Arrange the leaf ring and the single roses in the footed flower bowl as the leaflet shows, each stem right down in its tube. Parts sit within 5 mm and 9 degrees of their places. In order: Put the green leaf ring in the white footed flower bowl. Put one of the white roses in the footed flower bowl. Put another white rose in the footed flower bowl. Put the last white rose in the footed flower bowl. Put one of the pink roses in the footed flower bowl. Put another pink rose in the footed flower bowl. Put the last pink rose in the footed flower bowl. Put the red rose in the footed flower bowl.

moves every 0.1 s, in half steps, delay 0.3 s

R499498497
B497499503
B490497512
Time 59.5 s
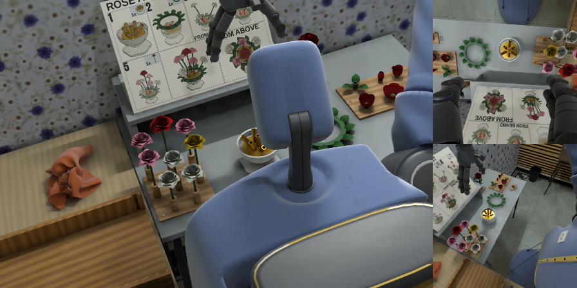C543 R490737588500600500406500467152t500408677i515590678m485590678e595647561

B480493523
B470490533
B461487543
B453484552
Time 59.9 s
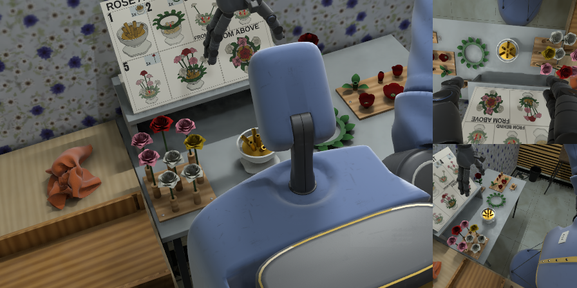C543 R486738584500600499407500464152t500408677i515590678m485590678e593647560

B447481560
B443479565
B439478569
B438477570
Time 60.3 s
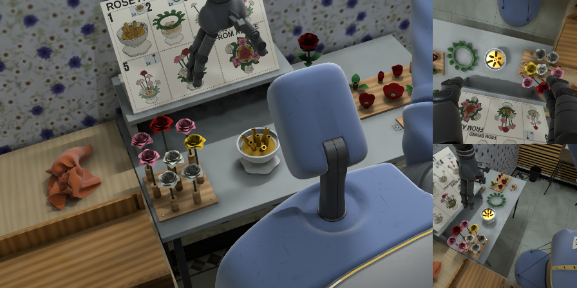C543 R476737565500600500412500452152t500408677i515590678m485590678e586647556

B438477570
B440478567
B444480563
B449482557
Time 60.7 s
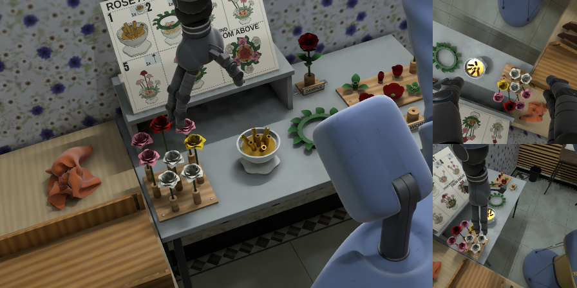C543 R464737530500600500426500433152t500408677i515590678m485590678e571647546

B456485549
R499498497 B465488540
B474491529
B484494518
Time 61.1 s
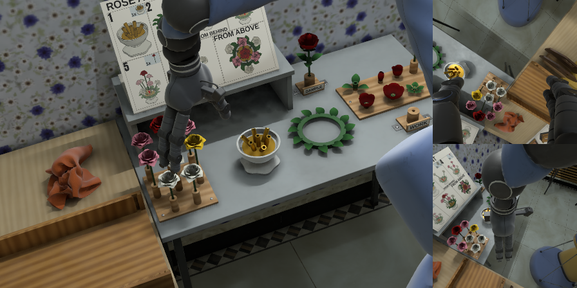C543 R461737504500600500438500422152t500408677i515590678m485590678e564647538

hold
hold
hold
hold
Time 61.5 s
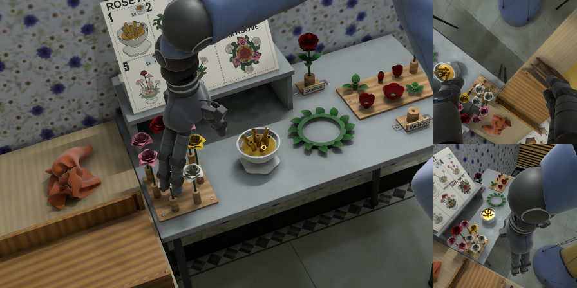C543 R460737492500600500444500417152t500408677i515590678m485590678e560647533

hold
hold
hold
hold
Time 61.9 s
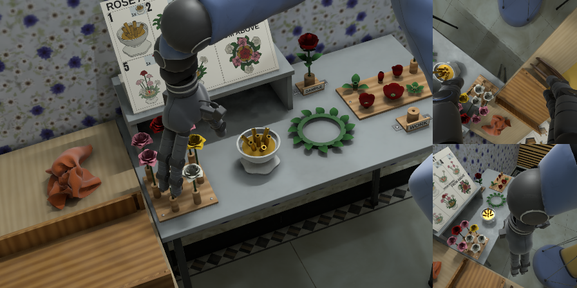C543 R460737492500600500444500417152t500408677i515590678m485590678e561647533

hold
hold
hold
hold
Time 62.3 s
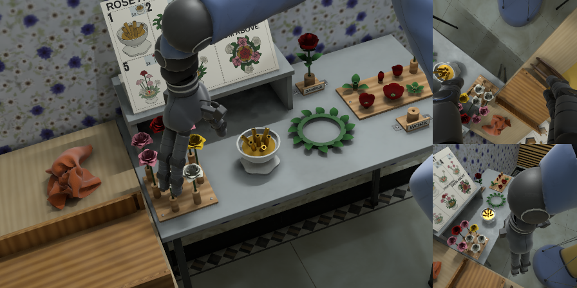C543 R460737492500600500444500417152t500408677i515590678m485590678e561647533

hold
Re499500506
hold
Re497496510
R502500496e497496510
Re497492510
Re497494510
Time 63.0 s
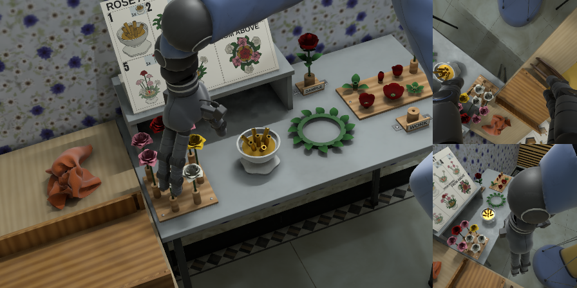C543 R460737492500600500444500417152t500408677i515590678m485590678e560646534

R499498497e496492511
Re496492511
Re495490513
Re495488513
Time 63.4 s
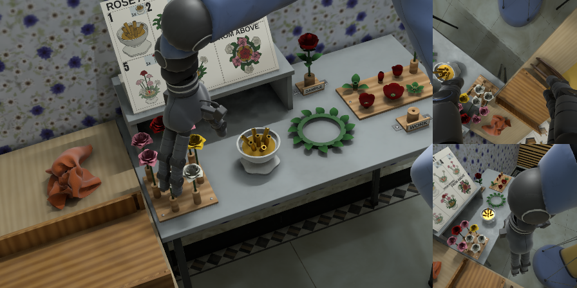C543 R460737492500600500444500417152t500408677i515590678m485590678e559643535

Re495486513
Re495488513
Re495486513
Re495486513
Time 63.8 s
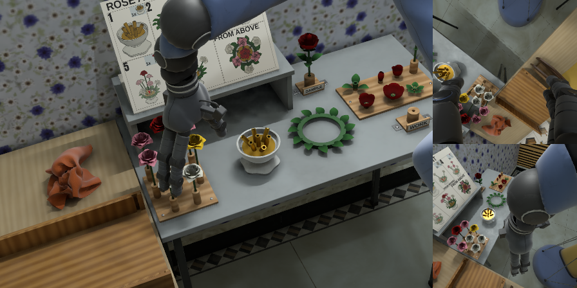C543 R460738493500600500444500417152t500408677i515590678m485590678e558640537

Re495486513
Re493488512
Re493488512
Re493486512
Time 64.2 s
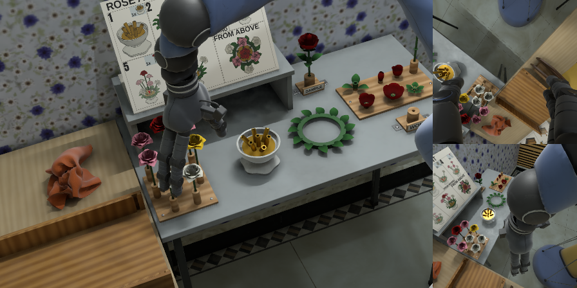C543 R460738493500600500444500417152t500408677i515590678m485590678e557637539

Re493486512
Re493486512
Re493486512
Re493486512
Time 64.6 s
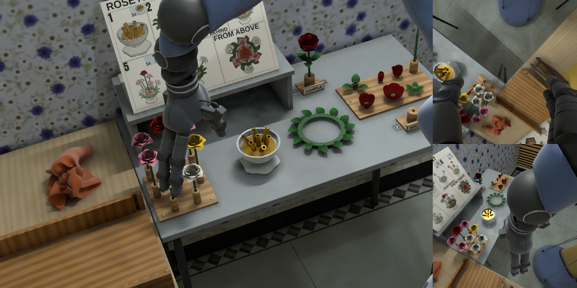C543 R460738493500600500444500417152t500408677i515590678m485590678e555633541

Re493486512
Re494484511
Re492486510
Re492486510
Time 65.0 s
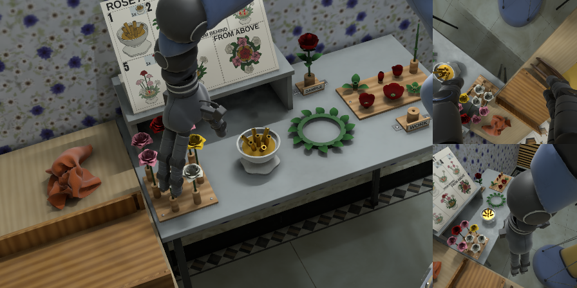C543 R460738493500600500444500417152t500408677i515590678m485590678e553629543

Re494486511
Re492488510
Re492488510
Re492486510
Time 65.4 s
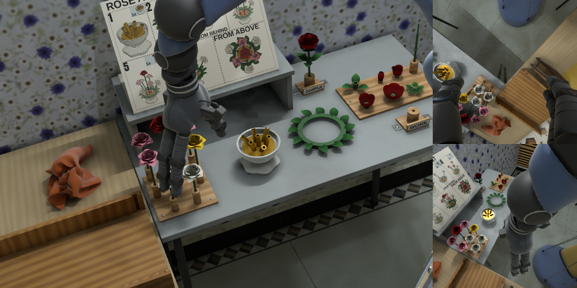C543 R460738492500600500444500417152t500408677i515590678m485590678e551624544

Re492486510
Re493486508
Re493486508
Re493488508
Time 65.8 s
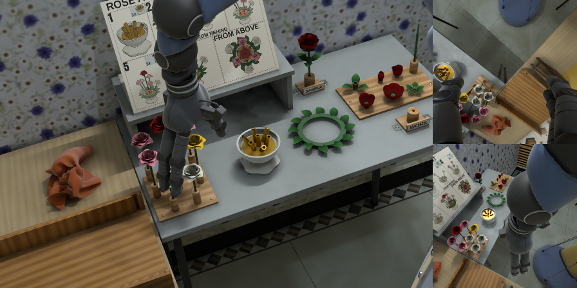C543 R460738493500600500444500417152t500408677i515590678m485590678e548619546

Re493488508
R502496496e493488508
Re494490506
Re497492505
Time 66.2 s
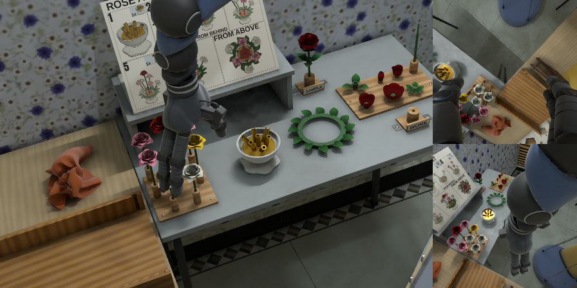C543 R460738493500600500444500417152t500408677i515590678m485590678e546616547

Re497496505
Re499496506
hold
Re500498504
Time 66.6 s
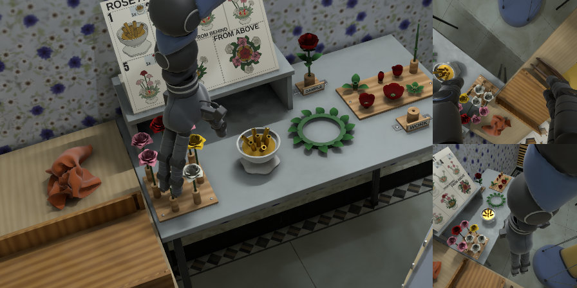C543 R460738492500600500444500417152t500408677i515590678m485590678e544613547

hold
R499494497
hold
hold
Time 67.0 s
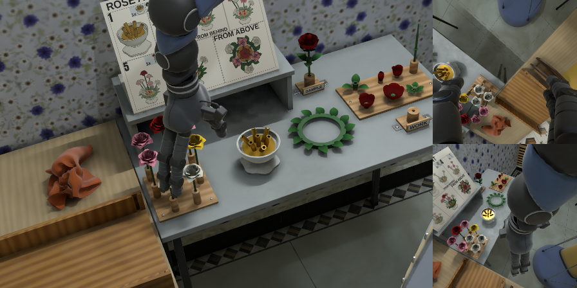C543 R460737493500600500444500417152t500408677i515590678m485590678e544611548

hold
Rt500499500i500501500m500501500
Rt500494497i500507497m500507497
Rt500485490i500516491m500516491
Rt500477483i500523485m500523485
Rt500479483i500522485m500522485
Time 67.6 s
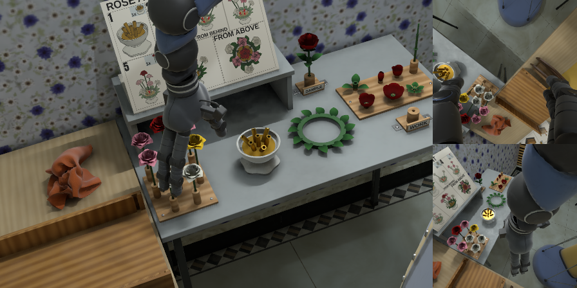C543 R460737493500600500444500417152t500407677i515591678m485591678e544612548

hold
hold
hold
Ri500501499m500501499
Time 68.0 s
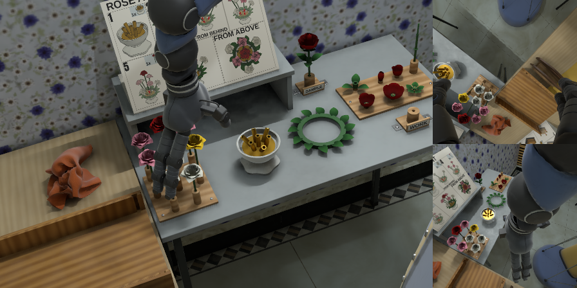C543 R460737493500600500444500417152t500387662i515612666m485612666e544612548

R503496499t500506506i500494503m500494503
R510496508500504500500t500512511i500487508m500487508
R522498523500512500500t500512510
R536498547500520500500t500507505i500490507m500490507e554510527
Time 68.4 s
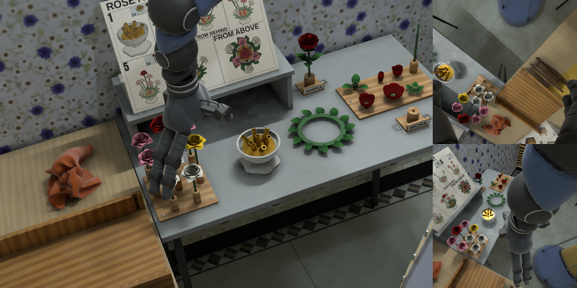C543 R460737493500600500444500417152t500382658i515617661m485617661e544612548

R550498566500524500500t500506505i500493505m500493505e574508531
R558500577500530500500t500504502i500497501m500497501e586514534
R561506581500532500500t500501501i500498501m500498501e590520531
R561508584502532501500t500502501i500499501m500499501
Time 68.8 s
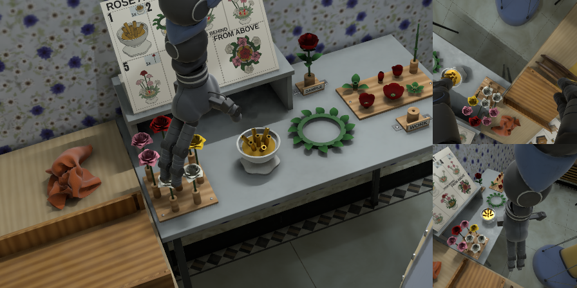C543 R468737503500600499433500426152t500394667i515604670m485604670e555613553

R560510583503532499500
R560512583501532498500e584526521
R561514584501532498500e582526517
R561514584503532499500e585524515
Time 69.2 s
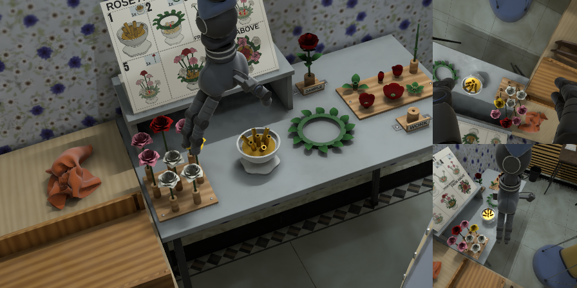C543 R479739520499600499419499442152t500396669i515602671m485602671e571616558

R561514584503530499500e578526511
R561512581501530498500e579528509
R560510583500532500500e577528506
R561512584503532499500e572526503
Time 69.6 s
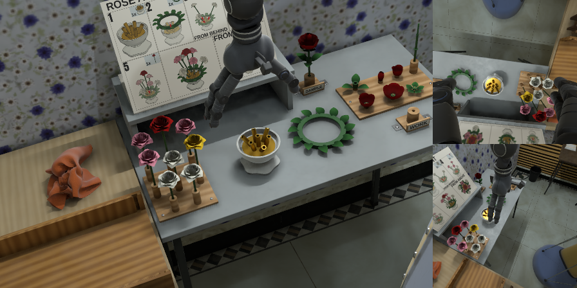C543 R493743539500600499407500463152t500397670i515602672m485602672e590621562

R561514584503532499500e568524501
R561514581503532499500e562526500
R561514581503532499500e558524498
R560516583501530498500
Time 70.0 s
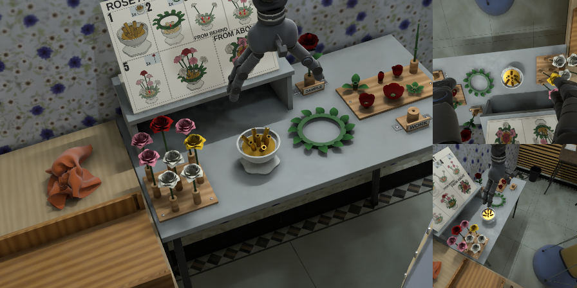C543 R508747560500600499401500490152t500397670i515602672m485602672e610628563

R559520580500530500500
R556534576503530499500
R550552566503526499500e521528500
R537572552503522499500e508526502
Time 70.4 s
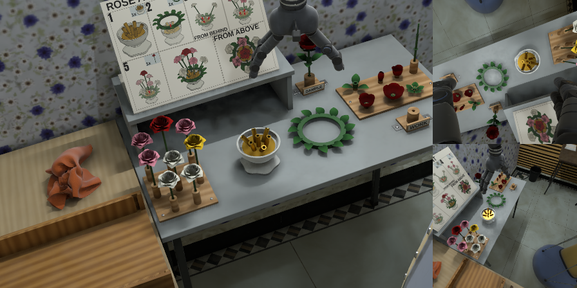C543 R519751577500600499401500511152t500397670i515602672m485602672e620632563

R527586538502516501500e495532504
R519596524502512501500e483534507
R514600517504508502500e476536507
R512602511504508502500e471538507
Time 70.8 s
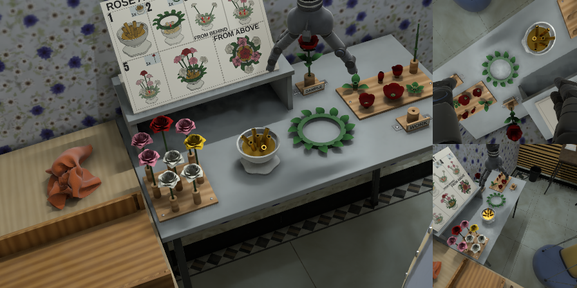C543 R529765591500600499404501529152t500397670i515602672m485602672e625638562

R512600511502508501500
R509592509502506501500
R507580508504504502500
R504554505503504504500
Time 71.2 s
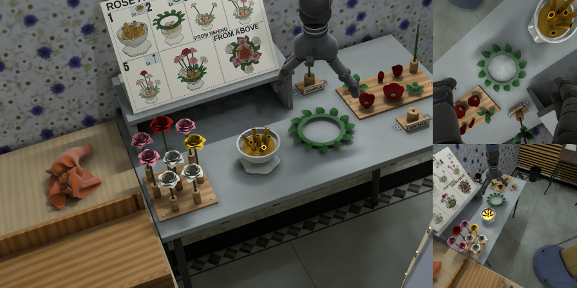C543 R533790596501600499407501537152t500397670i515602672m485602672e619647564

R503528499e500532500
R502510496e502524501
Re496514503
hold
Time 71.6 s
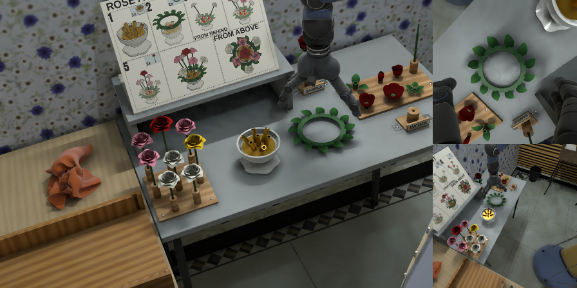C543 R535803598500600500408500540152t500397670i515602672m485602672e617654565

R499496497500500500500
hold
hold
hold
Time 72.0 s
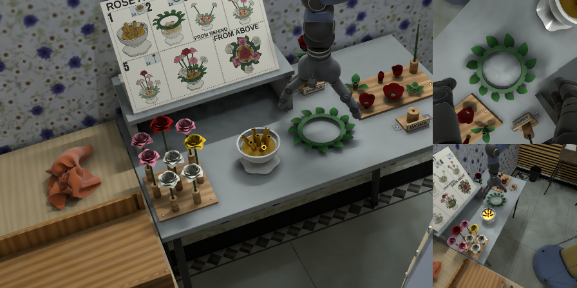C543 R535804598500600500408500540152t500397670i515602672m485602672e617655565

R500496496
R500494496
R501492494
hold
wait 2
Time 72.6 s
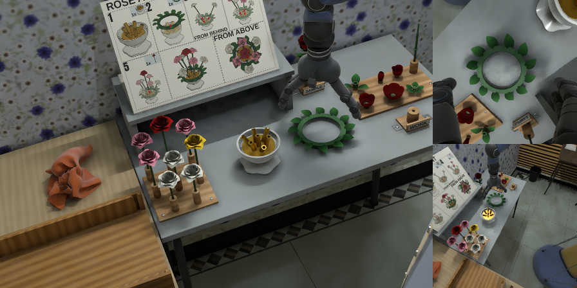C543 R535804598500600500408500540152t500397670i515602672m485602672e618655565

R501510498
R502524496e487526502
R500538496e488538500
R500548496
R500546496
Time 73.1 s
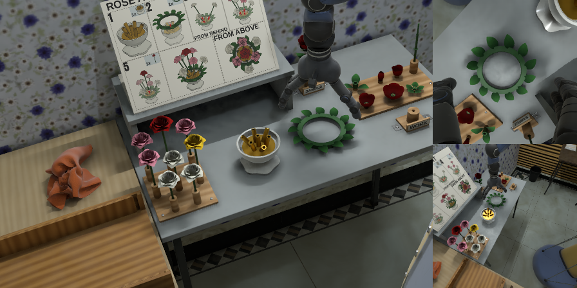C543 R535804598500600500408500540152t500397670i515602672m485602672e617655565

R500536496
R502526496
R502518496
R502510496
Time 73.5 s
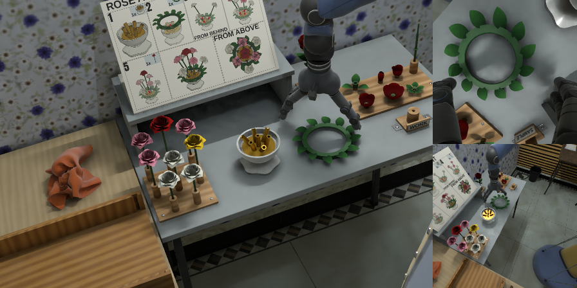C543 R535816597500600499408501540152t500397670i515602672m485602672e614663565

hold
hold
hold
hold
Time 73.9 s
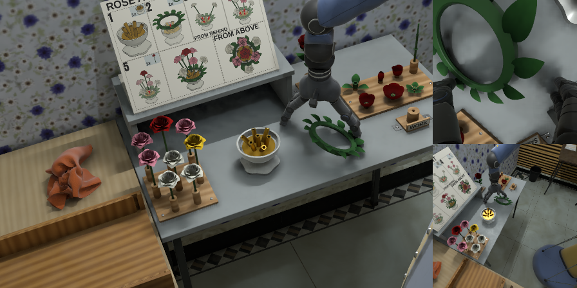C543 R535820597500600500408500540152t500397670i515602672m485602672e613664565

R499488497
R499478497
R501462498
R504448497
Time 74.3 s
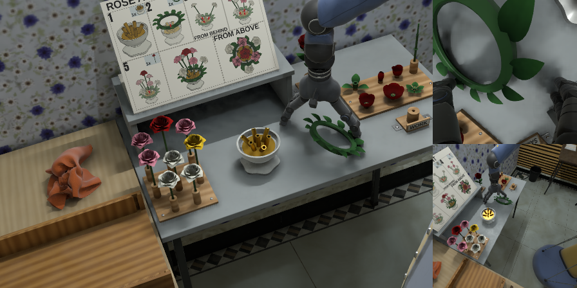C543 R535820597500600500408500540152t500397670i515602672m485602672e613664565

R504442497e511480501
R499444497e504480502
R499458497
R501474498
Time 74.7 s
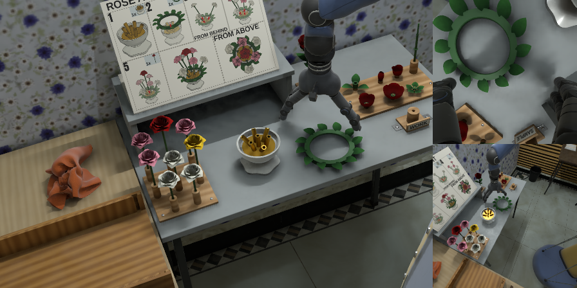C543 R535811597500600500408500540152t500397670i515602672m485602672e618660564

R501486498
hold
hold
R502498488501498498500
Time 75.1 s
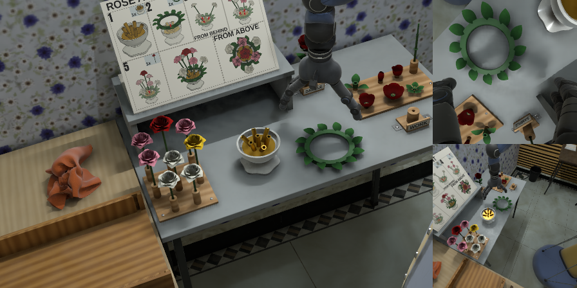C543 R535804598500600500408500540152t500397670i515602672m485602672e620657564

R504498477501494498500
R506496460500488500500
R509496446500484500500
R511498438500482500500
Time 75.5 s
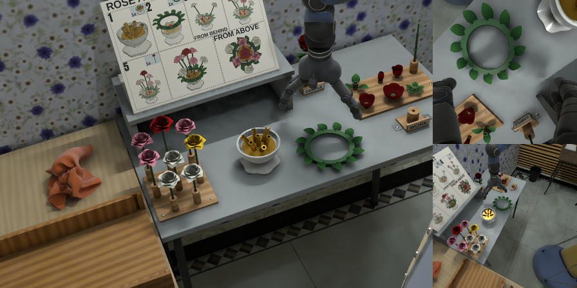C543 R535804596500600500408500539152t500397670i515602672m485602672e620657564

R510498440500482500500
R506498455500486500500
R504498472498492499500e508514498
R503498486
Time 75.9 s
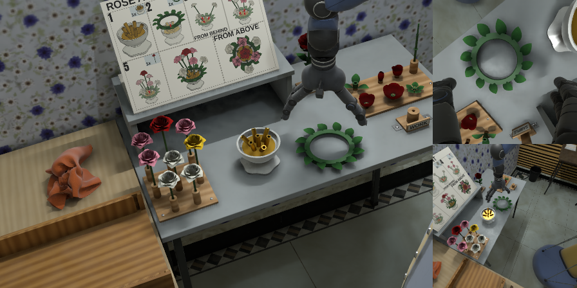C543 R537804586500600500404500529152t500397670i515602672m485602672e624657564

hold
hold
R499508497
R499520497
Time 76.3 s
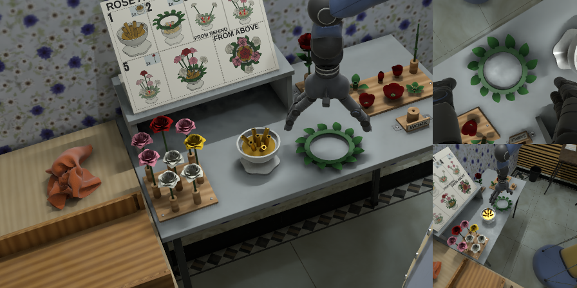C543 R538804580501600500402501522152t500397670i515602672m485602672e627659563

R499536497
R499546497501500503500
R500544496
R501534498
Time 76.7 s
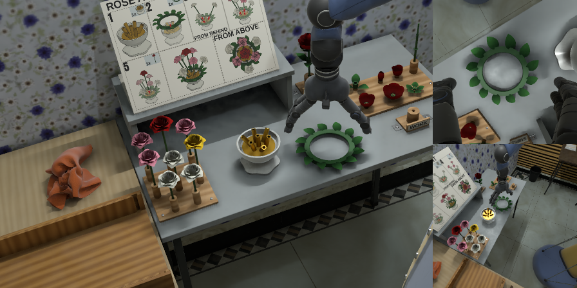C543 R538807580501600500403501522152t500397670i515602672m485602672e625660563

R501526498
R502520496
R500508496
hold
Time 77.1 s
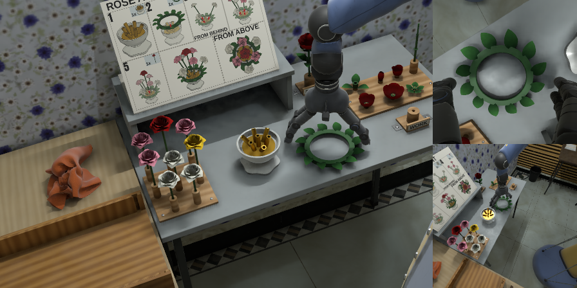C543 R537817580500600500403500522152t500397670i515602672m485602672e622665564

hold
hold
Rt500508505i500491506m500491506
Rt500511507i500487507m500487507
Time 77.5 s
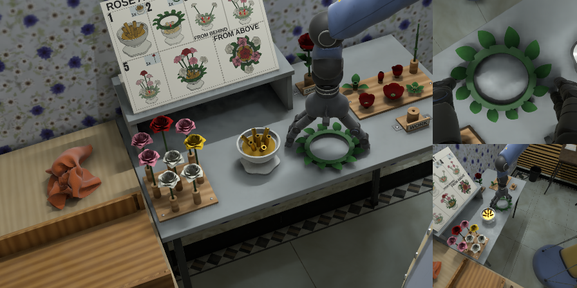C543 R537819580500600500403500522152t500397670i515602672m485602672e621665564

Rt500511506i500486506m500486506
Rt500510503i500486502m500486502
Rt500508501i500488501m500488501
Rt500494497i500489499m500501500
Rt500498500i500502501m500498502
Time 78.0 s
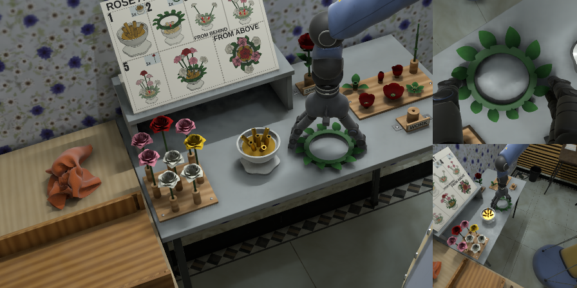C543 R537819580500600500403500522152t500407676i515588678m485589678e621665564

Rt500504503i500503501m500495503
Rt500509504i500498503m500491503
hold
Rt500510504i500490501m500488502
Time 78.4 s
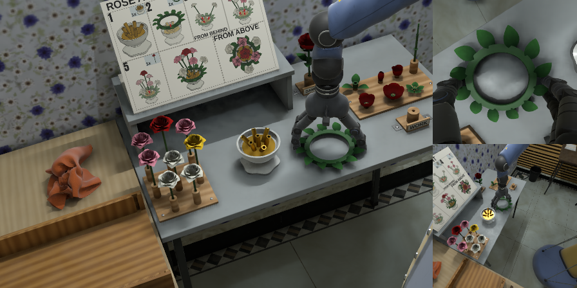C543 R537819580500600500403500522152t500405675i515582678m485587678e621665564

R501498498i500494500
Rt500510504m500488502
Rt500512504m500488502
Rt500512505i500496501
R499490497
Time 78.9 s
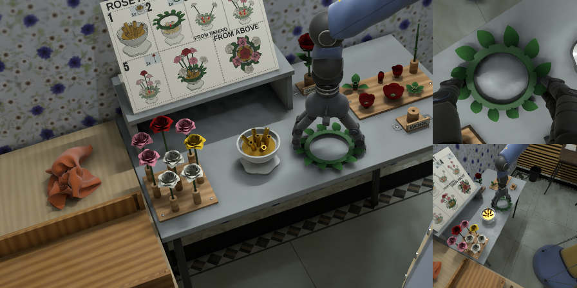C543 R537819580500600500403500522151t500407676i515578679m485584678e621665564

R497478496e497492501
R495458497500502500500e507484499
R490434497500504500500t500511504i500495501m500487503e514478499
R489420494500506500500e514478499
R486410497500506500500e514472499
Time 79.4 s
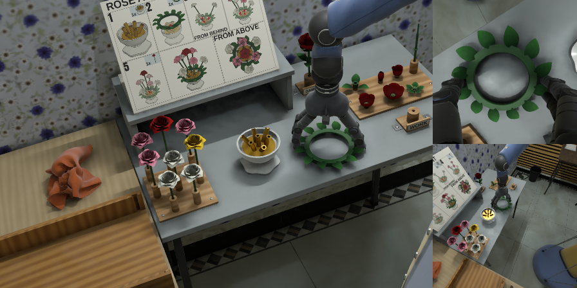C543 R537818580500600500403500522151t500408677i515579679m485584677e621664564

R472418494500508500500
R448430490501510498500
R424450488499510497500
R403476486499510497500t500510504m500486504
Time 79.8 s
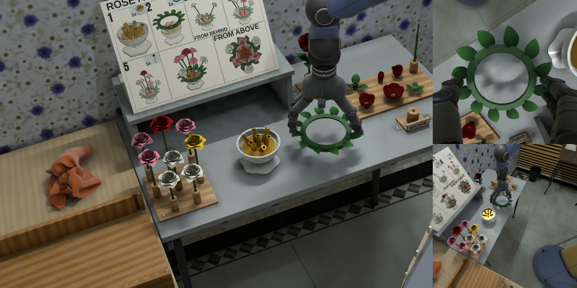C543 R534800579499600500404499527151t500408677i515578679m485584677e626657563

R398494483499510497500e396504511
R395496484500510500500e395504509
R401494485502510501500e405504503
R408494484502510501500e411508499
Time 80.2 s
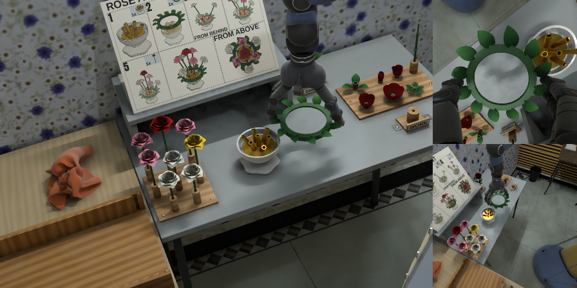C543 R516792577500600500406500534151t500408676i515578679m485584677e608656566

R428496486502508501500e428508497
R453496490e454510497
R475494496499502502500e476506498
Re489502499
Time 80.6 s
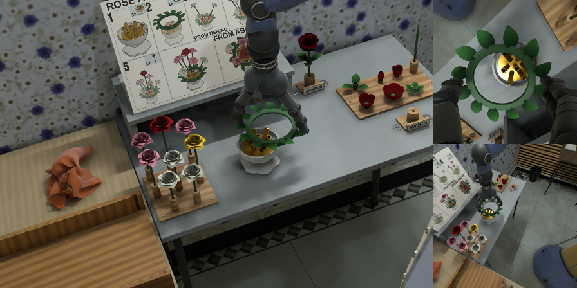C543 R495792574500600500409500541151t500407676i515578679m485584678e590657566

Rt500510503
R500498496502500501500
R500498496
hold
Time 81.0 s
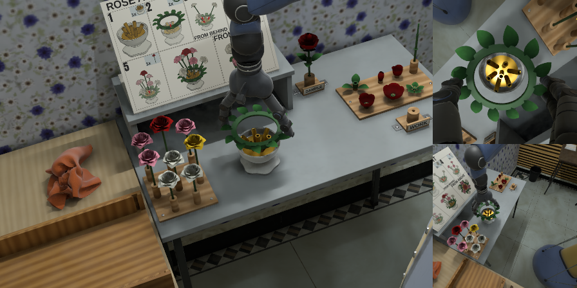C543 R490791574500600500410500543151t500407676i515578679m485584678e587656565

hold
R501502498498500499500
R501510498496500498500
R501520498496500498500
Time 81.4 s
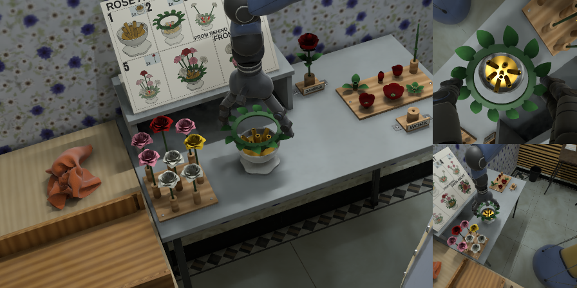C543 R490792574500600500410500543151t500407676i515578679m485584678e587657565

R501528498
R500524496
R500514496
R501504498
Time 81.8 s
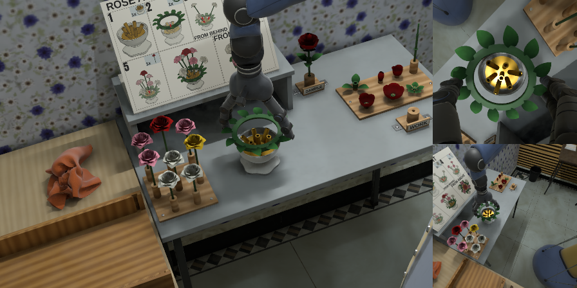C543 R491795574501600498410502543151t500407676i515578679m485584678e585659565

hold
hold
hold
hold
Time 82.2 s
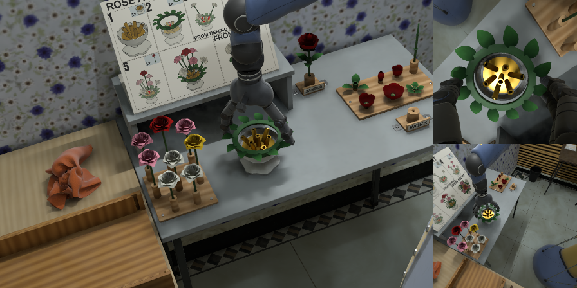C543 R491799574501600498410502543151t500407676i515578679m485583678e584661565

R499498497
R499500497
R500502496
R502504496t500509504m500485503
R501506498
R501506498
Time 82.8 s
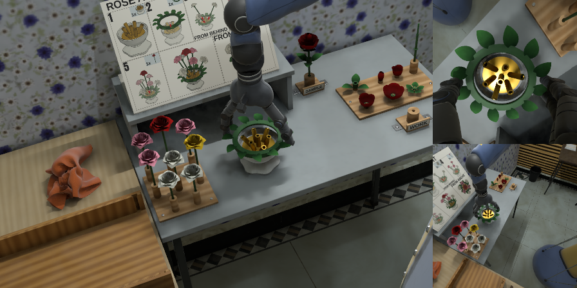C543 R490800574501600498410502543151t500407676i515578679m485583678e584661565

R502506496
R502504496i500498500m500488503
hold
hold
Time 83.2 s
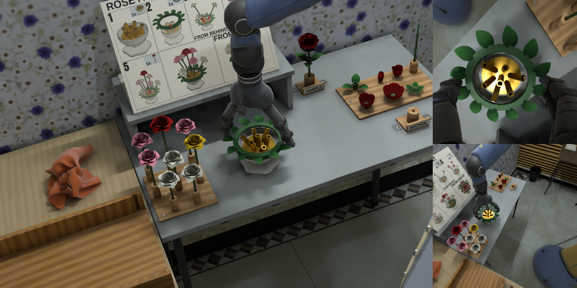C543 R491802574501600498410502543151t500406676i515577679m485582678e583662565

R499500497
hold
R501496498
hold
hold
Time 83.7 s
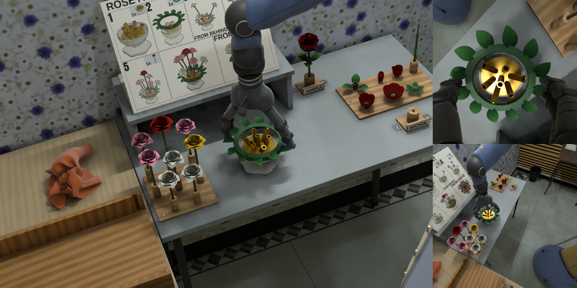C543 R491802574501600498410501543151t500406676i515577679m485582678e584662565

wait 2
R500498496
Ri500497501
Rt500504502i500499501m500495502
Rt500499500i500501500m500501500
Rt500498499i500502500m500502500
Rt500497498i500503500m500502500
Rt500496498i500504500m500503500
Rt500490494i500515497m500512497
Rt500491494i500519495m500513496
Rt500497498i500514496m500509497
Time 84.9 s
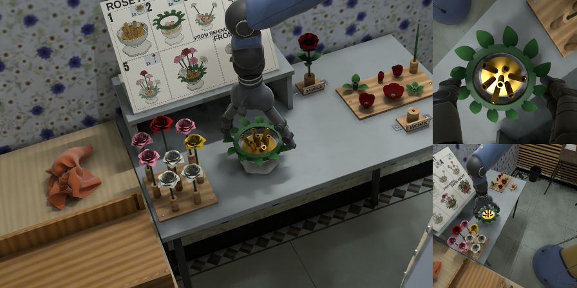C543 R491802574501600498410502543152t500403674i515580679m485586677e584663565

Rt500504502m500503499
Rt500506504i500501499
hold
Rt500502501m500499500
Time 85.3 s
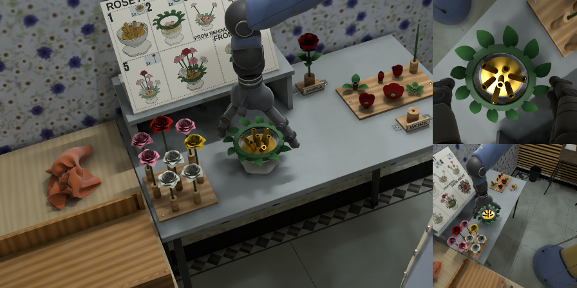C543 R491802574501600498410502543152t500395669i515597675m485598674e583663565

Rt500501500
hold
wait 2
R499482497t500506504i500493504m500494504
R500466496497502501500t500512504i500487504m500488504
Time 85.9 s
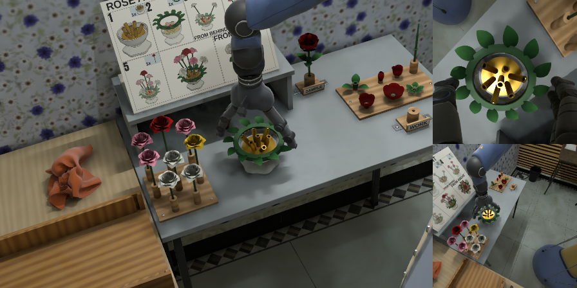C543 R491802574501600498410502543152t500401673i515598674m485597674e583662565

R502446492493506505500t500512503i500487503m500487503
R504434489487510511500t500509501i500490501m500489501
R502438480482514515500t500501500i500488500m500488500
R503456474479518518500i500488500m500488500
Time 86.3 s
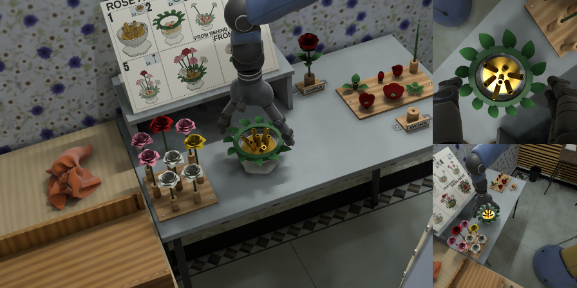C543 R491796573499600496411501545152t500412677i515586678m485586678e587660565

R503470470477520522500t500505500i500489500m500489500e568506501
R501476469477520522500t500511500i500489500m500489500
R501478469475520521500t500512500i500489500m500488500
R503478470474520522500t500510500i500489500m500488500
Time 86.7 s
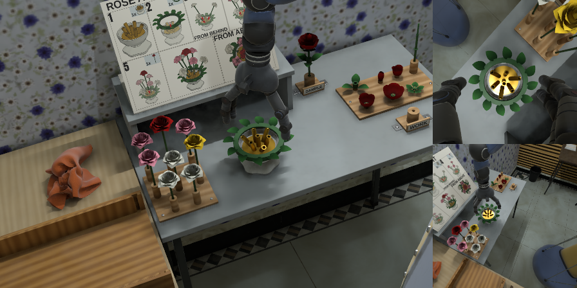C543 R491787569487598484416497554138t500413677i515573678m485574678e598659566

R504480468476520523500t500509500i500489500m500488500
R502482467478520524500t500509500i500488500m500488500
R499486465478520524500t500509500i500488500m500488500
R499488465479522525500t500510500i500488500m500488500
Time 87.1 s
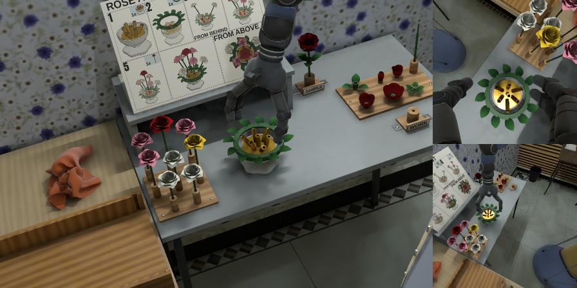C543 R490782562469591471426496567110t500427677i515561678m485560678e614661565

R497492464482524524500t500511500i500488500m500488500
R497496464482524524500t500511500i500488500m500488500
R494498465483524527500t500510500i500488500m500488500
R492502464485524528500t500510500i500488500m500488500
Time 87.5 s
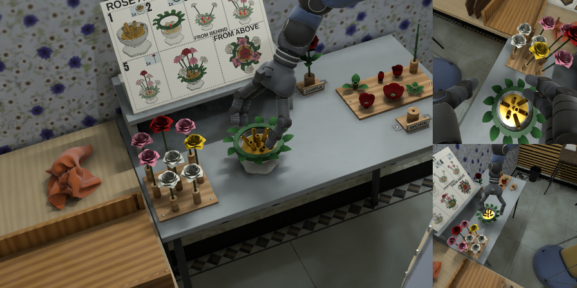C543 R489779554447577465440495580081t500440677i515545678m485544678e632666561

R492506461487526527500t500511500i500488500m500488500
R490506460487526527500t500512500i500487500m500488500
R487510461490526526500t500512500i500494500m500494500e518518492
R485514460492528527500t500513500i500494500m500494500
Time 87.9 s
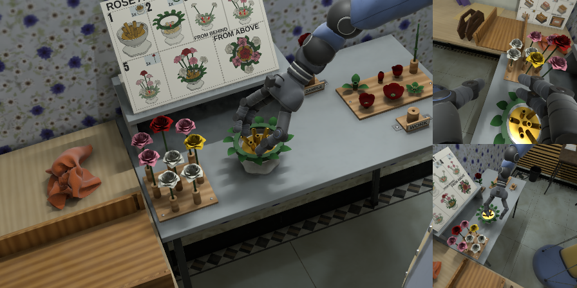C543 R487779548431564467454495589058t500451677i515533678m485532678e641668559

R484516459494528528500t500513500i500496500
R484518462495528527500t500513500
R483518464496530525500t500503499i500496499m500497499
R482520465496532525500t500505498i500495498m500495498
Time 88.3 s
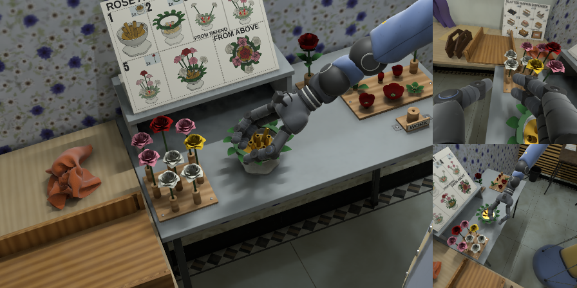C543 R483781540413546480475495597030t500469677i515522678m485522678e645675556

R479522463496532525500t500503500i500501500m500500499
R477522467498532524500i500502500m500502500
R477524471499534522500m500503501
R477526476500534521500t500501500
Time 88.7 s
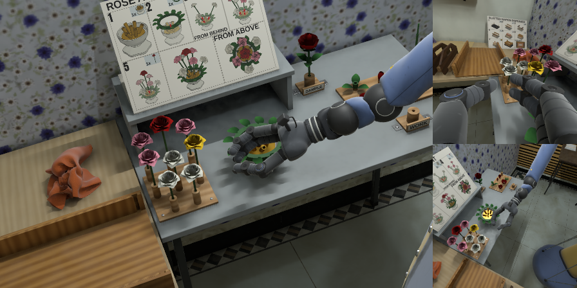C543 R479785533405530499498496600019t500476676i515518677m485518677e640687555

R474526477501536519500e436602476
R472528480502536517500
R470530484504538514500
R470530488503538511500
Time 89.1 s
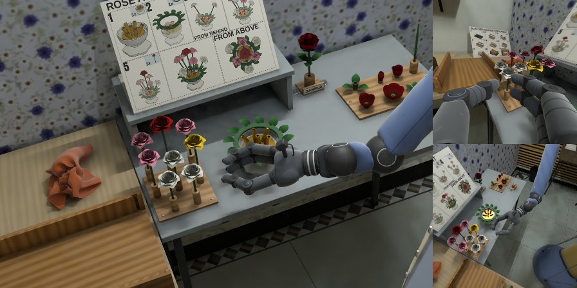C543 R473790529404516522522498598020t500478677i515521678m485521678e628707551

R468528492503538511500
R470530493506538510500e436620426
R470528493504538509500e447620414
R474526493502534508500e458610411
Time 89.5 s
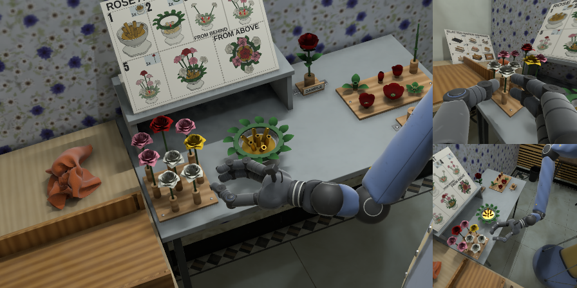C543 R467795528410508543543499590020t500478677i515521678m485521678e618724545

R483520493503526506500e472584426
R492514493503518504500e483556447
R496506495e492528473
hold
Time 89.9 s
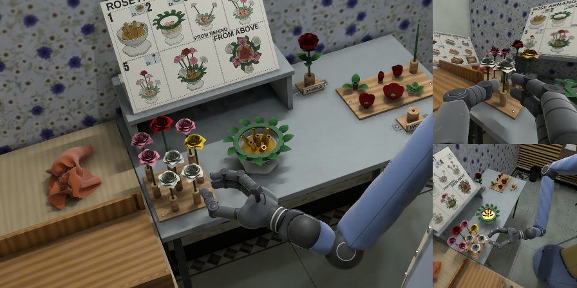C543 R461801528422502563563500578020t500478677i515521678m485521678e607747529

hold
hold
hold
hold
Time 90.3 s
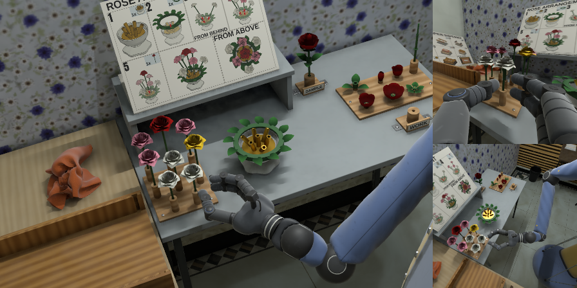C543 R461802528426500567567500574020t500478677i515521678m485521678e605755522

R494498503e502504496
R486500508e503508490
R478500515501502498500e502514483
R471500520e503518479
R472502521e504518480
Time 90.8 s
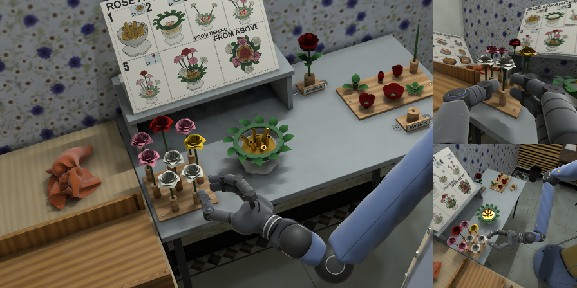C543 R459803529426500567567500574020t500478677i515521678m485521678e605756520

R478502520e500510488
R483500514e492502498
R486500508500500500500e491498504
hold
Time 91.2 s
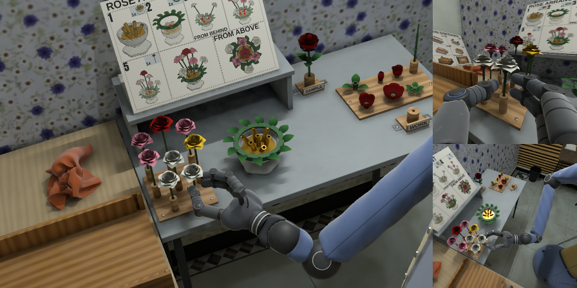C543 R453804534427500568568499573020t500478677i515521678m485521678e605759517

hold
hold
Rt500505500i500496500m500495500
hold
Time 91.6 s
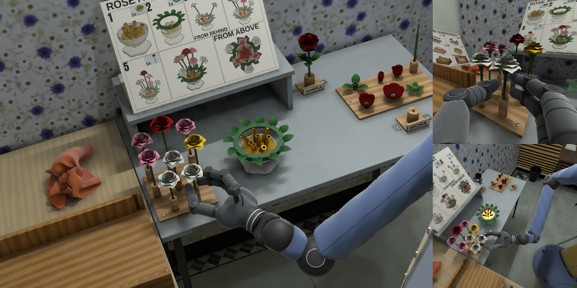C543 R451804536427500568568500573020t500478677i515521678m485521678e604760516

Rt500505500
Rt500505500i500496500m500495500
Rt500505500i500496500m500495500
Rt500505500i500496500m500495500
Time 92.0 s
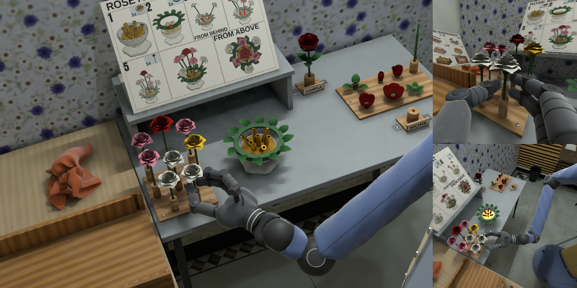C543 R451804536427500568568500573012t500483677i515517678m485517678e604760516

Rt500505500i500496500m500495500
Rt500501500i500496501m500499500
Rt500502499i500499500m500498499
Rt500505497i500498498m500496498
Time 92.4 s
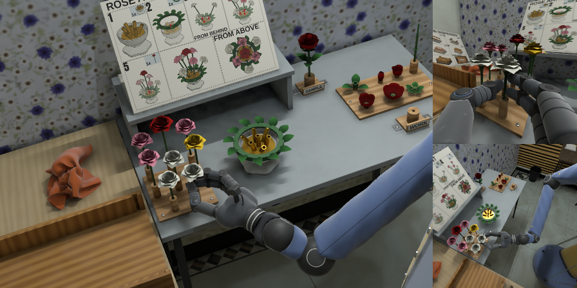C543 R451804536427500568568500573003t500487677i515514678m485513679e604760516

Rt500509496i500496497m500493497
Rt500511496i500494497m500492497
Rt500510496
Rt500509496m500492497
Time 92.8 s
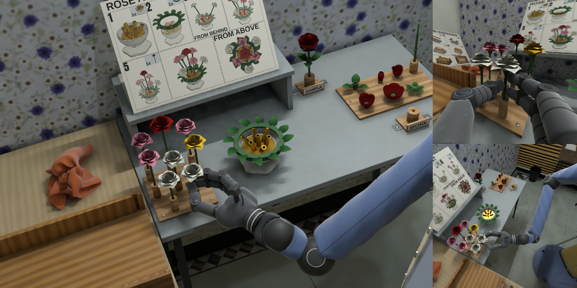C543 R451804536427500568568500573001t500488676i515513678m485512678e604760516

Ri500493498
hold
hold
R501486498
R501472498
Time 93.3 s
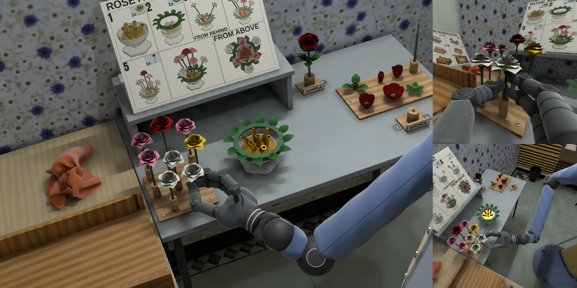C543 R451804536427500568568500573001t500489676i515513678m485512678e604760516

R499460497
R499452497
R501448498e505480521
R501444498
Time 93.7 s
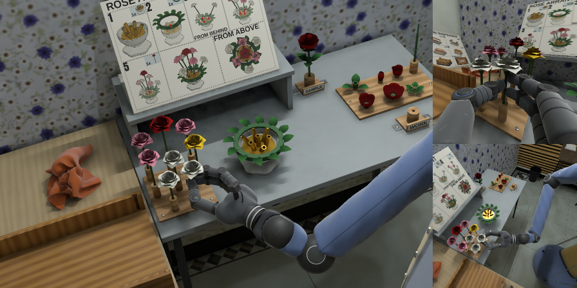C543 R451801536427500568568500573001t500489676i515513678m485512678e604759517

R506436501499502502500
R517432502495508502500e522498501
R537446511489516503500e534524471
R554460518485524506500e542546443
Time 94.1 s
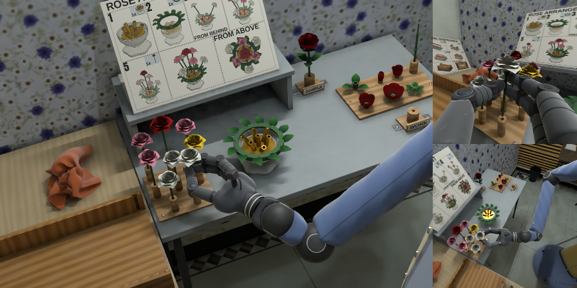C543 R452787536427501569569500573001t500489676i515513678m485512678e606755521

R564472521483528507500e540556426
R566478525481530506500e533558415
R563482530481530506500e527558410
R562484536483530507500e516558404
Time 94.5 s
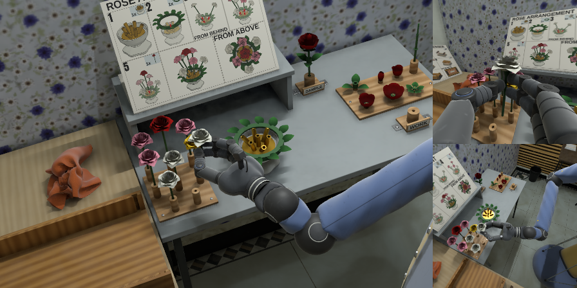C543 R462778540438507578579510561001t500489676i515513678m485512678e615763511

R564488546483530507500e507558404
R563492552481530506500e495556401
R560496560481532506500e480554391
R559498567481532506500e462554381
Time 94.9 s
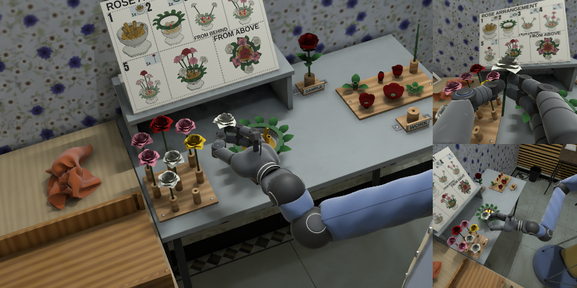C543 R476775549455518588589521541001t500489676i515513678m485512678e620775492

R560502569481530506500e444552378
R562502570481530506500e434538409
R562502570481530506500e422524434
R557504570482530504500e410516448
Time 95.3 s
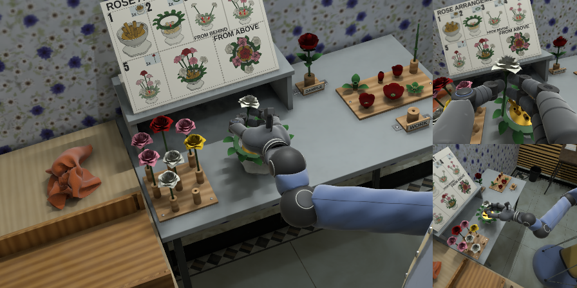C543 R488775563472529592594528520001t500489676i515513678m485512678e616783474

R551514565484528505500e401512448
R541522554485526506500e399510447
R528524536489518503500e420504459
R515518519493510501500e448500474
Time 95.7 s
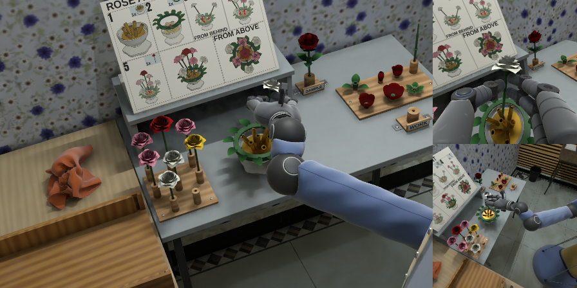C543 R501777579490541591594533496001t500489676i515513678m485512678e601789458

R508510507498506499500
hold
hold
hold
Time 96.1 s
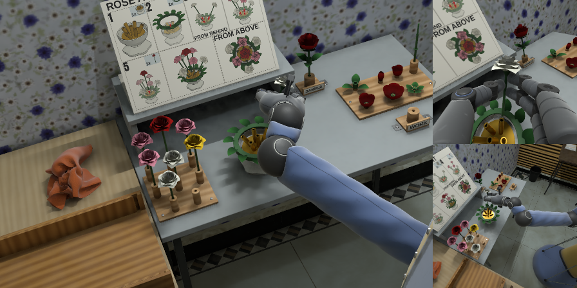C543 R507782586499547588593534483001t500489676i515513678m485512678e585791449

hold
hold
R498496499
hold
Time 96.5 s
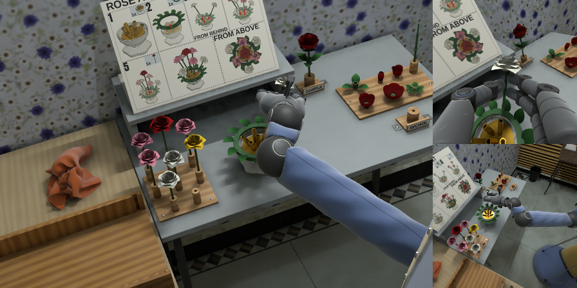C543 R507782586499547588592534483001t500489676i515513678m485512678e584791449

R499496497t500508497i500492497
hold
hold
R497498496498498499500
R494500494499498497500
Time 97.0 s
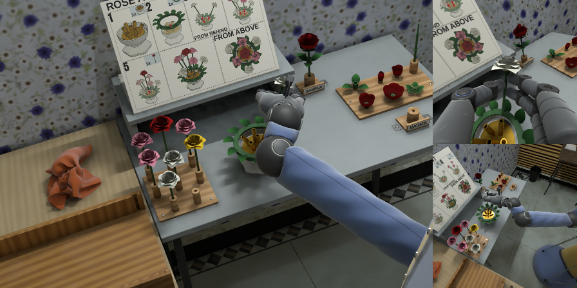C543 R506782586499547588592534483001t500489676i515513678m485512678e584790449

R494502494499498497500
R494504494
hold
hold
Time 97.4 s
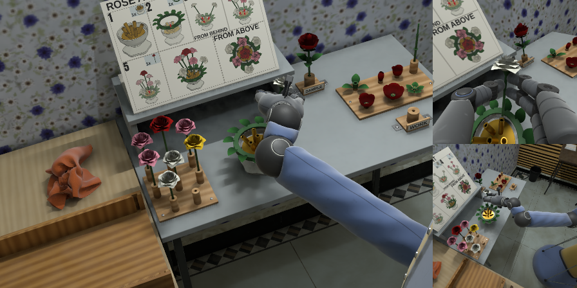C543 R506782586499548588593533483001t500489677i515512678m485512678e583790449

R502496496
hold
hold
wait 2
R499498497
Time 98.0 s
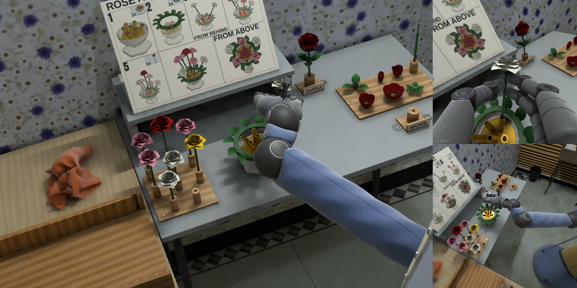C543 R505783586499548588593532484001t500489677i515512678m485512678e583790448

R497498496
R498500495
R498502495
R498502495
R498502495
R497502494
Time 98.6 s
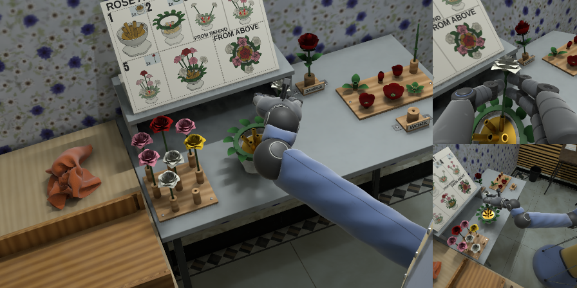C543 R505784585499548588593532484001t500489677i515512678m485512678e583791448

R498502492
R498504492
R497506494
R495506493
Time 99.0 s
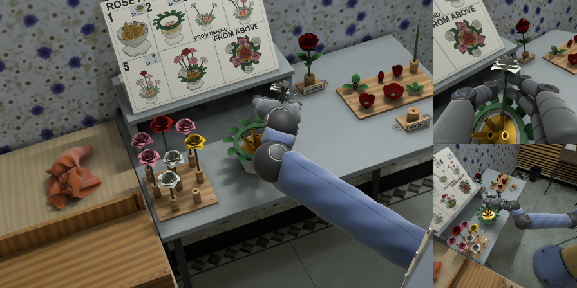C543 R504785585499548588593532484001t500489677i515512678m485512678e583791447

R496504491
R496504491
R498506492
R497506494
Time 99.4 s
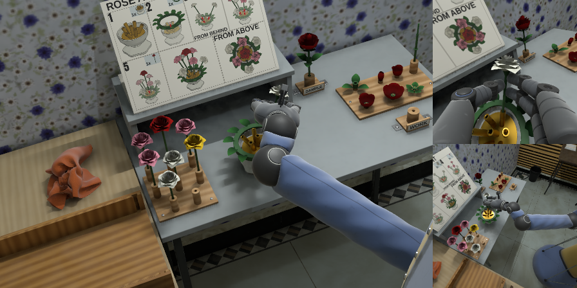C543 R503787584499548588593532484001t500489677i515512678m485512678e583791446

R497506494
R496506491
R496504491
R497502494
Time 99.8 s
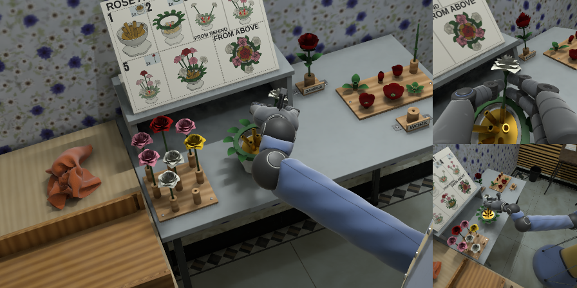C543 R502789583499548588593532484001t500489677i515512678m485512678e583791445

R498502495
hold
R500500496
R499496497
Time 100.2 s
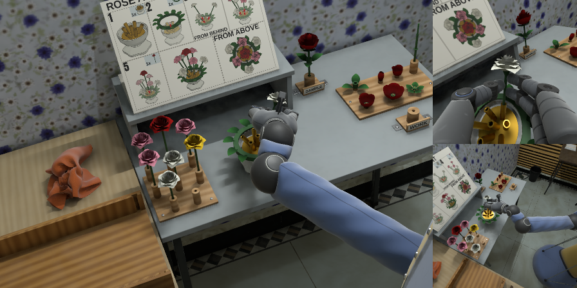C543 R501791582499548588593532484001t500489677i515512678m485512678e583791444

hold
hold
hold
hold
hold
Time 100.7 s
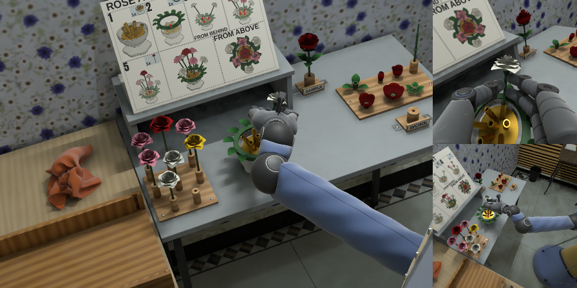C543 R501791582499548588593532484001t500489677i515512678m485512678e583791444

Rt500504498i500496498m500496498
Rt500501500i500499500m500499500
Rt500499500i500501500m500501500
Rt500497500i500503500m500503500
Rt500496500i500504500m500504500
Rt500492500i500507500m500507500
Rt500492500
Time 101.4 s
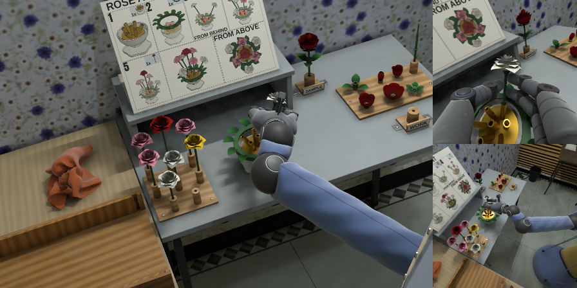C543 R501791582499548588593532484003t500487677i515514678m485513678e583791444

hold
Ri500501500
hold
hold
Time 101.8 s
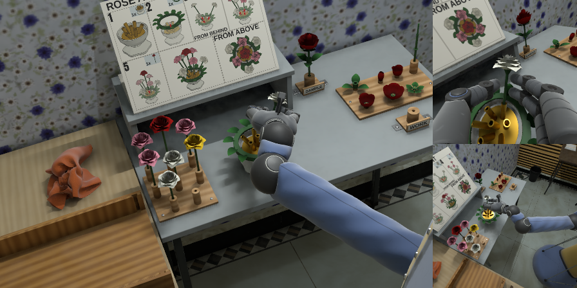C543 R501791582499548588593532484019t500478677i515520678m485520678e583791444

hold
hold
hold
R504496497
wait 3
R500492488
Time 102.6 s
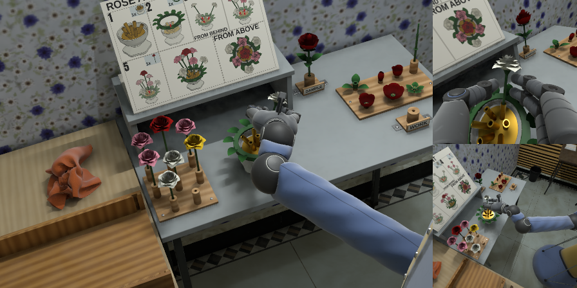C543 R502791582499548588593532484020t500478677i515520678m485520678e583791444

R500484475
R499476456
R494470440503498499500e483504443
R483472427511490497500e498506419
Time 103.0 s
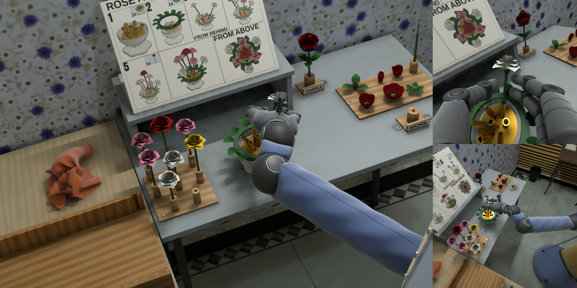C543 R502790579499548588593532484020t500478677i515520678m485520678e583791442

R472478418517482493500
R466484413520478493500
R461488413522474494500
R457490415523472495500e588502477
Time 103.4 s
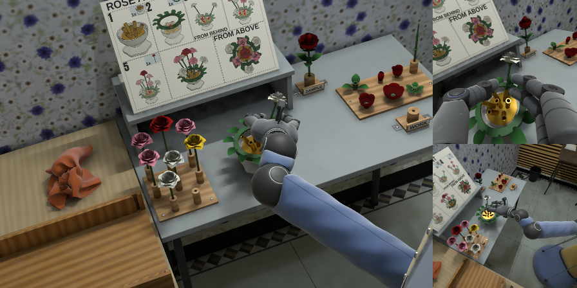C543 R499785567494544590594531490020t500478677i515520678m485520678e582792431

R457492417523472495500e585500490
R450500420524472493500e577498497
R441510424524472493500e565498506
R434520430523472495500e553496515
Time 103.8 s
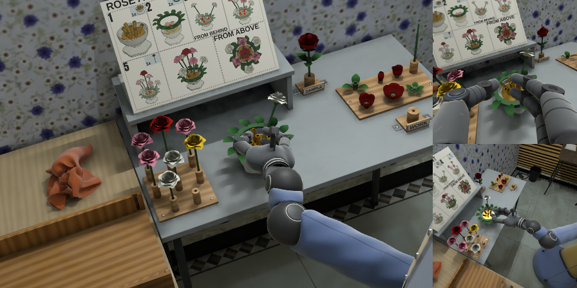C543 R490782548479531593596526513020t500478677i515520678m485520678e596793421

R430530437522472494500e543498526
R424538443522472494500e527498533
R421542448521474495500e518498537
R419544451519474494500
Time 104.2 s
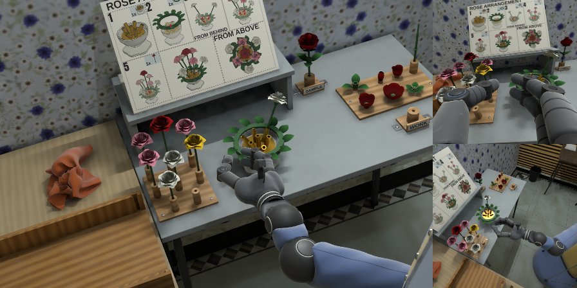C543 R474786531460515590591516537020t500478677i515520678m485520678e611793422

R419544460519474494500
R425544479516478495500
R433542498512482495500
R451528507508488498500
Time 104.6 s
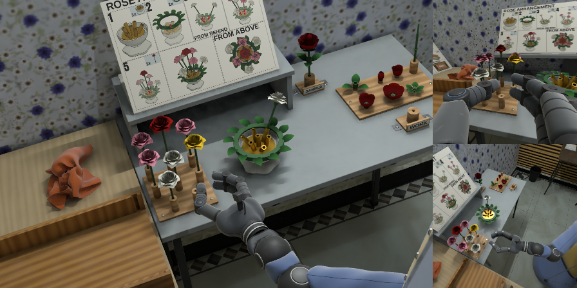C543 R459794522447506585585506553020t500478677i515520678m485520678e611792427

R469518506505492498500e488500534
R486508501
R497500501
hold
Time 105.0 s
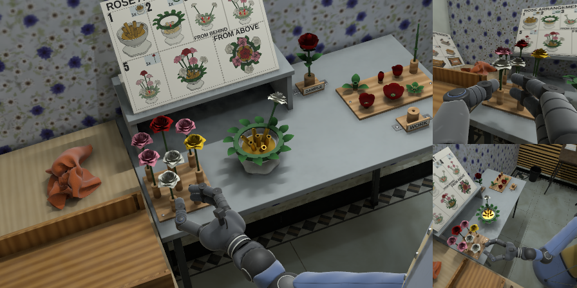C543 R446802521439500579579500561020t500478677i515520678m485520678e606793434

hold
hold
hold
hold
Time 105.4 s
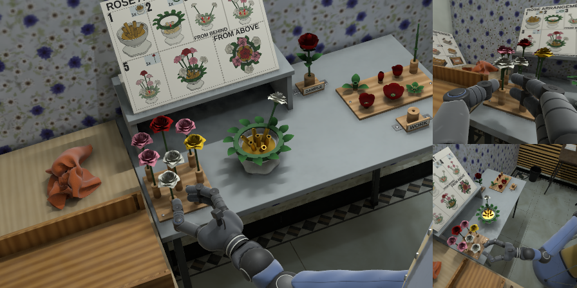C543 R445803522438500578578499562020t500478677i515520678m485520678e605793437

R499498497
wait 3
R495498504500498500500
R487498511
R480498521500498500500
R475500525
R476500523499498502500
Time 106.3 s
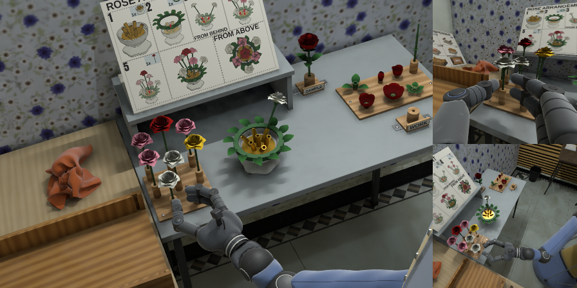C543 R444803523437500578578499563020t500478677i515520678m485520678e604793438

R481500519
R484498516
R489498512
R495500504
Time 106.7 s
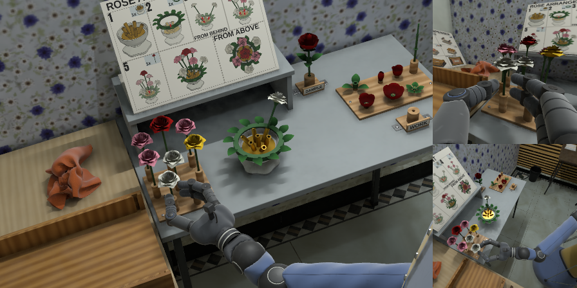C543 R439803527436500577577500564020t500478677i515520678m485520678e600792441

R500498500
hold
hold
Rt500505500i500496500m500495500
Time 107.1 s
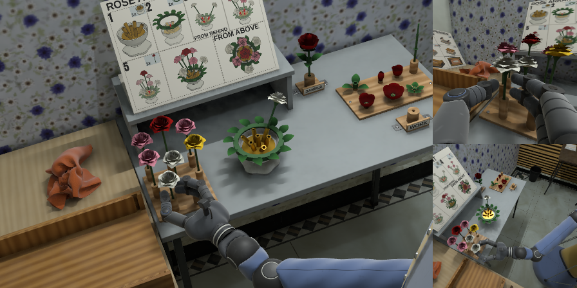C543 R437804531436500577577500564020t500478677i515520678m485520678e598792442

Rt500506500i500495500m500494500
Rt500506500i500495500m500494500
Rt500506500i500495500m500494500
Rt500506500i500495500m500494500
Rt500506500i500495500m500494500
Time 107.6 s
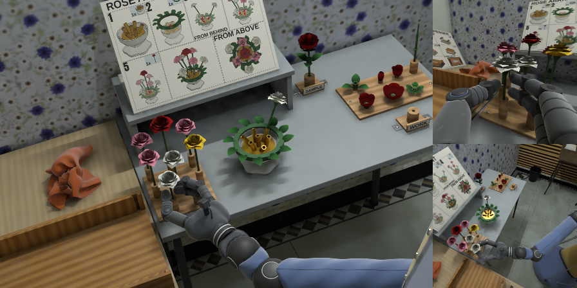C543 R437804531436500577577500564010t500483677i515516678m485515679e598792442

Rt500501500i500495500m500498500
Rt500503498i500498499m500496498
Rt500507497i500496498m500494497
Rt500511495i500495497m500492496
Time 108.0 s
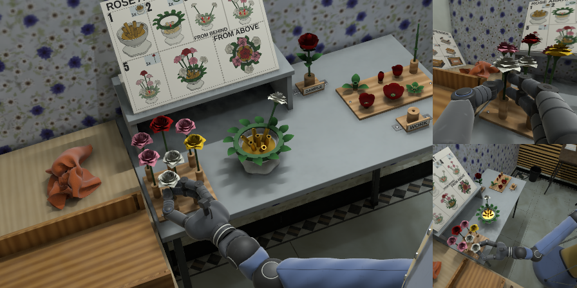C543 R437804531436500577577500564002t500487678i515512679m485512679e598792442

Rt500512495i500493497m500491496
R499494497
R499484497
R501472498t500510496e505498512
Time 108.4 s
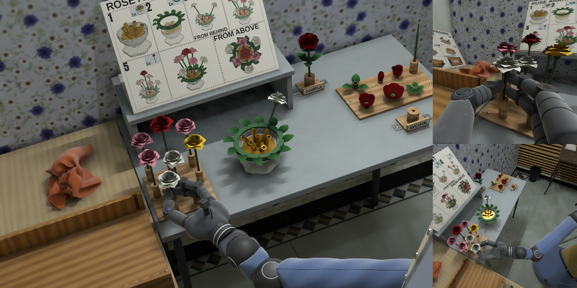C543 R437804531436500577577500564001t500488677i515512678m485511678e598792442

R502460496
R501448498
R501442498
R503438499
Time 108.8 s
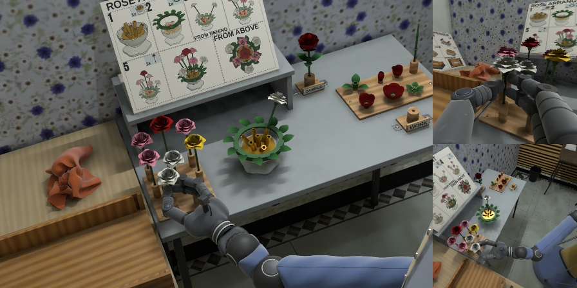C543 R437800531436500577577500564001t500488677i515512678m485511678e598792443

R517434502500498496500e522496521
R538434509498496492500e547494535
R570448518494492485500
R592466528494488478500
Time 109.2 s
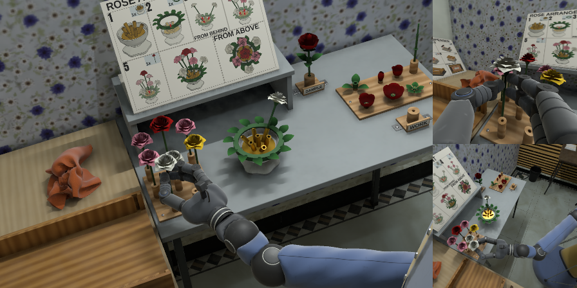C543 R437788531436501577577500564001t500488677i515512678m485511678e599792444

R595476543491486475500e617466582
R586480559490486472500e609454605
R565484572489484469500
R544486581489482469500
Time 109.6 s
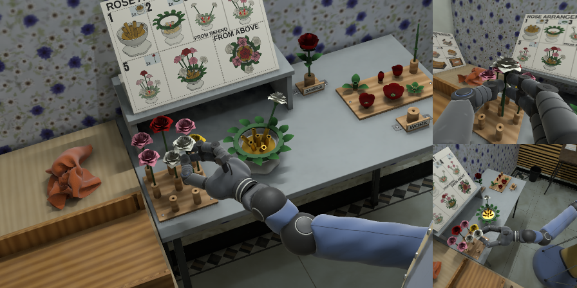C543 R453779536432513572572493569001t500488677i515512678m485511678e615790453

R531488585489484471500
R523490583489486471500
R517498582489486474500e513434610
R510512581489486474500e497442597
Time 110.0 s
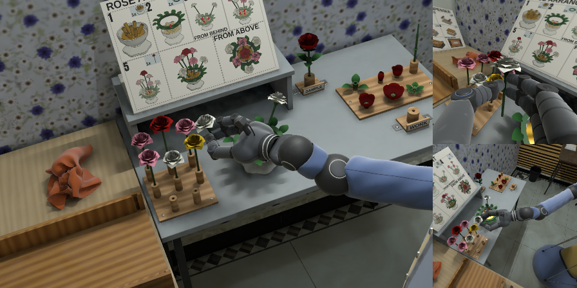C543 R466776552429533562560483578000t500488677i515512678m485511678e634778477

R505520566491488479500e482460570
R500520541493492487500
R499512518495496493500
hold
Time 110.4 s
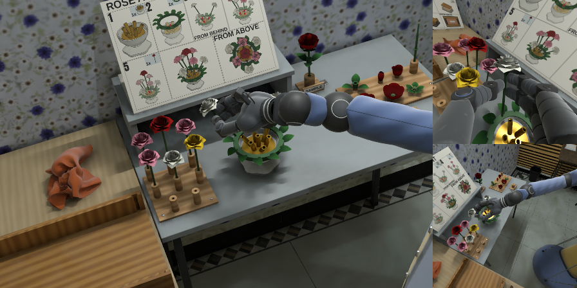C543 R469779572432552552549478585000t500488677i515512678m485511678e637764502

hold
R499496497
hold
hold
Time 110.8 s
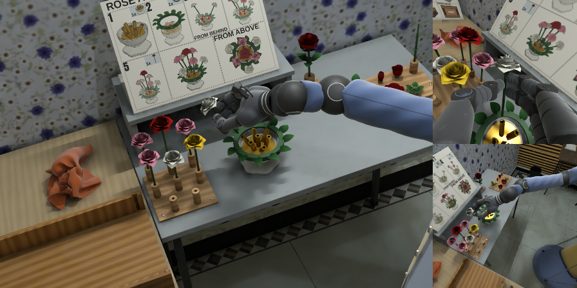C543 R469781574433555550546478586000t500488677i515512678m485511678e635763504

R501498498
R505500496503498499500
R507504495504496500500
R510506494
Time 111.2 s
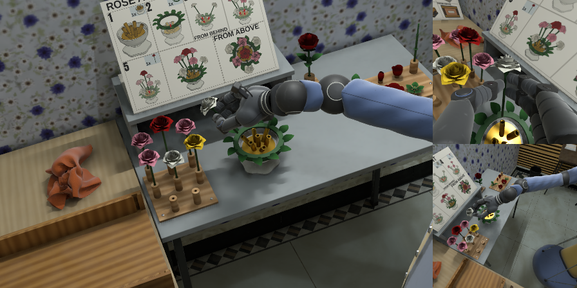C543 R469781574433555550546478586000t500488677i515512678m485511678e635763504

R509506496
R505502496502500501500
hold
hold
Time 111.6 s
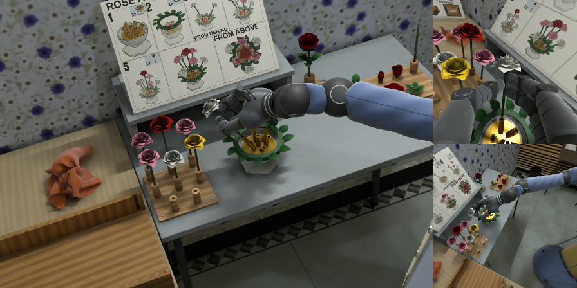C543 R470783574432554550545477586000t500488677i515512678m485511678e637763504

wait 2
R502498496
hold
R504500497
R505500496
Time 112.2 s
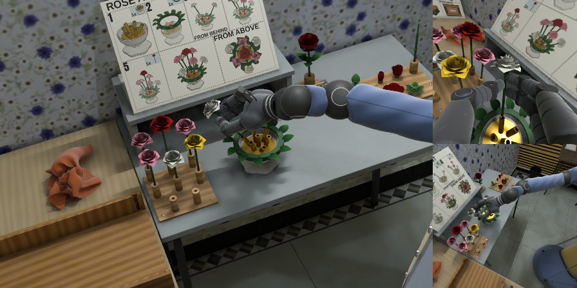C543 R471783574432554550545476586000t500488677i515512678m485511678e638763503

R505502496
R505502496
R505502496
R506504497
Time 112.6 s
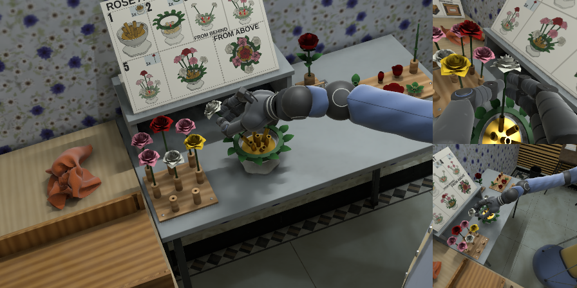C543 R471784573432554550545477586000t500488677i515512678m485511678e639763503

R506504497
R506504497
R506504497
R506504497
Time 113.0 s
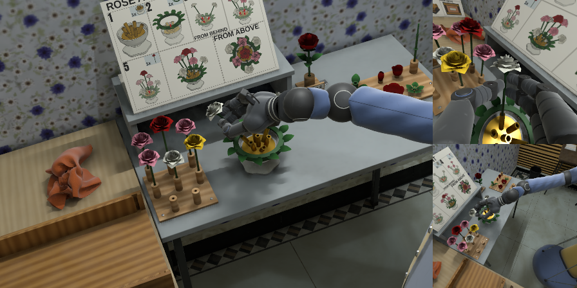C543 R473786573432554550545476586000t500488677i515512678m485511678e640763502

R506504497
R506506497
R507506495e510494503
R507506495503500499500
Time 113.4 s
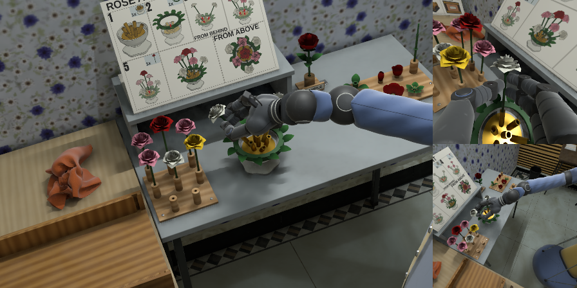C543 R474787573432554550545477586000t500488677i515512678m485511678e641763501

R506506497
R506506497500500500500
R506504497
R505502496
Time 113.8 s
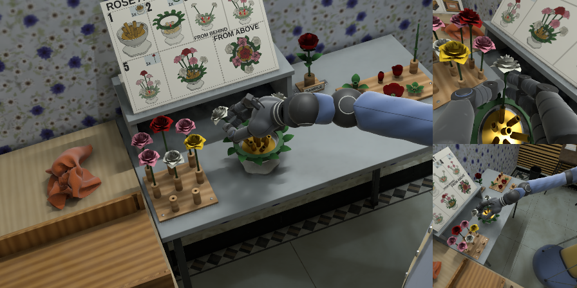C543 R475789573432554551545476586001t500488677i515512678m485511678e643762501

R505500496
R502500496
R501496498
Ri500492497m500492497
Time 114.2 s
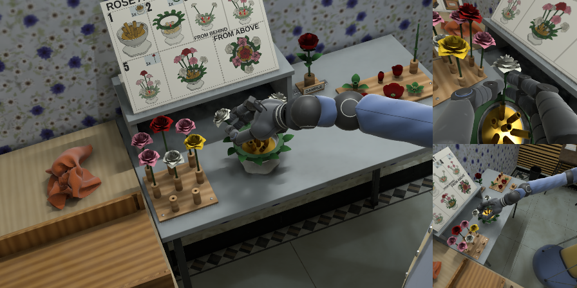C543 R476791573432554550545476586001t500488677i515512678m485511678e644762500

hold
hold
hold
hold
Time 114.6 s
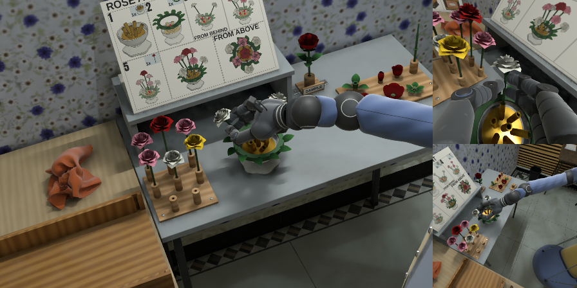C543 R476791573432554550545476586001t500488677i515512678m485511678e644762500

Rt500509496
R499498497t500505498i500496498m500496498
Rt500499500i500501500m500501500
Rt500498500i500502500m500502500
R502496496t500497500i500503500m500503500
Rt500496500i500504500m500504500
Rt500492500i500508500m500508500
Ri500506500
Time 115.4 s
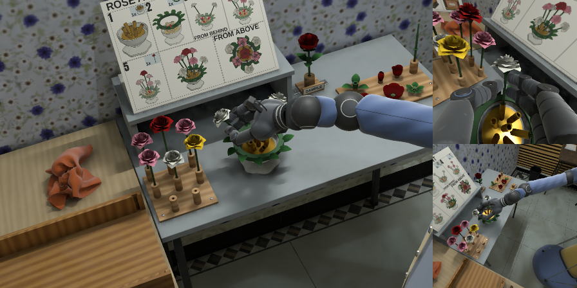C543 R476791573432554550545476586004t500486677i515513678m485512679e644762500

hold
hold
hold
hold
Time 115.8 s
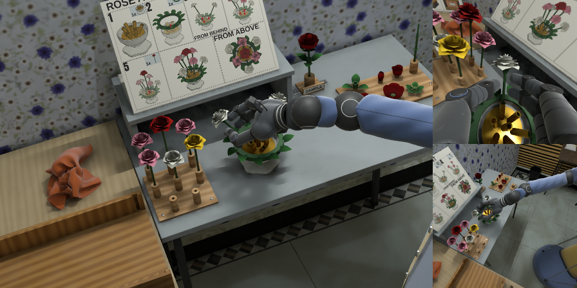C543 R476791573432554550545476586018t500479677i515520678m485520679e644762500

R509490491
R519480481
R530470466501502503500
R535468453504506505500
R519476440508514511500e524524443
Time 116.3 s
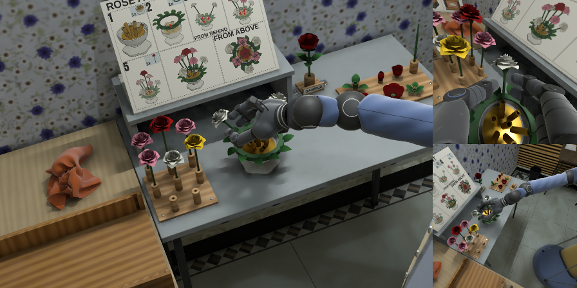C543 R478789571432554550545476586020t500478677i515521678m485521679e646762500

R501486432509520516500
R491494429510524519500
R488496430512526520500
R485498432514526521500e443568391
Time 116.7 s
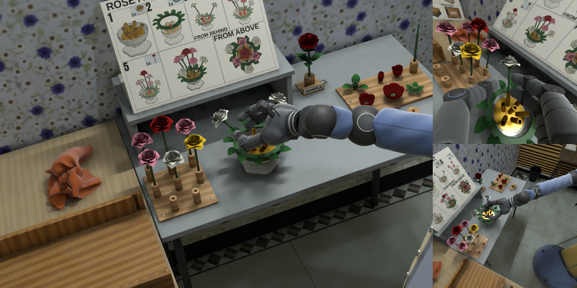C543 R482784559433547558554477581020t500478677i515521678m485521679e651767488

R477502433514526521500e429560400
R468508437515528519500e410560389
R453516440515528519500e391558383
R439524444512528520500e381548389
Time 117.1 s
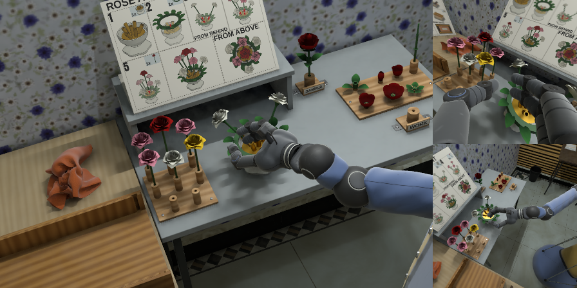C543 R479784545438532572570481569020t500478677i515521678m485521679e641781466

R423534449512528520500e368538400
R411540451512526520500e355528411
R403544456512526520500e344516422
R402544467512526520500e341504436
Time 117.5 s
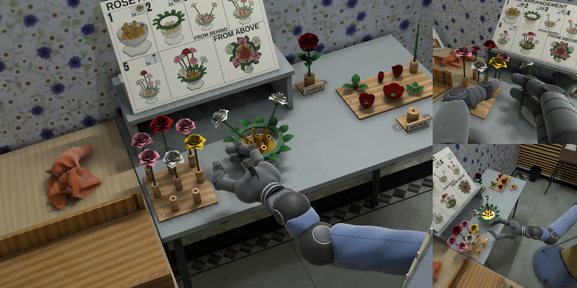C543 R469788536448519583583486555020t500478677i515521678m485521679e623789448

R413540496510522515500e357494465
R434538530508516511500e382488495
R458528539504510509500e420488509
R478516527502506505500
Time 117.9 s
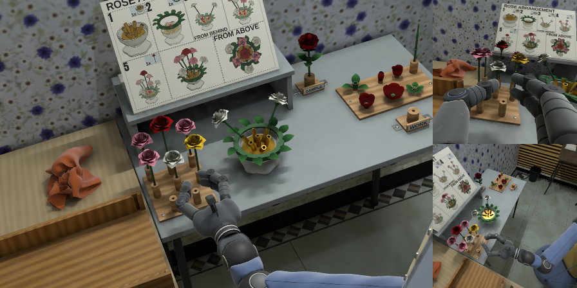C543 R449798529463504593593496537020t500478677i515521678m485521679e591793431

R492504511
hold
hold
hold
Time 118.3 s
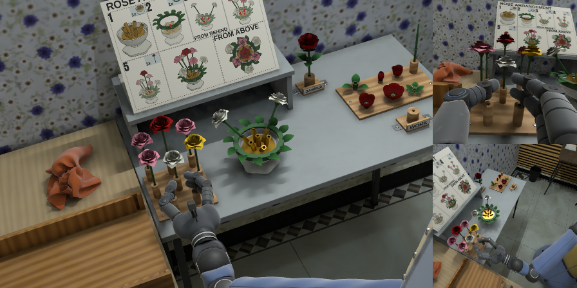C543 R441803536470499595595500530020t500478677i515521678m485521679e573791430

hold
R496498507
R493498517
R491500529
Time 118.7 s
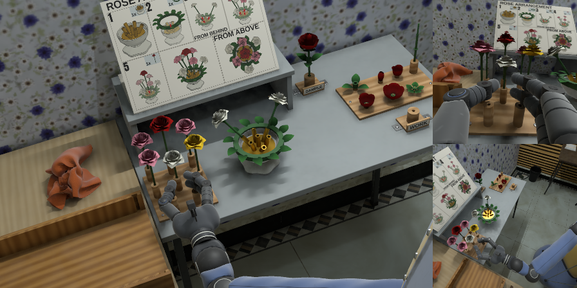C543 R441803536470500595595500530020t500478677i515521678m485521679e572791431

R490502535
R488502534498502499500
R489500528
R491500520500500500500
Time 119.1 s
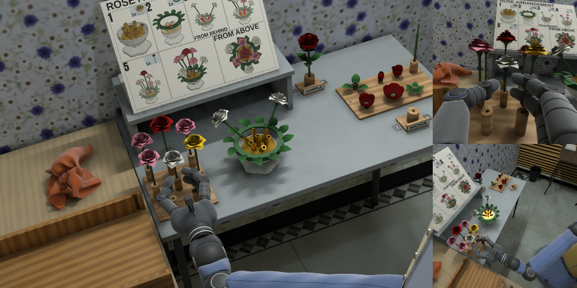C543 R439804543470500595595500530020t500478677i515521678m485521679e569790434

R496500516
hold
R500496500
hold
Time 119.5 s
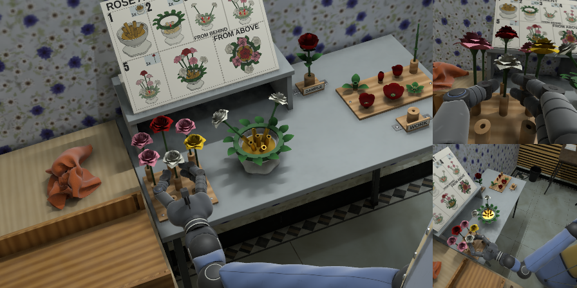C543 R437805548471500596596499529020t500478677i515521678m485521679e566789436

hold
Rt500505500i500496500m500495500
Rt500506500i500495500m500494500
Rt500506500i500495500m500494500
Rt500506500i500495500m500494500
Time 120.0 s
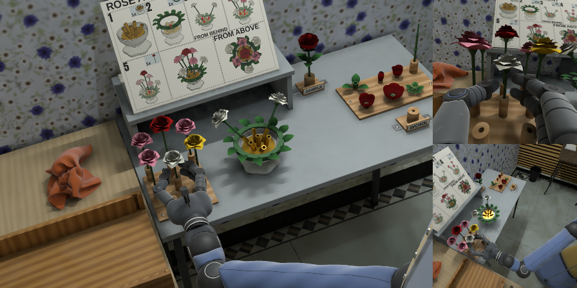C543 R437805549470500596596500530020t500478677i515521678m485521679e566789437

Rt500506500i500495500m500494500
Rt500506500i500495500m500494500
Rt500503500i500495500m500498499
Rt500503498i500498499m500496498
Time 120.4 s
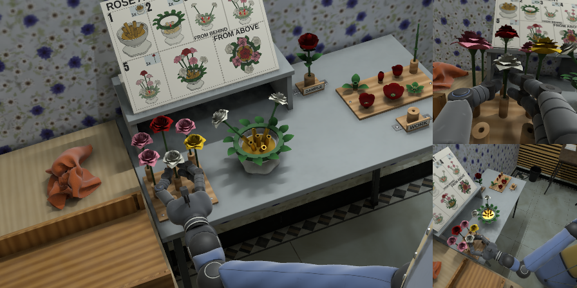C543 R437805549470500596596500530008t500485677i515515678m485515679e566789437

Rt500506497i500496498m500494497
Rt500510495i500494497m500491497
Rt500511495i500493497m500490496
hold
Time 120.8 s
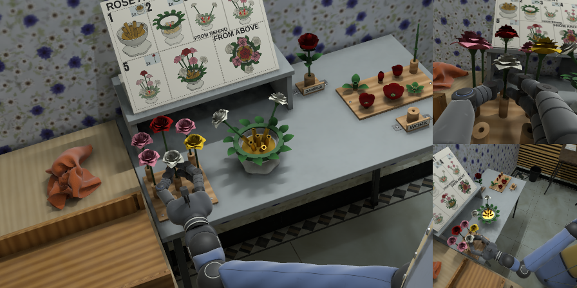C543 R437805549470500596596499530002t500487677i515512679m485512679e566789437

R501486498e501500510
R501474498
R502464496
R500462496504500502500
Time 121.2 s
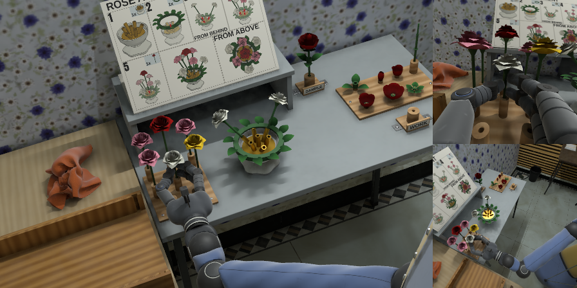C543 R437805549470500596596499530001t500488676i515512678m485511679e566789438

R501466494510500503500
R502472488516500504500
R505478482523500508500
R508480477527498508500
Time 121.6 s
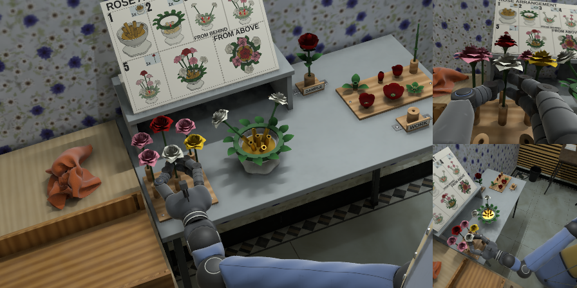C543 R437798548470498595596500530001t500488676i515512678m485511678e567789438

R519478458524488502500e549508518
R531474439520478497500e598514529
R543474442517472493500
R549474456515468490500
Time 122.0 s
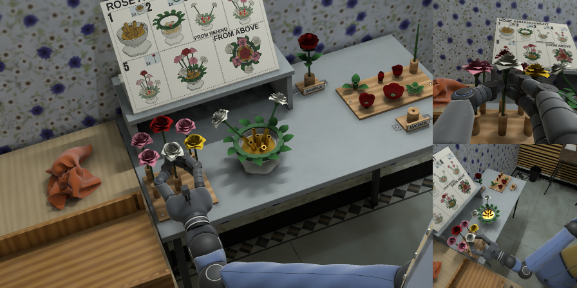C543 R438793545470484594595500530001t500488676i515512678m485511678e568789439

R555478475513466489500
R558482490513466489500
R560482499513466489500
R561482501513464489500e638450610
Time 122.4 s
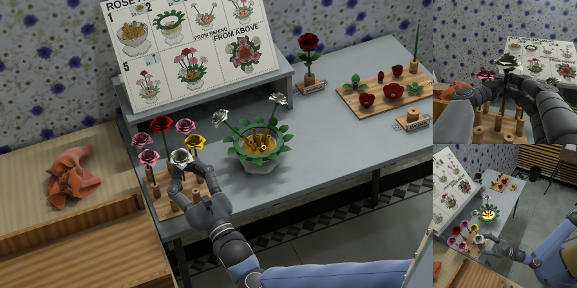C543 R447787533449475582586489550001t500488676i515512678m485511678e601791450

R562482504513464489500e631436615
R561480506513466489500e621426612
R561482506513466489500
R560484508513466489500
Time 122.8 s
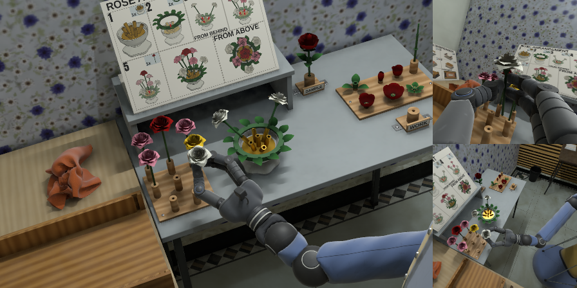C543 R460784533428474565570478568001t500488676i515512678m485511678e631781472

R556486510513466489500
R554488514512466486500
R553490515511466488500
R550492521513466489500
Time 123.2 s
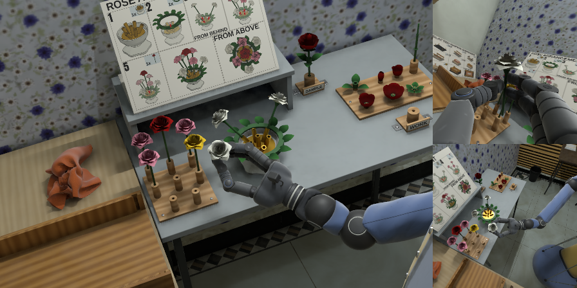C543 R472781534413476543549466580001t500488676i515512678m485511678e652763493

R547498523513464489500
R543498526511464488500
R542500527511466488500
R541504529511466488500e507410570
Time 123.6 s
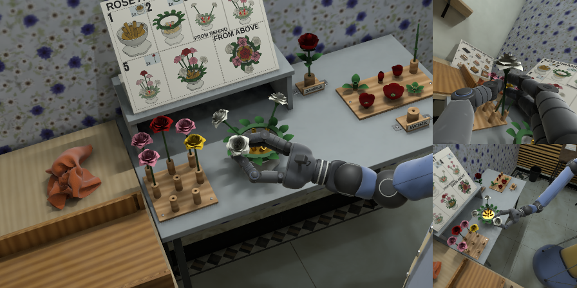C543 R483780537403481518525455586001t500488676i515512678m485511678e664742512

R538506530511466488500
R536504534513466489500
R536504531511468488500
R530500528510472490500
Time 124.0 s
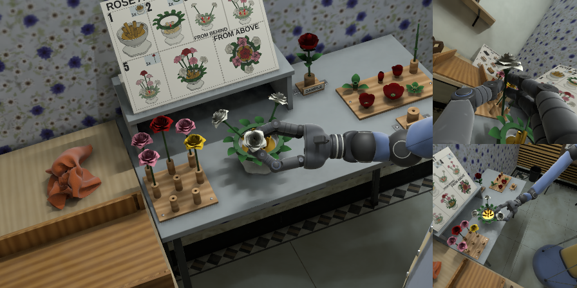C543 R491781542401488496502448586001t500488676i515512678m485511678e667727523

R522500519507480492500
R514500512506488494500
hold
hold
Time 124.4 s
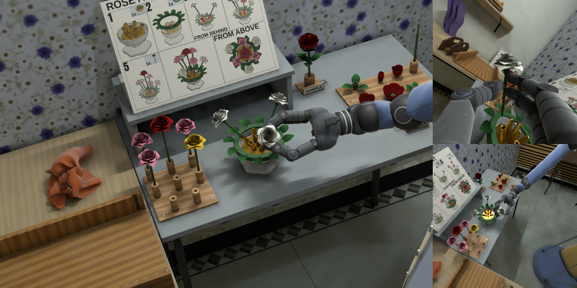C543 R499783548404497473479442579001t500488676i515512678m485511678e665713533

R500496496500498500500
hold
hold
R500502500502500501500
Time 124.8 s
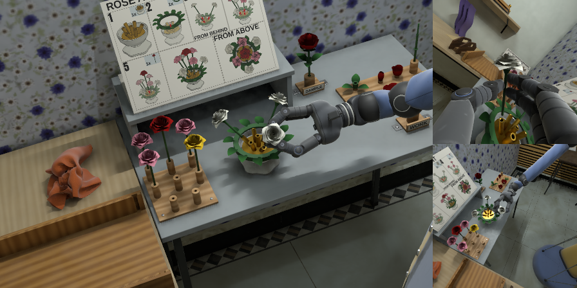C543 R500783550405501468473441577001t500488676i515512678m485511678e664710535

R502508501504500502500
R502508501504500502500
R499506502
R499502502
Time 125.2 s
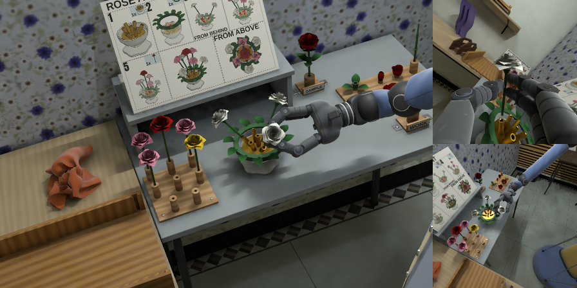C543 R500784550406500467473441576001t500488676i515512678m485511678e664711535

Rt500510496i500492497m500492497
hold
hold
hold
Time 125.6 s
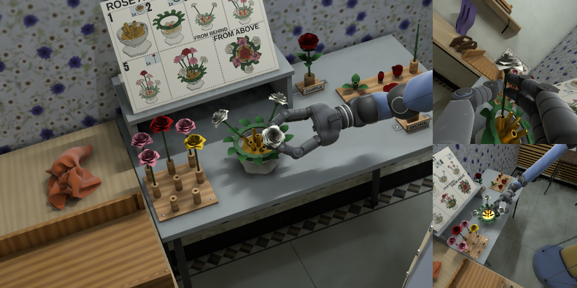C543 R500786551406500467474440575001t500488676i515512678m485511678e663712535

hold
R499498497502498501500
R501500498
R500502500
R500502500
R498500499
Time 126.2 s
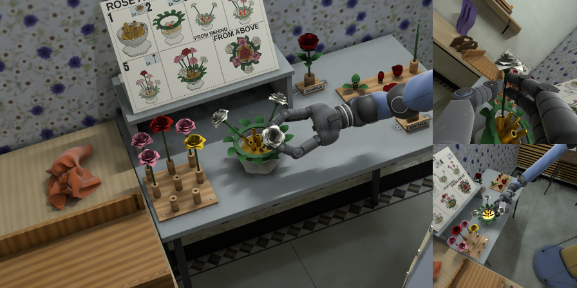C543 R500786551406500466473439575001t500488677i515512678m485511678e662712535

R497502501
R499504502
R499504502
R499504502
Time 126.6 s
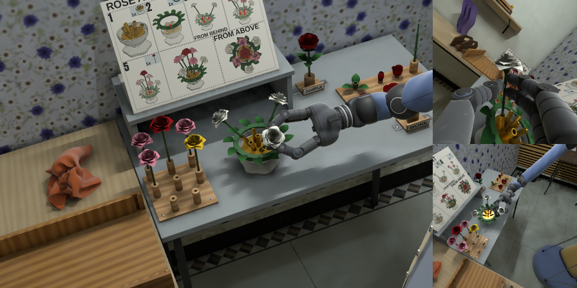C543 R500787552406500466473439575001t500488677i515512678m485511678e662713535

R498506504
R498506504
R498506504
R500504504
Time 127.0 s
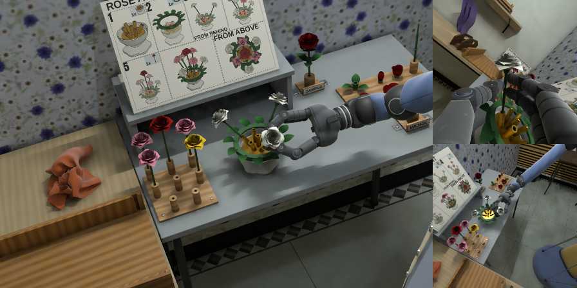C543 R500789553406500466473439575001t500488677i515512678m485511678e661715535

R500504504
R499504502
R497506501
R498506504
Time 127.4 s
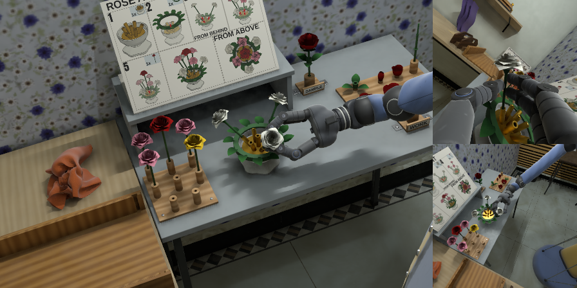C543 R499791554406500466473439575001t500488677i515512678m485511678e660716535

R498504504
R498504504
R499502502
R500500500
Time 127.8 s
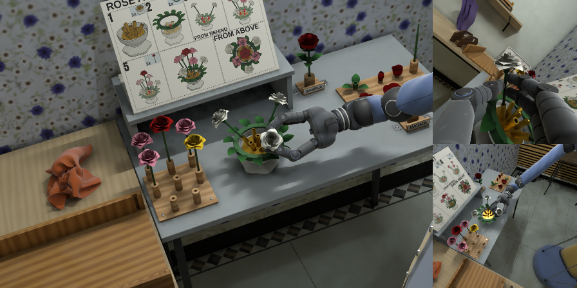C543 R499793556406500466473439575001t500488677i515512678m485511678e658718534

R500500500
R501496498
R501496498
hold
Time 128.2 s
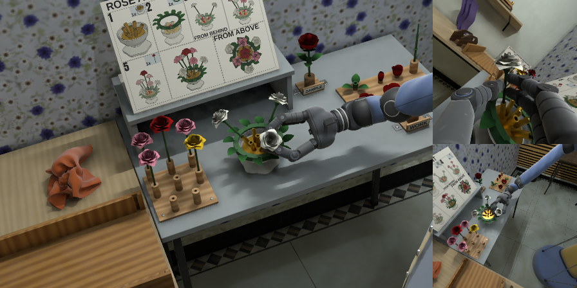C543 R499793556406500466473439575001t500488677i515512678m485511678e658719534

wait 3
Rt500509496
Rt500504499i500496499m500496499
Rt500499500i500501500m500501500
Rt500498500i500502500m500502500
Rt500497500i500503500m500503500
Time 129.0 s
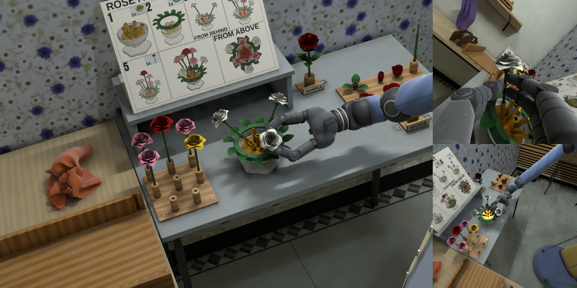C543 R499793556406500466473439575001t500488677i515512678m485511678e658719534

Rt500497500i500504500m500504500
Rt500492500i500508500m500508500
Ri500505500
hold
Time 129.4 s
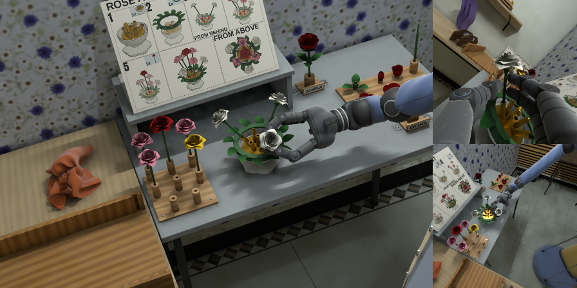C543 R499793556406500466473439575007t500485677i515515678m485514679e658719534

Ri500501500
hold
hold
R513498500t500496500i500505500m500504500
R527498505t500488500i500513500m500512500
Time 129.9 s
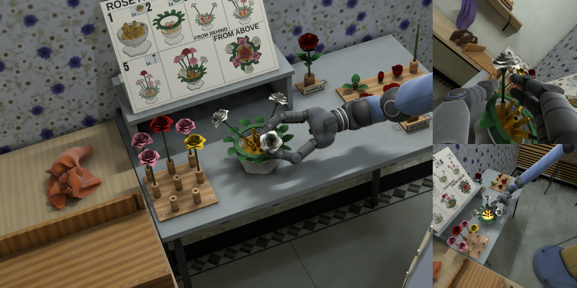C543 R499793556406500466473439575020t500478677i515520678m485521679e658719534

R543496512t500482500i500519500m500518500
R551492514502498501500i500515500
R547474505509494496500
R532454495517488489500
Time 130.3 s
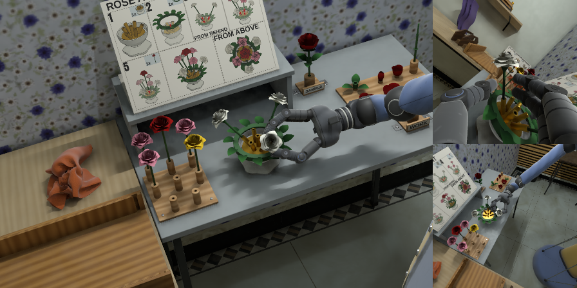C543 R502793558406500466473439575034t500471677i515528678m485528679e659718534

R516440484522484485500
R504436477526482482500
R500434475526482482500
R498434474526480482500
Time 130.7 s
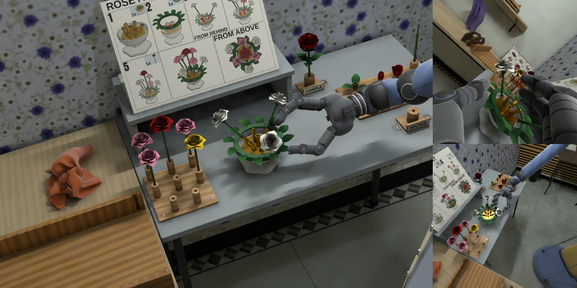C543 R511786558409510460464434565057t500459677i515539678m485539679e665700540

R493438476526480482500
R486442476526482482500
R476446478526482482500
R466450479526480482500
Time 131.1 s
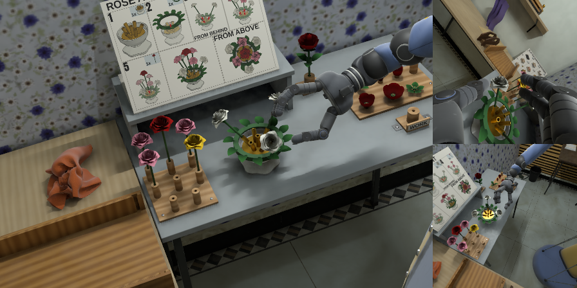C543 R511773553417530453447429546058t500459677i515540678m485540679e666679546

R453458481526480482500
R445466484526482482500
R438470484523484483500
R435472485523484483500
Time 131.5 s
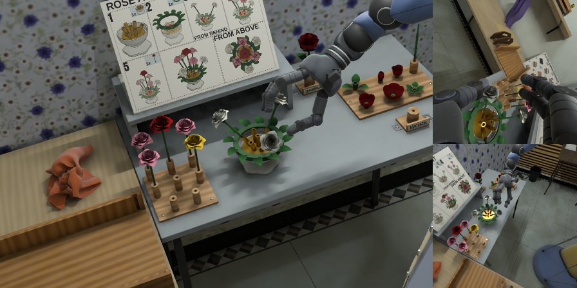C543 R506765549427547450435429527058t500459677i515540678m485540679e663675548

R433474484523484483500
R431474485522484485500
R429476484522484485500
R427476483525484484500
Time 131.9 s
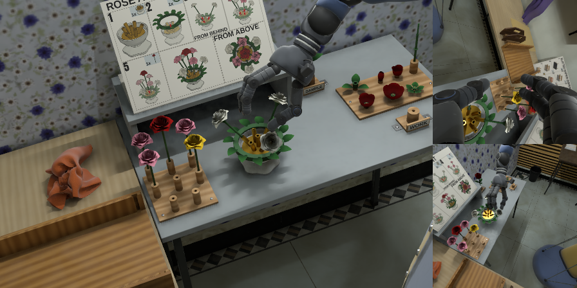C543 R491759546441566453424435504058t500459677i515540678m485540679e645686554

R425476484526484482500
R422480485527484480500
R419484485527484480500
R425490487525484484500
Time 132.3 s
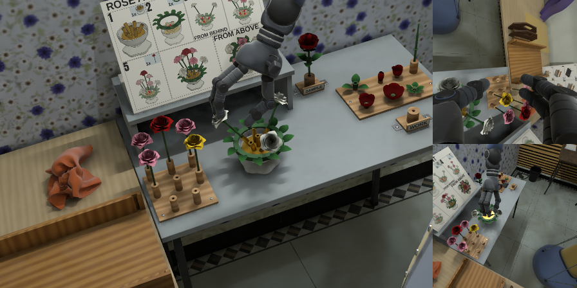C543 R476755544455579459418445484058t500459677i515540678m485540679e621692558

R433494489521486486500
R439496491521488486500e392464505
R438500493521488486500e391440507
R435502494521488486500e392432502
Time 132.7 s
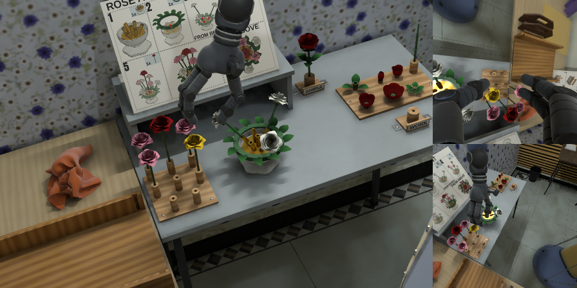C543 R460754542469590469415459466058t500459677i515540678m485540679e593691560

R428510495522486485500e377434492
R417516498525484484500e365432481
R411522499527484483500e357424470
R411528499529484484500e352422458
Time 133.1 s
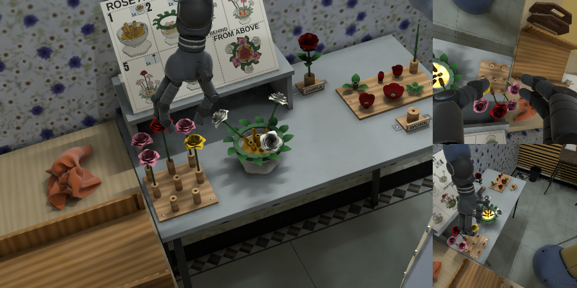C543 R446756542481596480416474452058t500459677i515540678m485540679e568677560

R426540503526486487500e368434453
R443554508519490490500e395452454
R467550510512494495500e427472467
R484536505507498499500e459482480
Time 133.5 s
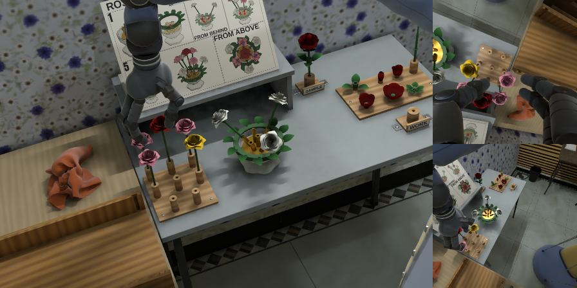C543 R428763544495600496421494439058t500459677i515540678m485540679e538661552

R495520502504498500500e477494488
Re486498492
hold
hold
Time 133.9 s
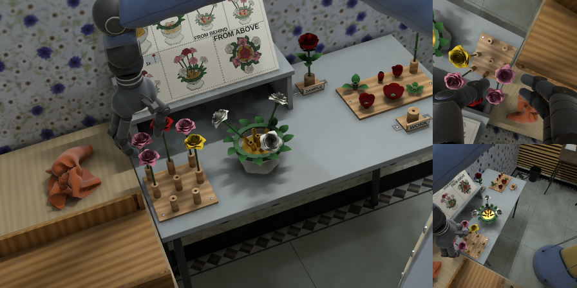C543 R423771546499600502423500437058t500459677i515540678m485540679e529656548

hold
hold
hold
hold
hold
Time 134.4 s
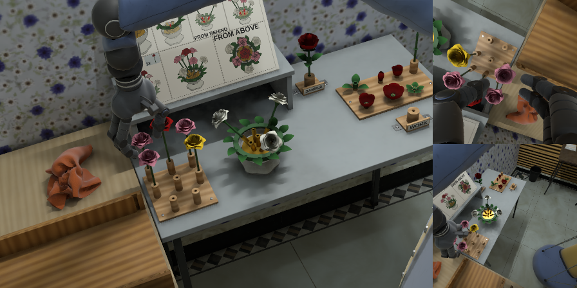C543 R423772546498600503423500436058t500459677i515540678m485540679e528655547

R503496495
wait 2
R501508498
R501518498500502500500e490504492
R504528497e486496492
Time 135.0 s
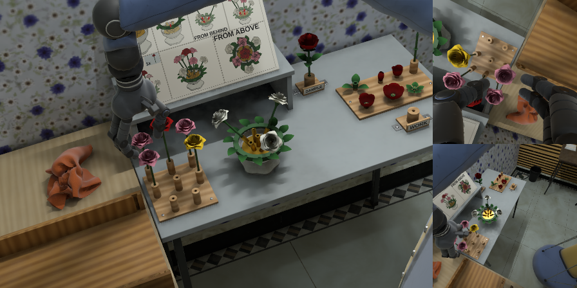C543 R423772546498600503423500436058t500459677i515540678m485540679e528655547

R502532496
R503536495
R501530498
R501528498
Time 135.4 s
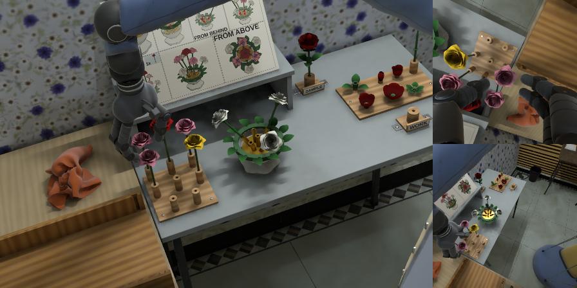C543 R423777546499600503422500437058t500459677i515540678m485540679e527655546

R500520496
R500508496
hold
hold
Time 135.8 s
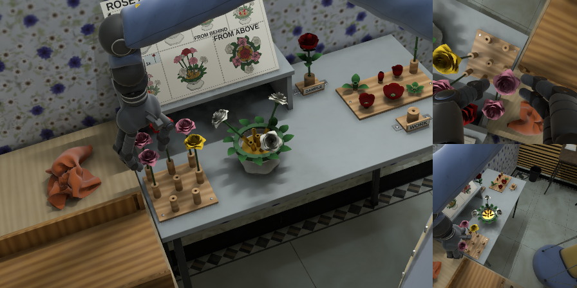C543 R424784546499600502422500437058t500459677i515540678m485540679e526659546

Rt500505500i500496500m500495500
Rt500512500i500488500m500488500
Rt500504499i500497499m500496499
Rt500503500i500498500m500497500
Rt500503499i500499500m500497499
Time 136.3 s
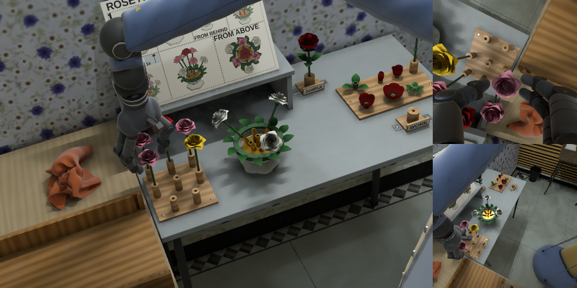C543 R424785546498600502422500437056t500460677i515539678m485539679e526660546

Rt500507499i500495500m500494499
Rt500508498i500494499m500494498
hold
Rm500494499
hold
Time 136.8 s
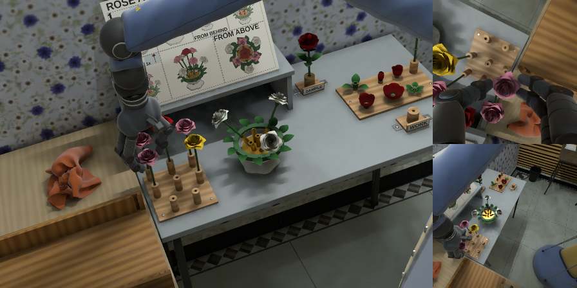C543 R424785546498600502422500437043t500467677i515533678m485532678e526660546

hold
R500486496
R500472496
R501460498
R502454496
R502448496e500474500
R501444498
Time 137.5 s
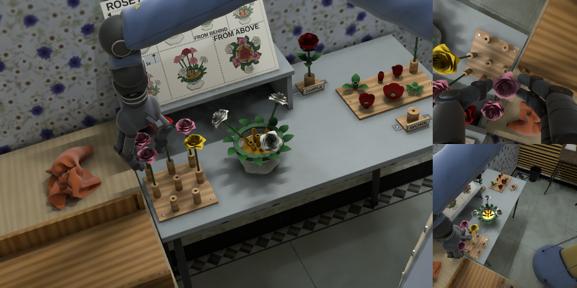C543 R424782546498600503422500437043t500467677i515533678m485532678e527657546

R506438497e504446502
R517430493498500499500e511434504
R542428486496500498500e530434512
R568436480495502497500e550442521
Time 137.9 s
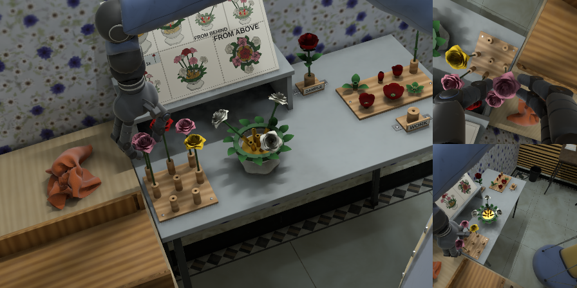C543 R424771546498600503422500437043t500467677i515533678m485532678e529648547

R584444484493502496500e565456527
R591452495491502495500e575474530
R592466516489504494500e575492530
R590478531489504494500e578500529
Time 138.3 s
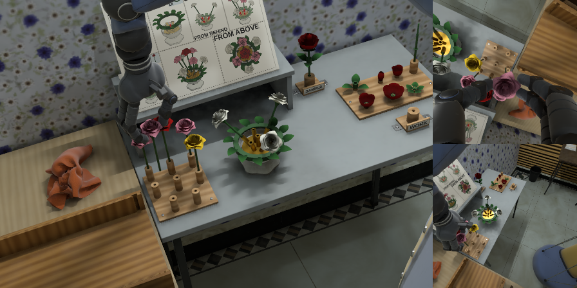C543 R432758544498600501422499437043t500467677i515533678m485532678e536636550

R588486544489502494500e573498524
R585492553489502494500e567480516
R580494562489504494500e553482511
R573494567489504494500e549496511
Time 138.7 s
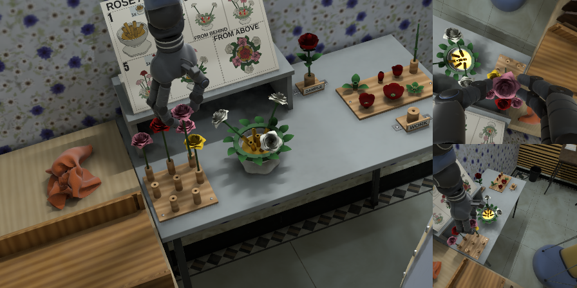C543 R452751546501600495421497439043t500467677i515533678m485532678e555632557

R566498575489504494500e538506509
R561502581489504494500e526512507
R554510584489504494500e507516504
R546520582491504495500e490520501
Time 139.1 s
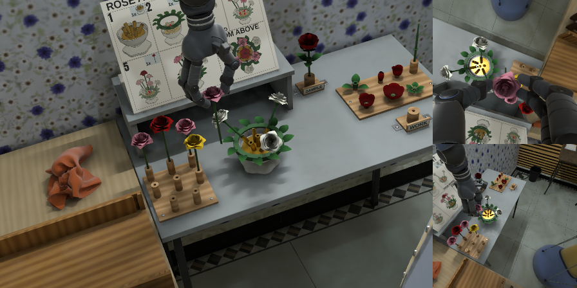C543 R470750560504599487419495441043t500467677i515533678m485532678e569629561

R534532571493502496500
R523538558497502496500
R515532540499502497500
R508518523
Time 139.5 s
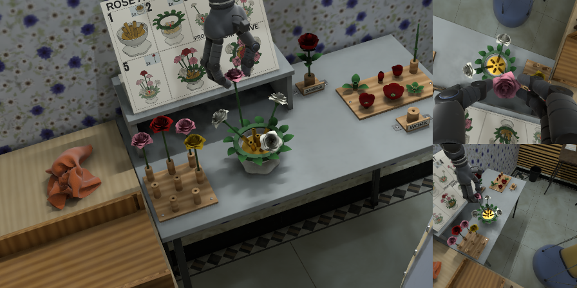C543 R482753579506597478417493445043t500467677i515533678m485532678e573631562

R504506509
hold
hold
R500496496
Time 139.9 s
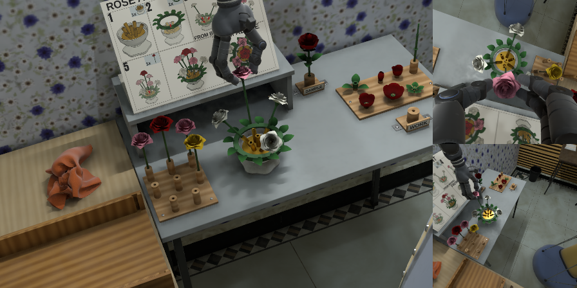C543 R485760589508596475416493446043t500467677i515533678m485532678e570636562

hold
hold
hold
R500498496
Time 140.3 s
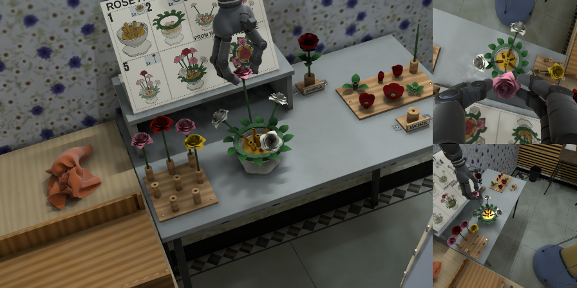C543 R485760589508597476416493446043t500467677i515533678m485532678e570636562

R501502494498498499500
R503508495499498497500
R503510495499500497500
R501506494
R501502494
R502500496
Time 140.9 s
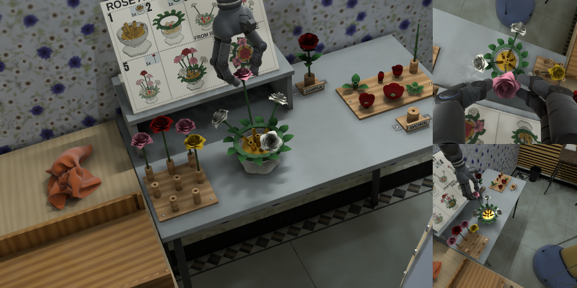C543 R486762589509596475417493445043t500467677i515533678m485532678e568637562

R502498496
hold
hold
hold
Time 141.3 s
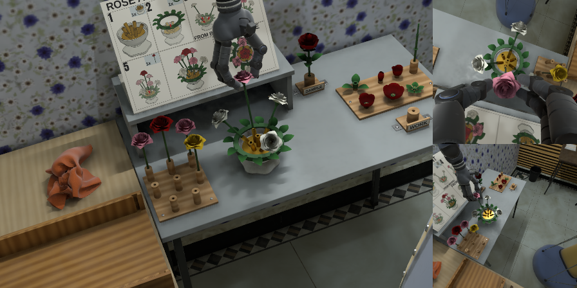C543 R486763589509596475417494445043t500467677i515533678m485532678e568638562

hold
R502498496
R502502496
R502502496t500506499i500494498m500495499
R500502496
R501502494
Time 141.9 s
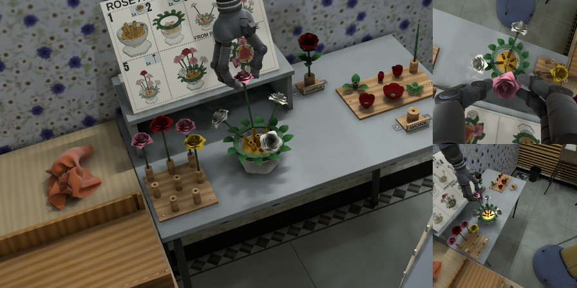C543 R486764588509596475417494445043t500467677i515533678m485532678e568638562

R501504494
R503506495
R504506493
R502506492
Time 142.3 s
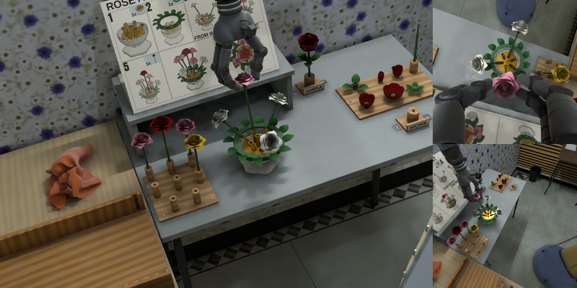C543 R486765588509596475417494445043t500466677i515532678m485532678e568638562

R501506494
R501506494
R501506494
R501508494
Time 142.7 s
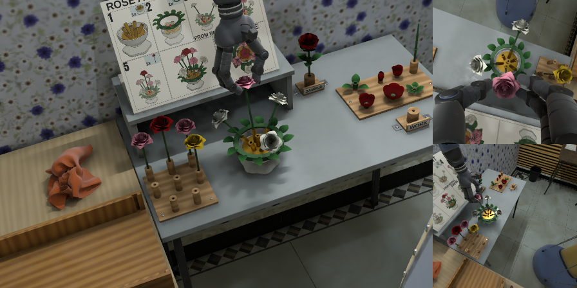C543 R486768587509596475417494445043t500466677i515532678m485532678e568640562

R501508494
R502506492
R502506492
R503504495
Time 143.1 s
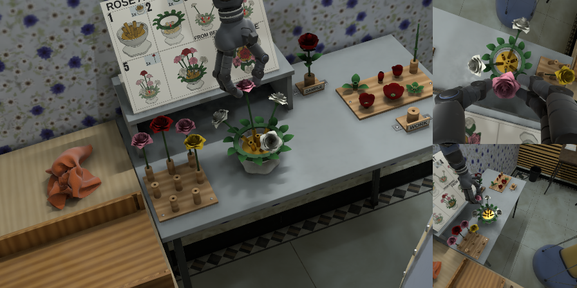C543 R486770587509596475417494445043t500466677i515532678m485532678e568641562

R503502495
R502500496
hold
hold
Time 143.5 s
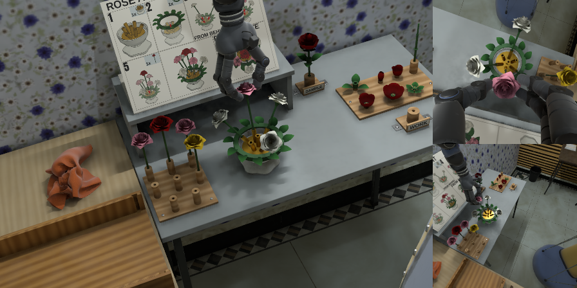C543 R487772586509596475417494445043t500466677i515532678m485532678e568642562

R500496496t500505499i500497499m500497499
Rt500502500i500499500m500499500
Rt500499500i500501500m500501500
R502496496498500499500t500498500i500502500m500502500
Rt500496500i500503500m500503500
Rt500496500i500504500m500505500
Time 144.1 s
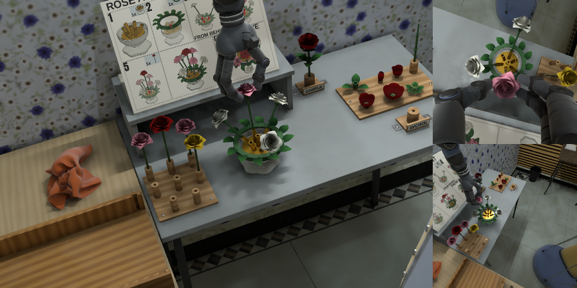C543 R487772586509596475417494445044t500466677i515533678m485533678e568642562

Rt500494500i500506500m500507500
Rm500505500
hold
hold
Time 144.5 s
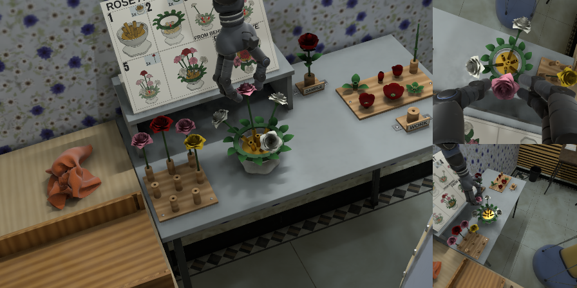C543 R487772586510596474417494445054t500461677i515537678m485538678e568642562

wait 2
R500484500t500501500i500499501m500499500e484494496
R497468505
R492446507502500501500i500499500
R484436505502496501500
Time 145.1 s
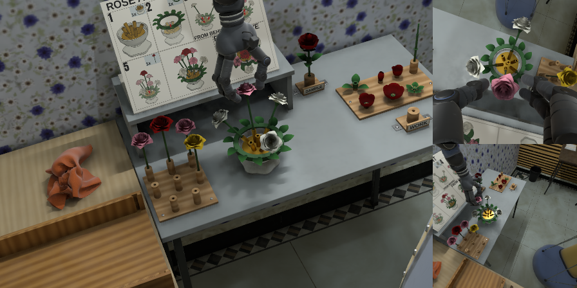C543 R487772586510596474417494445059t500458677i515540678m485540678e567641562

R459442491504484505500
R436460472506474506500
R424472460508468507500
R419480456508466507500e433482477
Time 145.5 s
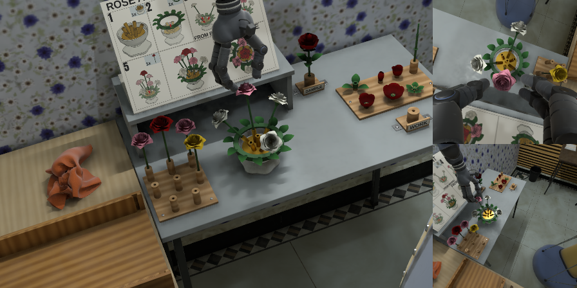C543 R483761588509596475418493443057t500459677i515539678m485539678e565635561

R420484454507464508500e436482476
R421484457509464509500
R423486458509466509500
R423490458506466510500
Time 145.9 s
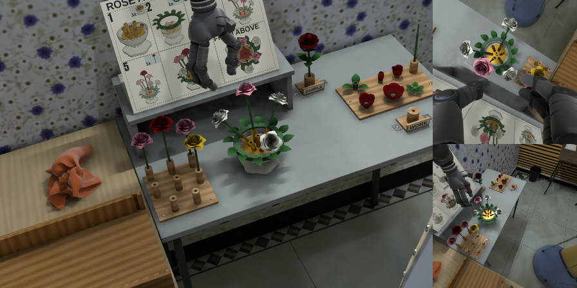C543 R469756581509598481432493427057t500459677i515539678m485539678e556631558

R423496462506466510500
R422502464509466509500
R421508466509466509500e433504468
R421512470508466511500e440516472
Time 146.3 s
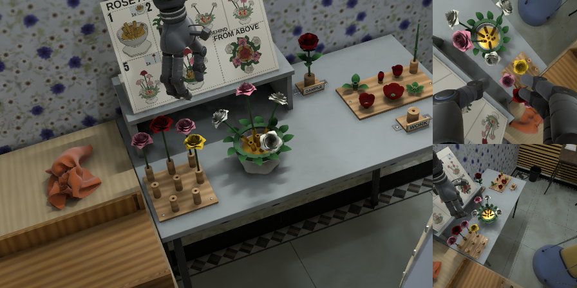C543 R449754572506599489458493409057t500459677i515539678m485539678e541628551

R420518472508466511500e446540477
R423528474509468509500
R439550478507476508500
R457564483503486506500
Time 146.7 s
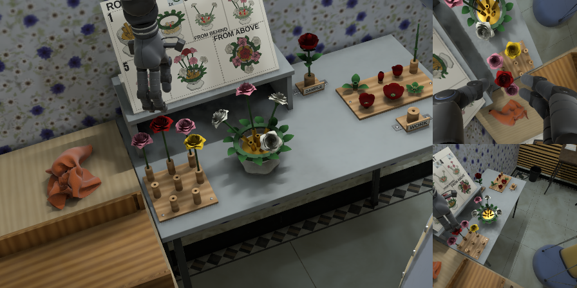C543 R433756566503600495480496402057t500459677i515539678m485539678e531628546

R478556490503494504500
R489534494
R497512496
hold
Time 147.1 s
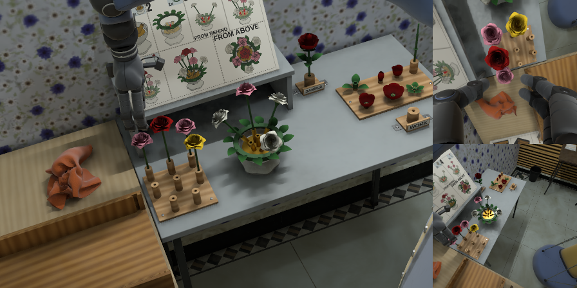C543 R418769562498600499500499400057t500459677i515539678m485539678e519639541

hold
hold
hold
R503508499500498500500
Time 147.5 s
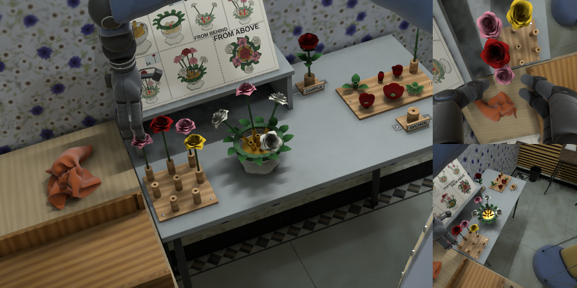C543 R417772562497600500500500400057t500459677i515539678m485539678e519641541

R504518502500496500500
R503528504500496500500
R501532503499496502500
R501532498
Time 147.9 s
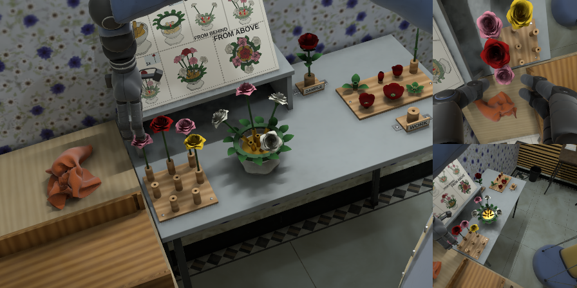C543 R418773562497600500500500400057t500459677i515539678m485539678e519641541

R504530497
R502526496
R500520496
R500510496
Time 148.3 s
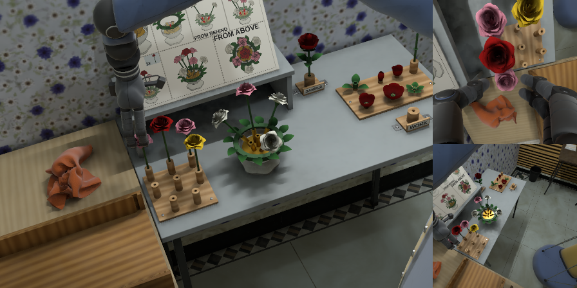C543 R418781563497600499503499400057t500459677i515539678m485539678e517648540

hold
hold
hold
Rt500509500i500492500m500491500
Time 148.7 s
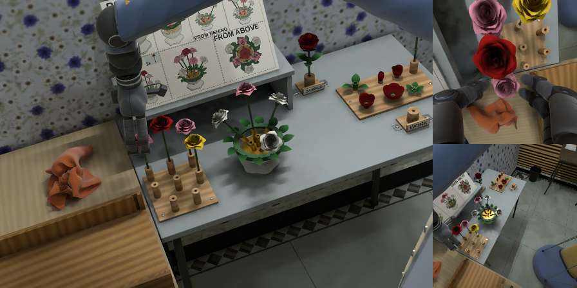C543 R418785563497600499503499400057t500459677i515539678m485539678e517650540

Rt500502499i500499500m500498499
Rt500505499i500496500m500496499
Rt500506500i500495500m500495500
Rt500505500i500495500m500496500
Rt500501500i500495500m500501500
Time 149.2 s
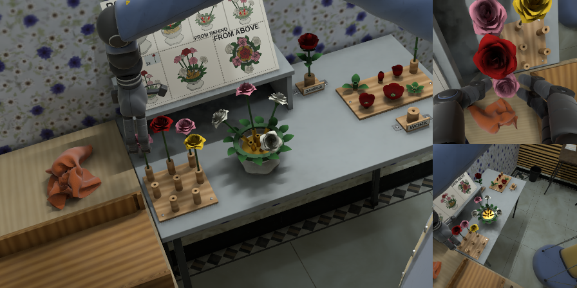C543 R418785563497600499503499400049t500463677i515536678m485535678e517650540

Rt500502500i500499500m500499500
Rt500505498i500498499m500496499
Rt500508498i500496499m500494499
hold
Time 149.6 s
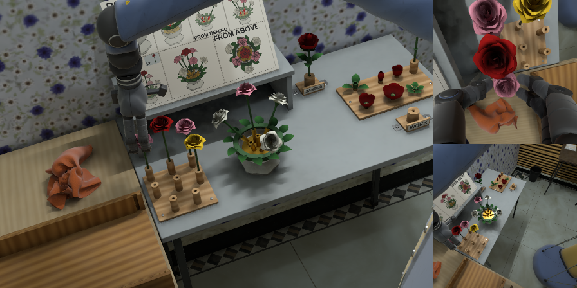C543 R418785563497600499503499400044t500466677i515532678m485534678e517650540

Rt500506499
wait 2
R501484498
R501470498
R502458496
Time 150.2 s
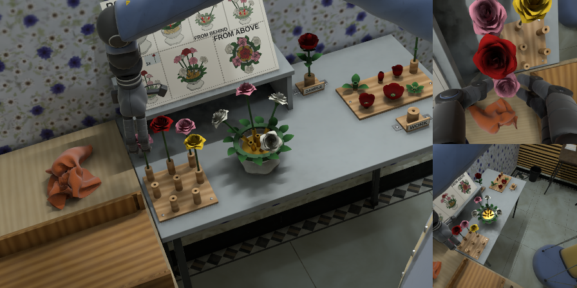C543 R418785563497600499503499400042t500468676i515532678m485533678e517650540

R502452496
R501446498
R502444496
R504436489501496498500
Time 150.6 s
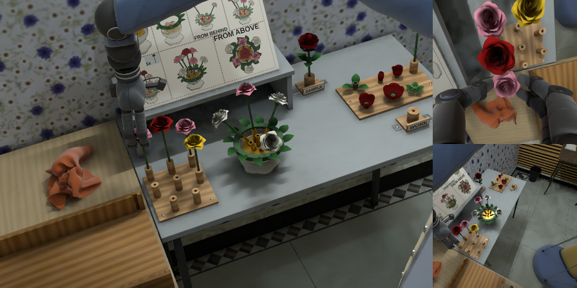C543 R418779563497600499503499400042t500468677i515532678m485533678e518647541

R512426477503492499500
R527428455504486502500
R540432435504478502500
R550440429504472502500e551448519
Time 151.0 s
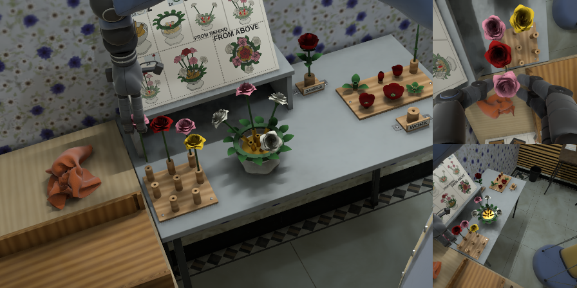C543 R419764561497600500506500400042t500468677i515532678m485533678e523636543

R557450433505468503500e556452519
R567464443505468503500e563464523
R574476456504466502500e566474525
R577484467504466502500e572480526
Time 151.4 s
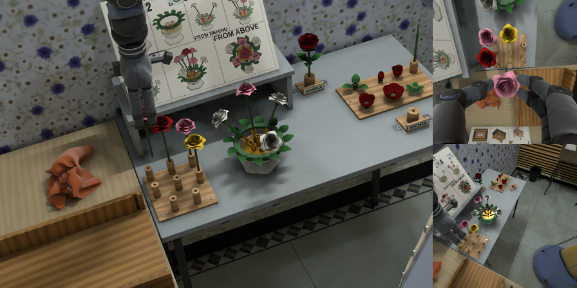C543 R428753549494600503522504403042t500468677i515532678m485533678e532626547

R578490474504466502500e575486525
R579494484505466503500e578490524
R579494493505466503500e581500526
R579494502505466503500e590526531
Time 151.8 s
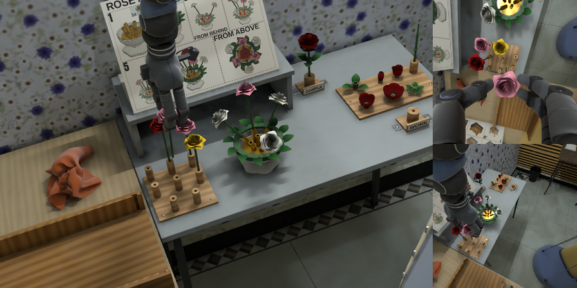C543 R444748541489599506546510412042t500468677i515532678m485533678e548618552

R578496511505466503500e599534531
R578496520505466503500e602532526
R575494525505466503500e606540524
R577498526505466503500e609540518
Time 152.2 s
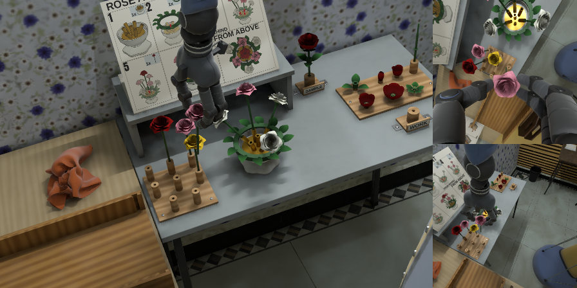C543 R463747541484598507569516430042t500468677i515532678m485533678e573620560

R578498529505466503500e608528511
R574500531505466503500e606522506
R572504535506468506500e604542502
R570510538506468506500e607554499
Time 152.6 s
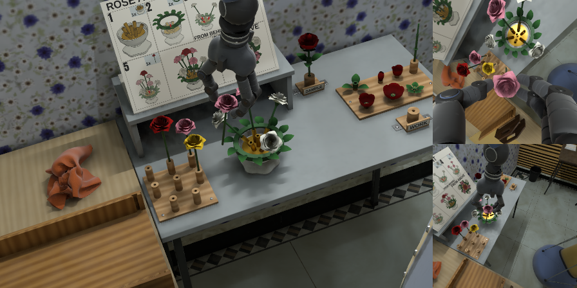C543 R480747548479598506585521451042t500468677i515532678m485533678e596627564

R571514541505466503500e603548495
R569516545505466503500e594540490
R565520544507468504500e587530486
R559530539507474504500
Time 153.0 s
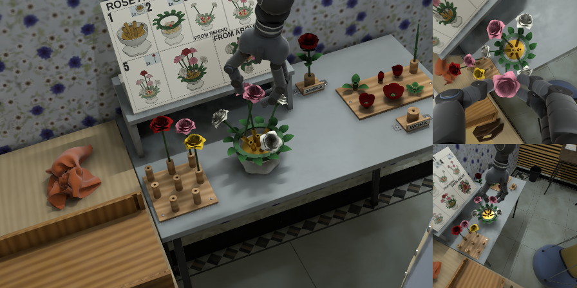C543 R493749555475597505593525472042t500468677i515532678m485533678e614633564

R551536532505480503500
R533532518502488501500
R518526505
R507514499
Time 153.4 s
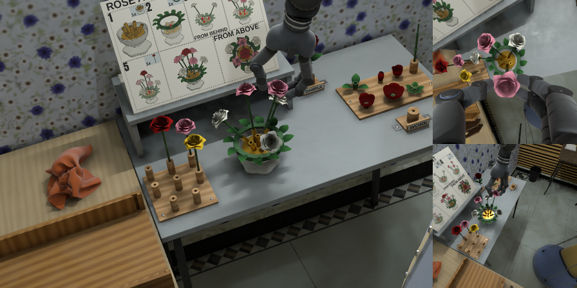C543 R507756565472596503596528494042t500468677i515532678m485533678e633640561

hold
hold
hold
hold
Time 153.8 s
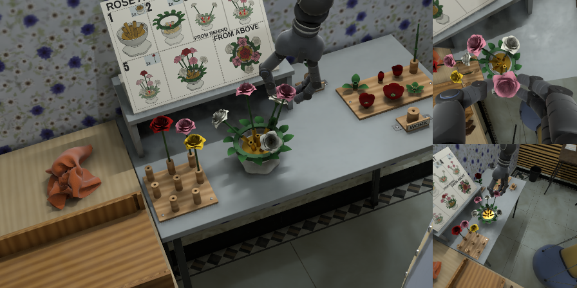C543 R511761567472596502596528498042t500468677i515532678m485533678e637643560

R499496497
hold
hold
R499496497
hold
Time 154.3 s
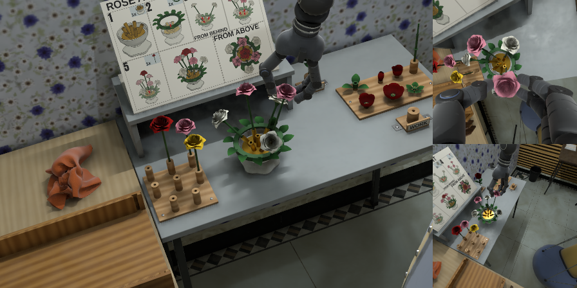C543 R511761567472596502596529498042t500468677i515532678m485533678e637643560

hold
R500496496
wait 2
R496500498501500503500
R492504498
R494508499502500501500
R496508498
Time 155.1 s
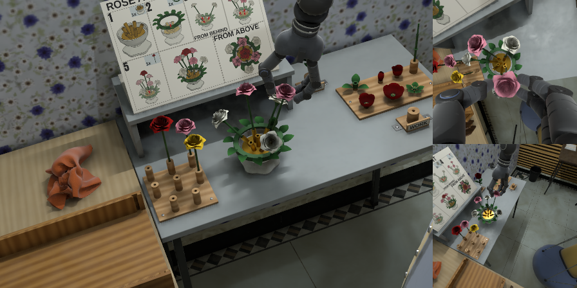C543 R510760567471596502596529498042t500468677i515532678m485533678e637643560

hold
R499498497
hold
hold
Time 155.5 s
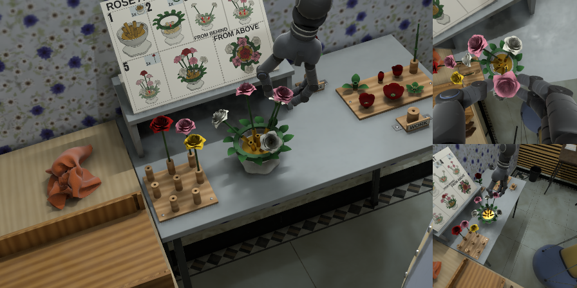C543 R509763567471596503596530498042t500468677i515532678m485533678e636644561

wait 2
R501498498
R501502498
R499502497
R497502496
R499502497
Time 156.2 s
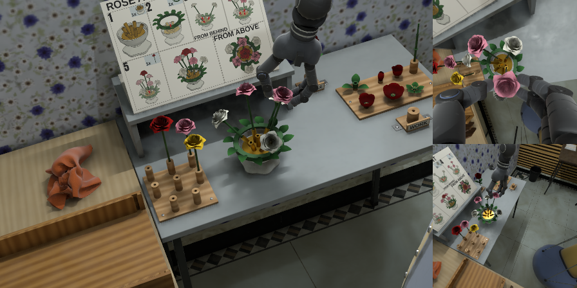C543 R509763568470595503595530498042t500468677i515532678m485533678e636644561

R499504497
R497506496
R497506496
R497506496
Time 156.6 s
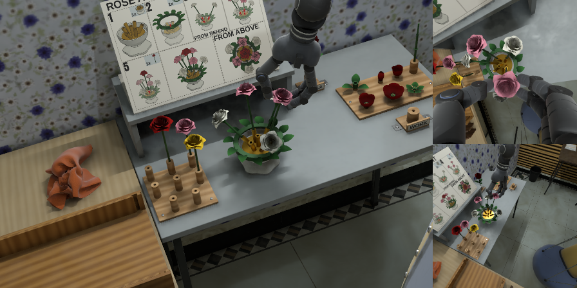C543 R508764568470595503595530498042t500468677i515532678m485533678e635644561

R497508496
R497508496
R496506498
R498506499
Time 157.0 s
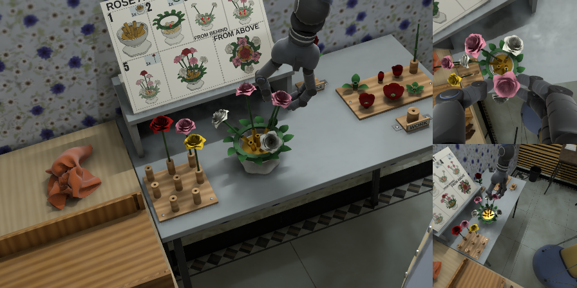C543 R508767568470595503596530498042t500468677i515532678m485533678e634645561

R499506497
R499506497
R497506496
R497504496
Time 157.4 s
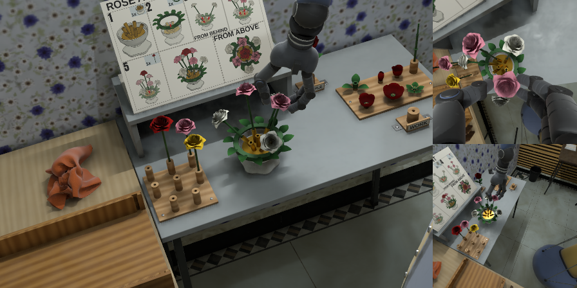C543 R507769568470595503596530498042t500468677i515532678m485533678e632645562

R499502497
R501500498
hold
R499498497
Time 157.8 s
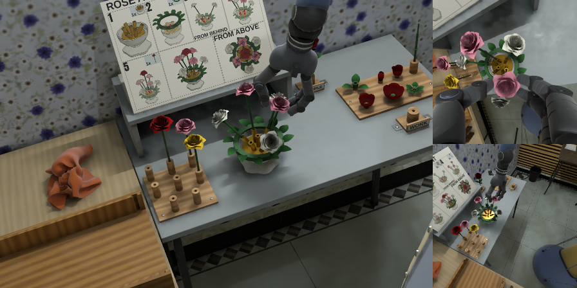C543 R506771568470595503596530498042t500468677i515532678m485533678e631646562

hold
hold
Rt500504499i500496499m500496499
Rt500501500i500499500m500499500
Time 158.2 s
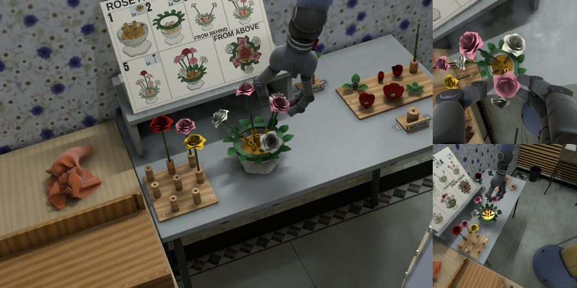C543 R506771568470595503595530498042t500468677i515532678m485533678e631646562

Rt500499500i500501500m500501500
Rt500498500i500502500m500502500
Rt500497500i500504500m500504500
Rt500496500i500505500m500505500
Rt500493500i500506500m500506500
Rm500503500
Rm500502500
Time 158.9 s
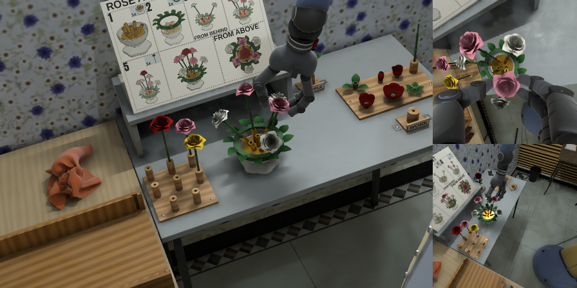C543 R506771568470595503595530498047t500465677i515534678m485535678e631646562

hold
hold
hold
R505484496t500501500m500499500
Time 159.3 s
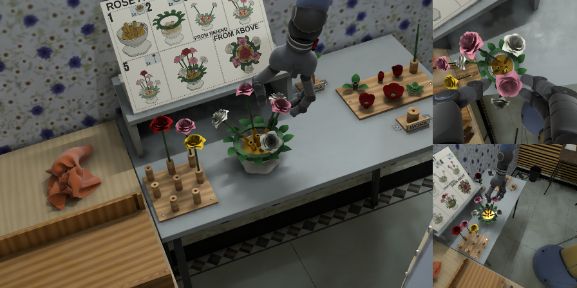C543 R506771568470595503595530498059t500459677i515540678m485540678e631646562

R509470496
R514450496
R509438496501496498500
R486442497502484496500
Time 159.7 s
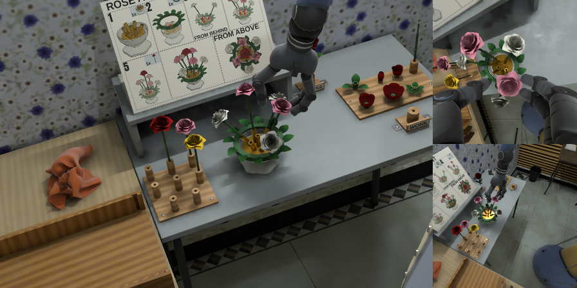C543 R507768568470595503595530498058t500459677i515540678m485540678e633646561

R462458499502474492500
R444470502503468490500
R440480501503466490500e419472515
R441486500505466491500e418472512
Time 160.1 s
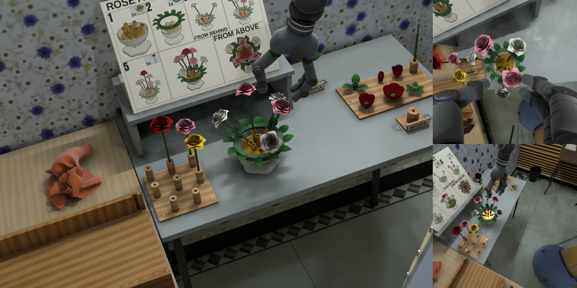C543 R505757568472596501596528509058t500459677i515540678m485540678e631642562

R444484499505466491500e416470509
R445484500504466493500
R443486501504466493500
R440492501505466491500
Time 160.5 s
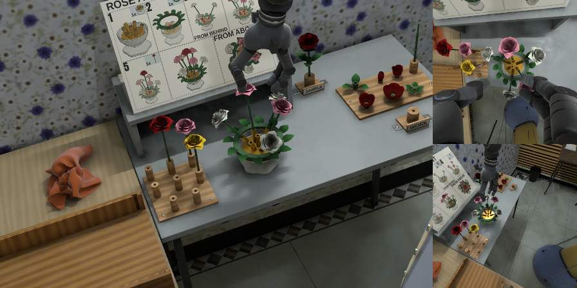C543 R492755569479598497592521534058t500459677i515540678m485540678e612635564

R440496501505468491500
R441498500505468491500
R444500499504466493500
R443504501504466493500
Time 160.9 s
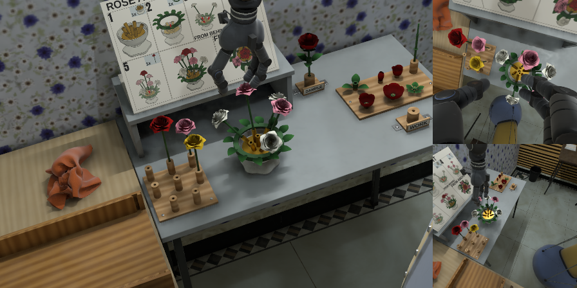C543 R479753570486599495581514557058t500459677i515540678m485540678e593631564

R444506502505468491500e402488483
R443510501507468492500e400490479
R442512498506466494500
R442514498504466493500
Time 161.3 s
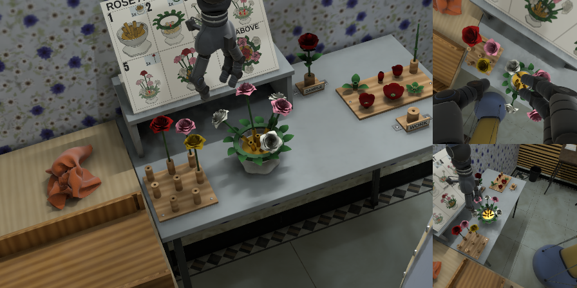C543 R466755570494600495564508576058t500459677i515540678m485540678e572628561

R445518500505468491500
R448530499506474494500
R452540496504480497500
R468538496503488499500
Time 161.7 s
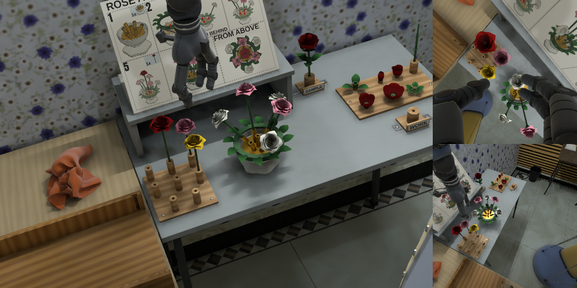C543 R454759571501600497543503590058t500459677i515540678m485540678e552627555

R484526496
R495510497502500501500
hold
hold
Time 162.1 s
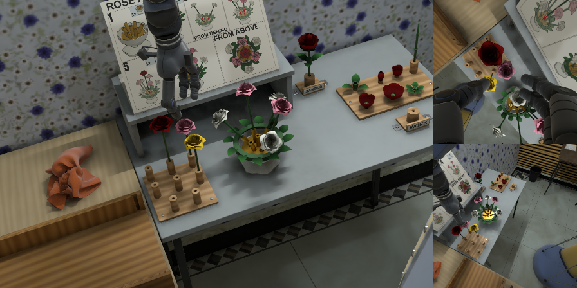C543 R446767571503600498534501594058t500459677i515540678m485540678e541631552

R500506496
R499518497
R498530499501500498500
R497536501
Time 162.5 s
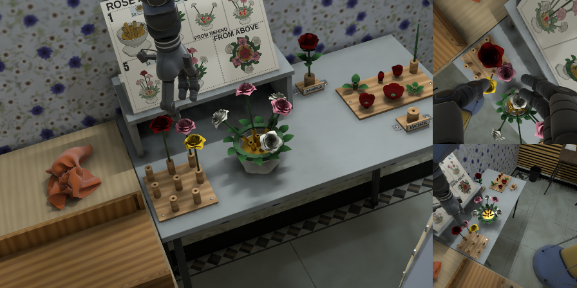C543 R446768571503600499534500594058t500459677i515540678m485540678e540632552

R499538497501500498500
R501534498
R499530497
R500530496
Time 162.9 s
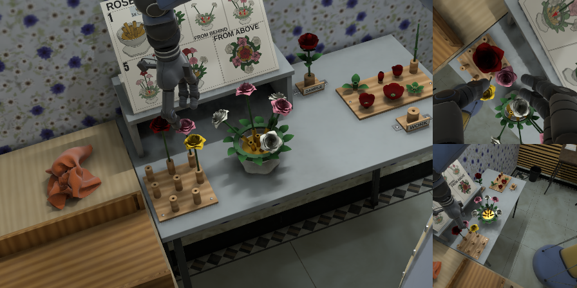C543 R445777571504600499534500594058t500459677i515540678m485540678e537638551

R500526496
R502518496
R502508496
hold
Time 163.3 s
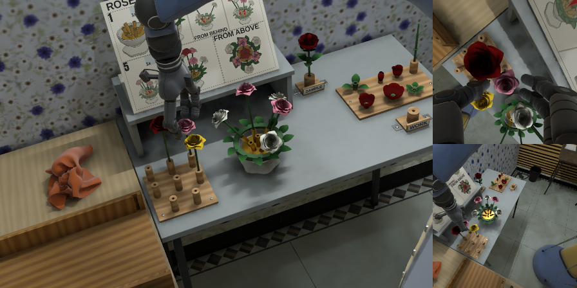C543 R445784571504600499534500594058t500459677i515540678m485540678e535642550

R501496498
hold
hold
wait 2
R502498496
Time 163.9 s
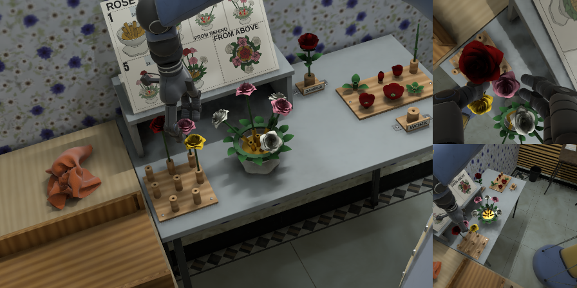C543 R445785572504600499534499594058t500459677i515540678m485540678e535643550

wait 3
Rt500509500i500492500m500492500
Rt500512500i500488500m500488500
Rt500501500i500499500m500499500
Rt500503499i500497499m500497499
Rt500506498i500496499m500497499
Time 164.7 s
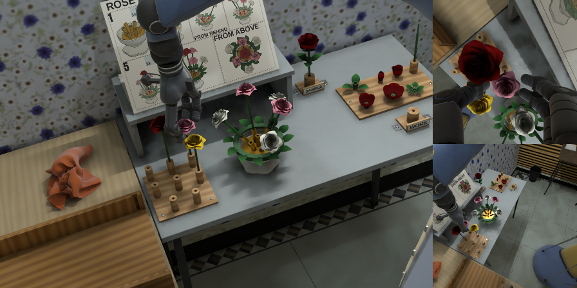C543 R445786571504600499534499594055t500461677i515539678m485538678e535643550

Ri500494499m500495499
hold
Rm500496499
hold
hold
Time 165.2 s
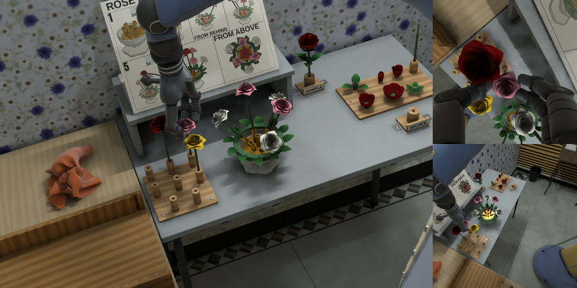C543 R445786571504600499534499594043t500467676i515533678m485532678e535643550

R501484498
R501470498
R502462496
R502458496
R500454496
R500454496
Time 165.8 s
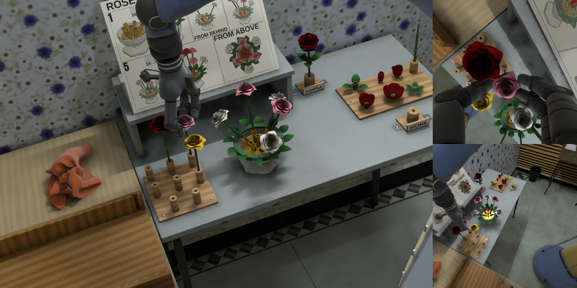C543 R445781572504600499534500594043t500467676i515533678m485532678e536640551

R503448495503508499500
R507438492505518498500
R519440483507526499500e519470503
R532444474507532499500
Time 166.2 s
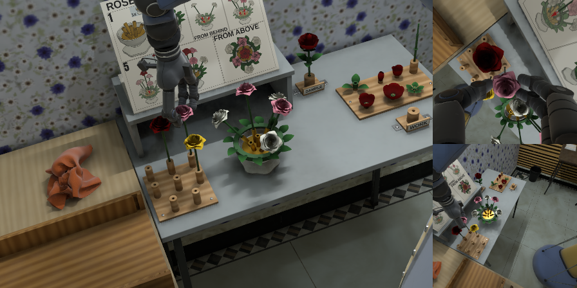C543 R446771571504600500536499593043t500467676i515533678m485532678e539634551

R541450467507536499500
R541454467508536498500
R537462466508534498500
R533470465508536498500
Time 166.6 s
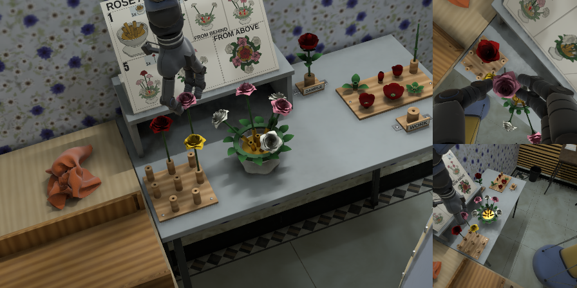C543 R450760568504600504554494584043t500467676i515533678m485532678e544628553

R531480464507536499500
R530484466507534499500
R531488469508534498500
R529490472508536498500e498498499
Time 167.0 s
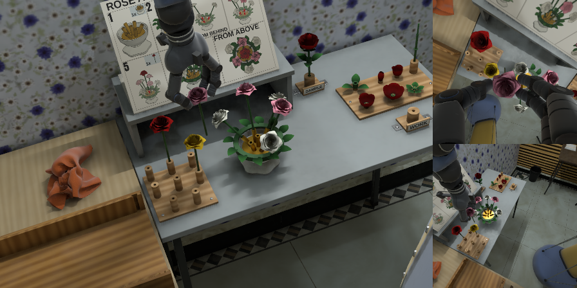C543 R459753560506599510577489563043t500467676i515533678m485532678e553624555

R530494478510536499500
R530496482510534499500
R532498488507534499500e495494497
R531502494507536499500e492480493
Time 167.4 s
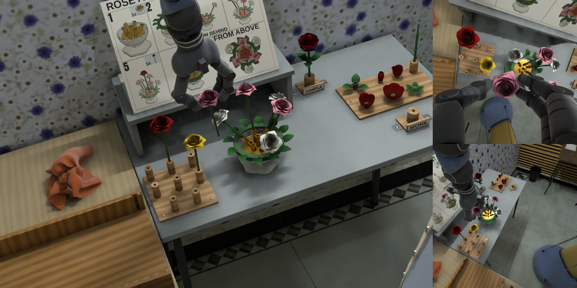C543 R466751555510598515591485539043t500467676i515533678m485532678e555623556

R531504497509536500500e491492495
R530510500510534499500e497508501
R528522504508532498500e495524504
R524532506507530499500e497526505
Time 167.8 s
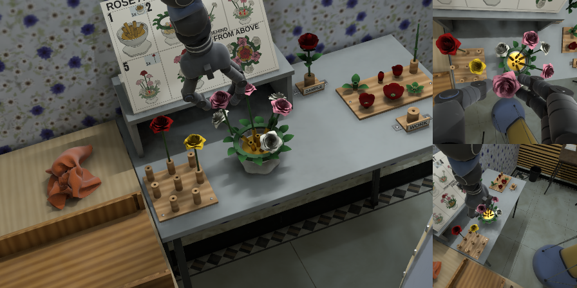C543 R473752554514597518598484513043t500467676i515533678m485532678e555620555

R519532506504522500500
R511526504503512499500
R504512500503504499500
hold
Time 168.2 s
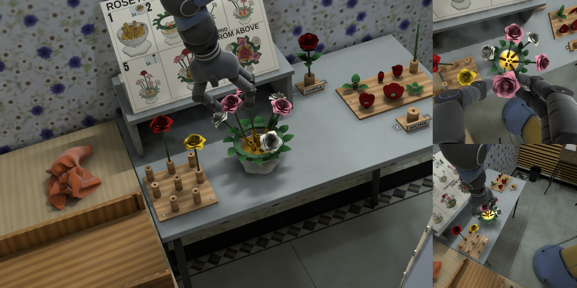C543 R478759556518596519598483490043t500467676i515533678m485532678e555624556

hold
R503500499
R504506502503500499500
R504508502
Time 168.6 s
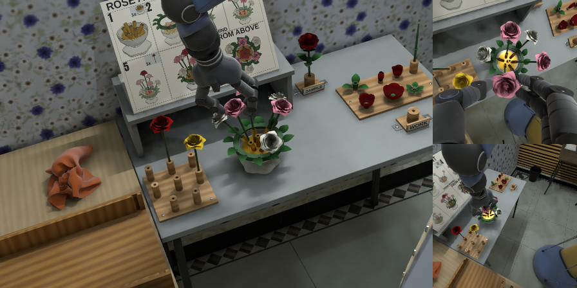C543 R478761556519596519598483488043t500467676i515533678m485532678e554625556

R501506498
R502502496
hold
hold
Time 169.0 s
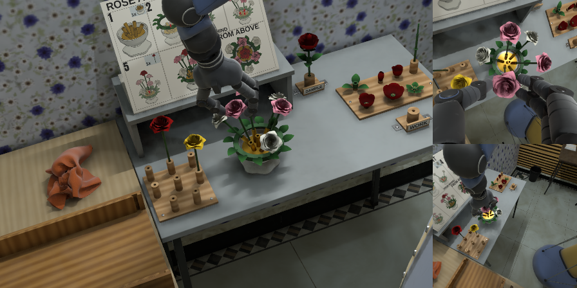C543 R479763557520596520598483488043t500467676i515533678m485532678e554627556

hold
R499498497
R499500497
R501500498
R501502498498502499500
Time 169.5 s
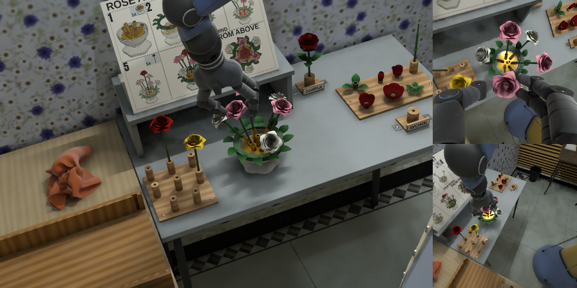C543 R479763557519596520598483488043t500467676i515533678m485532678e554627556

R501502498
R502502496500500500500
R504502497
R503504499
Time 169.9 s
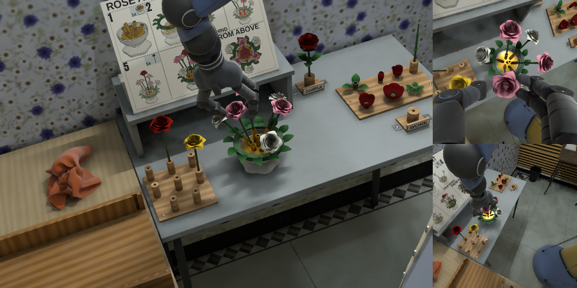C543 R479764557520596519598482488043t500467676i515533678m485532678e554627556

R503506499
R503508499
R503508499
R503508499
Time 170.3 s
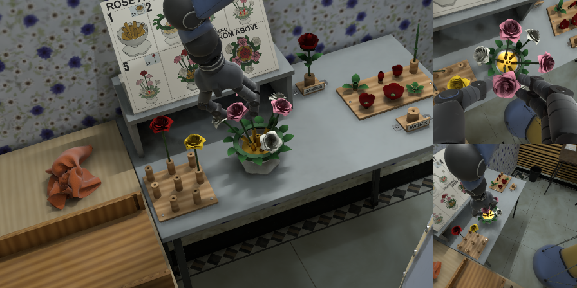C543 R480766558520596520598482488043t500467676i515533678m485532678e554629556

R503508499
R503506499
R503506499
R503506499
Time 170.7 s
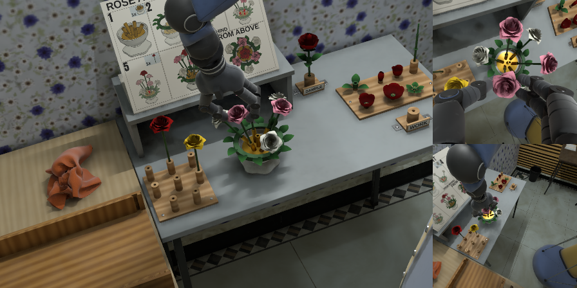C543 R480769558520596520598482488043t500467676i515533678m485532678e554630557

R504506500
R503506499
R503504499
R501502498
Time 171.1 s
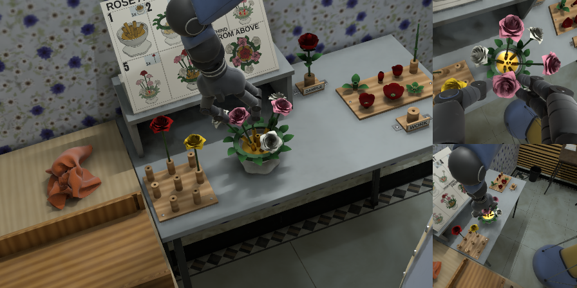C543 R480771559520596520598482488043t500467676i515533678m485532678e554631557

hold
hold
hold
Rt500503500i500497500m500498500
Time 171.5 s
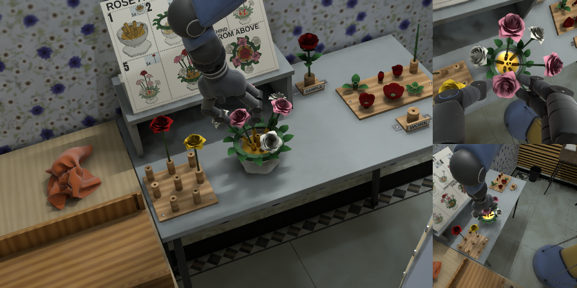C543 R481772559520596520598482488043t500467676i515533678m485532678e554632557

Rt500499500i500499500m500499500
Rt500499500i500502500m500502500
Rt500497500i500503500m500503500
Rt500497500i500505500m500505500
Rt500494500i500506500m500506500
Ri500504500m500505500
Rt500496500
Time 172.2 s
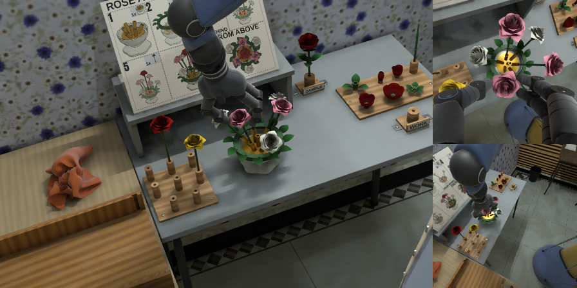C543 R481772559520596520598482488048t500464677i515535678m485534678e554632557

Ri500501500m500502500
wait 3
R498484495t500496500i500503500m500503500
R496468491
R489448487500498500500t500497500i500503500e497472494
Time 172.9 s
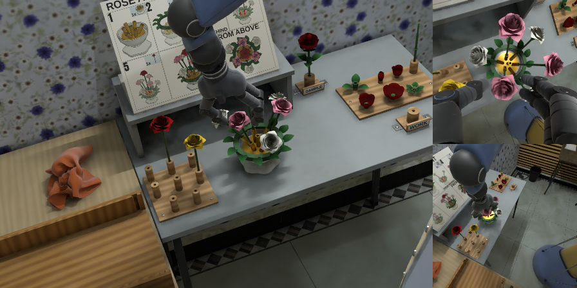C543 R481772559520596520598482488059t500459677i515540678m485540678e554632557

R479436488497496501500
R458440498492486502500
R440454510488476505500
R428468520485472507500
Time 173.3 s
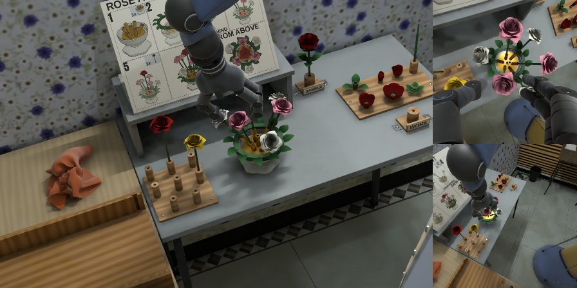C543 R479766558520596520598483488064t500455677i515543678m485542678e554628556

R426476523482470508500
R426482523482470508500e473506492
R420488522484470509500e461510488
R411504517485472510500e446520482
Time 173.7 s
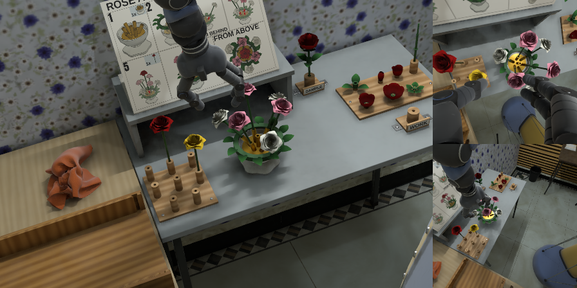C543 R465756561513598512599486508065t500455677i515543678m485543678e551624554

R408522514486476508500
R412538507490482506500
R425546500495490504500
R449536497498494504500
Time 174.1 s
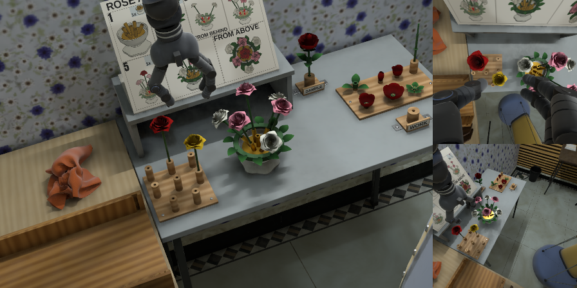C543 R446756565506600501595494531065t500455677i515543678m485543678e539627550

R470520497500496504500
R489508496
hold
hold
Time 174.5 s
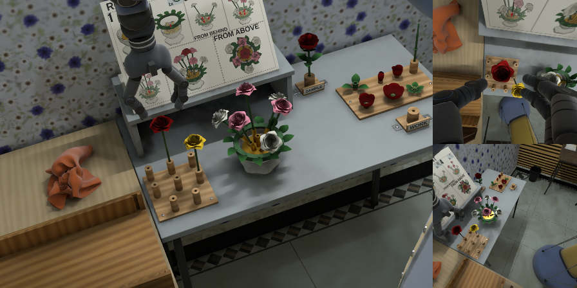C543 R431764566504600497592498538065t500455677i515543678m485543678e527634545

hold
hold
hold
R503502499500496500500
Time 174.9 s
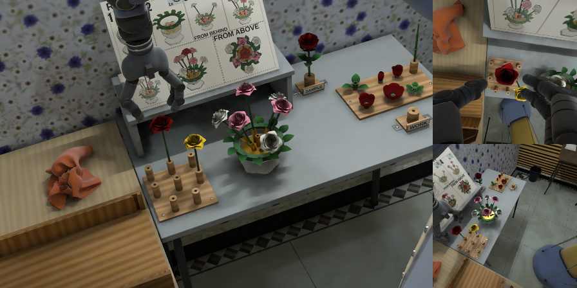C543 R431765566503600497592499539065t500455677i515543678m485543678e527635545

R504510500499494502500
R504522500499492502500e496534503
R504532500499492502500e496546503
R503536499e495546502
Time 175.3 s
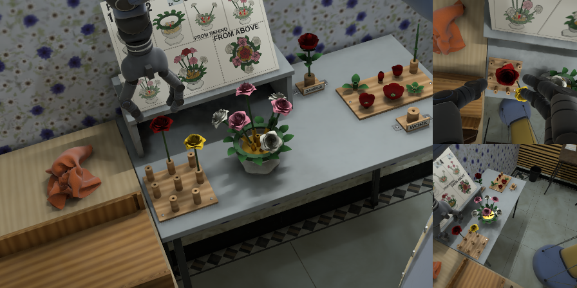C543 R430766566503600497591499541065t500455677i515543678m485543678e527636545

R502534496502498501500
R500526496
R500522496
R499508497
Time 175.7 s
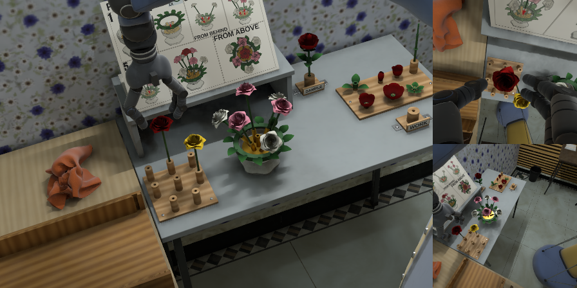C543 R431773567502600496590500544065t500455677i515543678m485543678e528643546

R502500496
hold
hold
Rt500504500i500496500m500496500
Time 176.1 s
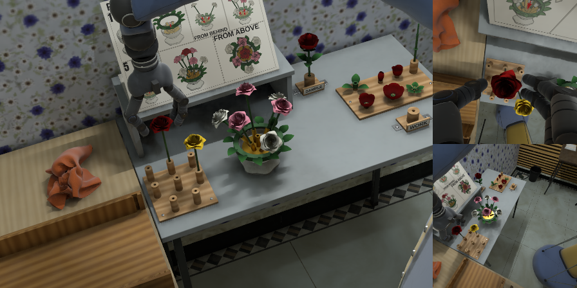C543 R431778567502600497589500545065t500455677i515543678m485543678e527645546

Rt500512500i500488500m500488500
Rt500512500i500488500
Rt500501500i500499500m500499500
Rt500503499i500498499m500499500
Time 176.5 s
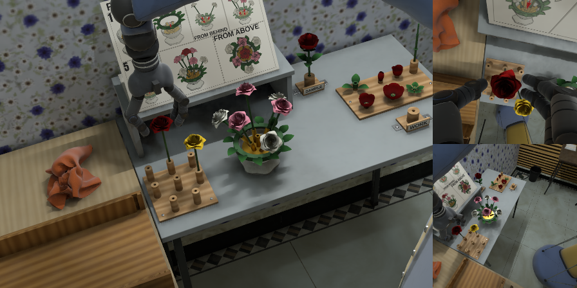C543 R431778567501600497590500545064t500456677i515543678m485542678e527645546

Rt500505498i500497499m500498499
hold
Rt500506499i500495499m500495499
hold
hold
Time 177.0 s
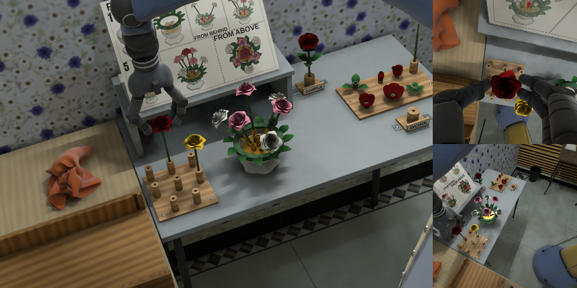C543 R431778567501600497590500545049t500464676i515536678m485535678e527645546

R502484496
R501470498
R501456498
R500450496
R500448496500504500500
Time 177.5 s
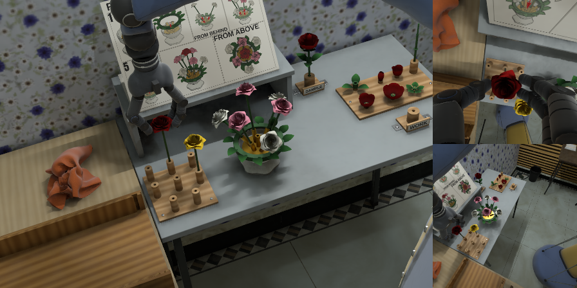C543 R431776567501600497590500545048t500464676i515535678m485534678e528643547

R501450498499510497500
R501446498499520497500
R501444498500530500500
R505444498500534500500
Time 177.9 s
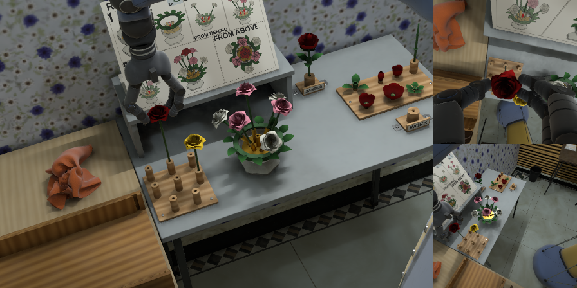C543 R431766567501600497590500543048t500464676i515535678m485534678e530638547

R510444499500536500500
R512448500500536500500
R519454503499536497500
R520460504499534497500e516488504
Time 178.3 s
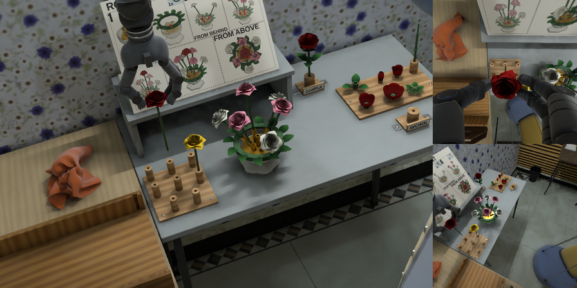C543 R431756567501600497597500524048t500464676i515535678m485534678e533634548

R525462504500534500500e519480506
R530462507500536500500e524472506
R532464508500536500500e526478507
R532466508500536500500
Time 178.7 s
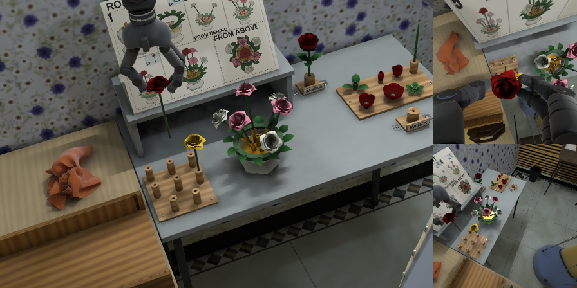C543 R435745569500600497600500494048t500464676i515535678m485534678e540629551

R533468507499536497500
R530466507501536498500e522486505
R530468507500536500500e523476504
R534468505498534499500e527484505
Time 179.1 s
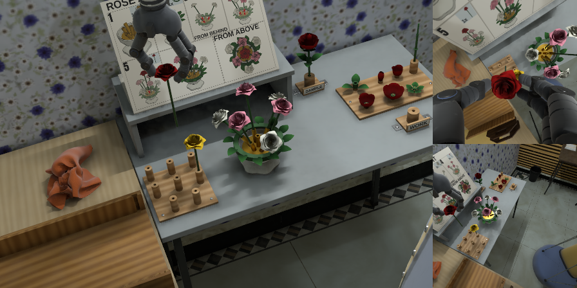C543 R442738571499600497594500467048t500464676i515535678m485534678e548625554

R536470506500534500500e527492508
R537474504501536498500e527488505
R539476503501536498500e526480503
R538478501500536500500e533488507
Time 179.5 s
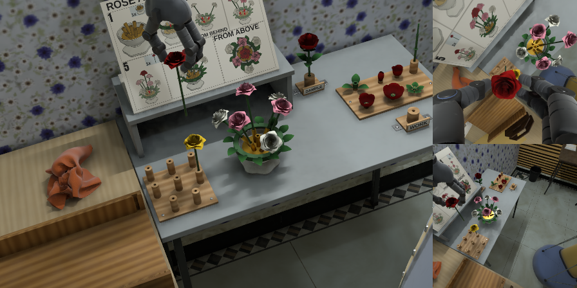C543 R448733573498600497584500445048t500464676i515535678m485534678e554620555

R539480499500536500500e535502510
R544486499498536499500e537508511
R545490497498536499500
R547492494500534500500
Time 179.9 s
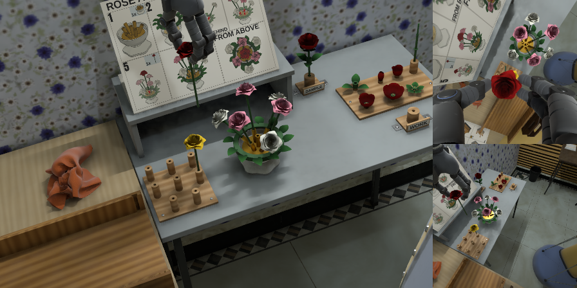C543 R456728574498600498565500424048t500464676i515535678m485534678e563616556

R548492492500534500500
R548494492500536500500e538496505
R548496492499536497500e534484500
R547496489499536497500e539494503
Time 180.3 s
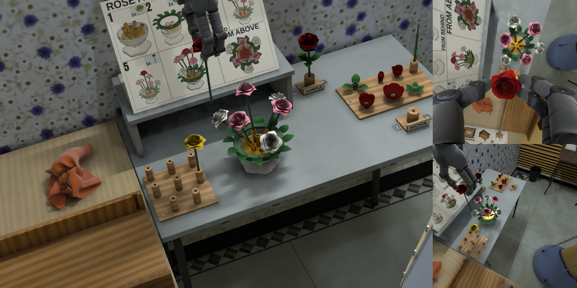C543 R467726574497600499539500408048t500464676i515535678m485534678e577618560

R549498490500536500500e546508507
R547502494500536500500
R545508493498536499500
R539520492498534499500
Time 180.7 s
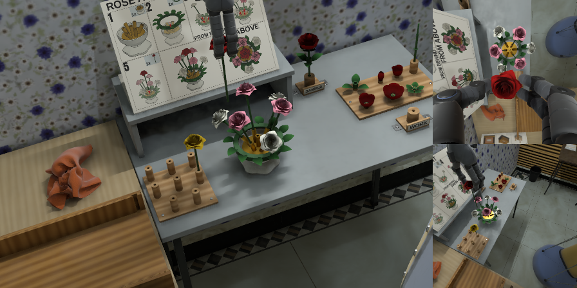C543 R478726573497600500512500401048t500464676i515535678m485534678e587616561

R532534492501534498500
R524554493501536498500
R517570493500536500500e507538508
R513572493500532500500e501536507
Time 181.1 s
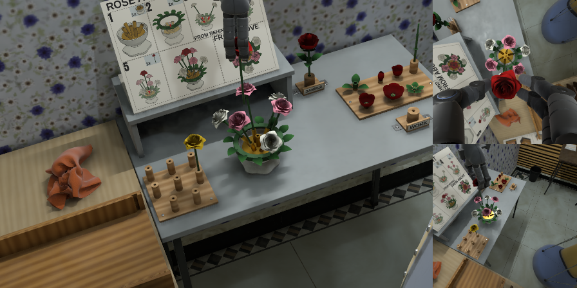C543 R487730572497600500485500401048t500464676i515535678m485534678e595620562

R512564495500528500500e501536507
R509544496500522500500e502528505
R507526495502514501500e501516503
R503510495e504512502
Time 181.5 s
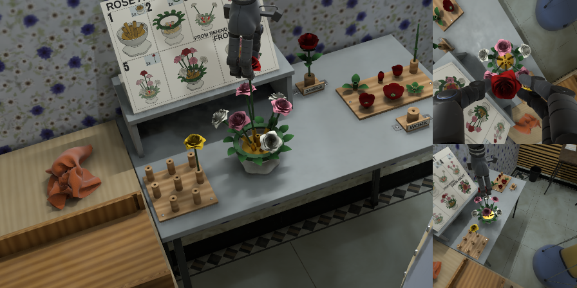C543 R490743572498600501463500407048t500464676i515535678m485534678e595626563

Re502506501
R501496498500500500500
hold
hold
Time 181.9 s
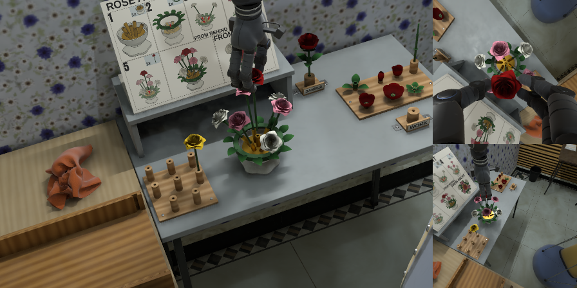C543 R492751571498600502452500412048t500464676i515535678m485534678e596630564

R500500496
R501502494
R501506494
R498510495501500498500
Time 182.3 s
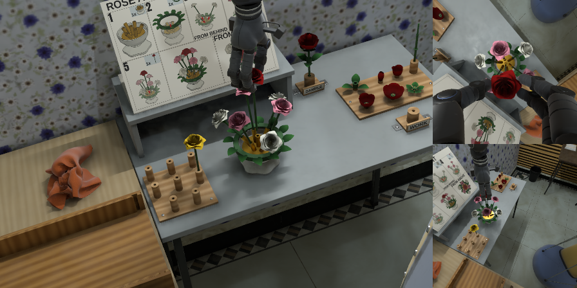C543 R492751572498600502452500412048t500464676i515535678m485534678e595630564

R498508495
R500504496
R502500496
hold
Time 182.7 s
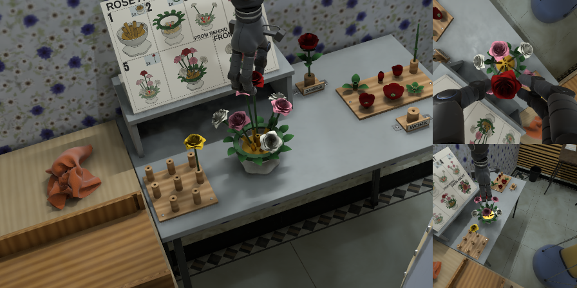C543 R491753571499600502452501412048t500464676i515535678m485534678e594630564

hold
hold
R499498497
R499500497
R502502496
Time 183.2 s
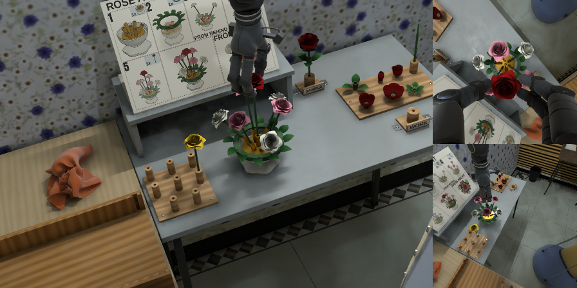C543 R492754571499600502452501412048t500464676i515535678m485534678e594631564

R502504496
R502504496
R499504497
R499504497
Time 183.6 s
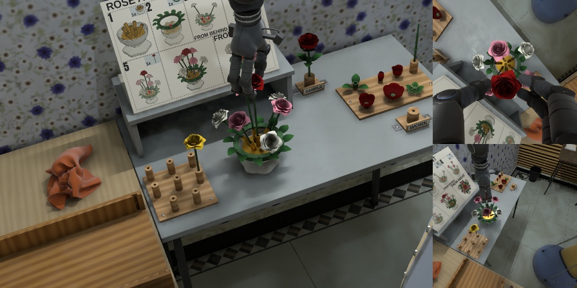C543 R492755571499600502452501412048t500464676i515535678m485534678e594631564

R500506496
R500506496
R500506496
R502506496
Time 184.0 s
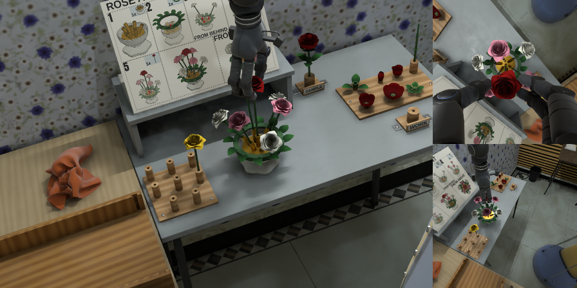C543 R491757571499600502452501412048t500464676i515535678m485534678e593632564

R502508496
R501508498
R499508497
R500506496
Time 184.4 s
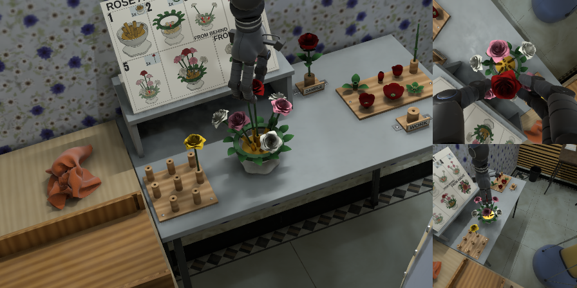C543 R492759571499600502452501412048t500464676i515535678m485534678e593633564

R502506496
R502506496
R500504496
R499500497
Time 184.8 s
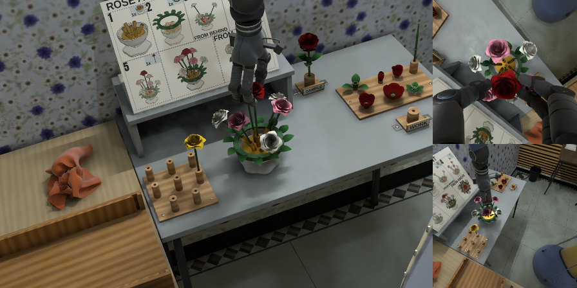C543 R491761571499600502452501412048t500464676i515535678m485534678e593634565

hold
hold
hold
Rt500503500i500498500m500498500
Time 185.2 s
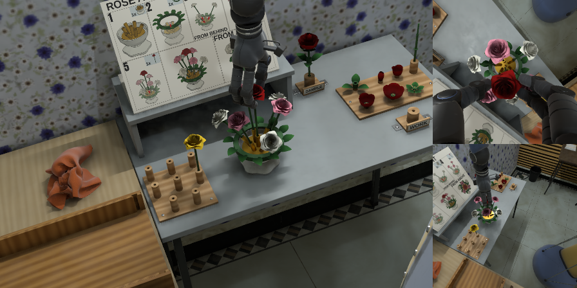C543 R491762571499600502452501412049t500464677i515536678m485535678e592635565

Rt500501500i500499500m500499500
Rt500499500i500502500m500502500
Rt500497500i500503500m500503500
Rt500496500i500504500m500504500
Rt500492500i500508500m500508500
Ri500506500
Rt500495500
Ri500502500
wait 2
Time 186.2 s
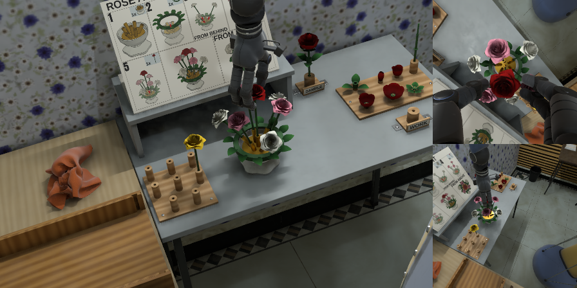C543 R491762571499600502452501412063t500456677i515543678m485542678e592635565

hold
R502486496
R502472496
R501452494e504480497
R503438490e506474497
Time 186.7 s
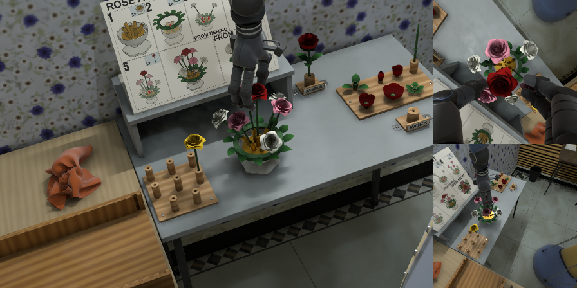C543 R492762571499600502452501412067t500454677i515544678m485544678e592635565

R506426481e514474496
R513424468e516474495
R514428458
R514436453
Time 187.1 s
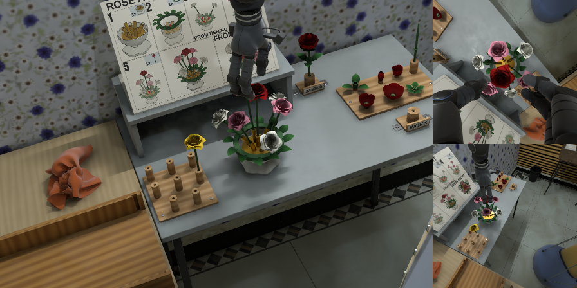C543 R492752570498600502452501412067t500454677i515544678m485544678e595631564

R511454463
R508472477
R504486489
hold
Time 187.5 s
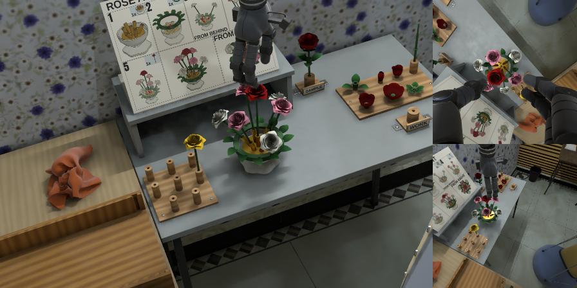C543 R495736561498600502452501412067t500454677i515544678m485544678e601624563

hold
R500496496
hold
hold
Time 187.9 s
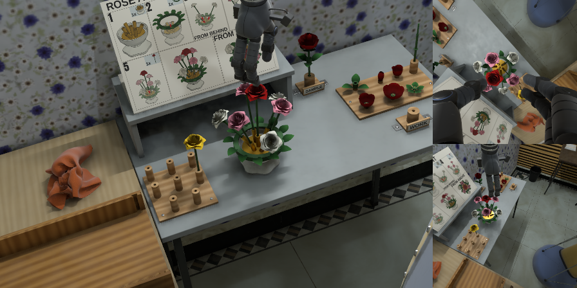C543 R496735560499600502452501412067t500454677i515544678m485544678e601624563

hold
hold
hold
hold
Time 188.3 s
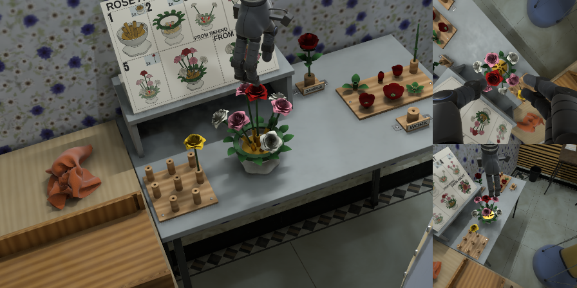C543 R496735560499600502452501412067t500454677i515544678m485544678e601624563

hold
hold
hold
hold
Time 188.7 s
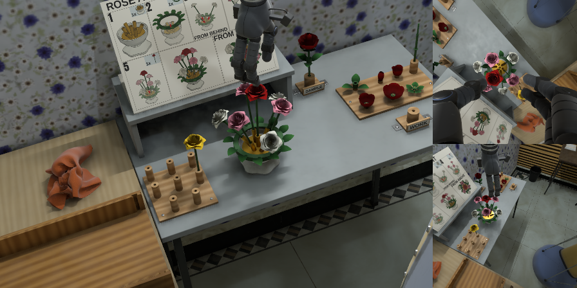C543 R496735560499600502452501412067t500454677i515544678m485544678e601624563

done
